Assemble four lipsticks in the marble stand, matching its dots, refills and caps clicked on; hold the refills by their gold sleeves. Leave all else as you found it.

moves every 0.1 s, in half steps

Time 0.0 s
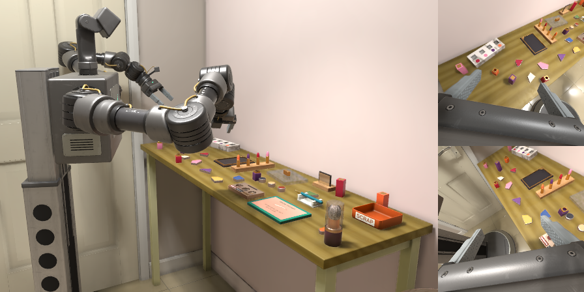C513 R496570596482564575598510515110e486547490 L441565740573567487473511404110e328507733

hold
R500494500 L500494500
R500482500e500482500 L500480500e500482500
R500464500e500464500 L500464500e500464500
R499450498e500452500 L500452500e499452498
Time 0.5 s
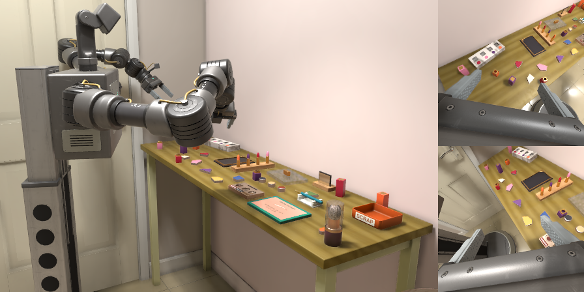C513 R496564596482564575598510515110e486543490 L441559740573567487473511404110e328504733

R499448498e500452500 L499448498e499454498
R500450500e500454500 L500450500e499454498
R500456500e500456500 L500456500e500456500
R500466500e500462500 L500466500e501460502
R500480500e499474498 L500480500e500472504
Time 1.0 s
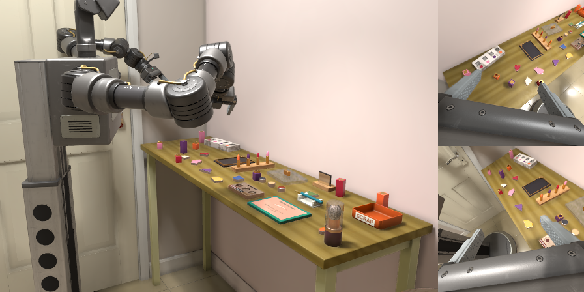C513 R496553596482564575598509515110e486532490 L441548740573567487473511404110e328492733

hold
hold
hold
hold
hold
B500500499
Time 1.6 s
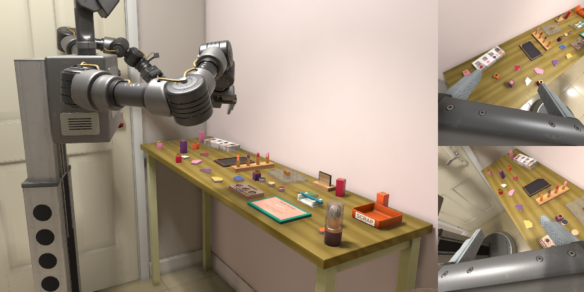C513 R496553596482564575598510515110e486530490 L441548740573567487473511404110e328491733

B500500493
B500500484
B500500473
R501500497 B500500463
R500500496 L502498496 B500500453
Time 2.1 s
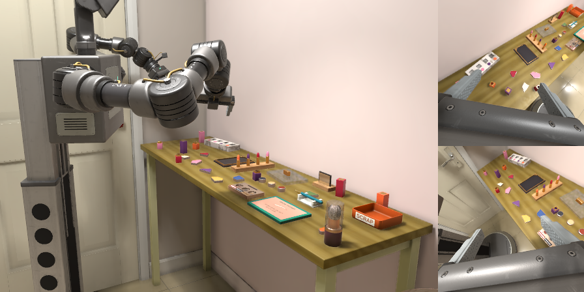C513 R495553585489564576599510506110e477530483 L453548733571567480464511407110e338491736

B500500445
B500500439
B500500432
R499500498 L502500499 B500500427
B500500423
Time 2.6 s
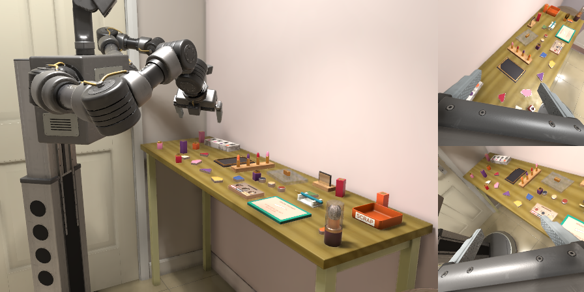C513 R487553556508564576598510481110e446530462 L484548710564567463442511419110e372490742

B500500421
B500500420
B500500421
B500500423
B500500425
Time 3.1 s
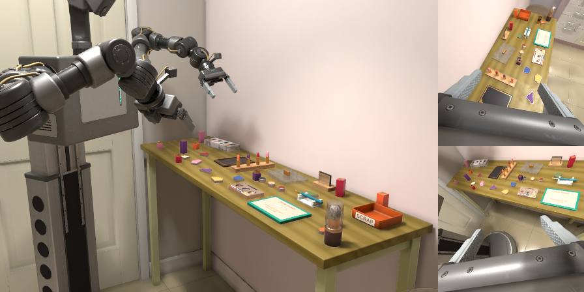C513 R469553526531564570588510453110e402530448 L512548674550567446421511440110e414490738

B500500430
B500500435
L498500501 B500500442
B500500450
R501500502 B500500458
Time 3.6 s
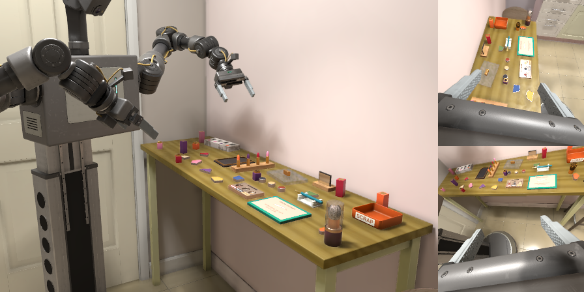C513 R450553507546564562575510435110e365530447 L524548643537567436410511459110e445490725

L499500503 B500500467
B500500477
R501500502 L499500503 B500500488
R502498503 L500498504 B502500496
B511500500
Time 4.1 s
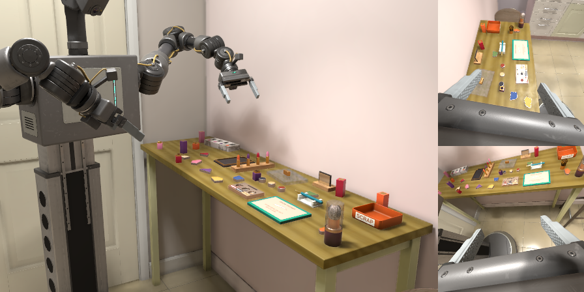C513 R445553503549564559571509430110e354530448 L527548634533567434407511464110e454491720

R502500499 B523500501
B536500501
L507504489 B547500500
B555500500
B560500500
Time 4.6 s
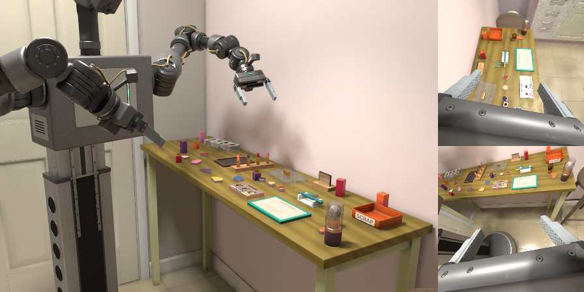C513 R462553486549564559571510430110e369530434 L544548617533567434407511464110e468491705

B563500500
B563500500
R502500499 B560500500
B554500500
B546500500
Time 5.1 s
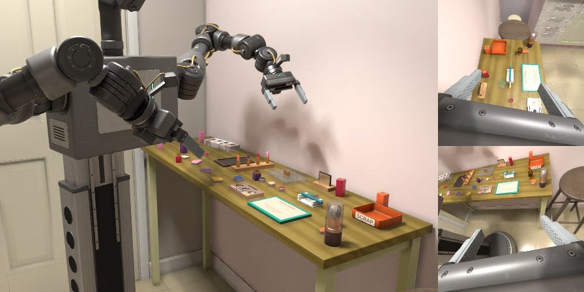C513 R483553465549564559571510431110e392530410 L565548596533568434407511464110e492491682

L496498505 B534500500
B523500500
hold
B502500505
B499500513
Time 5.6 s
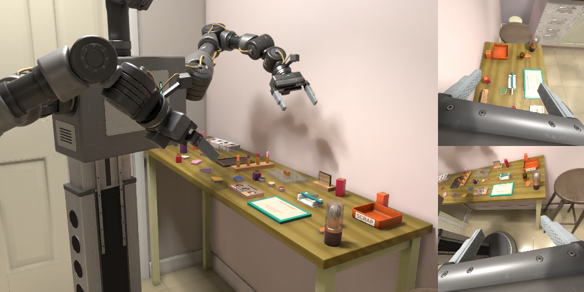C513 R491553458549564559572510431110e400530403 L572548589534568434407511464110e499491675

B500500523
B500500533
R504502500 L503502501 B500500542
B500500550
B500500557
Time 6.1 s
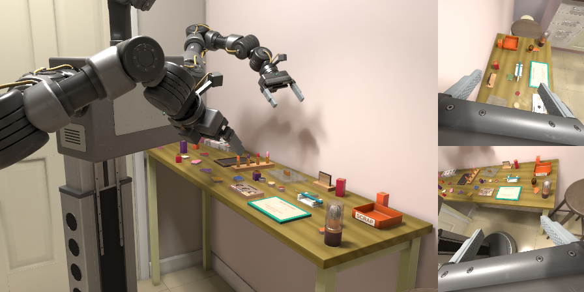C513 R503553468540564565580510441110e421530401 L566548609542568439413511452110e482491684

R499498503 L498498504 B500500563
B500500569
B500500575
R501500502 B500500577
L498500501 B500500579
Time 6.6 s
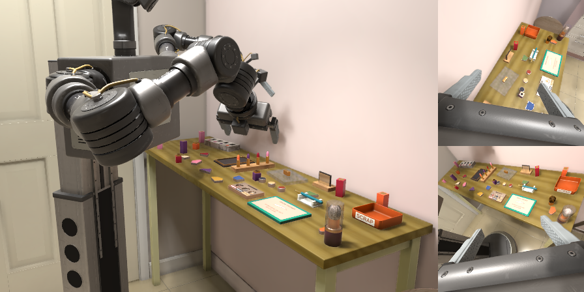C513 R523553492522564574593510464110e461530406 L547548644557567452429511431110e446491694

B500500581
L498500501 B500500580
B500500578
B500500576
B500500572
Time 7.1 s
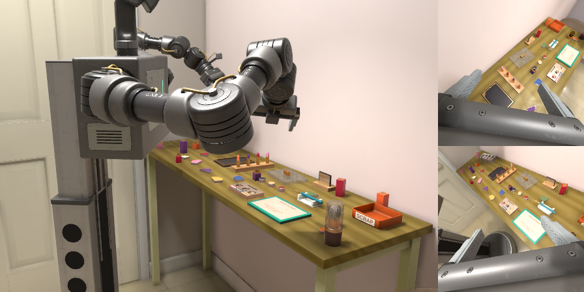C513 R537553525499564577599510493110e504530424 L514548677568567471452511413110e403491695

B500500567
R499500498 B500500561
B500500554
B500500547
R501500497 B500500537
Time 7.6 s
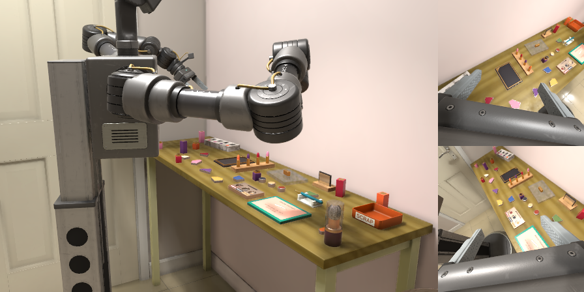C513 R541553553481564574598510517110e531530445 L483548695573567488474511404110e373491687

L503500498 B500500528
B500500519
R501500497 B500500509
L502498499
hold
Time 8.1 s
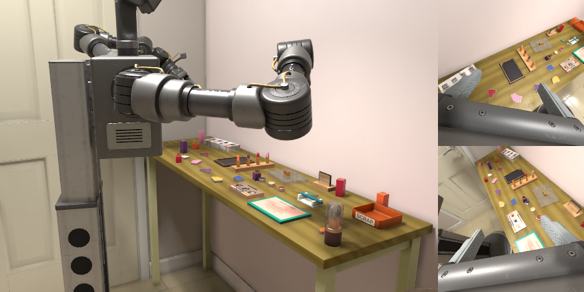C513 R541553558478564573597510521110e538530452 L477548698573567492479511403110e365491684

hold
hold
hold
L497484499
L496464500
L491446501
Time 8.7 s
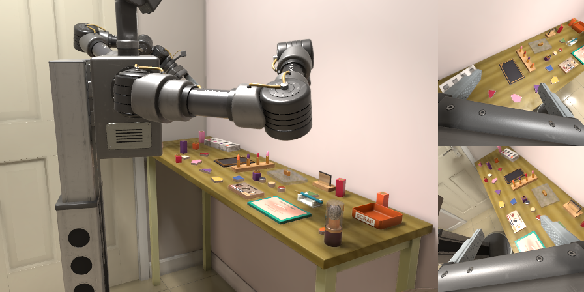C513 R541553558478564573597510521110e537530452 L477545698573567492479511403110e365489683

L487436501e488490479
L478426501e478516485
L465420504500500500460e473536493
L455418505e475542496
L450418506e481536499
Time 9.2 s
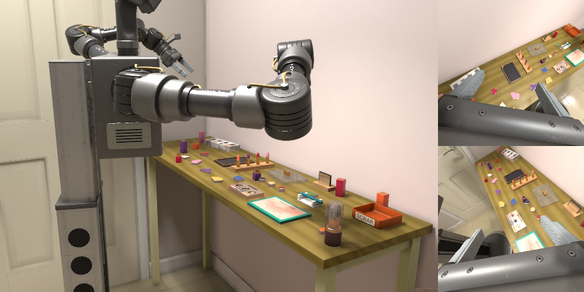C513 R541553558478564574597510521110e537530452 L471528698573567492479511403100e359493679

L452424505e490526503
L461436504e496514505
L471454503e500506504
L480470502e502502503
L489484502
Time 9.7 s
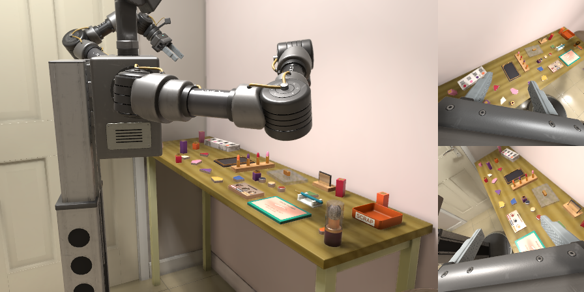C513 R541553558478564574597510521110e537530452 L460511700573567492479511403070e358497679

hold
hold
hold
L501500502
L503504510499498498500
L510512525499494494500
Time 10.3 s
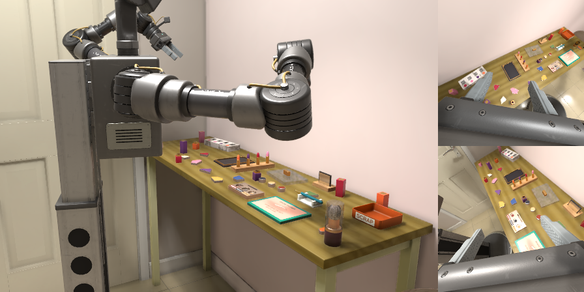C513 R541553558478564574597510521110e537530452 L460510700574567492479511403070e358497680

L515522542498488492500e502518511
L521532560497482490500e503520512
L523542577496476489500e505526516
L527554586495472487500e508536521
L526566598493466488500e510540525
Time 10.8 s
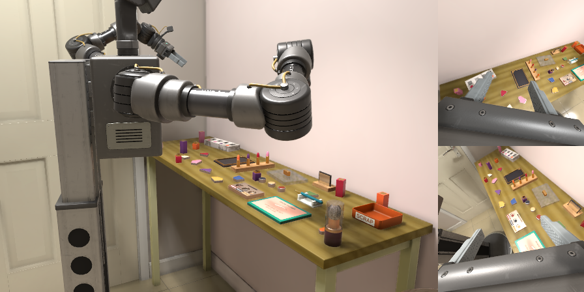C513 R541553558478564574597510521110e537530452 L465520716580560502496509400070e359504684

L527580607493462488500e512546528
L524592609493460488500e511548526
L518602607494456490500
L511610600494456494500
L506614594494454497500
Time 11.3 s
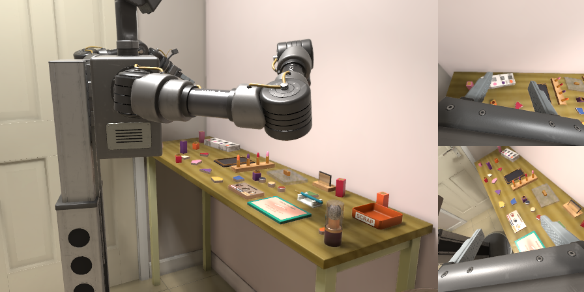C513 R541553558478564573597510521110e537530452 L471544743580554527532501405070e363516691

L497616583495456499500
L491614572497458499500e519546521
L486606559499462503500e517540518
L483596547498466504500e518534520
L482582536499470505500e517526513
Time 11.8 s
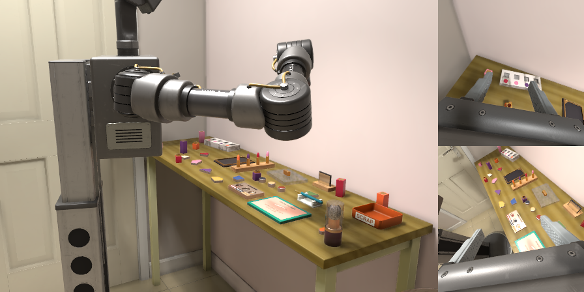C513 R541553558478564573597510521110e537530452 L469572761566556551562498422070e368526696

L484564525500476504500e513520511
L485548518500482504500e509514508
L490528510501490502500
L496512505501496502500
hold
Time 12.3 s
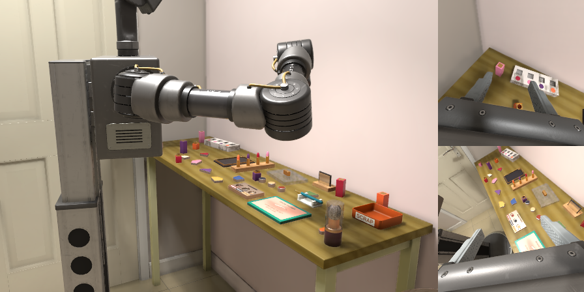C513 R541553558478564573597510521110e537530452 L466583765557557559572500431070e370529698

hold
L495502480500504500471
L489506458498508501500
L482510432498514501500
L478512414500518500500e452502456
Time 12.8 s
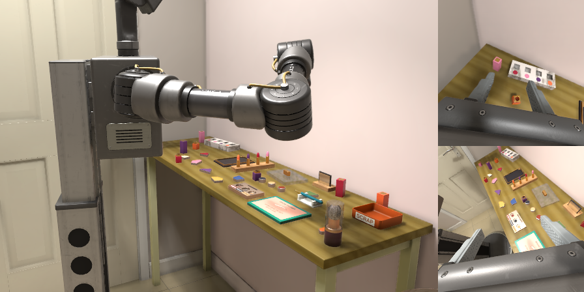C513 R541553558478564573597510521110e537530452 L464584758559558556568500427056e366528695

L477514400500520500500e443508450
L476516394499522498500e444510442
L475520392499524498500e448516438
L475522392500524500500e450516437
L475524392498524501500
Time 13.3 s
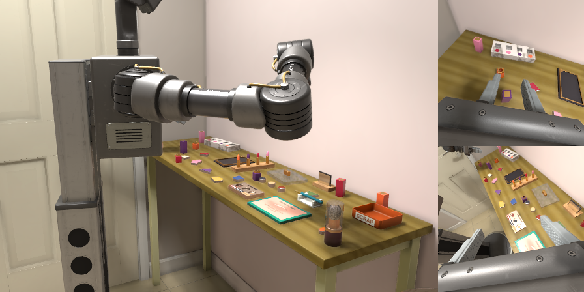C513 R541553558478564573597510521110e537530452 L457589731569558544553500415041e352531680

L474526390498524501500e463492443
L473530393496524505500e475460464
L473534393496522509500e490434483
L471536394495522515500e506418503
L475538397493522516500e517424518
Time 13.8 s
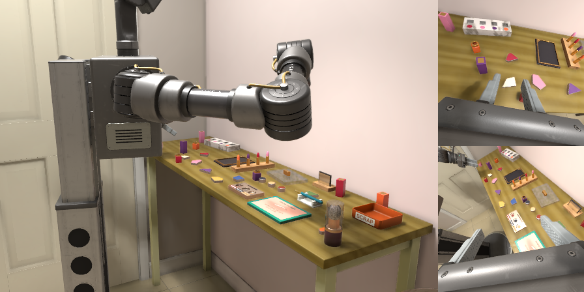C513 R541553558478564573597510521110e537530452 L450596703572563528535500406041e347520672

L489546416493518516500e528460537
L507552440495514512500e528506544
L517546469498510508500e525530539
L520532491e516532528
L513516502
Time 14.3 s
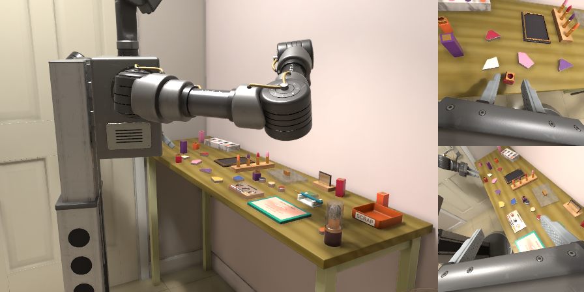C513 R541553558478564573597510521110e537530452 L452607690569570518525500403041e353520680

hold
L500500500
hold
hold
L506516503
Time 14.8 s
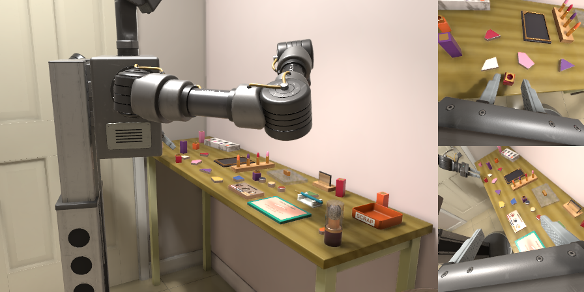C513 R541553558478564574597510521110e537530452 L452608690569571518525500403041e353521681

L512530505
L519538505498502501500
L526538506
L526534506
L522528506
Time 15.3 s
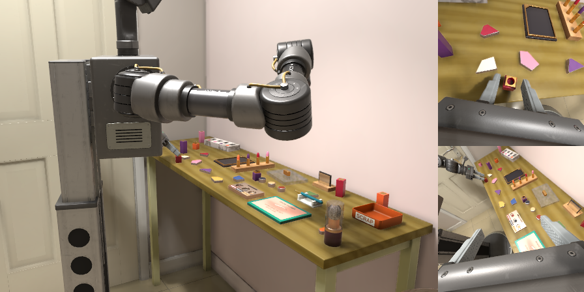C513 R541553558478564573597510521110e537530452 L457616691569571516524499403041e358530687

L514520504
L508512502
L503506501
hold
hold
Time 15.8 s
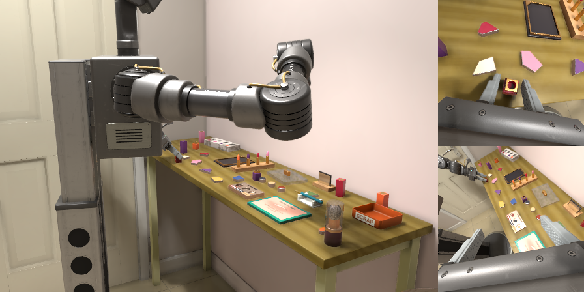C513 R541553558478564573597510521110e537530452 L459620692569571516524499403041e360534689

L500500500500500500480
hold
hold
hold
hold
hold
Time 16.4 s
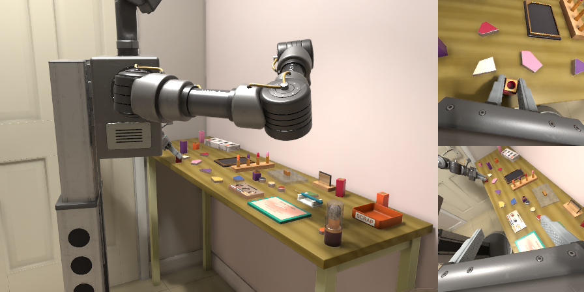C513 R541553558478564573597510521110e537530452 L459620692569571516524499403025e360534689

L502478499
L502456499
L502432503
L505420513501498497500
L520432546504492491500
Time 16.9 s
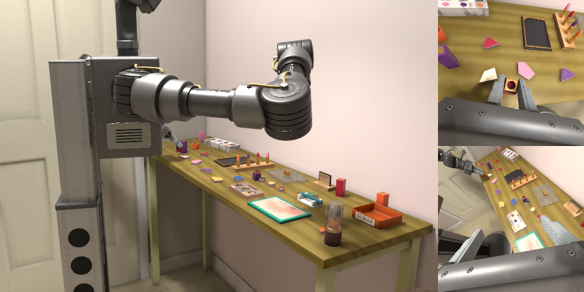C513 R541553558478564574597510521110e537530452 L460606694569570517525499403025e360522689

L536454583505488485500
L546474607504484484500e519512521
L547484614505484485500e527526526
L546488612506484487500
L544490608506484490500
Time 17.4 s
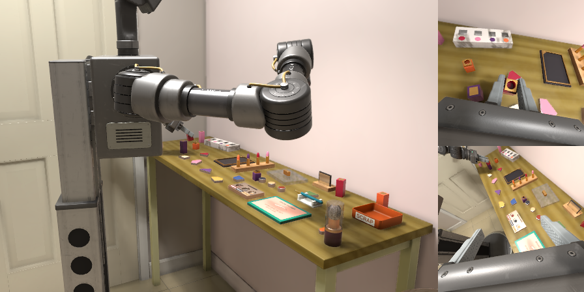C513 R541553558478564573597510521110e537530452 L472600721574560529537500407025e366523694

L544494608503482494500
L543498611501482497500
L543502611500482500500e558516540
L542504609499484505500e565516541
L541506608496484509500e574510540
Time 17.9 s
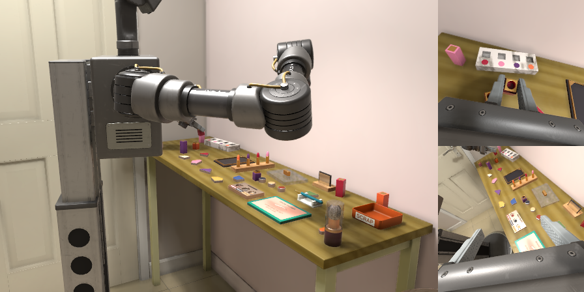C513 R541553558478564573597510521110e537530452 L483600749569560540550499414025e380527705

L540508606495484512500e581506541
L540512606494482513500e590508540
L540516606492482514500e597510536
L541528592491486512500
L541534575494490510500
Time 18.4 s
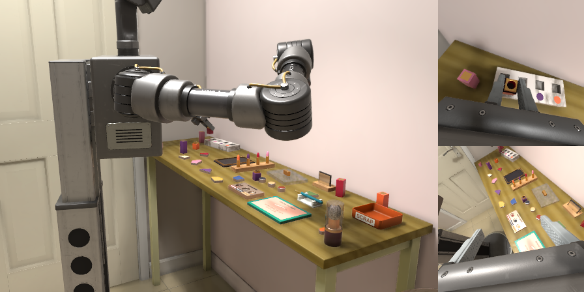C513 R541553558478564573597510521110e537530452 L494605775557570543561499421025e403529714

L533534550
L522526526
L510516510
hold
hold
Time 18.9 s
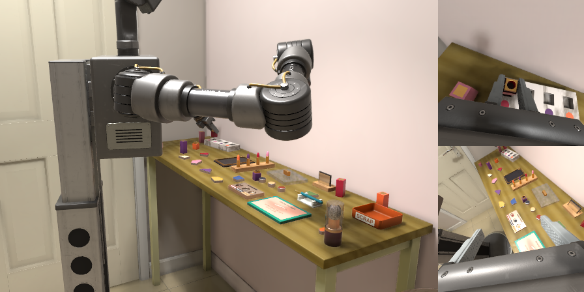C513 R541553558478564573597510521110e537530452 L498609781555571544563500422025e415531717

L499500498
hold
L499504498
L499508498
L497512499
L497514499497500499500
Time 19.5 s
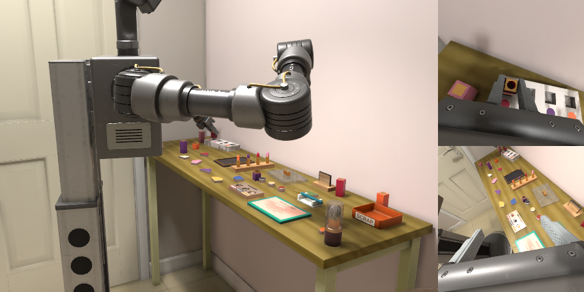C513 R541553558478564573597510521110e537530452 L498611780555571544562500422025e416531717

L499514498
L500514500500500500500
L500512500
L500510500
L499510498
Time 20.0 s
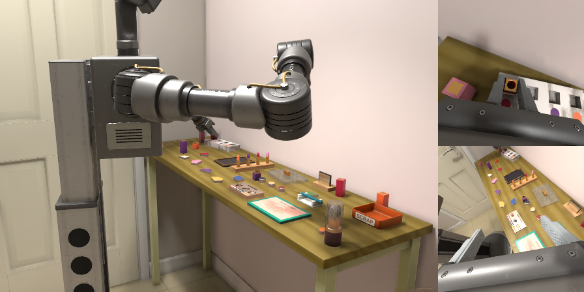C513 R541553558478564573597510521110e537530452 L498615780555571544562499422025e417532717

L500510500
L500510500
L499508498498500501500
L499506498
hold
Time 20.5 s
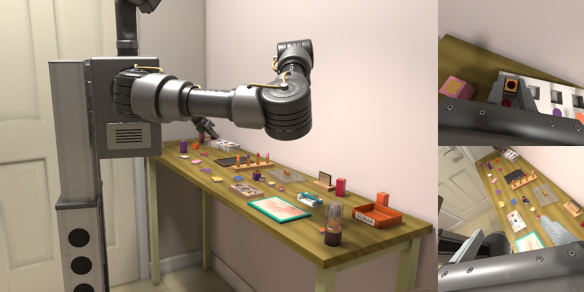C513 R541553558478564574597509521110e537530452 L498616780555571543562499422025e418533717

hold
hold
L500502500
L500500500500500500510
hold
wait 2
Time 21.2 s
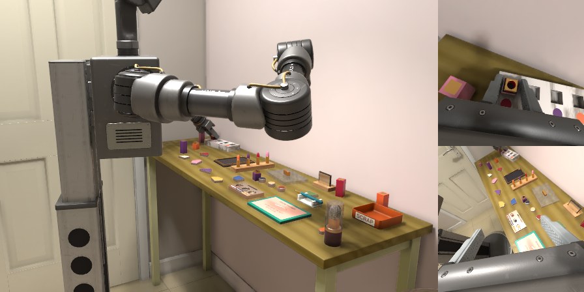C513 R541553558478564573597510521110e537530452 L498616780555571544562499422035e418533717

hold
hold
L491482492
L479466484
L470448480502498499500
L464444477502494496500
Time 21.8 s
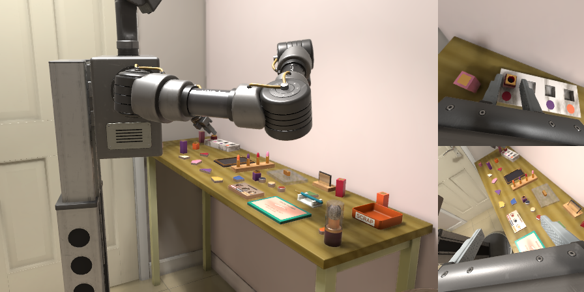C513 R541553558478564573597510521110e537530452 L494609777555570545563500423035e411530716

L449454472507482492500
L433474467512472489506e412492475
L418486462512466489500
L414488459512464489500
L410492457509464492500
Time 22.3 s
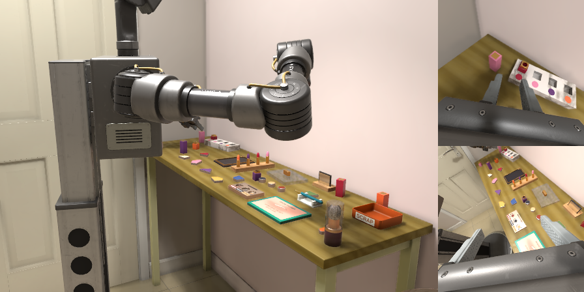C513 R541553558478564573597510521110e537530452 L477603769548561563579500439035e390527710

L407494455507464496500e438492469
L404498454503462498500e444496470
L404500454502460499500e453496474
L401504453500460500500e459494477
L400506451499460503500e469494479
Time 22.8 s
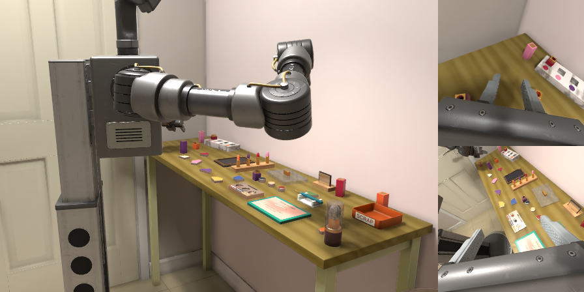C513 R541553558478564573597510521110e537530452 L450603756523558578596499473041e377525703

L400508451499460503500e478494482
L404510454501460502500e489496493
L413522469503466501500e498498497
L428534491503472501500
L453538511500482500500
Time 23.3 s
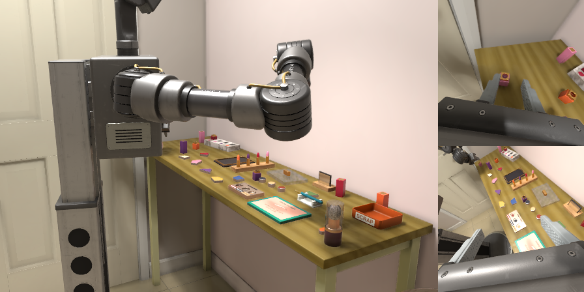C513 R541553558478564574597510521110e537530452 L428607748499557582600500502041e373525700

L480530521
L494518517
hold
L500500500
hold
hold
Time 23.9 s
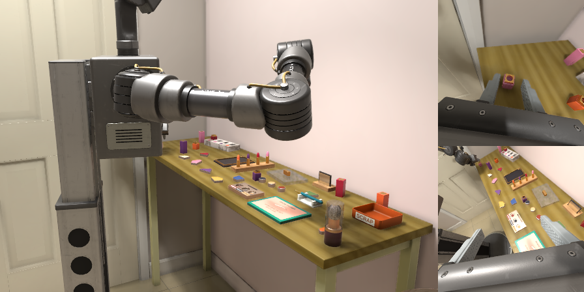C513 R541553558478564574597510521110e537530452 L427611751498557582600499503041e375524701

L498516513499498503500
L498530524499496503500
L498536529
L499534526
L499526519
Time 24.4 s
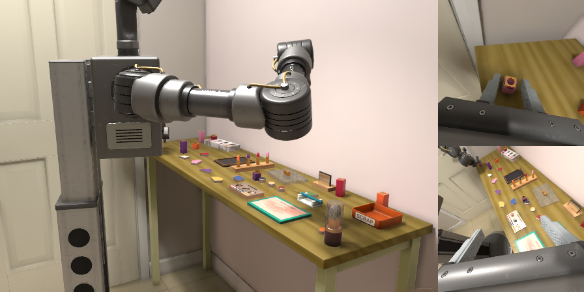C513 R541553558478564573597510521110e537530452 L427617756495558582600501505041e381525705

L500518512
L499508505
hold
hold
hold
L500500500500500500480
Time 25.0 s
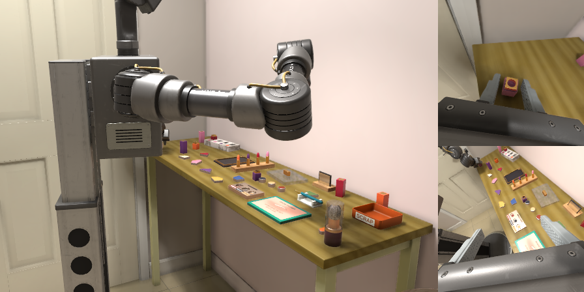C513 R541553558478564573597510521110e537530452 L427620758495558582600501505041e384526707

hold
hold
hold
hold
hold
L500478500e477500488
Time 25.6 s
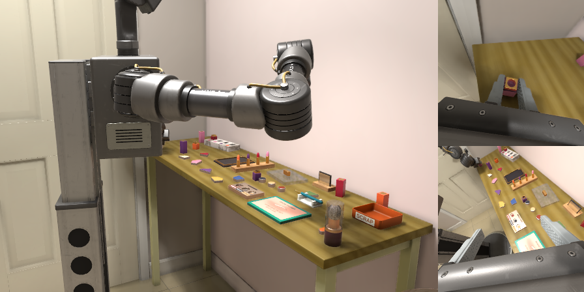C513 R541553558478564573597510521110e537530452 L427620758495558582600501505025e384526707

L502456499e459500477
L507432500500502500500e452498472
L520422502502508499500e457494474
L555438507502520499500e483492487
L589464513500532500500e507494505
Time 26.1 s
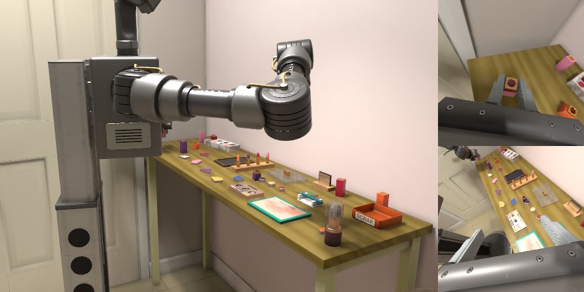C513 R541553558478564574597509521110e537530452 L434604759504558582600500495025e374525701

L608484516500538500500e527496515
L611490517502542499500e529496518
L607494514502542499500e531504521
L606494512502540499500e536508523
L608496511500540500500e542510524
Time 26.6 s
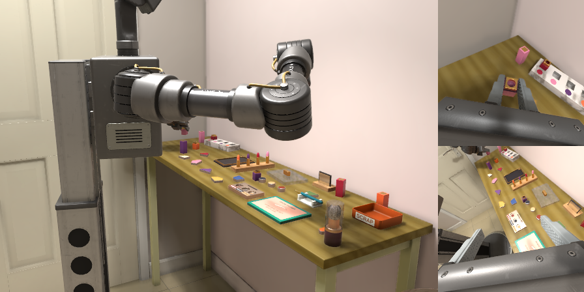C513 R541553558478564574597509521110e537530452 L462602763532557576592501461025e383525706

L609500513500540500500e547510526
L608504511500540500500e549512520
L607506510499540498500
L605506511499540498500
L602510513500540500500
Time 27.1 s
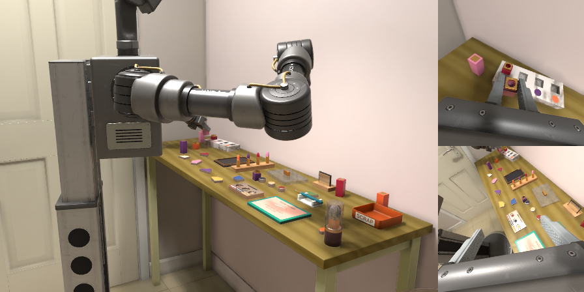C513 R541553558478564573597509521110e537530452 L490603766556557560573500431025e396528712

L595520517500532500500
L583532519500524500500
L558534520500514500500
L532528516
L512514509
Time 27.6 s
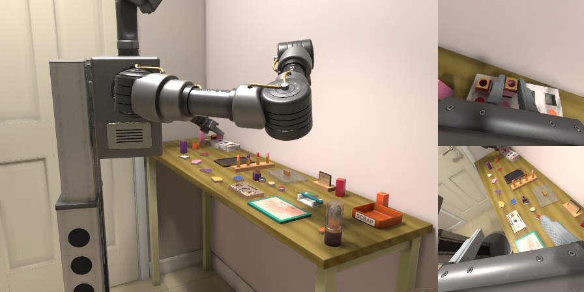C513 R542553558478564573597510521110e537530452 L506610770565558550561500421025e413532716

hold
hold
hold
hold
L500506500
L499512498
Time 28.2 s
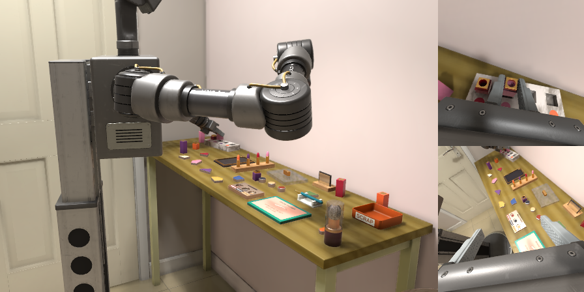C513 R541553558478564573597510521110e537530452 L506611770564558550561500421025e415532716

L499514498
L500512500501500502500
L500512500
L500512500
L500514500
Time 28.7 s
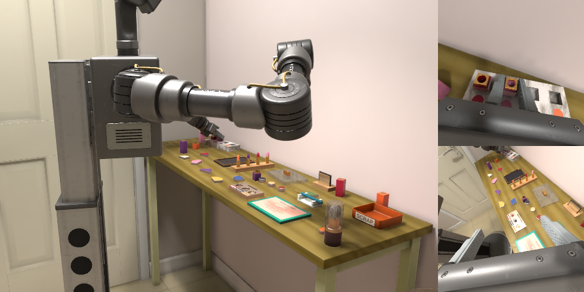C513 R541553558478564574597510521110e537530452 L506615770564558551561501421025e417533717

L500512500
L500510500
L500506500
L499506498498500501500
hold
hold
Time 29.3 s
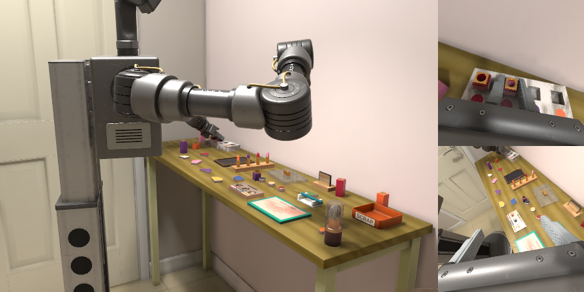C513 R541553558478564574597509521110e537530452 L506616770564558551562501421025e418534717

hold
L500504500
L500500500500500500510
hold
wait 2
L499498498
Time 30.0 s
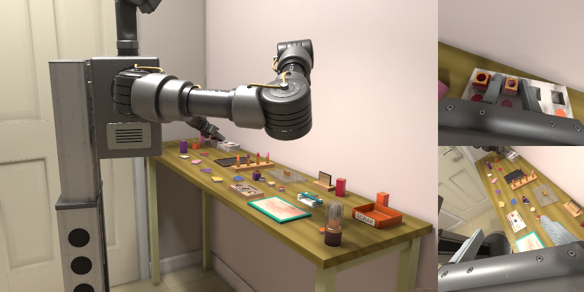C513 R541553558478564573597510521110e537530452 L506616770564558551562501421035e418534717

hold
hold
hold
L497480499
L495458496
L494438490500502500500
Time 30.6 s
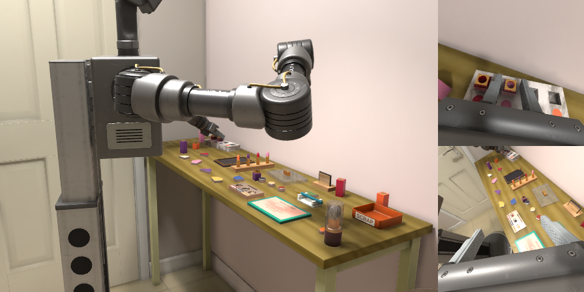C513 R542553558478564573597510521110e537530452 L506612770564558551562501421035e415532716

L495430480500504500500
L505442453500516500500
L517462425500530500506
L525480412500536500500e474496492
L529488407500538500500e483500494
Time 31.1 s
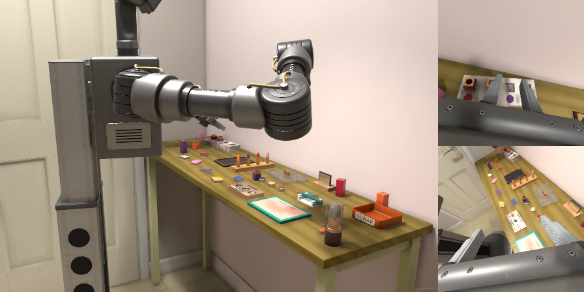C513 R541553558478564573597510521110e537530452 L508600756572558539547501412039e405529715

L529494407498540501500e491502496
L527496406498540501500e496502498
L526498404500540500500
L527496406499538498500
L526496404499538498500
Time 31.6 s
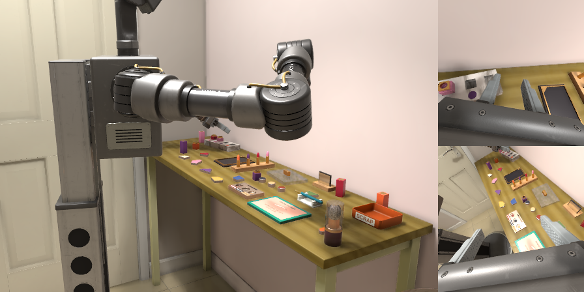C513 R541553558478564573597510521110e537530452 L515598732581558512514501401041e404529714

L525498407500538500500
L526498404500540500500
L526500404498540501500
L522502406498538501500
L524502405500538500500
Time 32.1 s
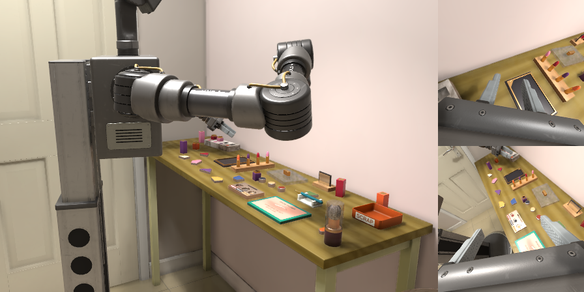C513 R541553558478564573597510521110e537530452 L521598707580558484480500402041e409529716

L522502406500540500500
L522504406500540500500
L522504406500538500500
L519506406498538501500
L519506408499538503500
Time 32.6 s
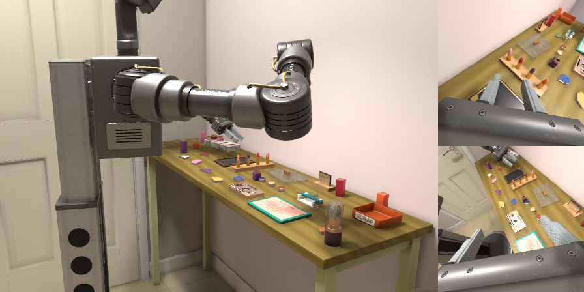C513 R541553558478564573597510521110e537530452 L527600683570558458448500415041e421532717

L519506408501538502500e566506503
L519508408501538502500e576504500
L520508407501540502500
L519510408501540502500
L519510408503538501500
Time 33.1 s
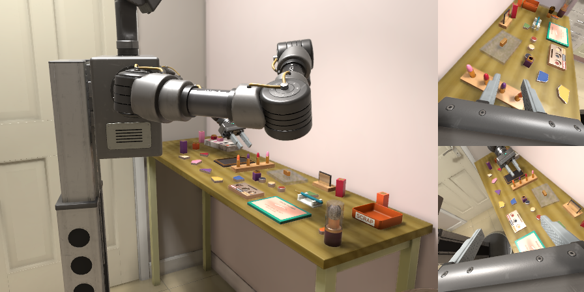C513 R541553558478564573597509521110e537530452 L532602659550559437422500438041e440533716

L519514408504538502500
L518518407504536502500
L520526410501532502500
L519532422501524502500e584514470
L514530444501514502500
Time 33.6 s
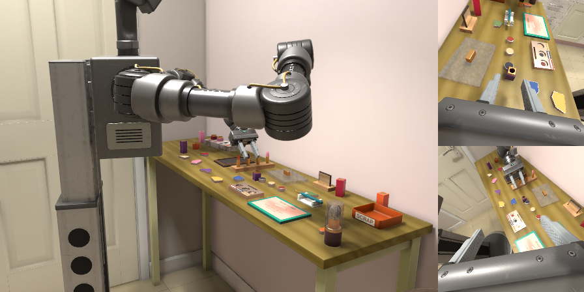C513 R541553558478564573597510521110e537530452 L537607637529561427407500463041e463537710

L510524464502506499500
L504514484
hold
hold
hold
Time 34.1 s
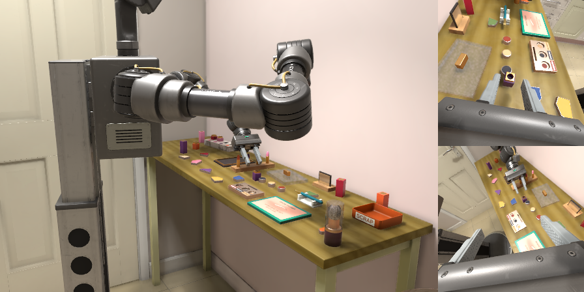C513 R541553558478564573597510521110e537530452 L538611632527562426406500466041e467538708

hold
L505514488498502501500
L510528473
L512536468
L512534472
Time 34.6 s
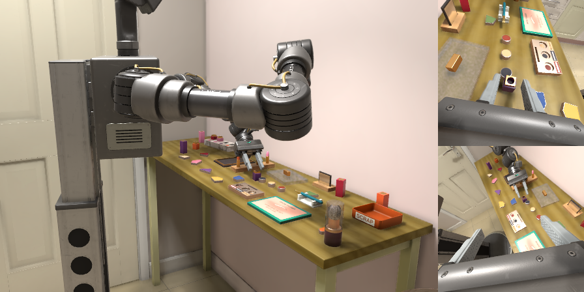C513 R541553558478564573597510521110e537530452 L540616627526561426406500467041e471542706

L507528480
L504518486500502500500
L502508496
hold
hold
L499500498500500500480
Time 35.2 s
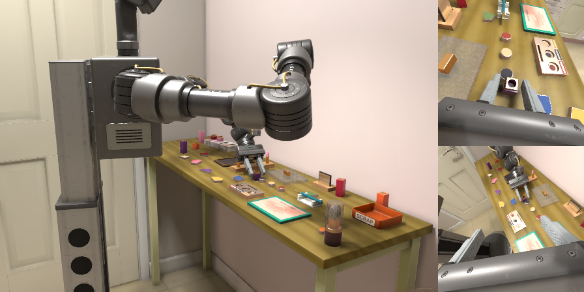C513 R541553558478564573597510521110e537530452 L541620625525561425405500467041e474545703

hold
hold
hold
hold
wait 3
L500480500
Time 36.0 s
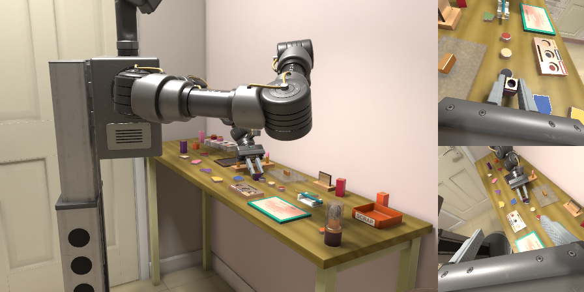C513 R541553558478564574597510521110e537530452 L541620625525561425405499467025e474545703

L500456500
L500432500
L498418504500498500500
L495414524500490500500
L491420549497480499500e440458532
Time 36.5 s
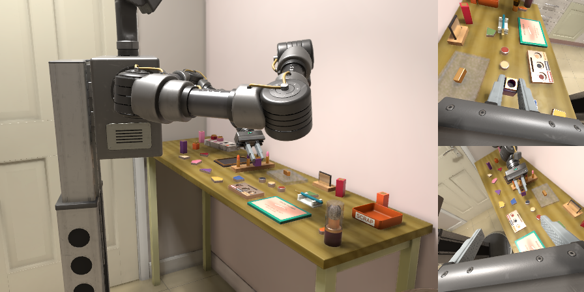C513 R542553558478564574597510521110e537530452 L541603626528562426407500464025e469536707

L485444571497470499500
L483470582496464498500
L481486587497462499500
L482490589497462499500
L484492588499462498500
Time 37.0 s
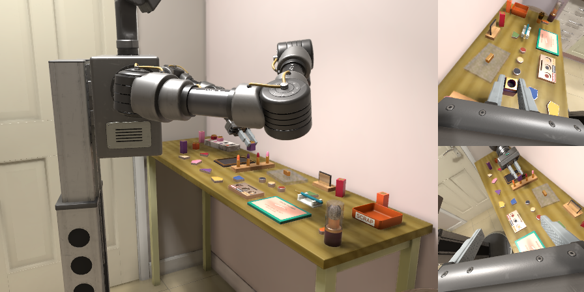C513 R541553558478564573597510521110e537530452 L536595647550560437422499438025e447532715

L484494588499464498500
L482494589499462498500
L480494590499462498500
L481494592499462498500
L480496593499462498500
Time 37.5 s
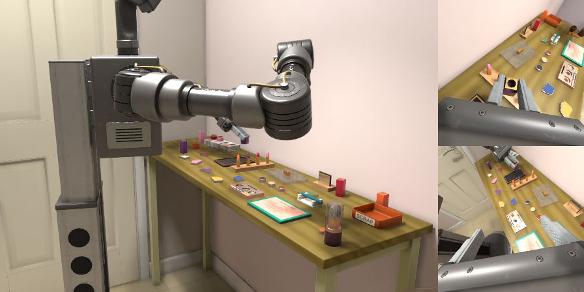C513 R541553558478564574597510521110e537530452 L532593671569558457447500415025e427531717

L479498591499462498500
L479498591500462500500
L480498593500462500500
L480498593500462500500
L478500594500462500500e461498492
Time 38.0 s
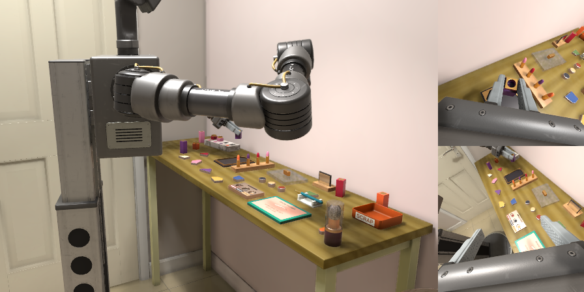C513 R541553558478564574597510521110e537530452 L526593694580558482478499402025e413529716

L477502592501462502500e465500492
L475504593501460502500e471500494
L477504592501462502500e475498493
L475506593501462502500e480498493
L474504591501462502500e486498496
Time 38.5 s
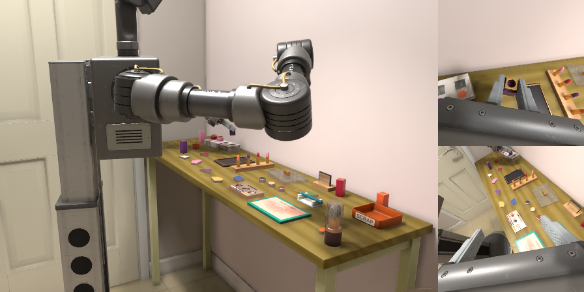C513 R541553558478564574597510521110e537530452 L520594719580559509512499401025e406529715

L474506591501462502500e492498498
L474508591501462502500e497500499
L474508591499462503500e500502500
L474510591499462503500
L477520592499462503500
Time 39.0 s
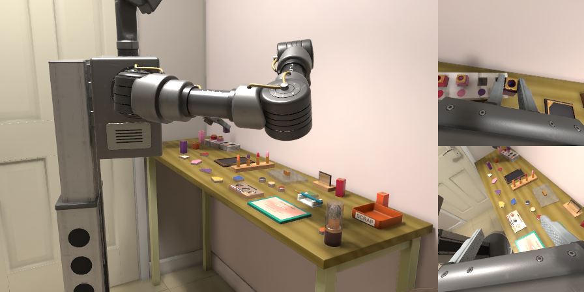C513 R541553558478564573597510521110e537530452 L514596742572560535545499410025e405529715

L483536591499464503500
L496552576499472503500
L507562556500482500500
L513554534
L512540516500498500500
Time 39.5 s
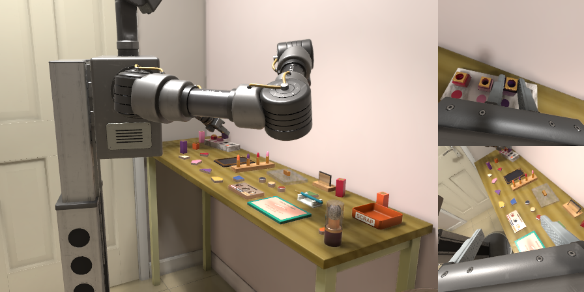C513 R542553558478564573597510521110e537530452 L513608760562561549562499422025e416532717

L506520503
L502506499
hold
hold
hold
L501506497
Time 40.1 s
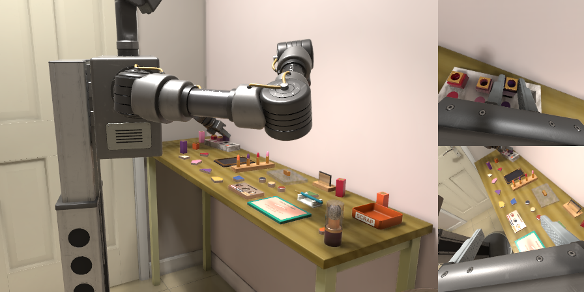C513 R541553558478564573597510521110e537530452 L514611761562561549562499422025e418532717

L500510496
L500512496
L501512497
L500512500
L500512500
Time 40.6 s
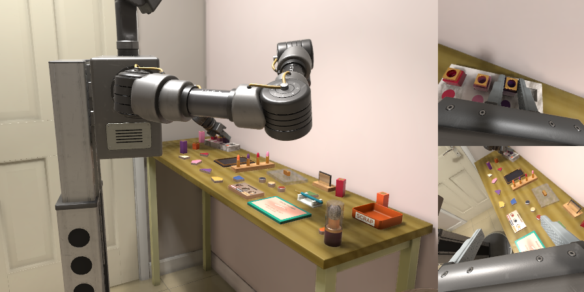C513 R541553558478564573597510521110e537530452 L514614760562561549562499422025e420533717

L500514500
L500512500
L500508500
L499506498501500502500
hold
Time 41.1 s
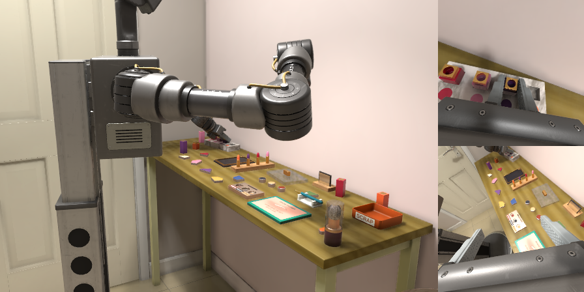C513 R541553558478564574597510521110e537530452 L514616760562561549562500422025e421534717

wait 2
L499502498
L499500498500500500510
hold
L500498500
hold
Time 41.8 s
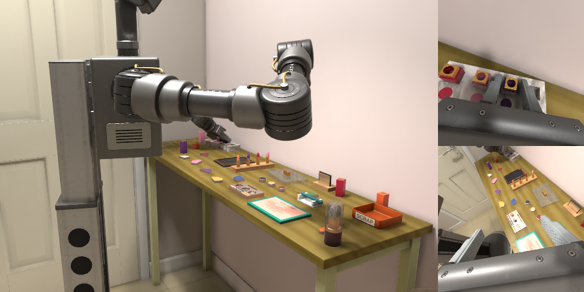C513 R541553558478564573597510521110e537530452 L514616760562561549562500422035e421534717

hold
L500500500
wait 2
L491486492
L482468485
L477450483
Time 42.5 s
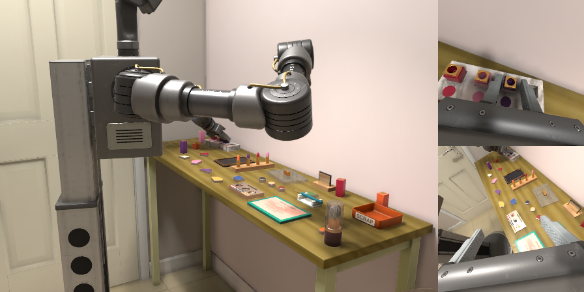C513 R542553558478564573597510521110e537530452 L512613759562561549563500422035e418533717

L471444482498500501500
L446458478497494502500
L418476474496486505506e423484482
L400492470494484506500e418486478
L396498468494482506500e420490474
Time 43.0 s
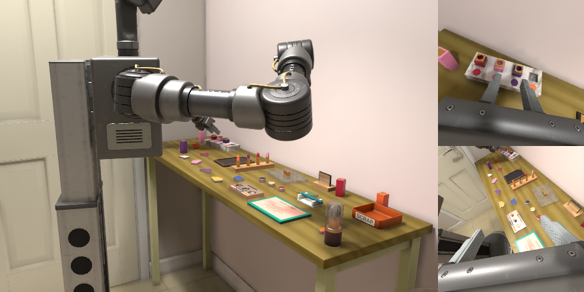C513 R541553558478564573597510521110e537530452 L496604753556564552568500427041e400528713

L394502469492482507500
L398508471492482507500
L408518481494484506500
L426528492494486506500
L459530505496490505500
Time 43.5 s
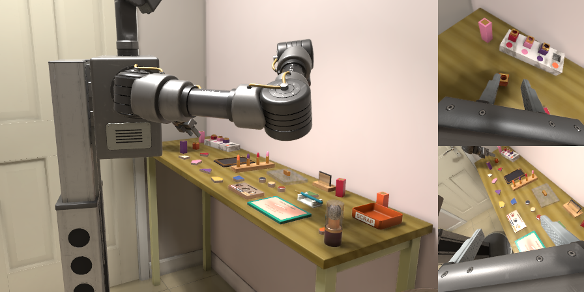C513 R541553558478564574597510521110e537530452 L472608747545570556578500438041e385525707

L489526513
L504516511e510508506
Le502508503
hold
hold
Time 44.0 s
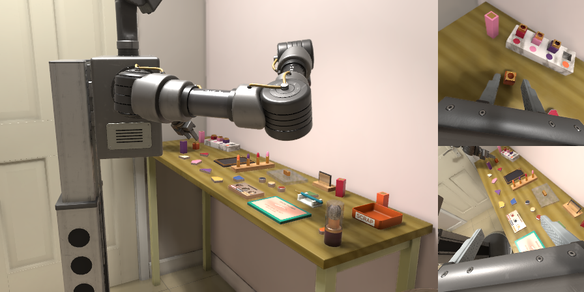C513 R541553558478564573597510521110e537530452 L470611749543571556580500439041e386526708

hold
hold
L509514511500496500500
L516528521499494498500
L520536523
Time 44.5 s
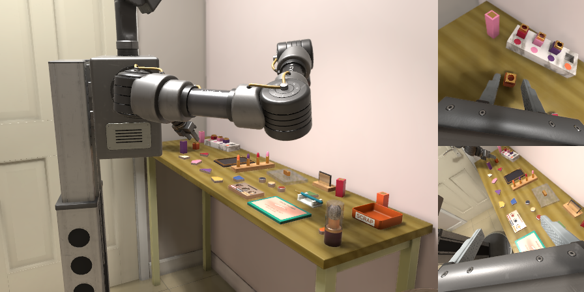C513 R541553558478564574597509521110e537530452 L472614751542571557581500441041e390527710

L516536521500498500500
L512526516
L506516510
L502510503
hold
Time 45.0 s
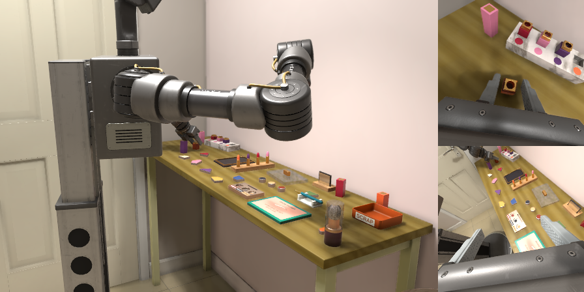C513 R541553557478564574597509521110e537530452 L475619754541571557581499442041e396528712

L499508503502500499480
L500506504
hold
hold
hold
hold
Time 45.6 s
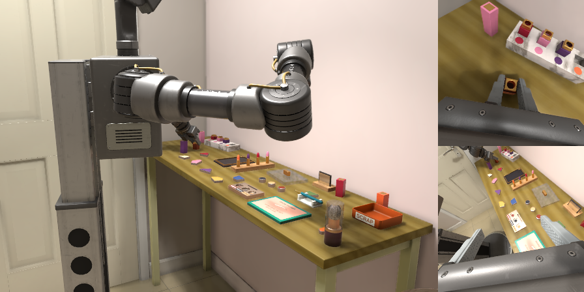C513 R541553557478564574597509521110e537530452 L475619754541572556582499442025e396528712

L499486503
L499466503
L501440502
L503422498e464494486
L526416492500506500500e480498493
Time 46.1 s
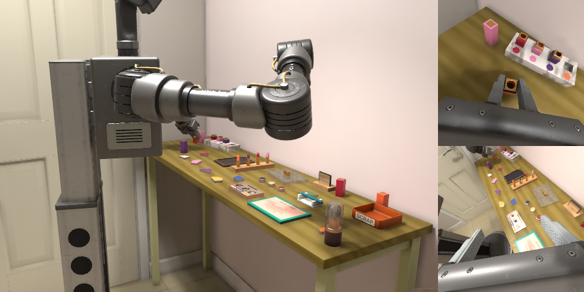C513 R541553558478564573597510521110e537530452 L475609755542571557581499442025e391527710

L554424490500510500500e510500506
L583450487499516503500e546502520
L602476485500518500500e565508525
L610494483500520500500
L612502482500522500500
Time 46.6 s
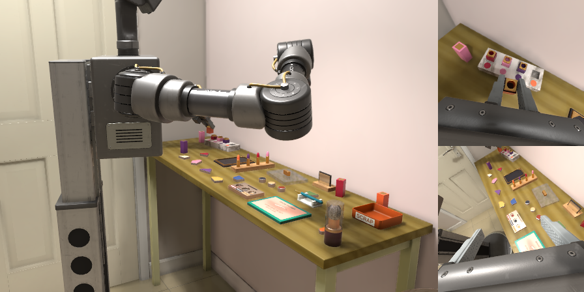C513 R542553558478564573597510521110e537530452 L496598751549571551573500431025e402528714

L607516485500520500500
L599530491502518499500
L582546499502512499500
L561552506500508500500
L536548510
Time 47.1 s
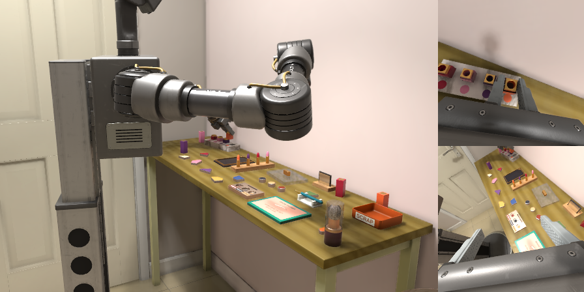C513 R542553558478564573597510521110e537530452 L519606749555571544563500422025e423531717

L517534509
L505516504
L499504503
hold
hold
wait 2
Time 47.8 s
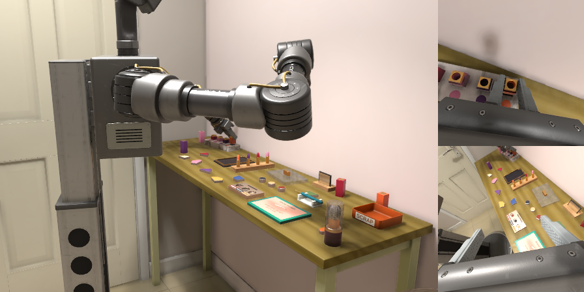C513 R541553558478564573597510521110e537530452 L522611751555571544562500422025e426533717

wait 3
L498502497
L497506495498502501500
L498510497
L499512498
L500512500
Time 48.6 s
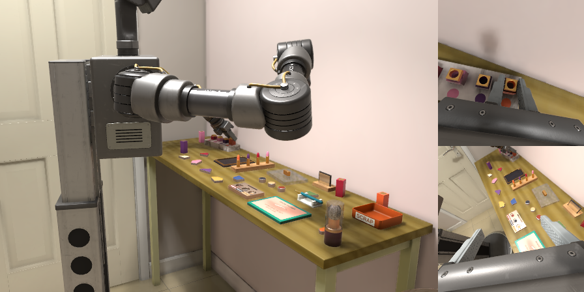C513 R541553558478564573597510521110e537530452 L521613750555571543562499421025e427533717

L500512500
L500512500
L500510500
L498508501
L498506501498500501500
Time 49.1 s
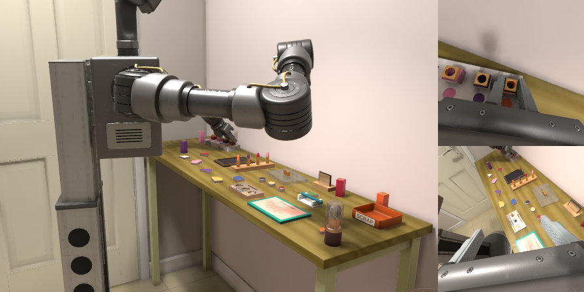C513 R541553558478564574597510521110e537530452 L521615750555571543562499421025e428534717

hold
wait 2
L498502501500500500500
L500498500500500500510
hold
L500498500
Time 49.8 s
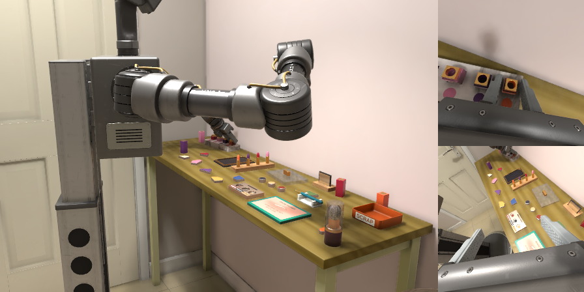C513 R541553558478564573597510521110e537530452 L521615750555572542562499421035e428534717

hold
hold
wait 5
L491484492
L481464483
L478442482
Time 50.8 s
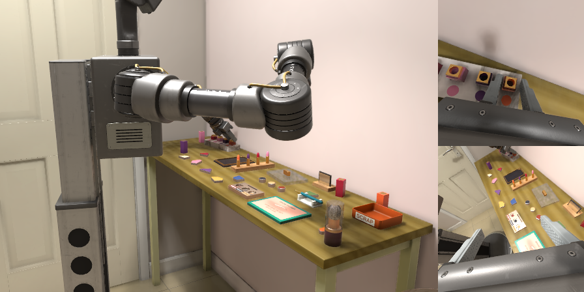C513 R542553558478564573597510521110e537530452 L520612749555572542562499421035e424533717

L485432478502502499500
L500438452505514493500
L515456422508526486494
L522474402510532485500
L521484396510534485500
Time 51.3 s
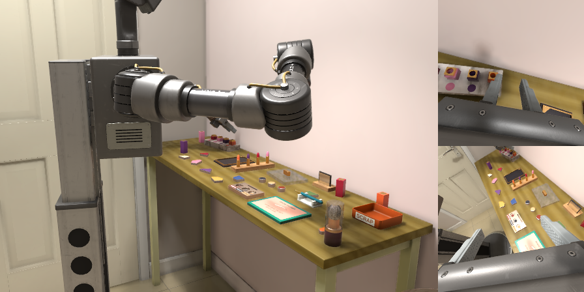C513 R541553558478564573597510521110e537530452 L520599734566565537549499413031e415530717

L517488389506538487500
L509492388503538489500
L504494387502540492500
L498496385501540495500
L492500387500540496500
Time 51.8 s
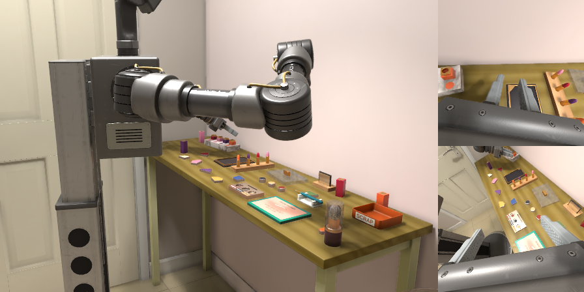C513 R541553558478564573597510521110e537530452 L522597705580558514518500402029e412529716

L488502387499542498500
L481504391501542497500
L476504394500540496500
L471506399499540494500
L472508403498538492500
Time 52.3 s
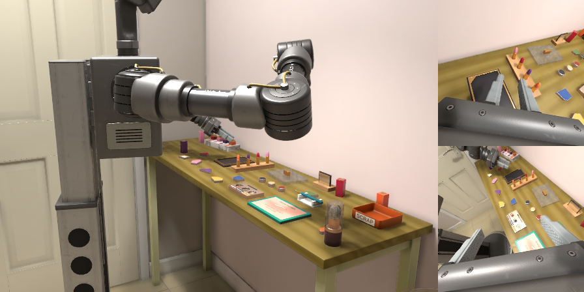C513 R541553558478564573597510521110e537530452 L517598677582555485482500402029e411530716

L481520412497534490500
L497530423497528490500
L512534449497518495500
L520528475
L513516490e530510504
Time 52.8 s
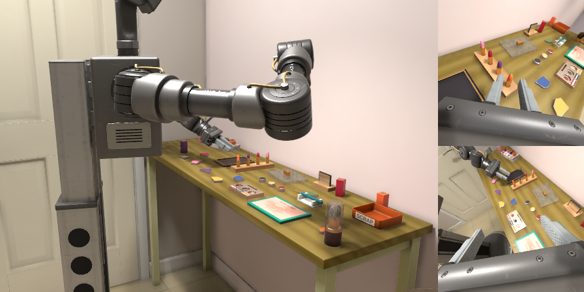C513 R542553558478564573597510521110e537530452 L517604661580550467462500407029e419535717

L503506498
hold
hold
L500500500
L503508498
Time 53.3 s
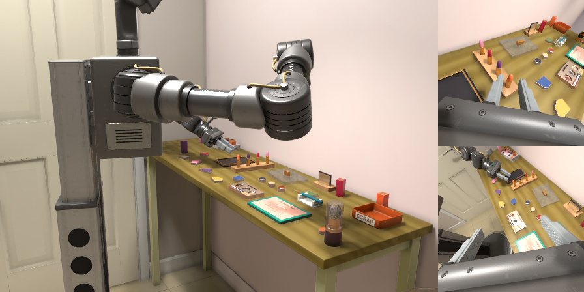C513 R541553558478564573597510521110e537530452 L518605661580550467462500407029e421535717

L510522494
L516534491502502499500
L522542490
L523540491
L518536492
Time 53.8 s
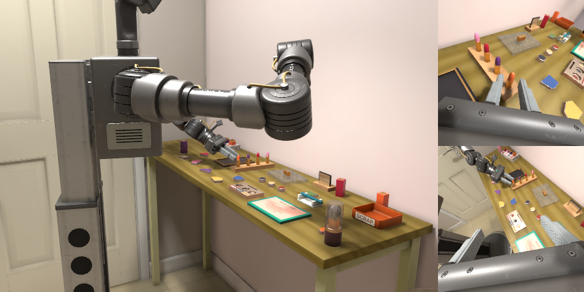C513 R541553558478564573597510521110e537530452 L522613658580550467461500408029e430540716

L513526495
L509518495
L505510497
hold
hold
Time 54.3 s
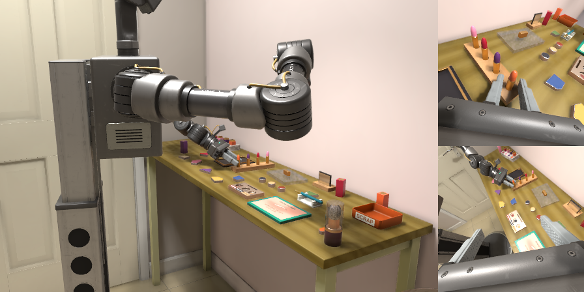C513 R541553558478564573597510521110e537530452 L524618658580550467462501408029e434543716

L500500500500500500471
hold
hold
hold
hold
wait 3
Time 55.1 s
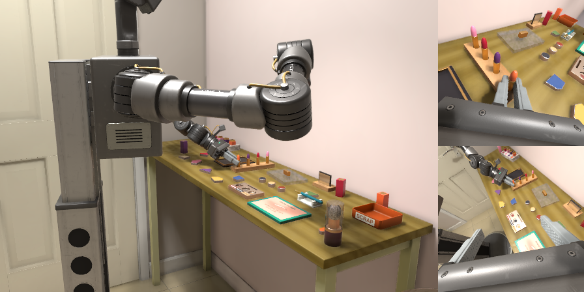C513 R541553558478564573597510521110e537530452 L524618657580550467462500408012e434543716

L500478500
L500456500
L500430500
L501414506501496502500
L508420537500486504500
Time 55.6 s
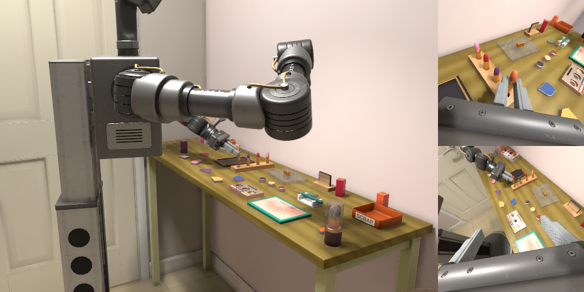C513 R541553558478564573597510521110e537530452 L524605658580550468463501407012e428538717

L513440571501474506500
L517464594502466508500
L516482604502462508500
L513492610502460508500
L507496612501460506500
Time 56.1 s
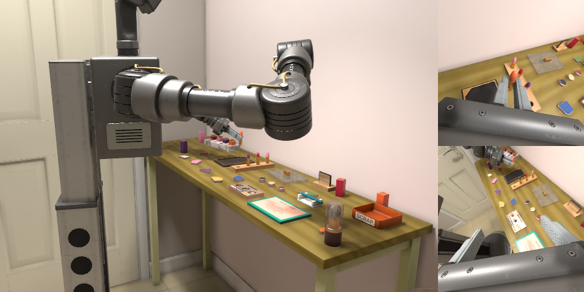C513 R541553558478564573597510521110e537530452 L528596681583556492490500400012e420532717

L500496616500460504500
L494498617501460502500
L489500617500460500500
L484502620501460497500
L478504621502460496500
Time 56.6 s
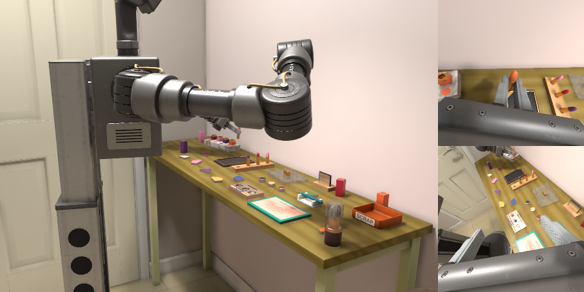C513 R541553558478564574597510521110e537530452 L527596708580557518522500403012e415530716

L471504618504460495500
L466506617503460494500
L466510617505462493500
L477520604505468493500
L493530587504476495500
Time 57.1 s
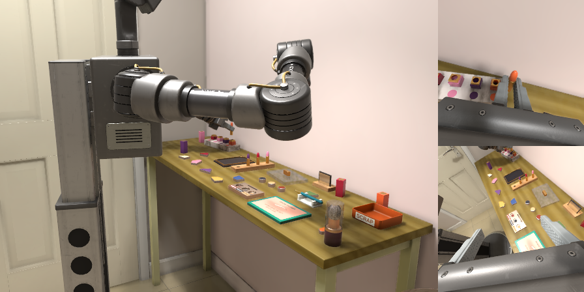C513 R541553558478564574597509521110e537530452 L519598741571551548556500417012e413530716

L509532559502486496500
L515528533
L511516512500498500500
hold
hold
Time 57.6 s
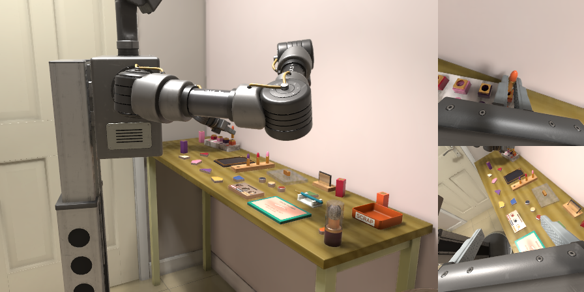C513 R541553558478564573597510521110e537530452 L521604750568550553561500421012e419533717

hold
hold
L499506498
L500512496502502499500
L500516496
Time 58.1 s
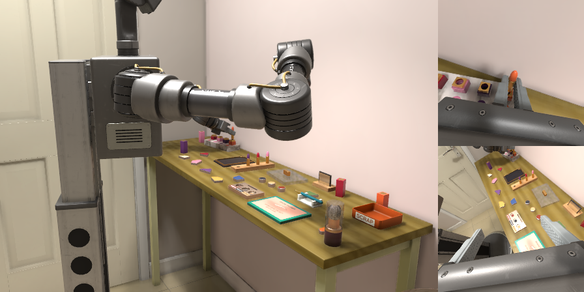C513 R541553558478564573597510521110e537530452 L521605750569550553561500421012e419533717

L499514498
L500514500
L499516498
L500516500
L500512500
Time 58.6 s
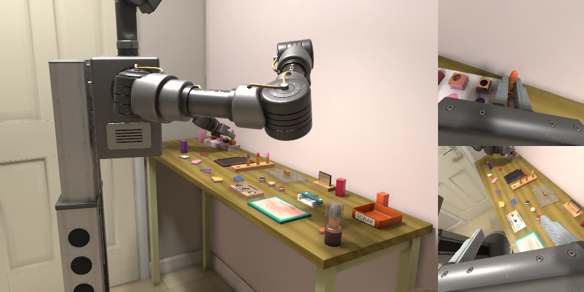C513 R541553558478564573597510521110e537530452 L521609750569549553561500420012e421535717

L500512500499500503500
L500512500
L498516501498500504500
L498522501
L498528501497502506500
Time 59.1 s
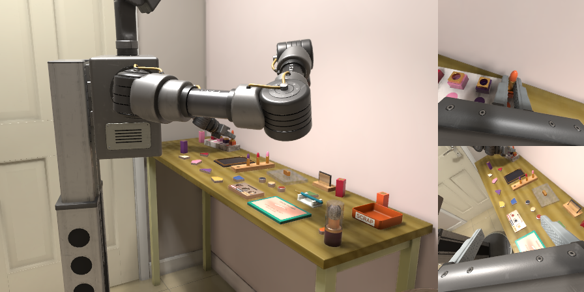C513 R541553557478564574597509521110e537530452 L521610750569549553561500421012e422535717

L498532501
hold
hold
hold
L498538501496502509500
L498540501
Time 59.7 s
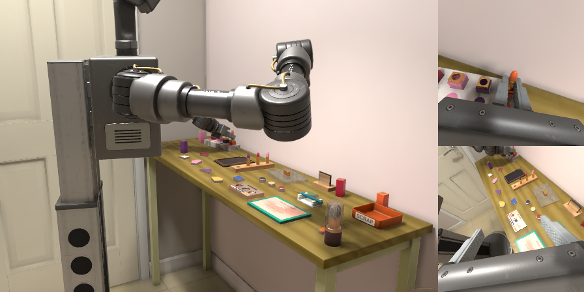C513 R541553557478564574597509521110e537530452 L521610749569549553561501421012e422536717

L498542501494502510500
hold
hold
L498546501
L498548501
L498548501494502513500
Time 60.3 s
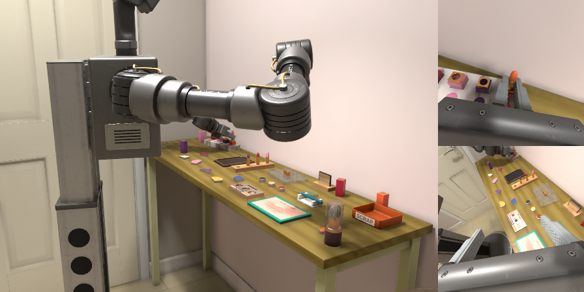C513 R541553556478564574597509521110e537530452 L521610749569548554561501421012e423536717

hold
hold
hold
L497552502
L497556502
hold
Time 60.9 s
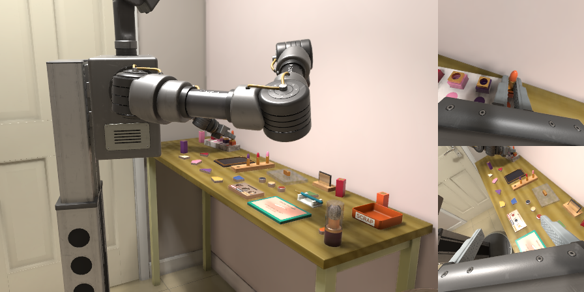C513 R541553556478564574597509521110e537530452 L521610749569549554561501421012e423536717

hold
hold
L498542501494502510500
L498528501495502507500
L500514500496502505500
L500502500498500501515
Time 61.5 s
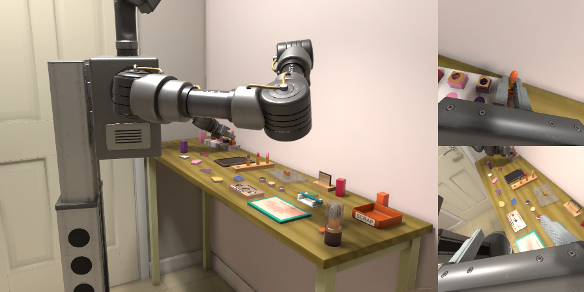C513 R541553557478564574597509521110e537530452 L521610749569549553561501421012e422536717

L500500500
hold
hold
hold
hold
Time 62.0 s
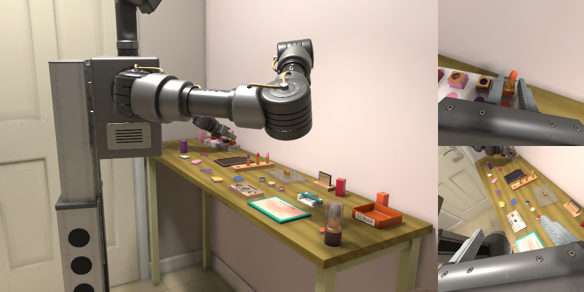C513 R541553558478564574597510521110e537530452 L521610749569549553561501421027e421535717

hold
hold
hold
L491482492
L481466483
L480450477500502500500
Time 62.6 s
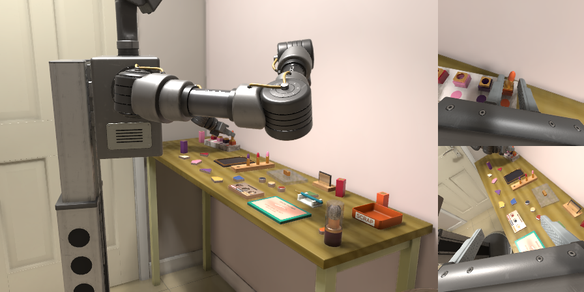C513 R541553558478564573597510521110e537530452 L518605747569550553561501421027e418534717

L489446465498506501500
L510458437496514505500
L527476406495520507503
L533490389495524507500
L532494384497526506500
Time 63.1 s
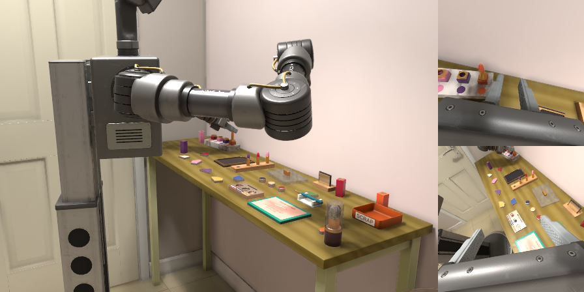C513 R541553558478564573597510521110e537530452 L522597727573554541548501412030e414530716

L526496381497528506500
L520496378496528505500
L513498379497530502500
L507500380500530500500
L500504380501530497500
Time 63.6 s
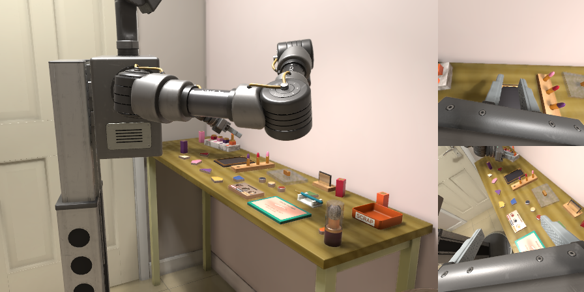C513 R541553558478564573597510521110e537530452 L526597699579557522527500404030e419532717

L495504380500530496500
L487506381500530493500
L483510383499530491500e525524499
L494522402499526491500e538530499
L511530422500522493500
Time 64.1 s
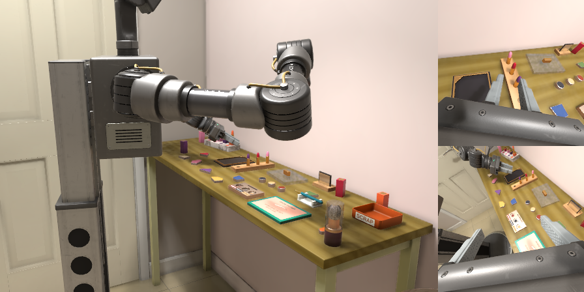C513 R541553558478564574597509521110e537530452 L524600667586551500500500400030e426538717

L521534453500514496500
L523528480
L513516495
L504506500
hold
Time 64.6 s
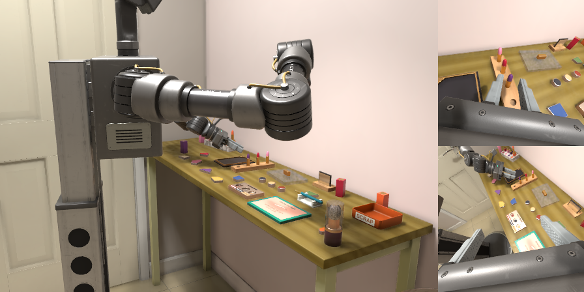C513 R541553558478564573597509521110e537530452 L528605663586550496496500400030e433544716

hold
hold
L509514499
L515530498
L522540499
L524542498
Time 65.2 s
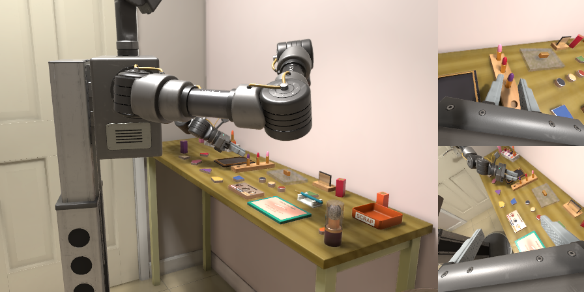C513 R541553558478564573597510521110e537530452 L531610663586550496496500400030e437547715

L522538499
L518530499
L513522499
L509514499
hold
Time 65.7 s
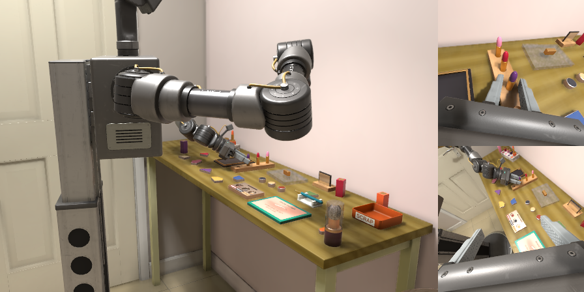C513 R541553558478564573597510521110e537530452 L535617663586550496496500400030e442552713

L500502500
hold
L500500500500500500470
L500500500
hold
hold
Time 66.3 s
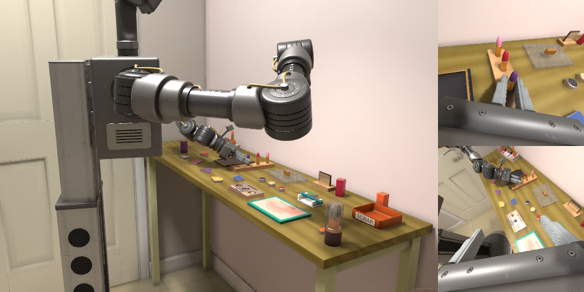C513 R541553558478564573597510521110e537530452 L535618663586550496496500400013e442552713

hold
hold
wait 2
L500480500
L500456500
L500432500
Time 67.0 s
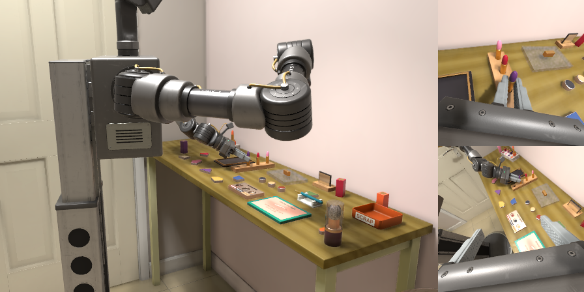C513 R541553558478564573597510521110e537530452 L535614663586550496496500400012e441550714

L497418506
L489420534501500502500
L480436565501500506500
L471462590500500507500
L469482606500498507500
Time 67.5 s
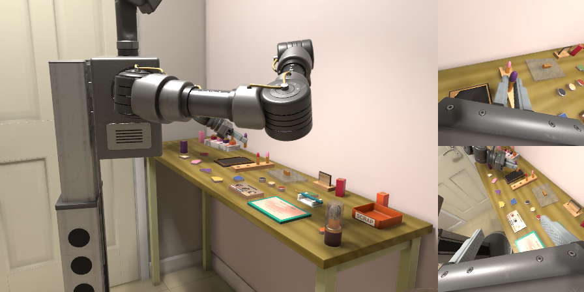C513 R541553558478564574597510521110e537530452 L532597674585553497496500400012e427536717

L467492611500496507500
L467494611501492506500
L467494611500488504500
L468496613500482504500
L468500613501478502500
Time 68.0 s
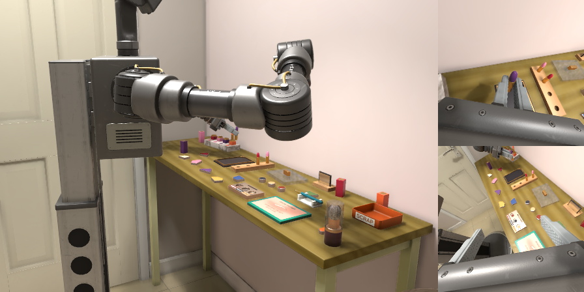C513 R541553558478564574597510521110e537530452 L523595703582557504504500400012e410529716

L469500615502474499500
Re501500502 L468502616501468497500e471496494
L468504613501464497500e479500496
L470504608501462495500e488500500
L469506603503460494500e496498500
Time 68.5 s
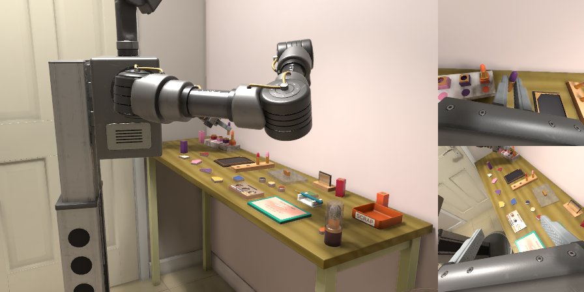C513 R541553558478564574597510521110e537530452 L515596733579555527532500405012e404527714

L471508598504460495500e504502500
L476510595504462495500e513506502
L490520587504468495500e526510506
L502530575502474496500
L510532554502482499500
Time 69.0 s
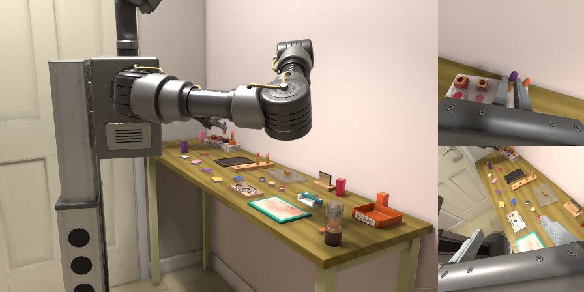C513 R541553558478564574597509521110e537530452 L511600756570551551559500419012e409529716

L515526530502492499500
L511514512
hold
hold
L499500498
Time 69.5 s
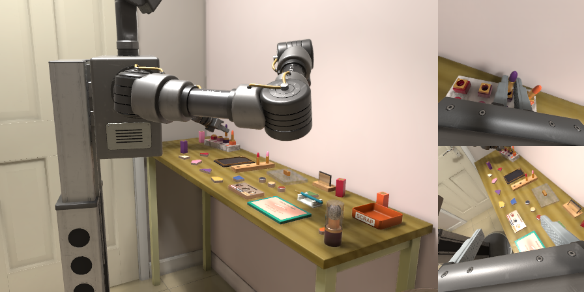C513 R541553558478564574597510521110e537530452 L513604760568550554562500421012e414531716

hold
L501504497
L501510497
L500514496499502498500
L501514497
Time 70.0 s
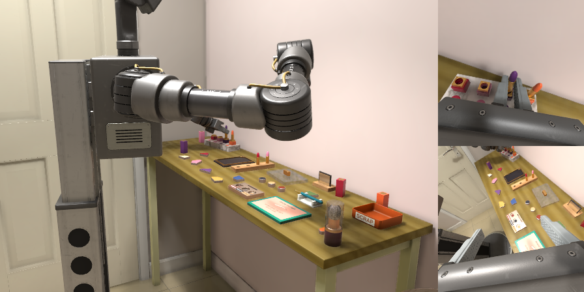C513 R541553558478564573597510521110e537530452 L513606760569550553561500421012e414532716

L500512500
L500512500
L499514498
L501512497
L500512500499500503500
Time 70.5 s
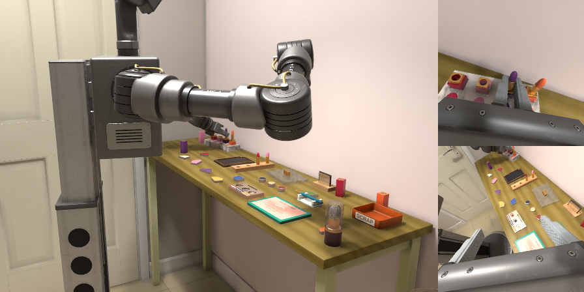C513 R541553558478564573597510521110e537530452 L513609759569550553561500421012e416533717

L498514501
L498514501498500504500
L498520501
L498526501497500506500
L498532501
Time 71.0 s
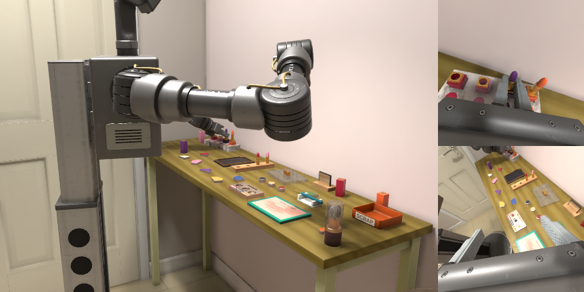C513 R541553557478564574597509521110e537530452 L513610759569550553561500421012e417534717

L498538501495502507500
L497544502494502510500
L497550502
L497554502494502513500
L497558502
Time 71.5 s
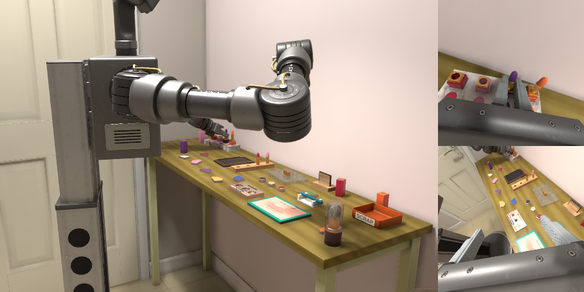C513 R541553556478564574597509521110e537531452 L513610759569550553561500421012e418534717

hold
hold
hold
L498542501493502508500
L498528501495502507500
L500514500496500505500
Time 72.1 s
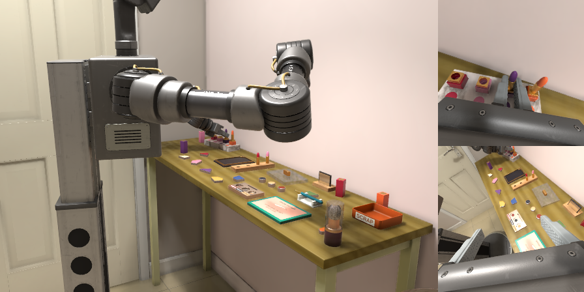C513 R541553557478564574597509521110e537531452 L513610759569550553561500421012e417534717

L500502500498500501515
L500500500
hold
hold
hold
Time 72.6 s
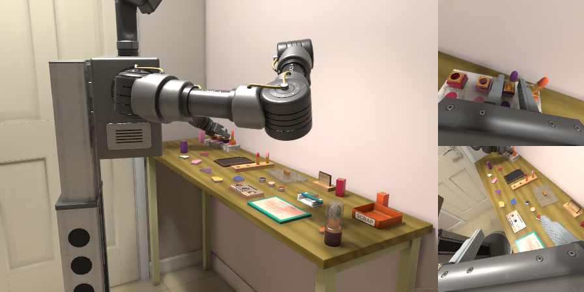C513 R541553558478564573597510521110e537530452 L513610760569550553561500421027e417533717

hold
L500500500
hold
hold
hold
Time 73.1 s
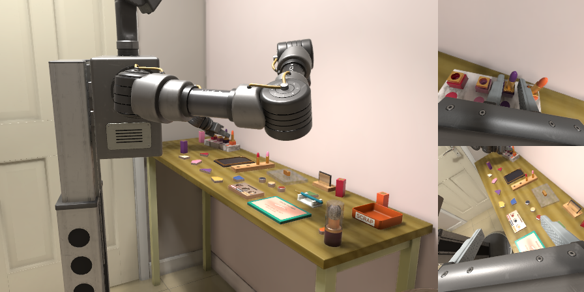C513 R541553558478564573597510521110e537530452 L513610759569550553561500421027e417533717

L491484492
L482468485
L480450477
L487444466498504501500
L505456437498510504500
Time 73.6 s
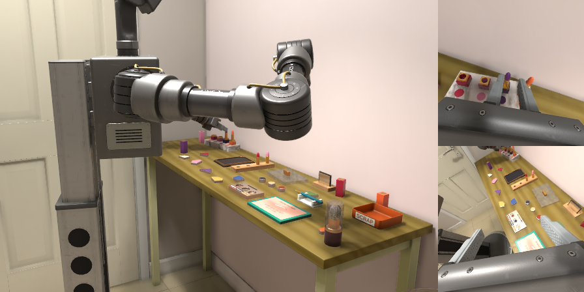C513 R541553558478564573597510521110e537530452 L510600754569551551560500420027e409529715

L520476407496516505500
L528490389495518507500
L529492386497518506500
L531494385496520505500
L531496385498520504500
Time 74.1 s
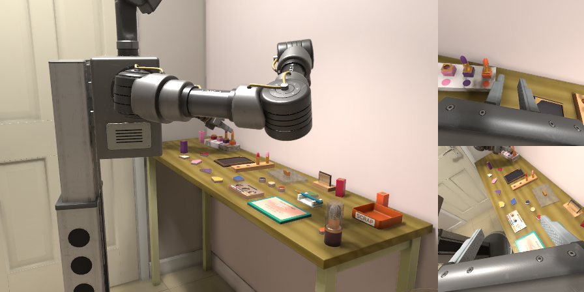C513 R541553558478564573597510521110e537530452 L517597725574556538546500411027e409528715

L530498388499520503500
L531500385498520501500
L531500385499520498500
L530502388501518497500
L530504388501518497500e559524505
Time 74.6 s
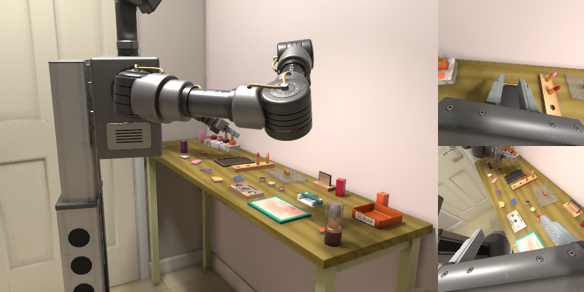C513 R541553558478564573597510521110e537530452 L524597696579556526531500405027e418532717

L531506385501520495500e566522503
L532506387502520492500e571530498
L531512390500518493500
L538524409501516495500
L544532433501512495500
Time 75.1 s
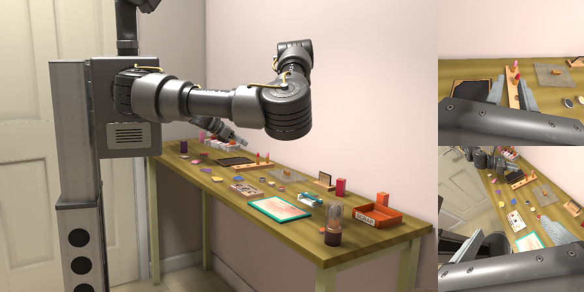C513 R541553558478564573597510521110e537530452 L533601670585551513515500401027e437542716

L540532465500506496500
L530526487
L516514500
L504504500500502500500
hold
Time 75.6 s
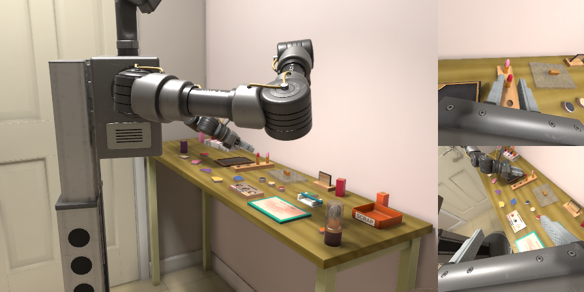C513 R541553558478564573597510521110e537530452 L539605667586550511513500401027e445548714

hold
hold
L508516502
L515530503
L520540502
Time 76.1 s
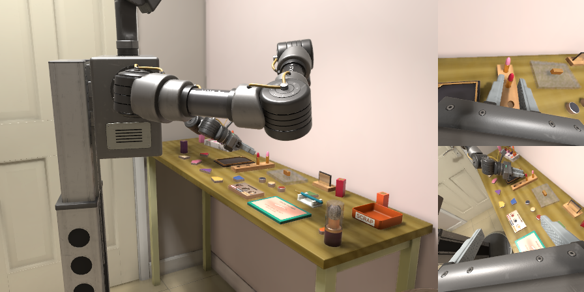C513 R541553558478564574597510521110e537530452 L541609667586550511513500401027e446549713

L523540503
L521538504
L519530501
L513522502
L509514499
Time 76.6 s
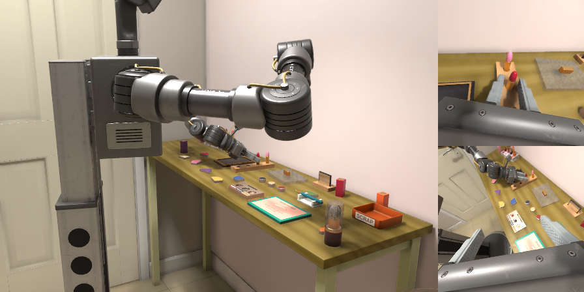C513 R541553558478564573597510521110e537530452 L545617668586550511513500401027e451554710

L503508501
hold
hold
L500498500500500500473
hold
hold
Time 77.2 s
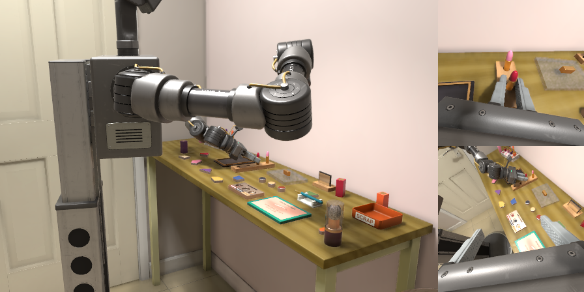C513 R541553558478564573597510521110e537530452 L546618668586550511513500401013e451555710

hold
hold
L500500500
hold
hold
L500480500
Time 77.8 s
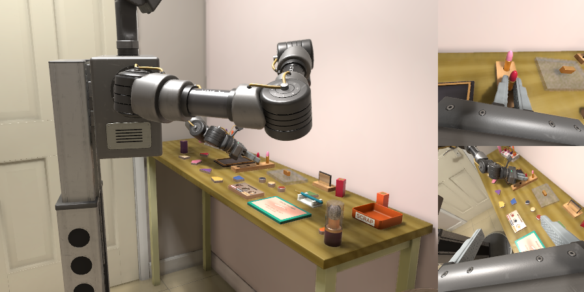C513 R541553558478564573597510521110e537530452 L546618668586550511513500401011e451555710

L500456500
L498428501e490454515
L495414507500498500500e485440518
L481420539499492503500
L464438574500486504500
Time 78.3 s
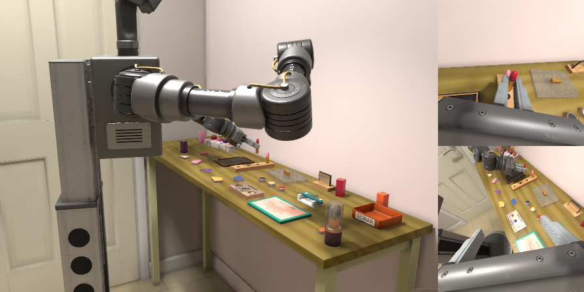C513 R542553558478564574597510521110e537530452 L544601671585550513516500401011e446543714

L452464597500482507500
L446482607498480508500
L447492612499480505500
L448494611499480505500
L446494610499478505500
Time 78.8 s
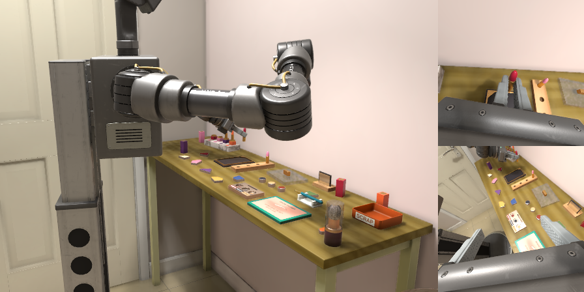C513 R541553558478564574597510521110e537530452 L532596695580555525530500405011e426533717

L445494608499478503500
L445498608499478503500
L446498610501478502500
L447498612500480500500
L447502609502480499500e449490492
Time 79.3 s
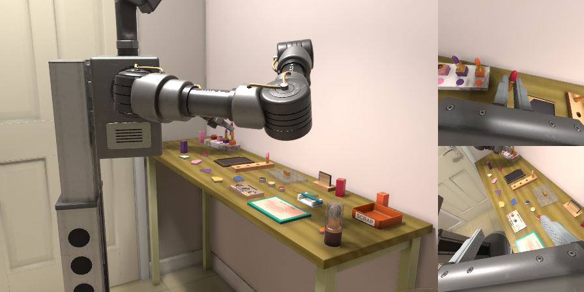C513 R541553558478564574597510521110e537530452 L517595726572557540549500413011e410528716

L446504610502478499500e457498490
L446504607502478496500e467498491
L446506610502480496500
L445508608504480495500
L446508610506478494500
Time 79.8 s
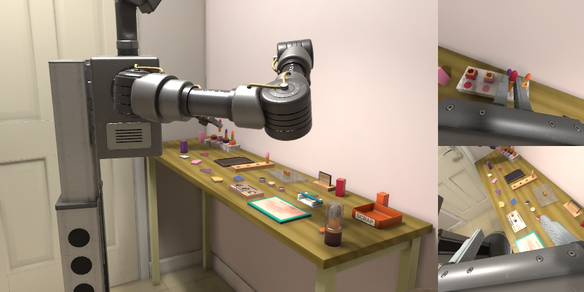C513 R541553558478564574597510521110e537530452 L503596754565554554564500423011e402527714

L449510608507480496500
L465520599505482497500
L483530586502486496500
L502532559
L511528535502496499500
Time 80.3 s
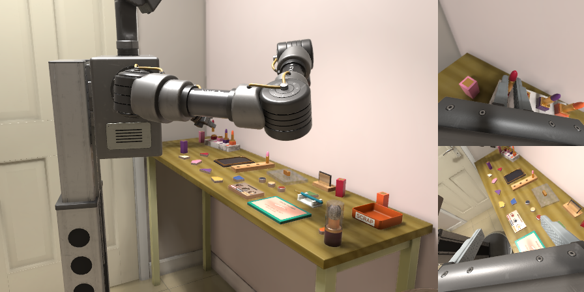C513 R541553558478564573597510521110e537530452 L496602778558550564574500433011e407529715

L508516514
L502506503
hold
hold
hold
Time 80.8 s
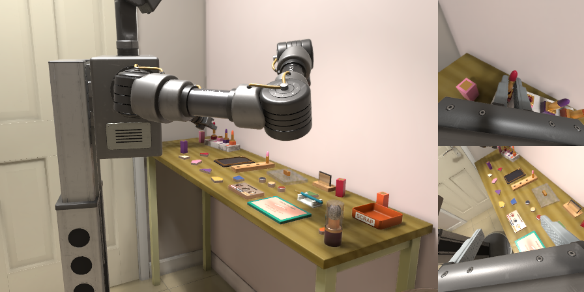C513 R541553558478564574597509521110e537530452 L497604780558550565574500433011e410530716

L502506499498502501500
L501510497
L500514496
L499512498
L500512500
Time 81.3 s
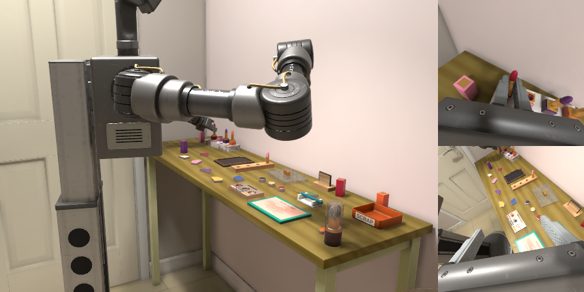C513 R541553558478564574597510521110e537530452 L497606780558550564574500433012e411531716

L500514500
L500514500
L500514500
L500512500
L500512500499500503500
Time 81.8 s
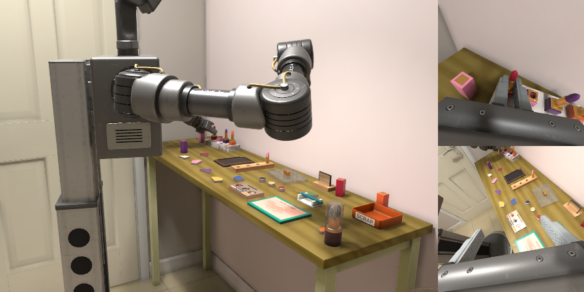C513 R541553558478564574597509521110e537530452 L497610780558550564574500433012e413532716

L499516498498502504500
L497522499496502505500
L498528501
L498534501495500507500
L498540501493500508500
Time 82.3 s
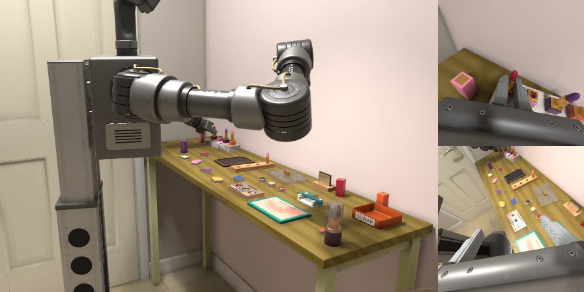C513 R541553557478564574597509521110e537530452 L497610780558550564574500433012e414532716

L498546501492502509500
L498552501
L498556501491502512500
L498556501
hold
hold
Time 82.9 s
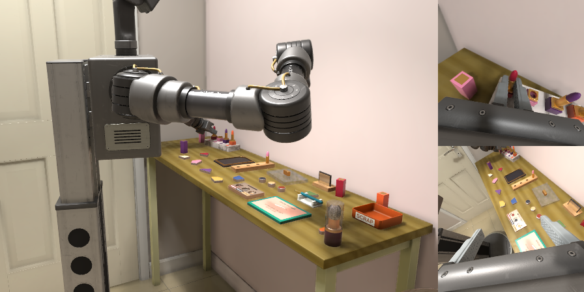C513 R541553556478564574597509521110e537530452 L497610780558549565574500433012e415533716

L498542501492502509500
L498528501492502507500
L500514500496502505500
L500502500497500502515
L500498500498500501500
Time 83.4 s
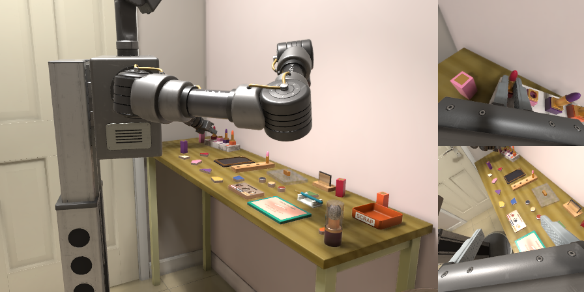C513 R541553558478564574597510521110e537531452 L497610780559550564574500433012e413532716

hold
hold
hold
hold
hold
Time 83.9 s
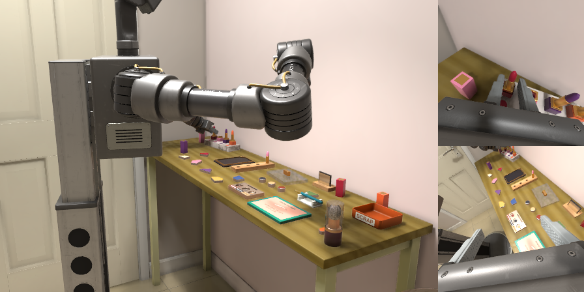C513 R541553558478564574597510521110e537530452 L497610780558550564574500432027e413532716

L492484491
L485468481
L484452472500502500500
Re498500501 L493446465500504500500e450486490
L516458440497510502500
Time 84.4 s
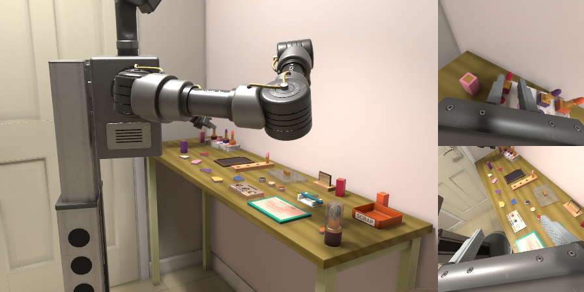C513 R541553558478564573597510521110e537530452 L495601774559550563573500432027e404528714

L538476413496516505503
L549488398496520505500
L551492397496520505500
L550494395496520505500
L550494395496520505500
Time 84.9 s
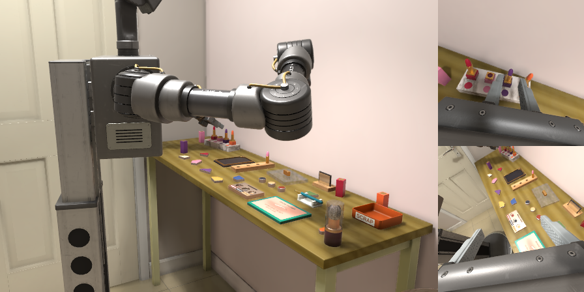C513 R541553558478564573597510521110e537530452 L505597753565554553563500422030e403527714

L550494395498520504500
L550496395498520501500
L550498395498522501500
L550500395498522501500
L548500396500520500500
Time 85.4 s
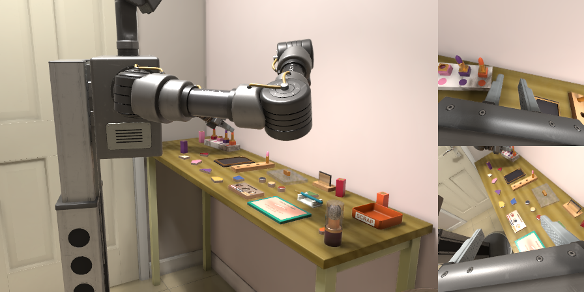C513 R541553558478564573597510521110e537530452 L519596723573557538546500411030e411529716

L550502395501520497500
L552504394501520497500
L551506397501520497500
L550506395500520496500e571516503
L548506396501520495500e573518499
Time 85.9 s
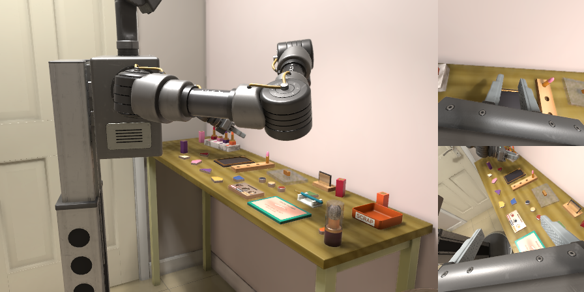C513 R541553558478564573597510521110e537530452 L531597696580555525530500404030e426534717

L551506397503520494500
L550516399501520495500
L554522418500516493500
L556532440500512496500
L545532470501508497500
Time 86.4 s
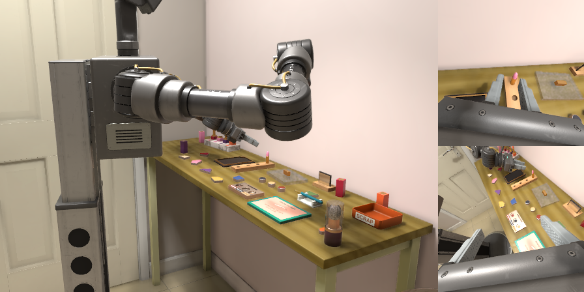C513 R541553558478564573597510521110e537530452 L545602673585551513515500401030e446543714

L531524489
L513514499
hold
hold
L500498500
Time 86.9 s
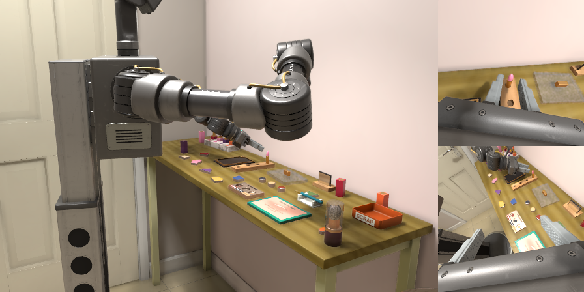C513 R541553558478564573597509521110e537530452 L549605672586550512513500401030e450545713

hold
hold
L509514499
L516530500
L523540500498500501500
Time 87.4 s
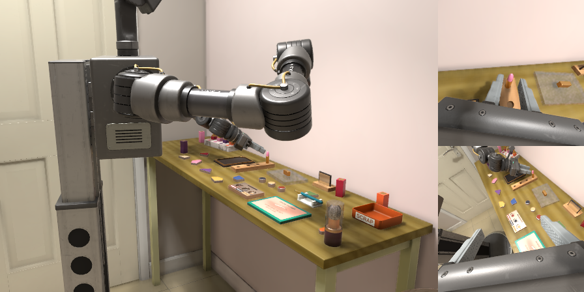C513 R541553558478564574597510521110e537530452 L552609671586550512513500401030e452547712

L524542502
L522538501
L516532504
L513520502
L508514502
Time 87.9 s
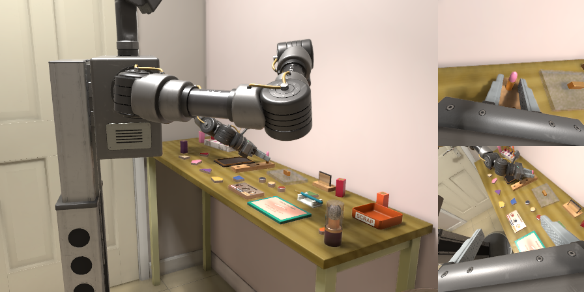C513 R541553558478564573597510521110e537530452 L556617672586550511513500401030e457552710

hold
hold
hold
L499500498500500500470
hold
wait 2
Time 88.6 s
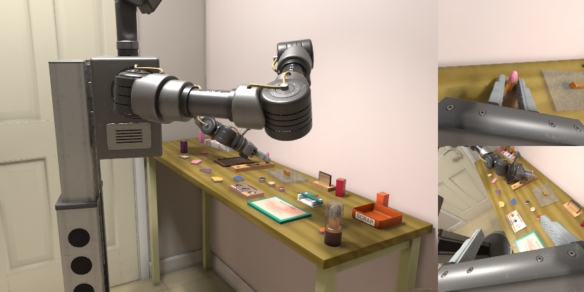C513 R541553558478564573597510521110e537530452 L557618672586550511513500401015e457553709

hold
hold
hold
hold
L500480500e500484504
L500456500e498470508
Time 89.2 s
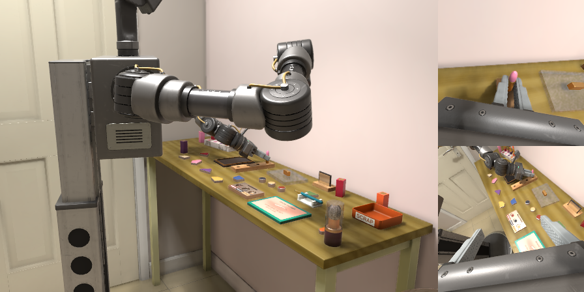C513 R541553558478564573597510521110e537530452 L557615672586550511513500401012e457552709

L501430502
L500414500
L498402501
L499394505
L493396525500496500500
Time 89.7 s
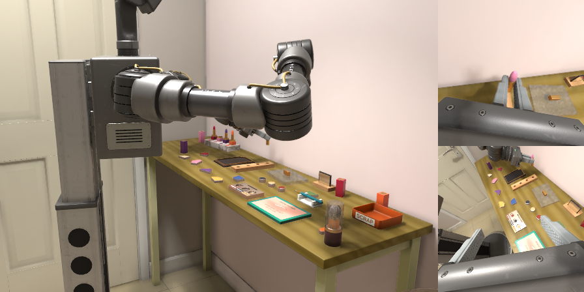C513 R541553558478564574597510521110e537530452 L556592673586550511513500401012e454539713

L486406547499490503500
L474436575499484505500e462450510
L466466598500480507500
L460486611500478507500
L457492613500478507500
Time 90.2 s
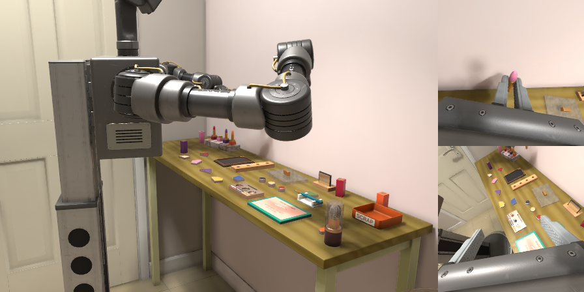C513 R541553558478564574597510521110e537530452 L549579695581554524529500404012e442529716

L453494610499476505500
L451494607498476504500
L448496602499478503500
L443498602501478502500
L441500601500478500500
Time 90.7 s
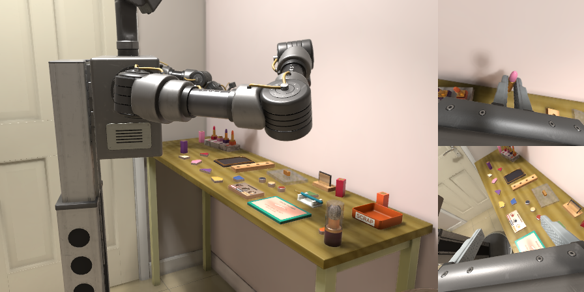C513 R541553558478564574597510521110e537530452 L537578720573557537545500411012e426529717

L437502599502478499500
L433504596501478497500
L430504596502480496500
L427504593502480496500
L426506591504478495500
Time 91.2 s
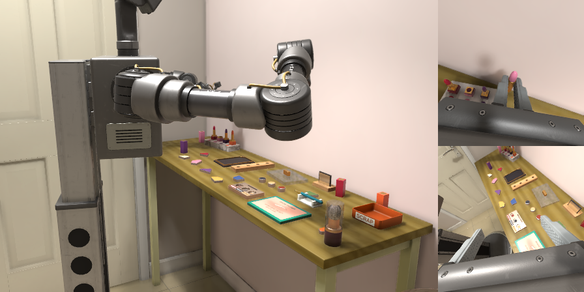C513 R541553558478564574597510521110e537530452 L518580747566554552563499422012e410528716

L424512588504478495500e446502487
L426522584505480497500e455506489
L446546575505484497500
L469574562503488498500
L491588544503494498500
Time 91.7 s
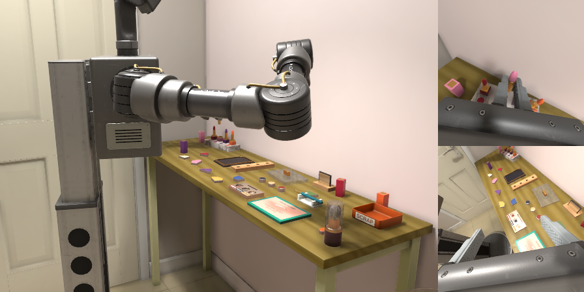C513 R541553558478564574597509521110e537530452 L504591767559551563573500432012e404529714

L503584529502496499500
L509566516
L507542508
L503522501
hold
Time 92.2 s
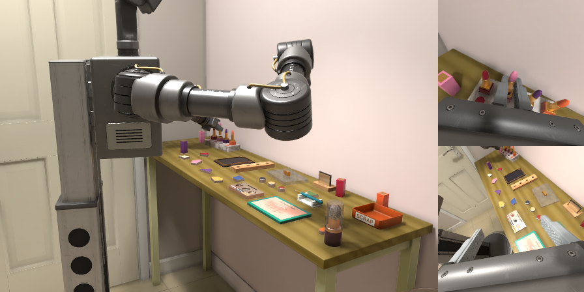C513 R541553558478564573597510521110e537530452 L505604770558550564574500433012e412531716

hold
hold
L502506499
L501512497
L501514497
L499514498498500501500
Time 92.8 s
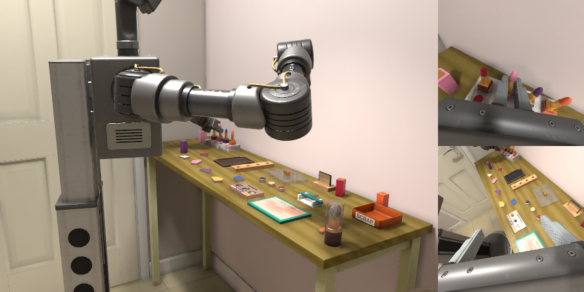C513 R541553558478564573597510521110e537530452 L505606770558550564574500433012e414532716

L498512501
L497516499
L500516500
L501514502
L500512500
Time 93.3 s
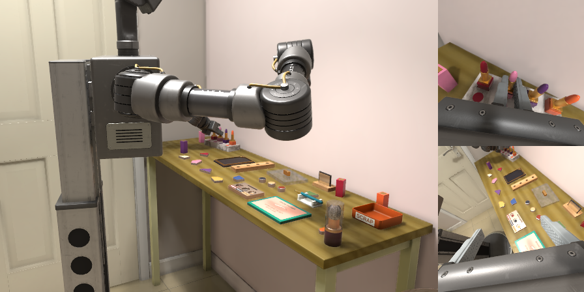C513 R541553558478564573597510521110e537530452 L505610770558551564574500433012e415533716

L499512498498502501500
L500516500
L500522500498502504500
L498526501497500506500
L498532501495500507500
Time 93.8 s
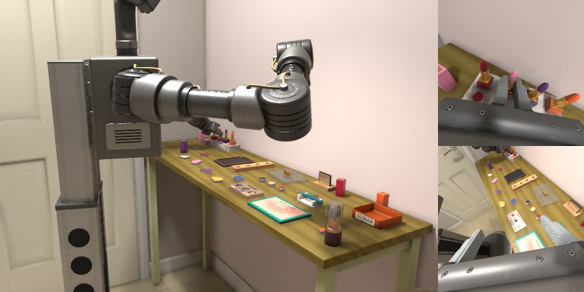C513 R541553557478564574597509521110e537530452 L505610770558550564574500433012e417533717

L498538501493502508500
L498544501
L498550501492502509500
L497554502
hold
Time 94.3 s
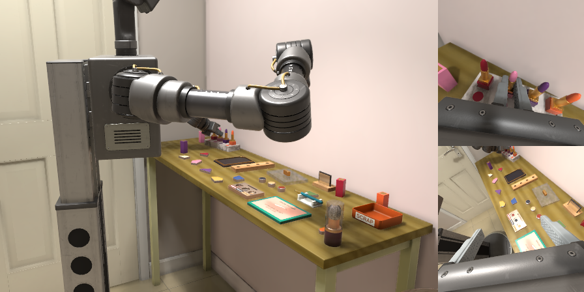C513 R541553556478564574597509521110e537530452 L505610770558550564574500433012e418533717

hold
L498554501491504512500
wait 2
L498540501493502508500
L498526501494502506500
L500512500495500503500
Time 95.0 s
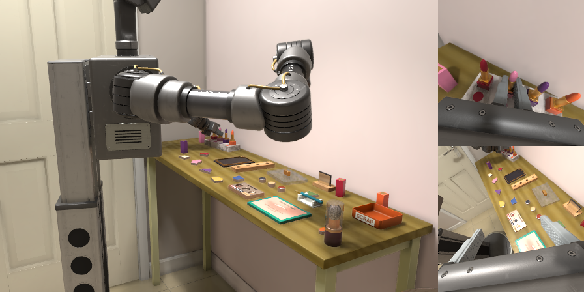C513 R541553557478564574597509521110e537531452 L505610770558550564574500433012e417533717

L500500500497500499515
L502498499
hold
hold
hold
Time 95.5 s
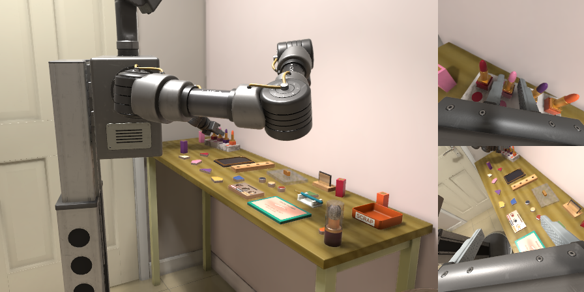C513 R541553558478564574597510521110e537530452 L505610770559550564574499433027e416533716

L498500501
hold
hold
hold
hold
L491484489
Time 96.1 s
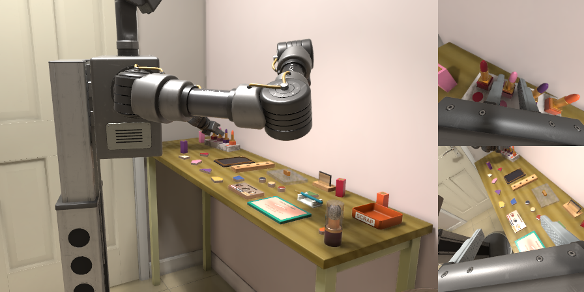C513 R541553558478564574597510521110e537530452 L505610770558550564574499433027e416533716

L485464481
L482442480
L488430479500502500500
L513432455498514501500e455490489
L540442426498526504514e472498491
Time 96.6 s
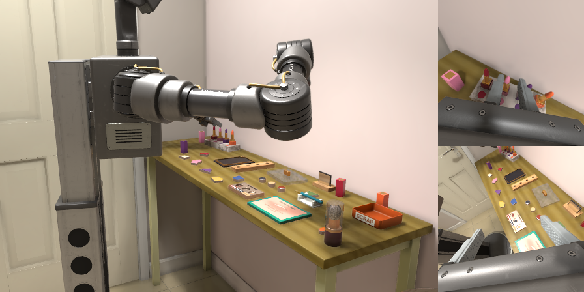C513 R541553558478564574597509521110e537530452 L503596763561551561571499430027e404529714

L559462406498532504500
L565476396498536504500
L564488391498538504500
L563490390498538504500
L562492391498538504500
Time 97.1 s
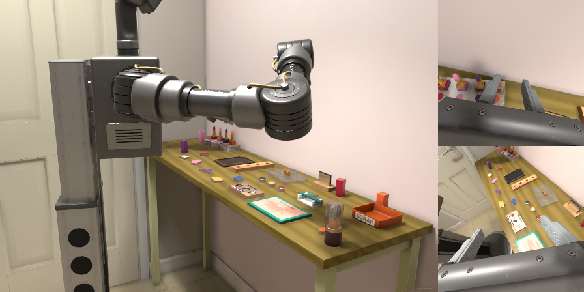C513 R541553558478564573597510521110e537530452 L519589737574554539546500411041e407529715

L562492391498536504500
L563492390499536503500
L562494391499536503500
L560494392498534501500
L560494392498532501500
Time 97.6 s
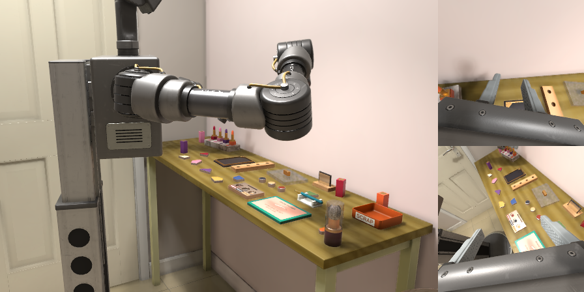C513 R541553558478564573597510521110e537530452 L535588708581556514516500401041e419530717

L560494392498532501500e575500503
L560496392501532502500
L560494392501530502500
L557500391500528500500
L560500392500526500500
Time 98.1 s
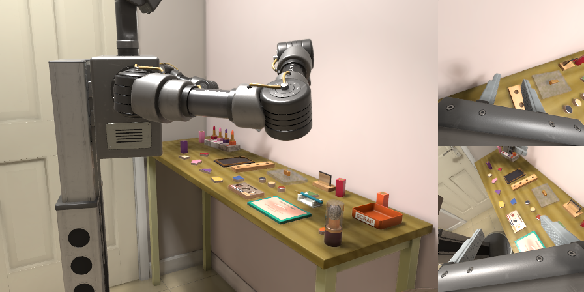C513 R541553558478564573597510521110e537530452 L550586680582557492490500401041e440530717

L558502393500524500500
L559500394500524500500e594498478
L558500393500524500500
L557502395500522500500
L557506395500520500500
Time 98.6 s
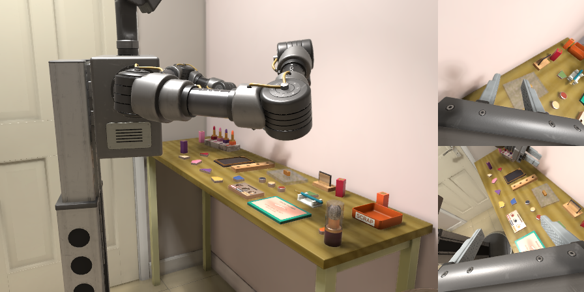C513 R541553558478564573597510521110e537530452 L565587653578558475469500405041e464531710

L558506393500518500500
L556506394501518502500e595500445
L556506394501516502500e592500440
L557508395501516502500e588502436
L556510396501514502500e583504431
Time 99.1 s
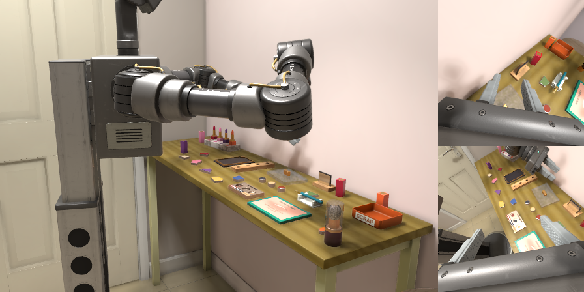C513 R541553558478564574597509521110e537530452 L580589625572559463454500411041e488533696

L556510396501514502500
L557510398501514502500
L557514398501514502500
L557524402501512502500
L555536408502510503500
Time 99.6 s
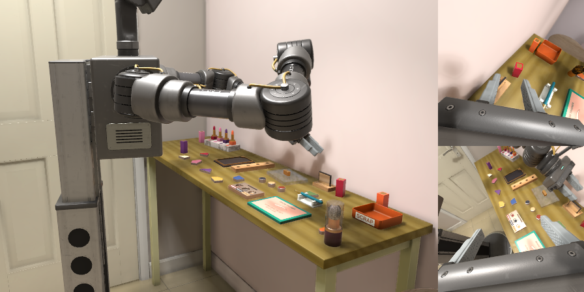C513 R541553558478564573597510521110e537530452 L595593599566560455444500417041e507535674

L552552422501508502500
L543560443
L529556467502502499500
L517540486
L508520498
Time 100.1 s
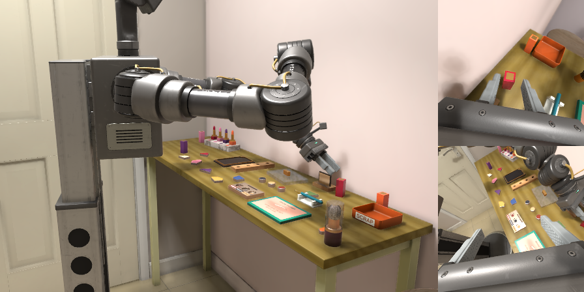C513 R542553558478564573597510521110e537530452 L605606585563562453440501420041e515544657

L503508501
hold
hold
L509514492498498501500
L521530484498496501500
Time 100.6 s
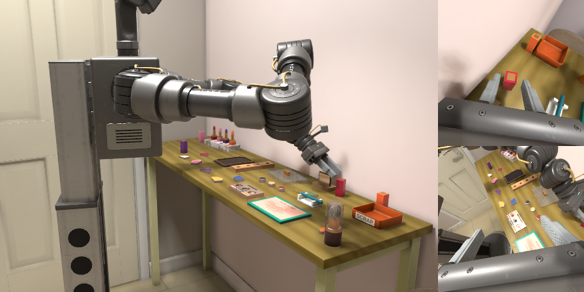C513 R541553558478564573597510521110e537530452 L606609584563562453441500419041e515545655

L526538481
L524536482
L516528488
L509520492
hold
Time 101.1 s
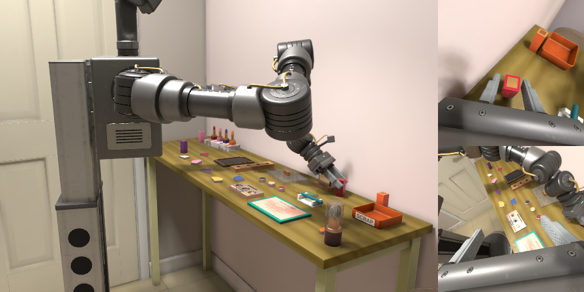C513 R541553558478564573597510521110e537530452 L611616581564562454442500419041e517551645

hold
hold
L500500500500500500477
hold
hold
hold
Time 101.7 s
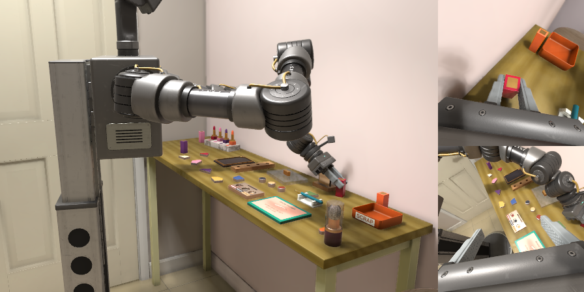C513 R541553558478564574597510521110e537530452 L611616581564562454442500419025e517551645

hold
hold
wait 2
L500480500
L500456500
L500428500
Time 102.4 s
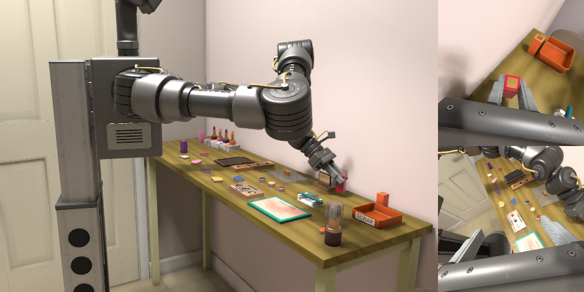C513 R542553558478564574597510521110e537530452 L611610581564562454442500419025e517548646

L498414501
L497398506e503428526
L490394515
L476406542500496500500
L460426567499494498500
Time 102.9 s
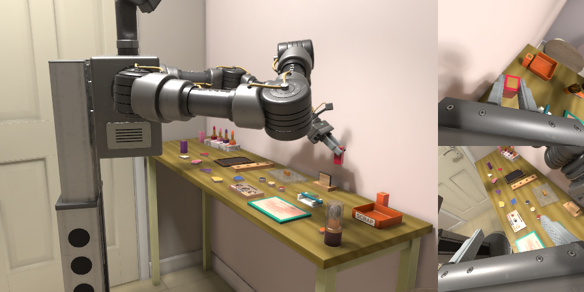C513 R542553557478564574597510521110e537530452 L608586586565561455443500418025e517532655

L449450587497494499500
L442470596497494499500
L441482599499492498500
L440488600499490498500
L440492600499490498500
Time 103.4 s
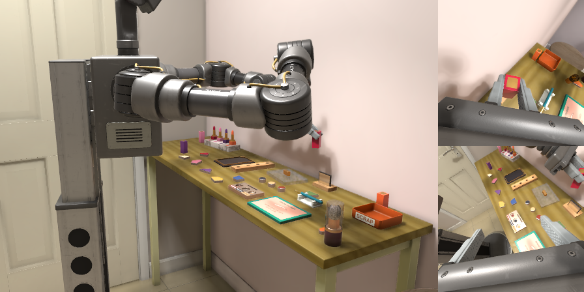C513 R541553558478564574597510521110e537530452 L593579611569559459450500414025e503527681

L440494600499490498500e428494583
L440494600499490498500e424492576
L441492601498490501500
L440492600498490501500
L441492601499488498500
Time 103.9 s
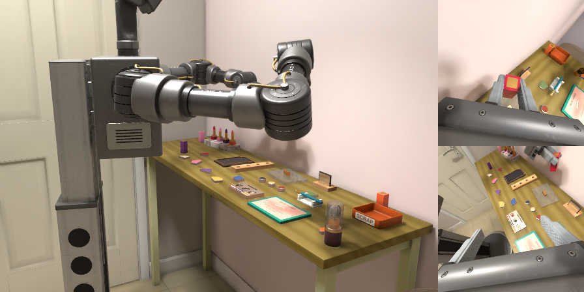C513 R541553558478564574597510521110e537530452 L578577637573559466458499409025e482526700

L441494601499488498500
L440494600500486500500
L440496600500486500500e406494541
L440496600500484500500
L441496601500484500500
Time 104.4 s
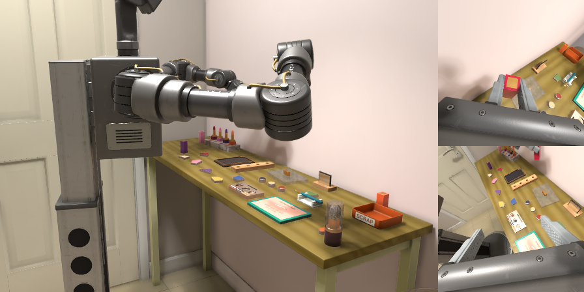C513 R541553558478564574597510521110e537531452 L562575663578558475470499405025e458526712

L441496601500482500500
L441500601500482500500
L439500602500480500500
L439502602500480500500
L439502602500480500500
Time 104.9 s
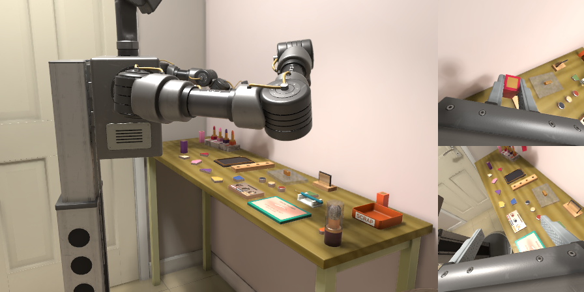C513 R541553558478564574597510521110e537530452 L546575690581558489487499401025e433528717

L441504601500478500500
L442504603501476502500
L440504604501476502500
L437506603501476502500
L437506603501474502500
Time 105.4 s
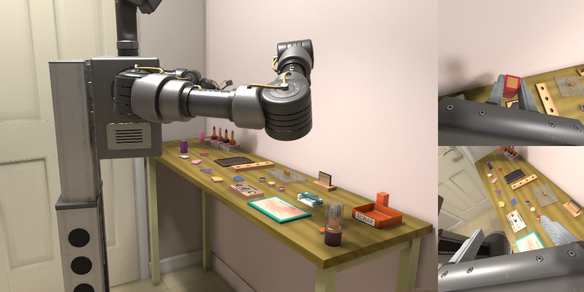C513 R541553558478564574597510521110e537530452 L531577716581558506507500400025e414528716

L439506602501472502500
L439508602501472502500e449504488
L439510602498472501500e455508489
Re501502502 L435510604498472501500e462508490
L437508603499472503500
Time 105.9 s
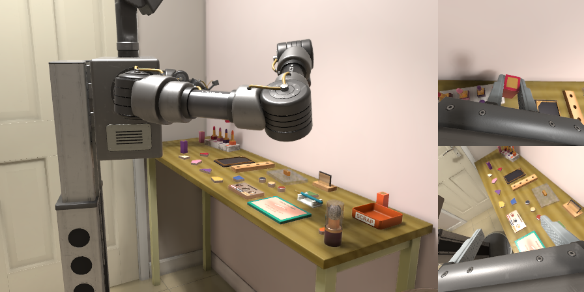C513 R541553558478564573597510521110e537531452 L515579743576559525531499405025e401529714

L435510604501470502500
L437512603501470502500
L440514604499470503500
Re501500502 L444518604499470503500e500504500
L457526597499472503500e514506504
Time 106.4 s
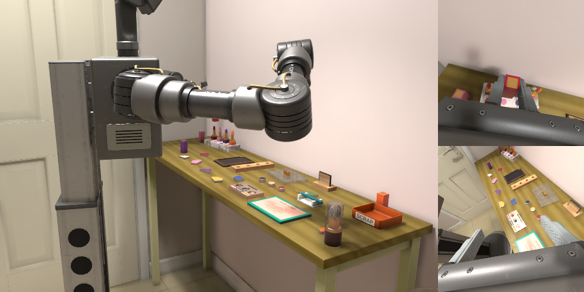C513 R541553558478564574597510521110e537531452 L499583770566561543555499416025e398529713

L473530585501478502500
L493532560501486502500
L508526534
L510514513500498500500
hold
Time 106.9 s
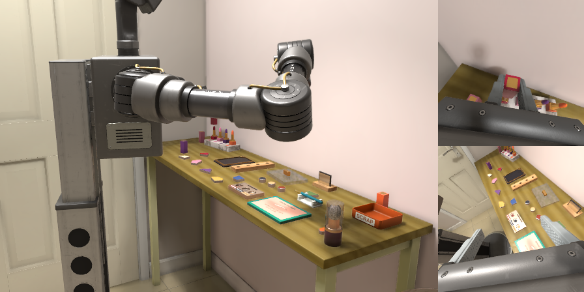C513 R542553558478564573597510521110e537531452 L498589781562562549562500422025e404529714

hold
hold
hold
L502506496
L501514495
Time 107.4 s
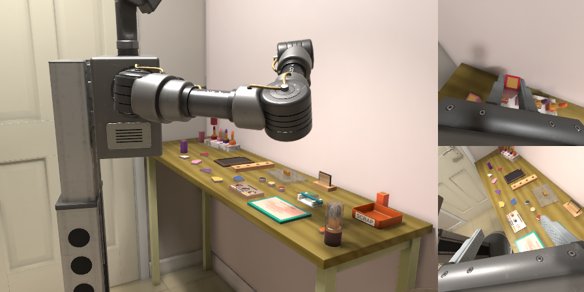C513 R541553558478564573597510521110e537531452 L499590781562562549562500422025e404529714

L500520496
L499526498
L500528500
L500530500
L500530500
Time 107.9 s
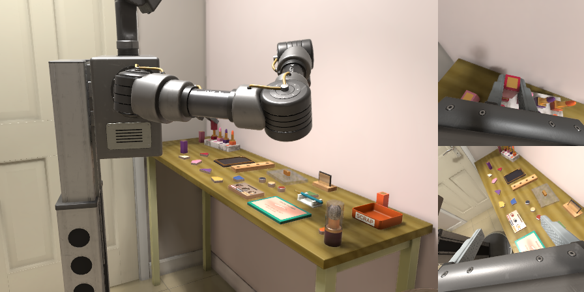C513 R541553558478564573597510521110e537531452 L499596780562562549562500421025e406530715

L500530500
L500526500
L499520498
L499516498
L499514498
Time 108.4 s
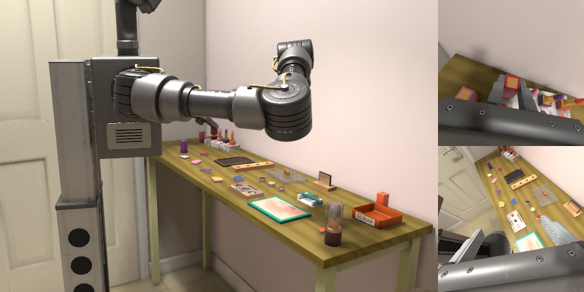C513 R541553558478564573597510521110e537531452 L498602780562562549562500421025e409530715

L500512500
L500512500
L500514500
L500514500498500501500
L497518499498500504500
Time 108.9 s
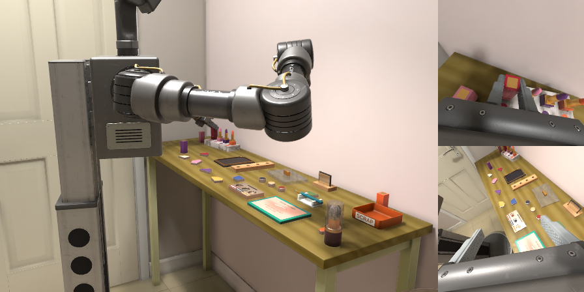C513 R541553557478564574597509521110e538531452 L498605781562561549562500422025e410531716

L497522499
L497526499496500505500
L497532499494500506500
hold
hold
hold
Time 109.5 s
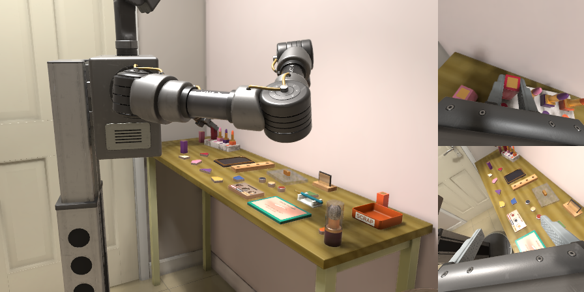C513 R541553557478564574597509521110e537531452 L498605780562561549562500422025e411531716

L497516499497502502500
L500502500498500501510
L502500499498500501500
hold
hold
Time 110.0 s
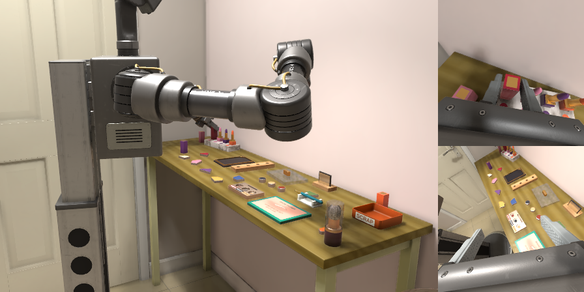C513 R541553558478564573597510521110e537531452 L499605780562561549562500422035e410531716

hold
hold
hold
hold
hold
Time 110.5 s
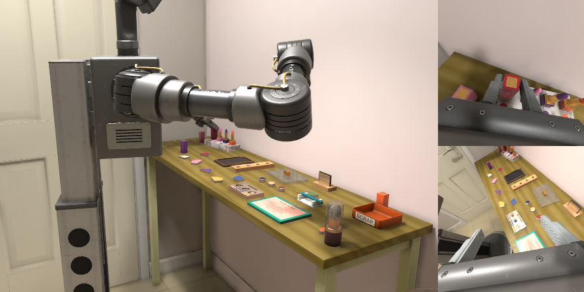C513 R541553558478564573597510521110e537531452 L499605780562561549562500422035e410531716

L492484493
L483470487
L469460483500502500500
L458460487502506499500e442498483
L439474505501514497500e437502479
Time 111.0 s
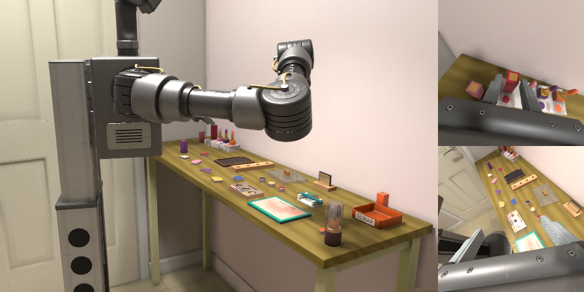C513 R541553558478564574597510521110e537531452 L492597778564561548560500420035e401529713

L425496522502522496506
L417514536502526496500
L425524541502526496500
L446534543502522496500
L471540538502518496500
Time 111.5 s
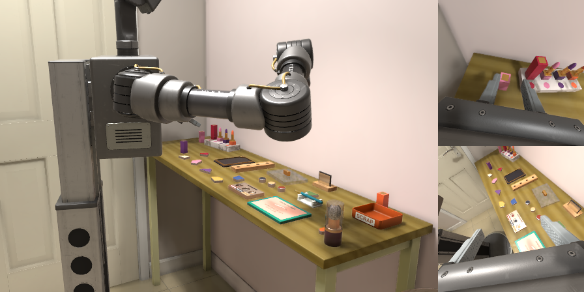C513 R541553558478564574597509521110e537531452 L474602787574558534542500409041e395531712

L494534526
L509524516500504500500
L512512505500502500500
hold
hold
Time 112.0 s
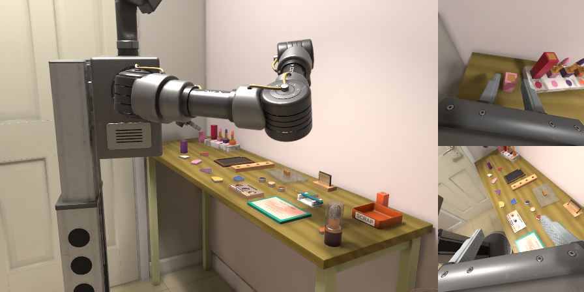C513 R541553558478564573597510521110e537531452 L475606790576557531538500408041e404533714

hold
hold
L504508500500494500500
L510516501500488500500
L517524506500488500500
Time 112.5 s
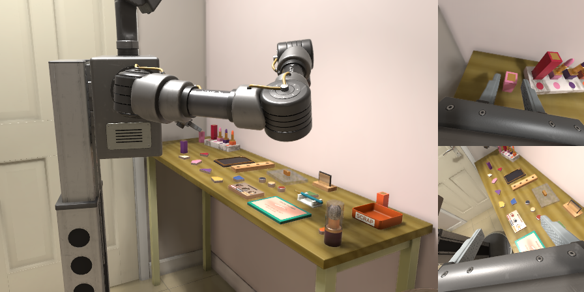C513 R541553558478564573597510521110e537531452 L476609790574557535543500410041e405534714

L523530512500492500500
L526530513
L522530506
L514522504
L506514503
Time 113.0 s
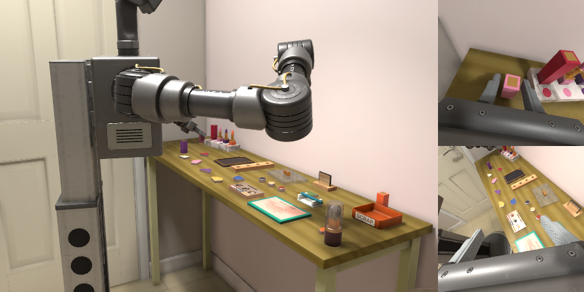C513 R542553558478564573597510521110e537531452 L481616793573558537545500411041e421537717

L503506501
hold
hold
hold
L500500500500500500477
hold
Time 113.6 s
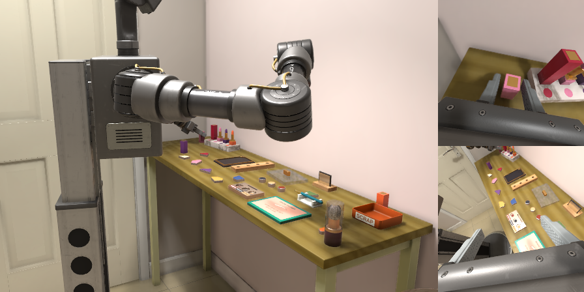C513 R541553558478564573597510521110e537531452 L482616793573557537545500411040e422539717

hold
hold
hold
hold
L498478501500500500504
L498454501
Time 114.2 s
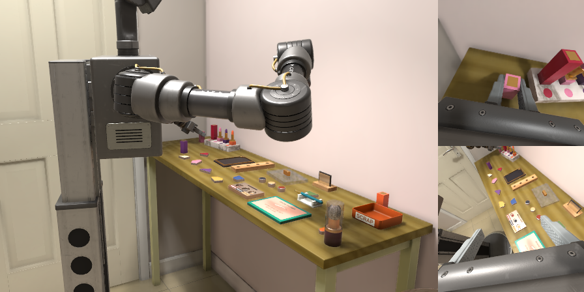C513 R541553558478564573597510521110e537531452 L482615793573557537545500411025e421538717

L499430498e410462492
L500412496
Re502500499 L500394496e425472486
L503388494
L515390482501496502500
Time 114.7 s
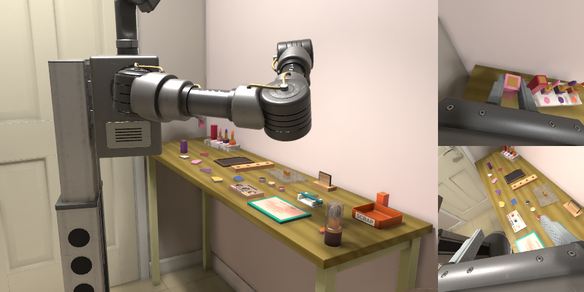C513 R541553558478564574597510521110e537531452 L481592792573557537545500411025e401529714

L529396467500492500500
L545424442500488500500
L558456425500484500500
L569490419500482500500
L573516426499482498500
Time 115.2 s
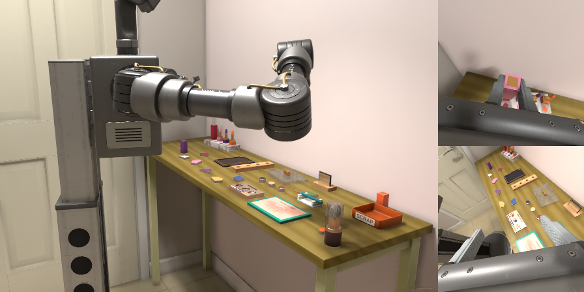C513 R541553558478564574597510521110e537531452 L492576779569557545554501416025e395526711

L568544447499486498500
L556562472500490500500
L536558495
L521542504
L507520505
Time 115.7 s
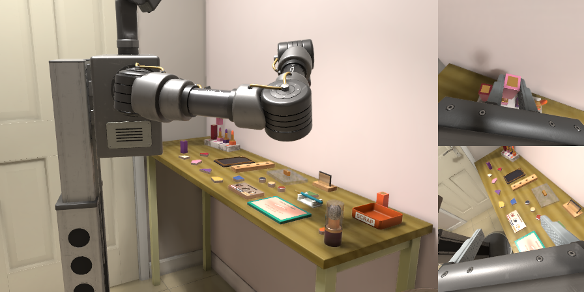C513 R542553558478564573597510521110e537531452 L506588771564557551562500421025e405527715

hold
hold
hold
hold
L500506500
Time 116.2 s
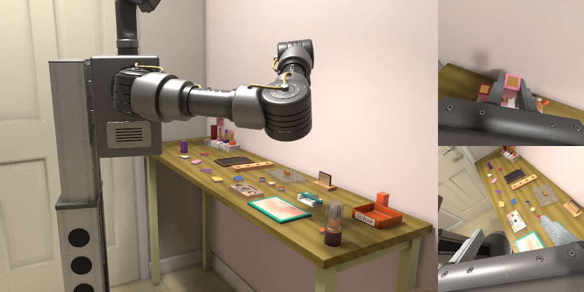C513 R541553558478564573597510521110e537531452 L506589771565557551562500421025e406527715

L500514500499498498500
L499522498
L499526498
L500528500
L500530500
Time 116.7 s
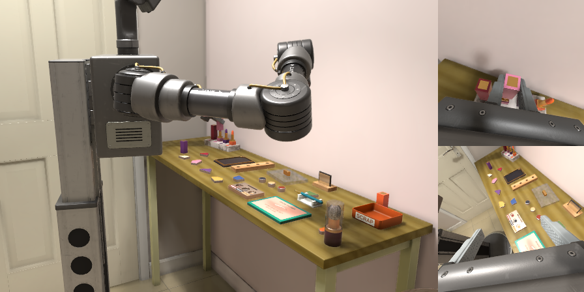C513 R541553558478564573597510521110e537531452 L506595771564557551562499422025e407528715

L500530500
L500528500
L499526498
L499522498
L500516500
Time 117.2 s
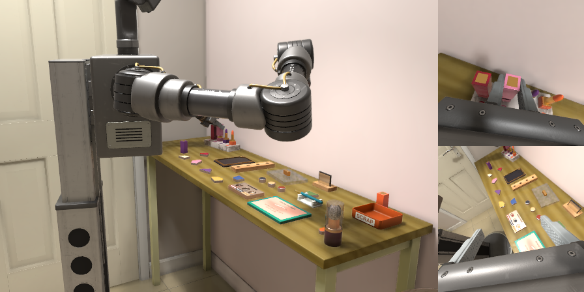C513 R541553558478564573597510521110e537531452 L506602771565557551562499422025e410529716

L500512500
L499512498
L499512498
L500512500499500503500
L498514501
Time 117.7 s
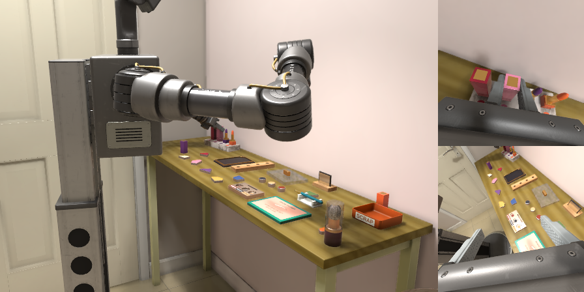C513 R541553558478564574597510521110e537531452 L506605771564557551562500422025e412530716

L498516501
L498522501498500504500
L498526501
L497530502497502506500
L497532502495502507500
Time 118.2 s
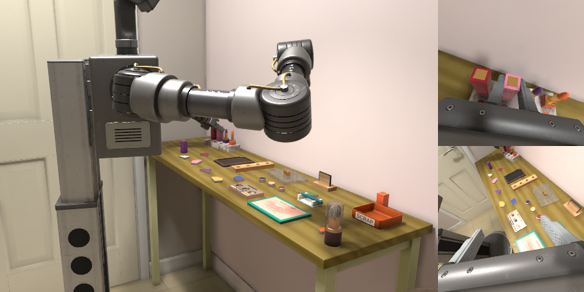C513 R541553557478564574597509521110e537531452 L506605771564557551562500422025e413530716

hold
hold
L498516501498500504500
L500502500500500500510
L500498500
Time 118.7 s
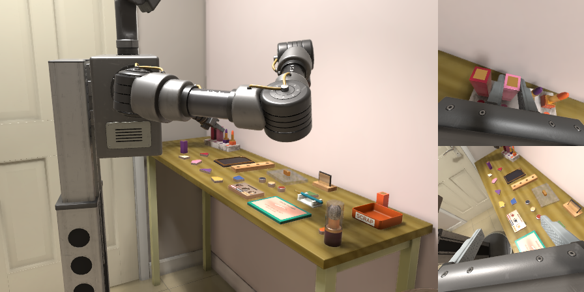C513 R541553557478564574597510521110e537531452 L506605770564557551562500422025e412530716

hold
hold
hold
hold
hold
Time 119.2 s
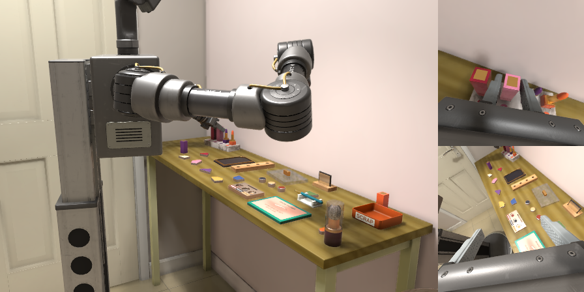C513 R541553558478564574597510521110e537531452 L506605771564557551562500422035e412530716

hold
L492486493e479500496
L481468483
L467454475500502500500
L458450464500506500500
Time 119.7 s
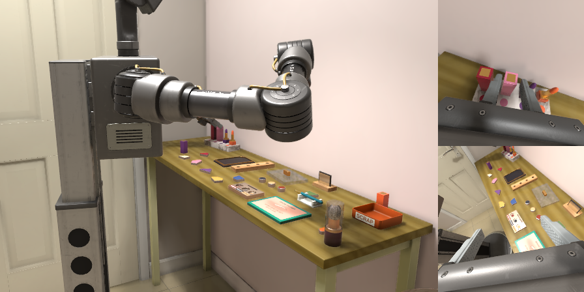C513 R541553558478564573597510521110e538531452 L502598767565557550561500421035e405529715

L442466448500514500500e417482476
L430484434500522500506e407484466
L421498428499524498500
L419504427498520501500
L417506428
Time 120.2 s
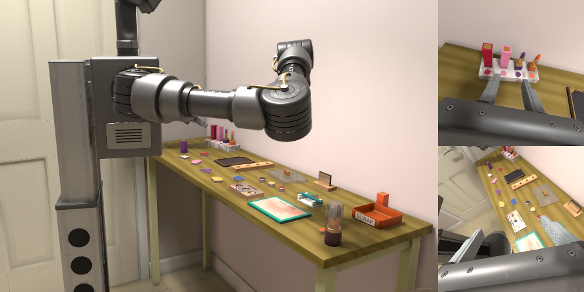C513 R541553558478564573597510521110e538531452 L483595750572558539548500412041e383523706

L420508429500502500500
L418512430500492500500e431488452
L415514433498484501500e431496448
Re501494497 L415516436497476502500
L420520442496470505500
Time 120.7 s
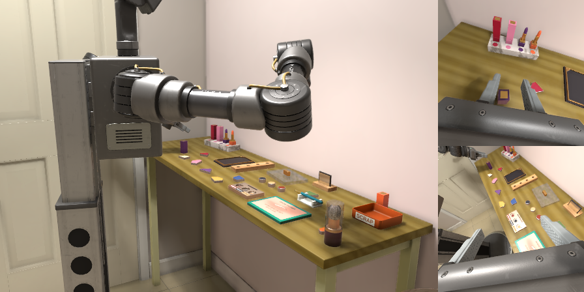C513 R541553558478564573597510521110e538531452 L461598733565559548559500419041e365520694

L442530460496470505500
L467540480496476505500
L493540500
L507530512498496501500
L509516511500498500500
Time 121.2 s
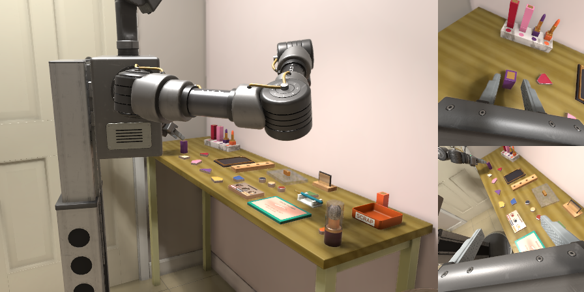C513 R541553558478564573597510521110e537530452 L456607730557562555570499428041e363525692

hold
hold
hold
hold
L510516510
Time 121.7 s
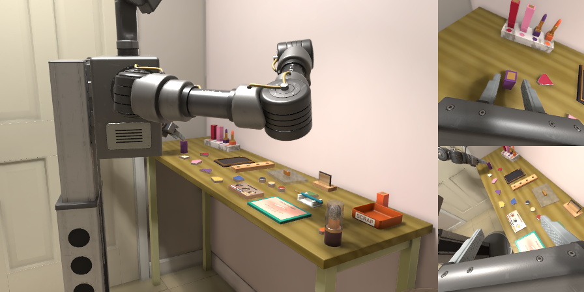C513 R541553558478564574597510521110e537530452 L456607730556562555570500429041e364526693

L520530519500502500500
L525536523
L521536520e529526522
L517528513e520526514
L509518508e516516512
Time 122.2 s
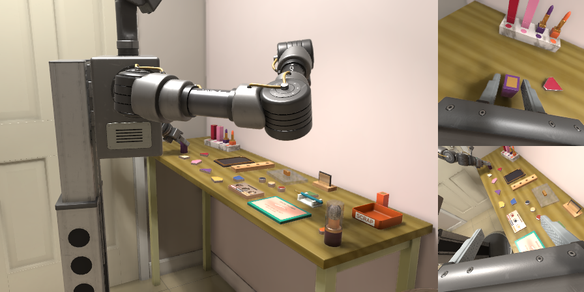C513 R541553558478564573597510521110e537530452 L462615735557561555570500428041e371531698

Le507508505
L500504500
hold
L500500500
hold
L500498500500500500477
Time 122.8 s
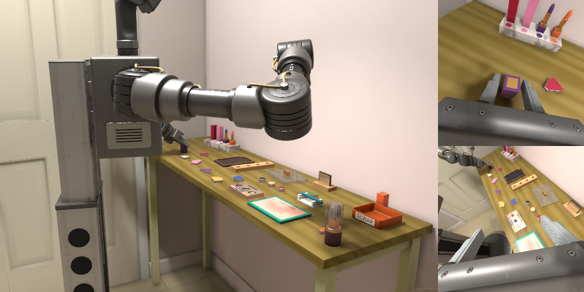C513 R541553558478564573597510521110e537530452 L462616735557562555570500428041e372532699

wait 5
L500500500500500500504
hold
hold
hold
hold
L500482500
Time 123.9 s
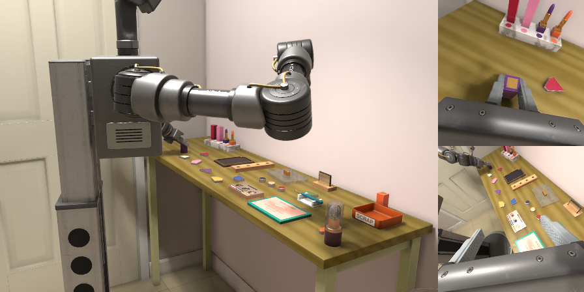C513 R541553558478564574597510521110e537530452 L462616735557562555570500428025e372532699

L500462500
L499440498
L499424498
L500408500
L505398501e485440481
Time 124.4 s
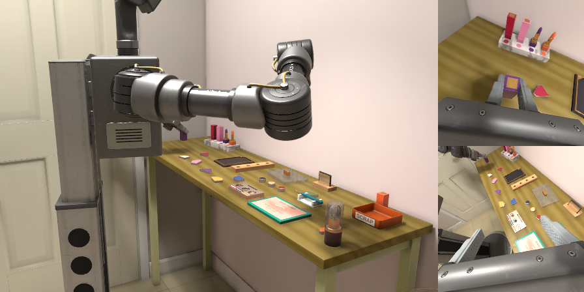C513 R541553558478564574597510521110e537530452 L462597735557562555570500428025e367522696

L518398508502500499500e493444488
L535408517503502498500
L564440530504504495500
L589472541504506495500
L599492547504506495500
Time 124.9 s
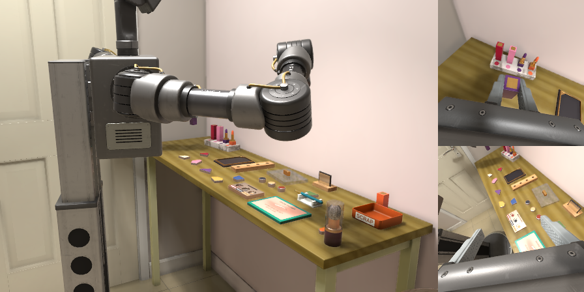C513 R541553558478564574597509521110e537530452 L476581742560559554567500426025e373514699

L600496546503506498500
L597498543502504499500
L596500542498504501500
L596506542498506504500
L594512543496506505500
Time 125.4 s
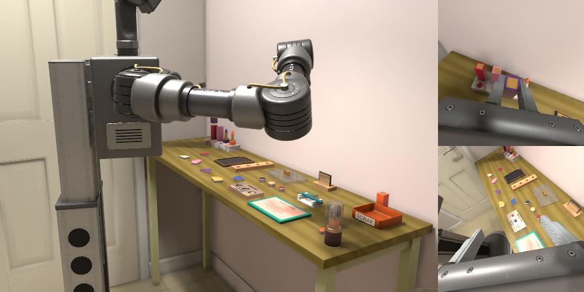C513 R541553558478564574597509521110e537530452 L501582753562560551563500423025e395520711

L581524541498504504500
L563532537499502503500
L541530527
L523522517500500500500
L509512508
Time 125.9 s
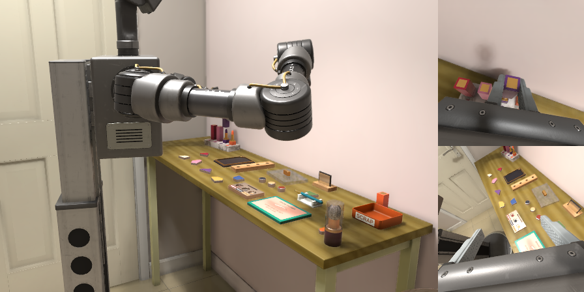C513 R542553558478564573597510521110e537530452 L514588761562562549562500422025e411527716

hold
hold
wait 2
L499506498
L498514497
L498522497
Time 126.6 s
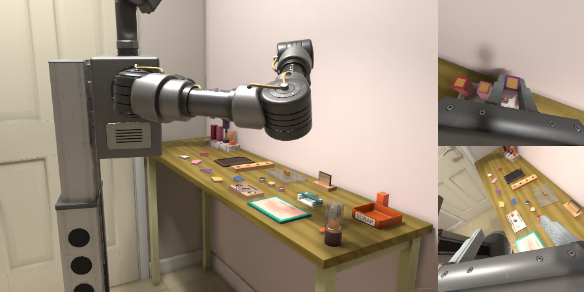C513 R541553558478564573597510521110e537530452 L514591761562561549562500422025e412527716

L499526498
L500528500
L500530500
L500530500
L500528500
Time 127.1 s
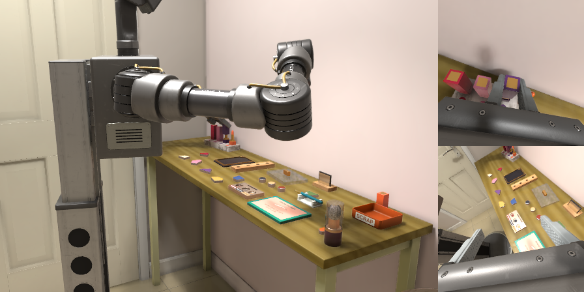C513 R541553558478564573597510521110e537530452 L514598761562561549562500422025e414529716

L500524500
L499520498
L500514500
L500512500
L500512500
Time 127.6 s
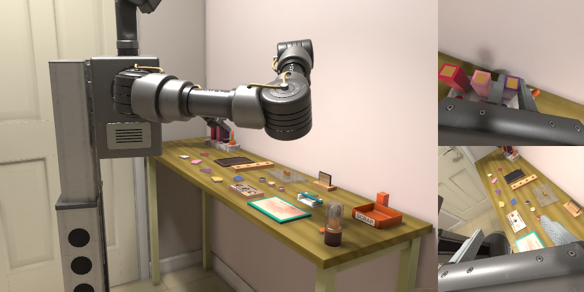C513 R541553558478564573597510521110e537530452 L514603761562561549562500422025e415530717

L499512498
L499512498498502501500
L500512500499502503500
L497516499
L497522499498500504500
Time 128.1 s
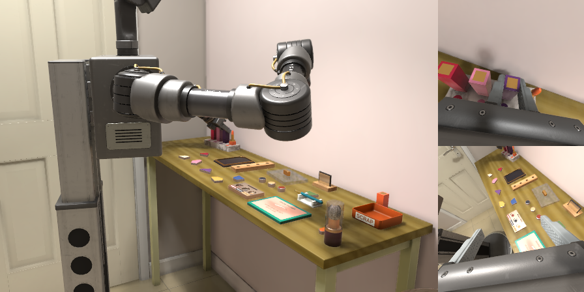C513 R541553557478564574597509521110e537530452 L514605760562561549562500421025e416531717

L498526501496500505500
L498530501495500507500
hold
hold
hold
L497514499498500504500
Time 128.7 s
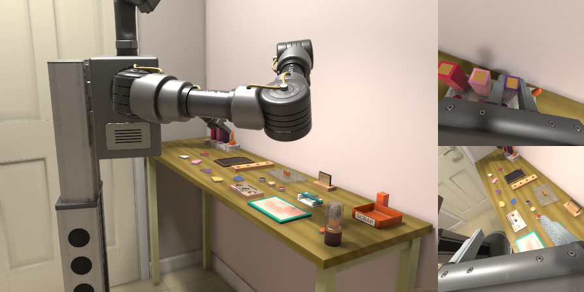C513 R541553557478564574597509521110e537530452 L514605761562562549562500422025e417531717

L497500499500500500510
L500498500
L500498500
hold
hold
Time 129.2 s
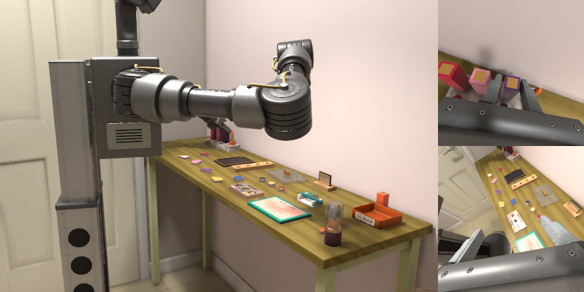C513 R541553558478564574597510521110e537530452 L514604760562562549562500422035e416531717

hold
hold
hold
hold
L498480497
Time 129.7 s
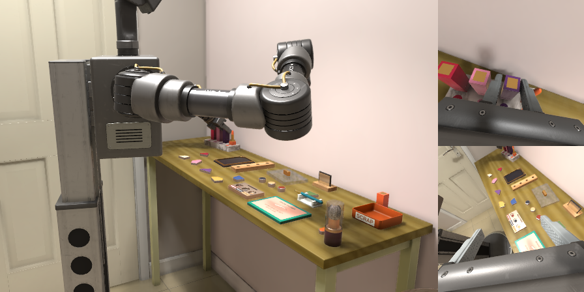C513 R541553558478564573597510521110e537530452 L514605761562562549562500422035e416531717

L494460494
L492440493
L490432487500502500500
L493436460502512496500
Re501500502 L496448429503524494500e450484490
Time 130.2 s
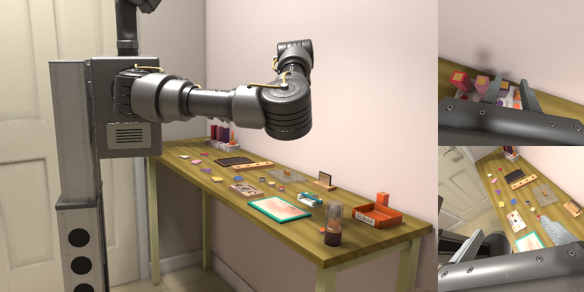C513 R541553558478564573597510521110e537530452 L512590754565560546558500418035e409526716

L499464406503532494500
L500474396501536495500
L499484390501538497500
L500486389502538499500
L500490389500538500500
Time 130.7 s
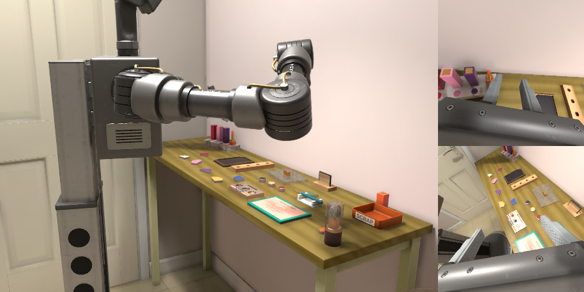C513 R541553558478564573597510521110e537530452 L512584727578557524529501404035e399522713

L498492393500538500500
L498496400499534498500e488500495
L497498411497530499500e489504497
L499498434498522501500
L498500457500516500500
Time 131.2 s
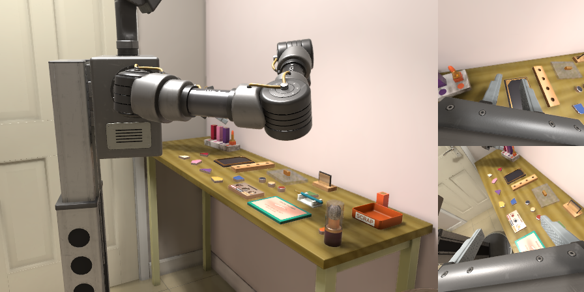C513 R541553558478564573597510521110e537530452 L512582706582557504505500400035e396521712

L499500478
hold
hold
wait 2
B500500501
B500500507
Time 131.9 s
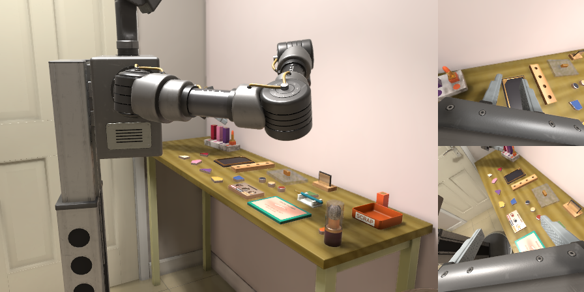C513 R541553558478564573597510521110e537530452 L511582704582557502502500400035e395521712

B500500519
B500500533
R498500504 L498502504 B500500545
B500500555
L497500502 B500500563
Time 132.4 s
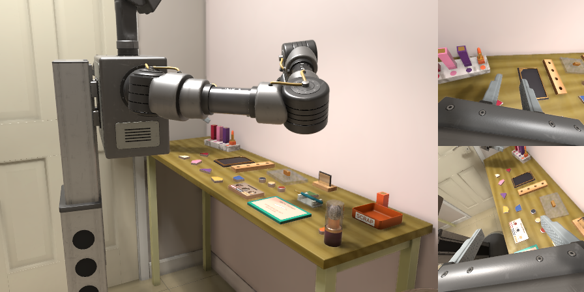C513 R539553576467564569593510536110e550530468 L487583716581557515518500402035e375521707

R500500500 B500500570
L497498499 B500500574
R498498501 B500500576
B500500576
B500500570
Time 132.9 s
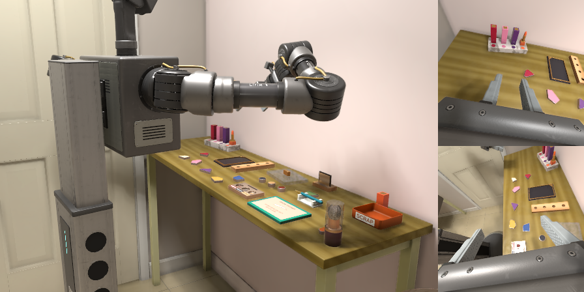C513 R529553608449564557579510560110e569530506 L439583728574557536544500410035e335521687

B500500565
B500500558
B500500548
R502500499 L502500499 B500500536
B500500523
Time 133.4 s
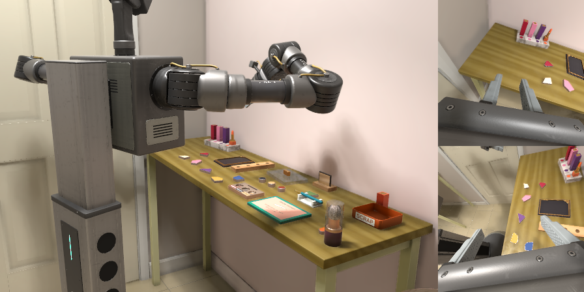C513 R517553627439564547567510574110e576530537 L408583728566557549560500420035e310521667

R503500498 L504500500 B499500510
R504500495 L506500499 B492500502
B479500499
B464500499
B452500499
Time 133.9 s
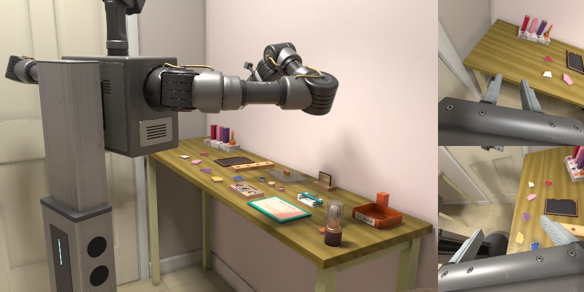C513 R511553620438564546566510574110e571530533 L400583720565558549561500420035e303521659

B446500499
B445500499
B452500500
B462500500
B476500500
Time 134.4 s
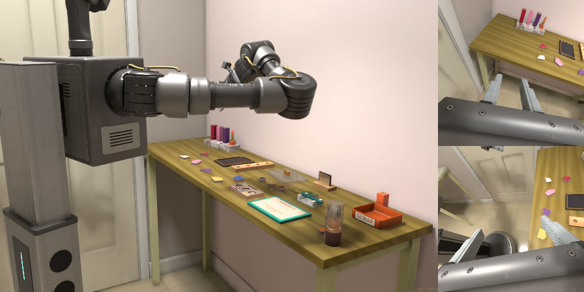C513 R493552600439564547566509574110e553530513 L383582701565557550561500420035e285521640

B491500499
B500500495
B501500488
B500500480
L500496496 B500500473
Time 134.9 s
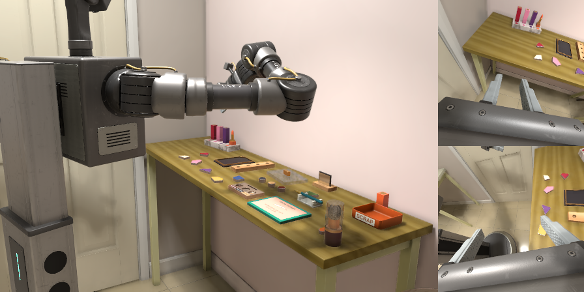C513 R495553596441564549569510571110e551530506 L390583701567557547557500418035e287521642

R499498494 B500500465
L502498499 B500500458
B500500453
L505500501 B500500447
B500500440
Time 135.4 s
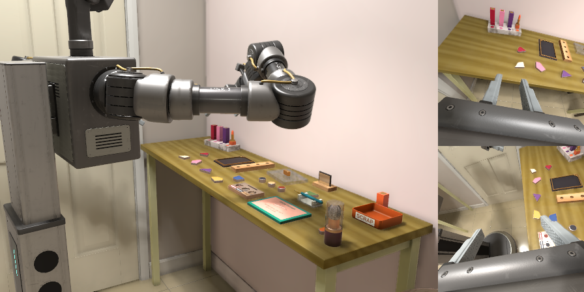C513 R506553577450564558581510558110e545530482 L420583700575557534542500409035e308521659

R500498496 B500500436
B500500431
B500500427
L502500499500502500500 B500500423
R499500498 B500500421
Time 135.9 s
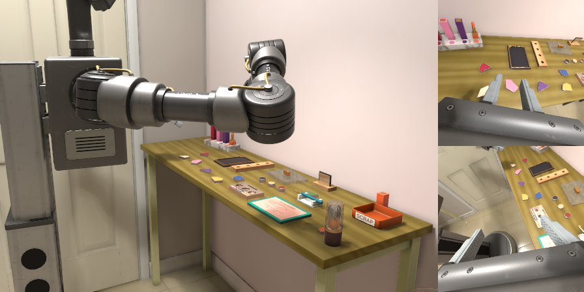C513 R515553546468564570593510534110e528530444 L466583687581557512515500401035e345522678

B500500418
B500500417
B500500416
B500500416
B500500417
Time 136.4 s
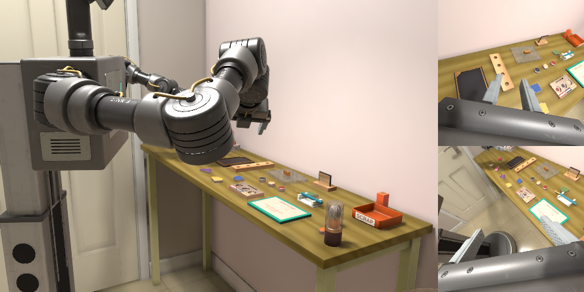C513 R515553509491564576599510503110e495530408 L512583658581557486483500401035e394522687

B500500418
B500500419
B500500422
B500500426
B500500430
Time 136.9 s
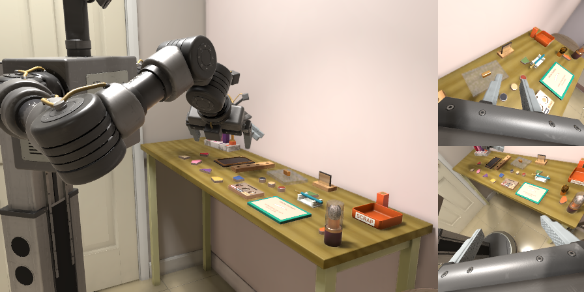C513 R504553475514564576596510474110e455530385 L545583619573557463455500411035e442522681

B500500435
B500500440
B500500445
L498500501 B500500451
R501500502 L499500503 B500500457
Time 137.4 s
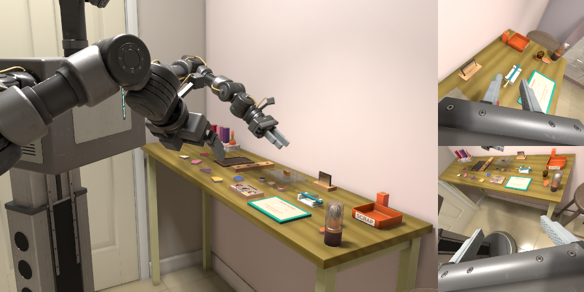C513 R490553454530564571589510454110e422530375 L561583586564557449437500422035e474522667

L499500503 B500500464
B500500472
L499500503 B500500478
B500500485
R501500502 L499500503500498500500 B500500493
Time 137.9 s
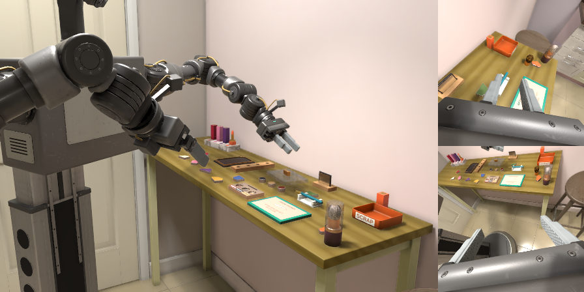C513 R484553446536564568584510447110e407530374 L565583571559557443431500428035e488521659

hold
hold
hold
hold
hold
L516502491500496500506
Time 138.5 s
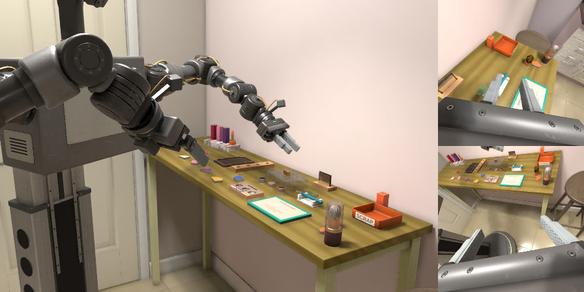C513 R484553447536564568584510447110e407530374 L565583572560557444431500427035e488521659

L535506480500490500500
L559512466500484500500
L574518457500478500500
L583518452500470500500
L583520452500466500500
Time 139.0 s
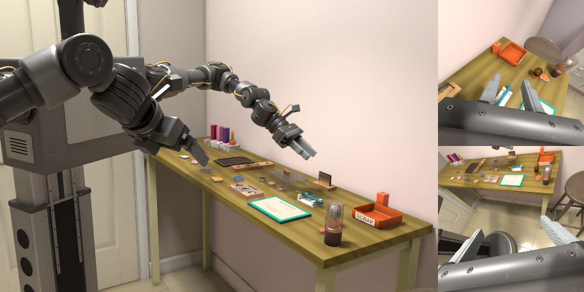C513 R484553447536564568584510447110e407530374 L580586563568557454444500417041e504528649

L579518457502464499500
L570518462502462499500
L563516468500462500500
L556516472500462500500
L551518477500462500500e560518419
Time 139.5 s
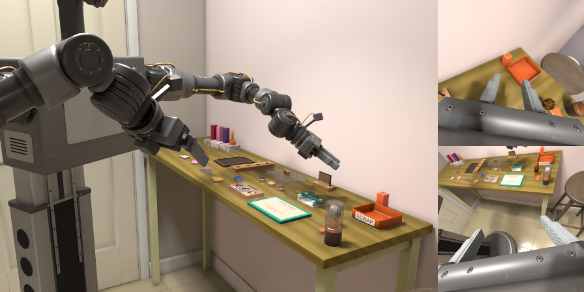C513 R484553447536564568584509447110e407530374 L597590554578557475470500405041e523537630

L549516476502462499500
L545516478502462499500
L542516480501462497500
L541514483501462497500
L538514482502462499500
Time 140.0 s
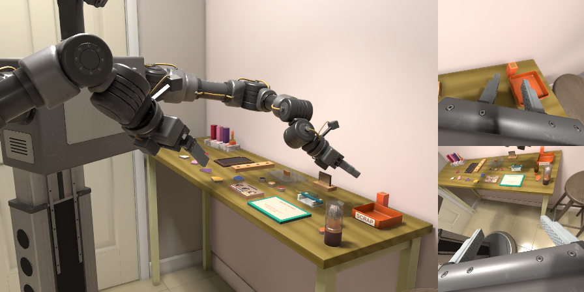C513 R484553447536564568584510447110e407530374 L610595548583556505506500400041e535542607

L536514482500462500500
L534516483501462497500
L536518486501462497500
L535522489502462499500
L539532496502466499500
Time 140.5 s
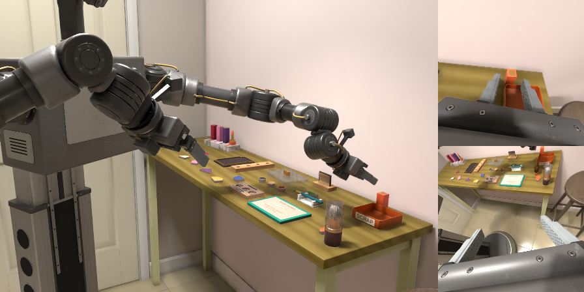C513 R484553447536564568584510447110e407530374 L619599544577555532538500408041e541548580

L543538503502474499500
L538534510502484499500
L528524512
L514514508
hold
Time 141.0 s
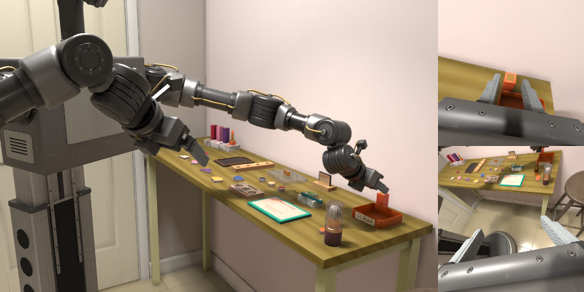C513 R484553447536564568584510447110e407530374 L627606545572554543550501414041e540550568

hold
hold
L511516507497500499500
L521532513497498499500
L525540516
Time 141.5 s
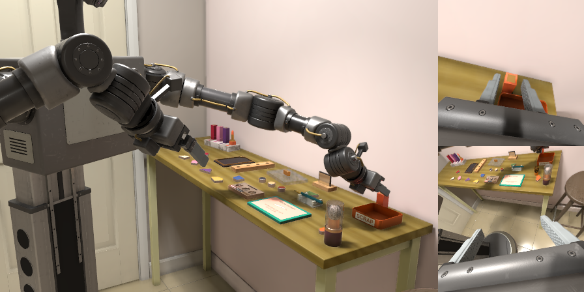C513 R484553447536564568584510447110e407530374 L630610547572555542551499414041e540551567

L524536514
L518526511
L511516507
L505508504
hold
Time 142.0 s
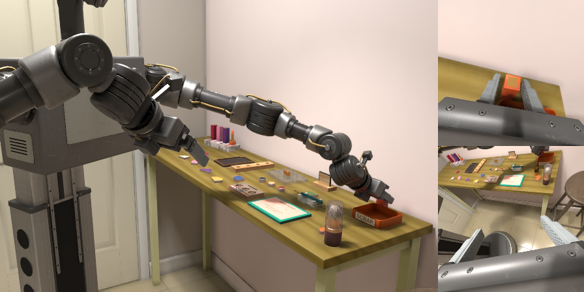C513 R484553446536564568584510447110e407530374 L634616549572555543551499414041e539553563

hold
L500500500500500500477
hold
hold
hold
hold
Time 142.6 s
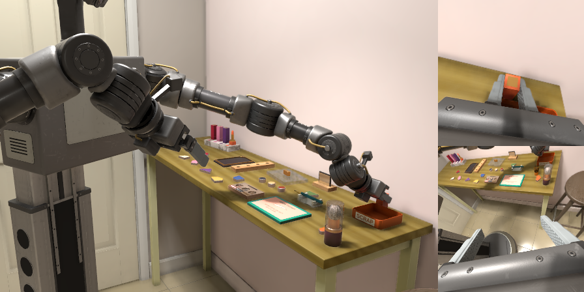C513 R484553447536564568584510447110e407530374 L634616549572555542551500414025e539553563

hold
hold
L500498500500500500504
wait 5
L500480500
L500456500
L500428500
L497410502
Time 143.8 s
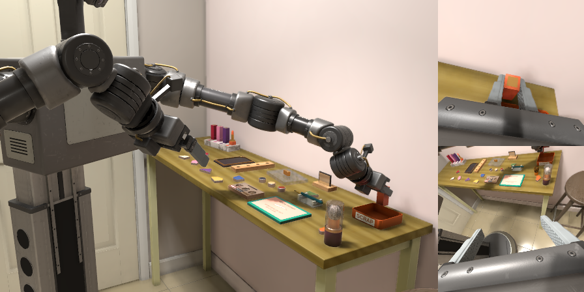C513 R484553447536564568584510447110e407530374 L634608549572555542551500414025e540549566

L495394507500502500500
L490392519500506500500
L475408545500514500500
L459430570501520502500
L450454589499526503500e478472654
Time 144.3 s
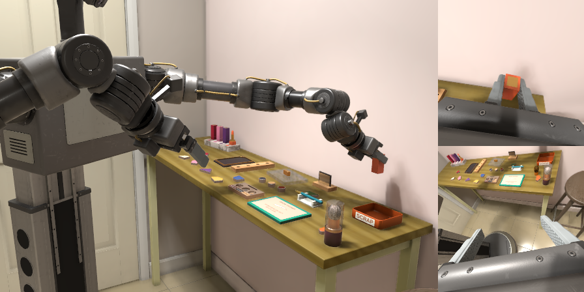C513 R484553446536564568584510447110e407531374 L629584557576554535543500409025e541539586

L445472597499528503500
L441484599499530503500
L440490597499530503500
L438492596499528503500
L438492596499526503500
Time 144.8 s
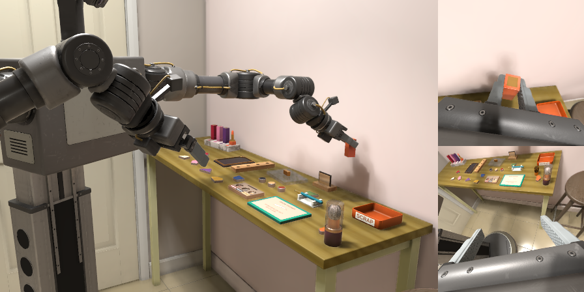C513 R484553447536564568584510447110e407531374 L614579581582556515519500402025e526533626

L437492599501526502500
L439494598500524500500
L439494598498522501500
L439494598498520501500
L439494598500518500500
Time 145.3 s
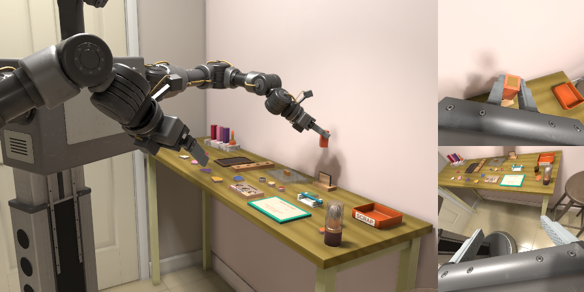C513 R484553447536564568584510447110e407531374 L599577606582557499499499400025e498525653

L438494601500514500500e387466556
L440494600501512502500e398472543
L440496600501510502500e400478535
L438498601
L440498600498502501500
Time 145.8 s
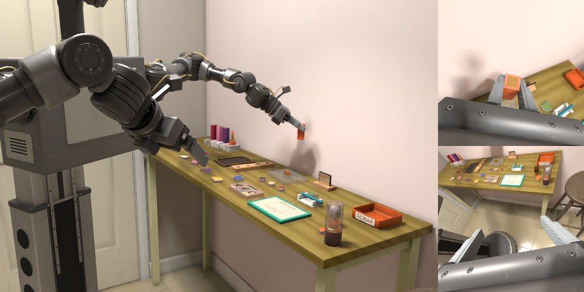C513 R484553447536564568584510447110e407531374 L583576632582557491489500401025e472518664

L441498601
L442500603500498500500
L439502602500496500500e423494507
L440502604500492500500
L440502604500490500500
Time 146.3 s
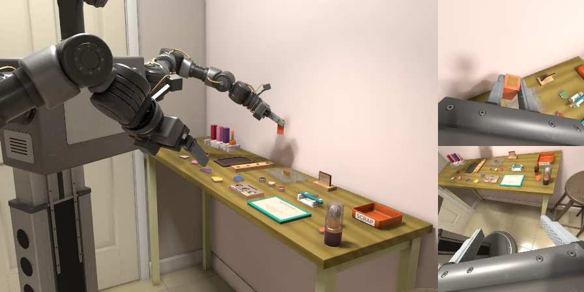C513 R484553447536564568584510447110e407530374 L568576659582557493492499400025e452514667

L440504604502488499500
L440504604502484499500
L441506606500480500500e448508498
L439506607500478500500
L441506606499478498500
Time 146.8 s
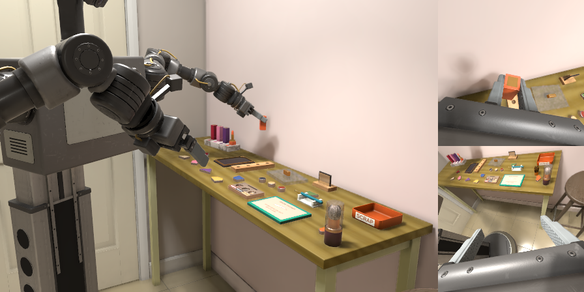C513 R484553447536564568584510447110e407530374 L554577683582557503505500400025e438515666

L439508607501474497500
L439508607502472499500
L437508608502470499500
L439508607500470500500
L437510608500468500500
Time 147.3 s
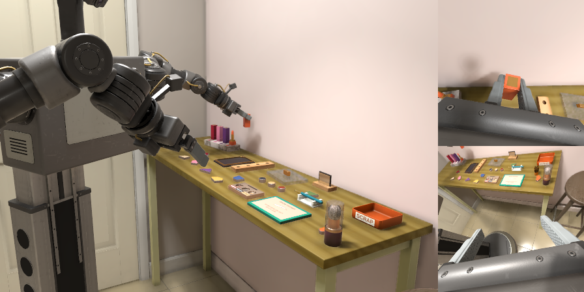C513 R484553447536564568584510447110e407530374 L536579714579556525530499405025e431517665

L438510609502468499500e488526500
L440512608502466499500
L445518608502466499500
L457524601502468499500
L475530588502474499500
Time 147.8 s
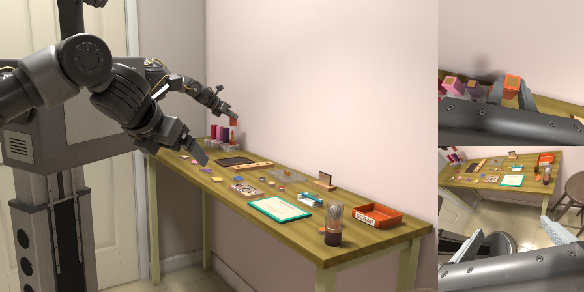C513 R484553447536564568584509447110e407531374 L522583741570555547556500417025e432524666

L495530563500484500500
L509526536
L511516515500498500500
L504504502
hold
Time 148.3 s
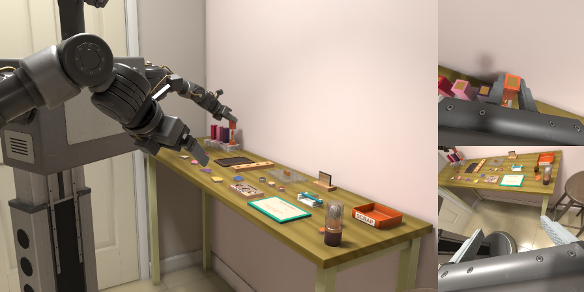C513 R484553447536564568584510447110e407531374 L522589751566555552562499421025e439530667

hold
hold
hold
hold
L502500499
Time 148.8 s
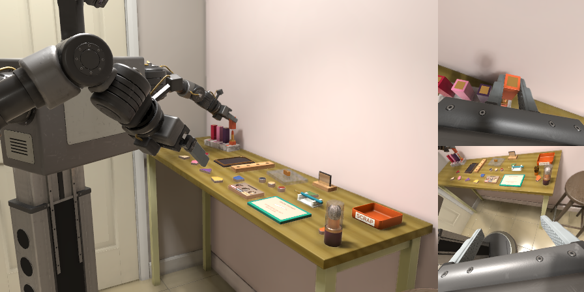C513 R484553447536564568584510447110e407531374 L522589751566555552562499421025e439530667

hold
hold
hold
L500508500
L500514500
L500522500
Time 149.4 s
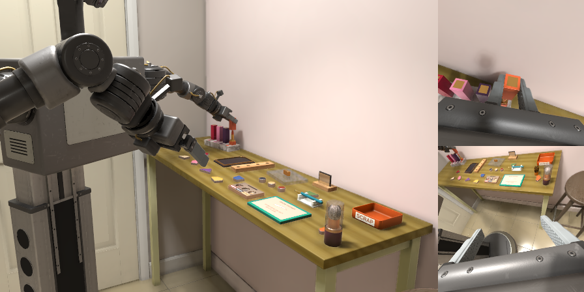C513 R484553447536564568584510447110e407531374 L522590751566555551562499421025e440531667

L499526498
L499530498
L500528500
L500528500
L500528500
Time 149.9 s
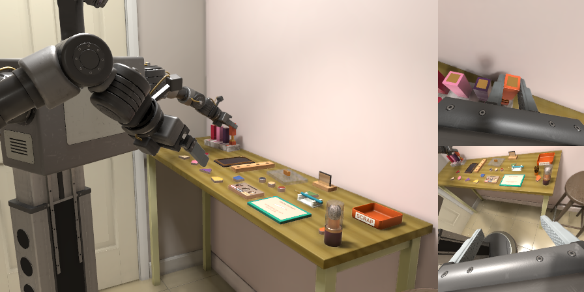C513 R484553447536564568584510447110e407531374 L522598751566555551562499421025e441537667

L500526500
L500518500
L499516498
L500512500
L500512500
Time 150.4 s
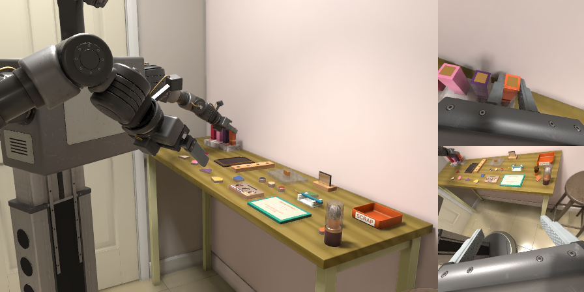C513 R484553447536564568584510447110e407531374 L522603751566555552562499421025e443540666

L500512500
L499514498
L500512500499500503500
L497516499
L498522501495500503500
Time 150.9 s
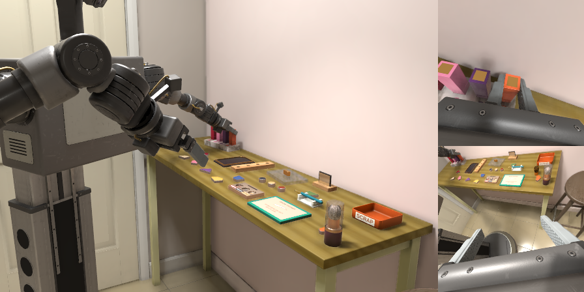C513 R484553446536564568584510447110e407531374 L522605750566554552562500421025e444542666

L498528501495500503500
L498530501494500506500
L498532501
hold
hold
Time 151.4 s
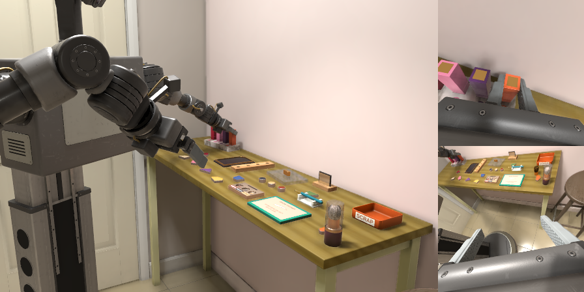C513 R483553445536564568584510447110e407531374 L522605750566554552562500421025e445543666

L498516501497500502500
L498502501498500501510
L501500502
hold
hold
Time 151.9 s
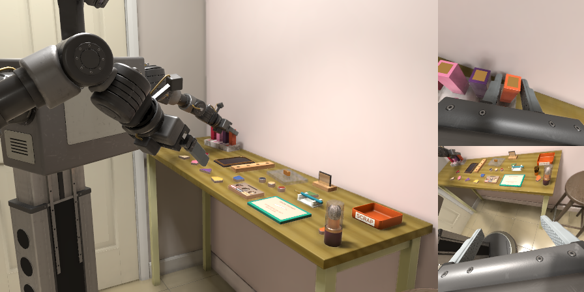C513 R484553447536564568584509447110e407531374 L522605751566555552562500421035e443542666

hold
hold
hold
hold
hold
hold
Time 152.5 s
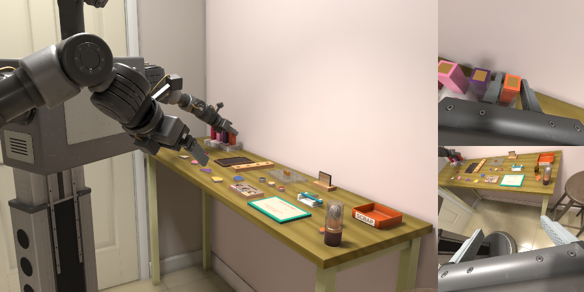C513 R484553447536564568584510447110e407531374 L522605751566555552562500421035e443542666

L497498499
hold
hold
hold
L491484492
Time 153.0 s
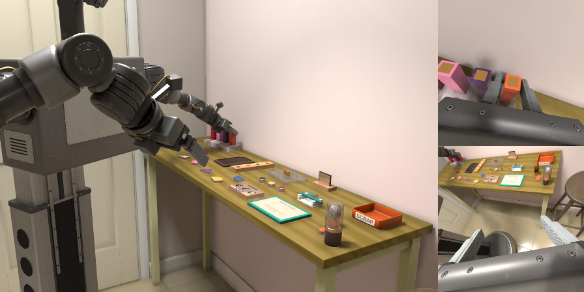C513 R484553447536564568584510447110e407531374 L522605751566555552562500421035e443542666

L478466482
L464448474
L455438466500502500535
L447430457e413442486
Re500498500 L441424451e408438477
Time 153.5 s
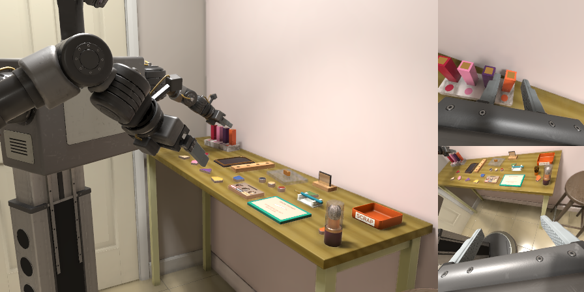C513 R484553447536564568584510447110e407531374 L513592743566555551562500421048e427529665

L443430454502500499500e428414475
L447438461e474374478
L460456467e506378483
L473470477e515412487
L486488487497500499500e509458492
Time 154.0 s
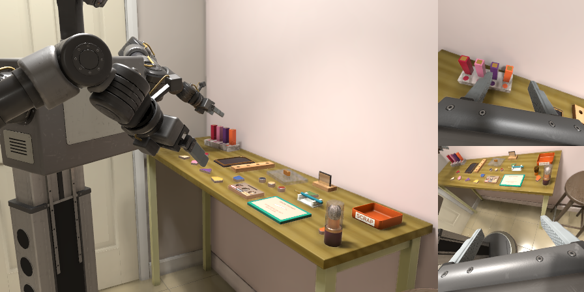C513 R484553446536564568584510447110e407530374 L501578734566554552562501421070e420504660

Le505484497
L498500501
hold
hold
hold
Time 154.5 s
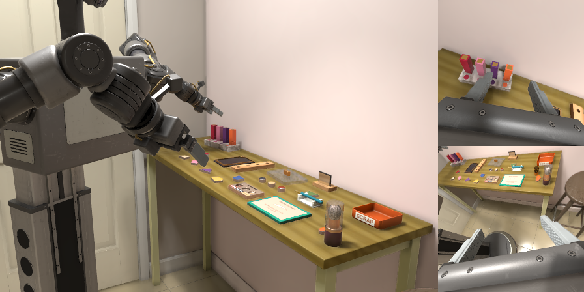C513 R484553447536564568584510447110e407530374 L500577733566555551562499421070e421501660

hold
hold
hold
hold
hold
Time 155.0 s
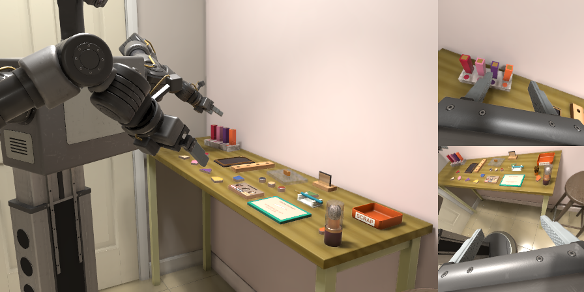C513 R484553447536564568584510447110e407530374 L500577733566555551562499421070e421501660

hold
hold
hold
hold
hold
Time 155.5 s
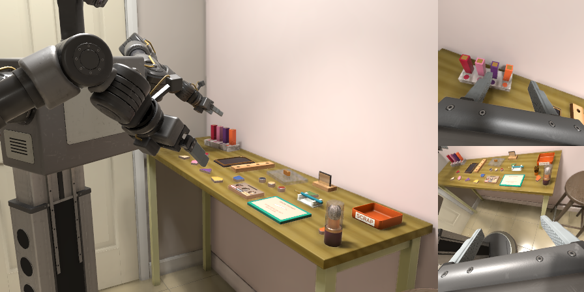C513 R484553447536564568584510447110e407530374 L500577733566555551562499421070e421501660

done
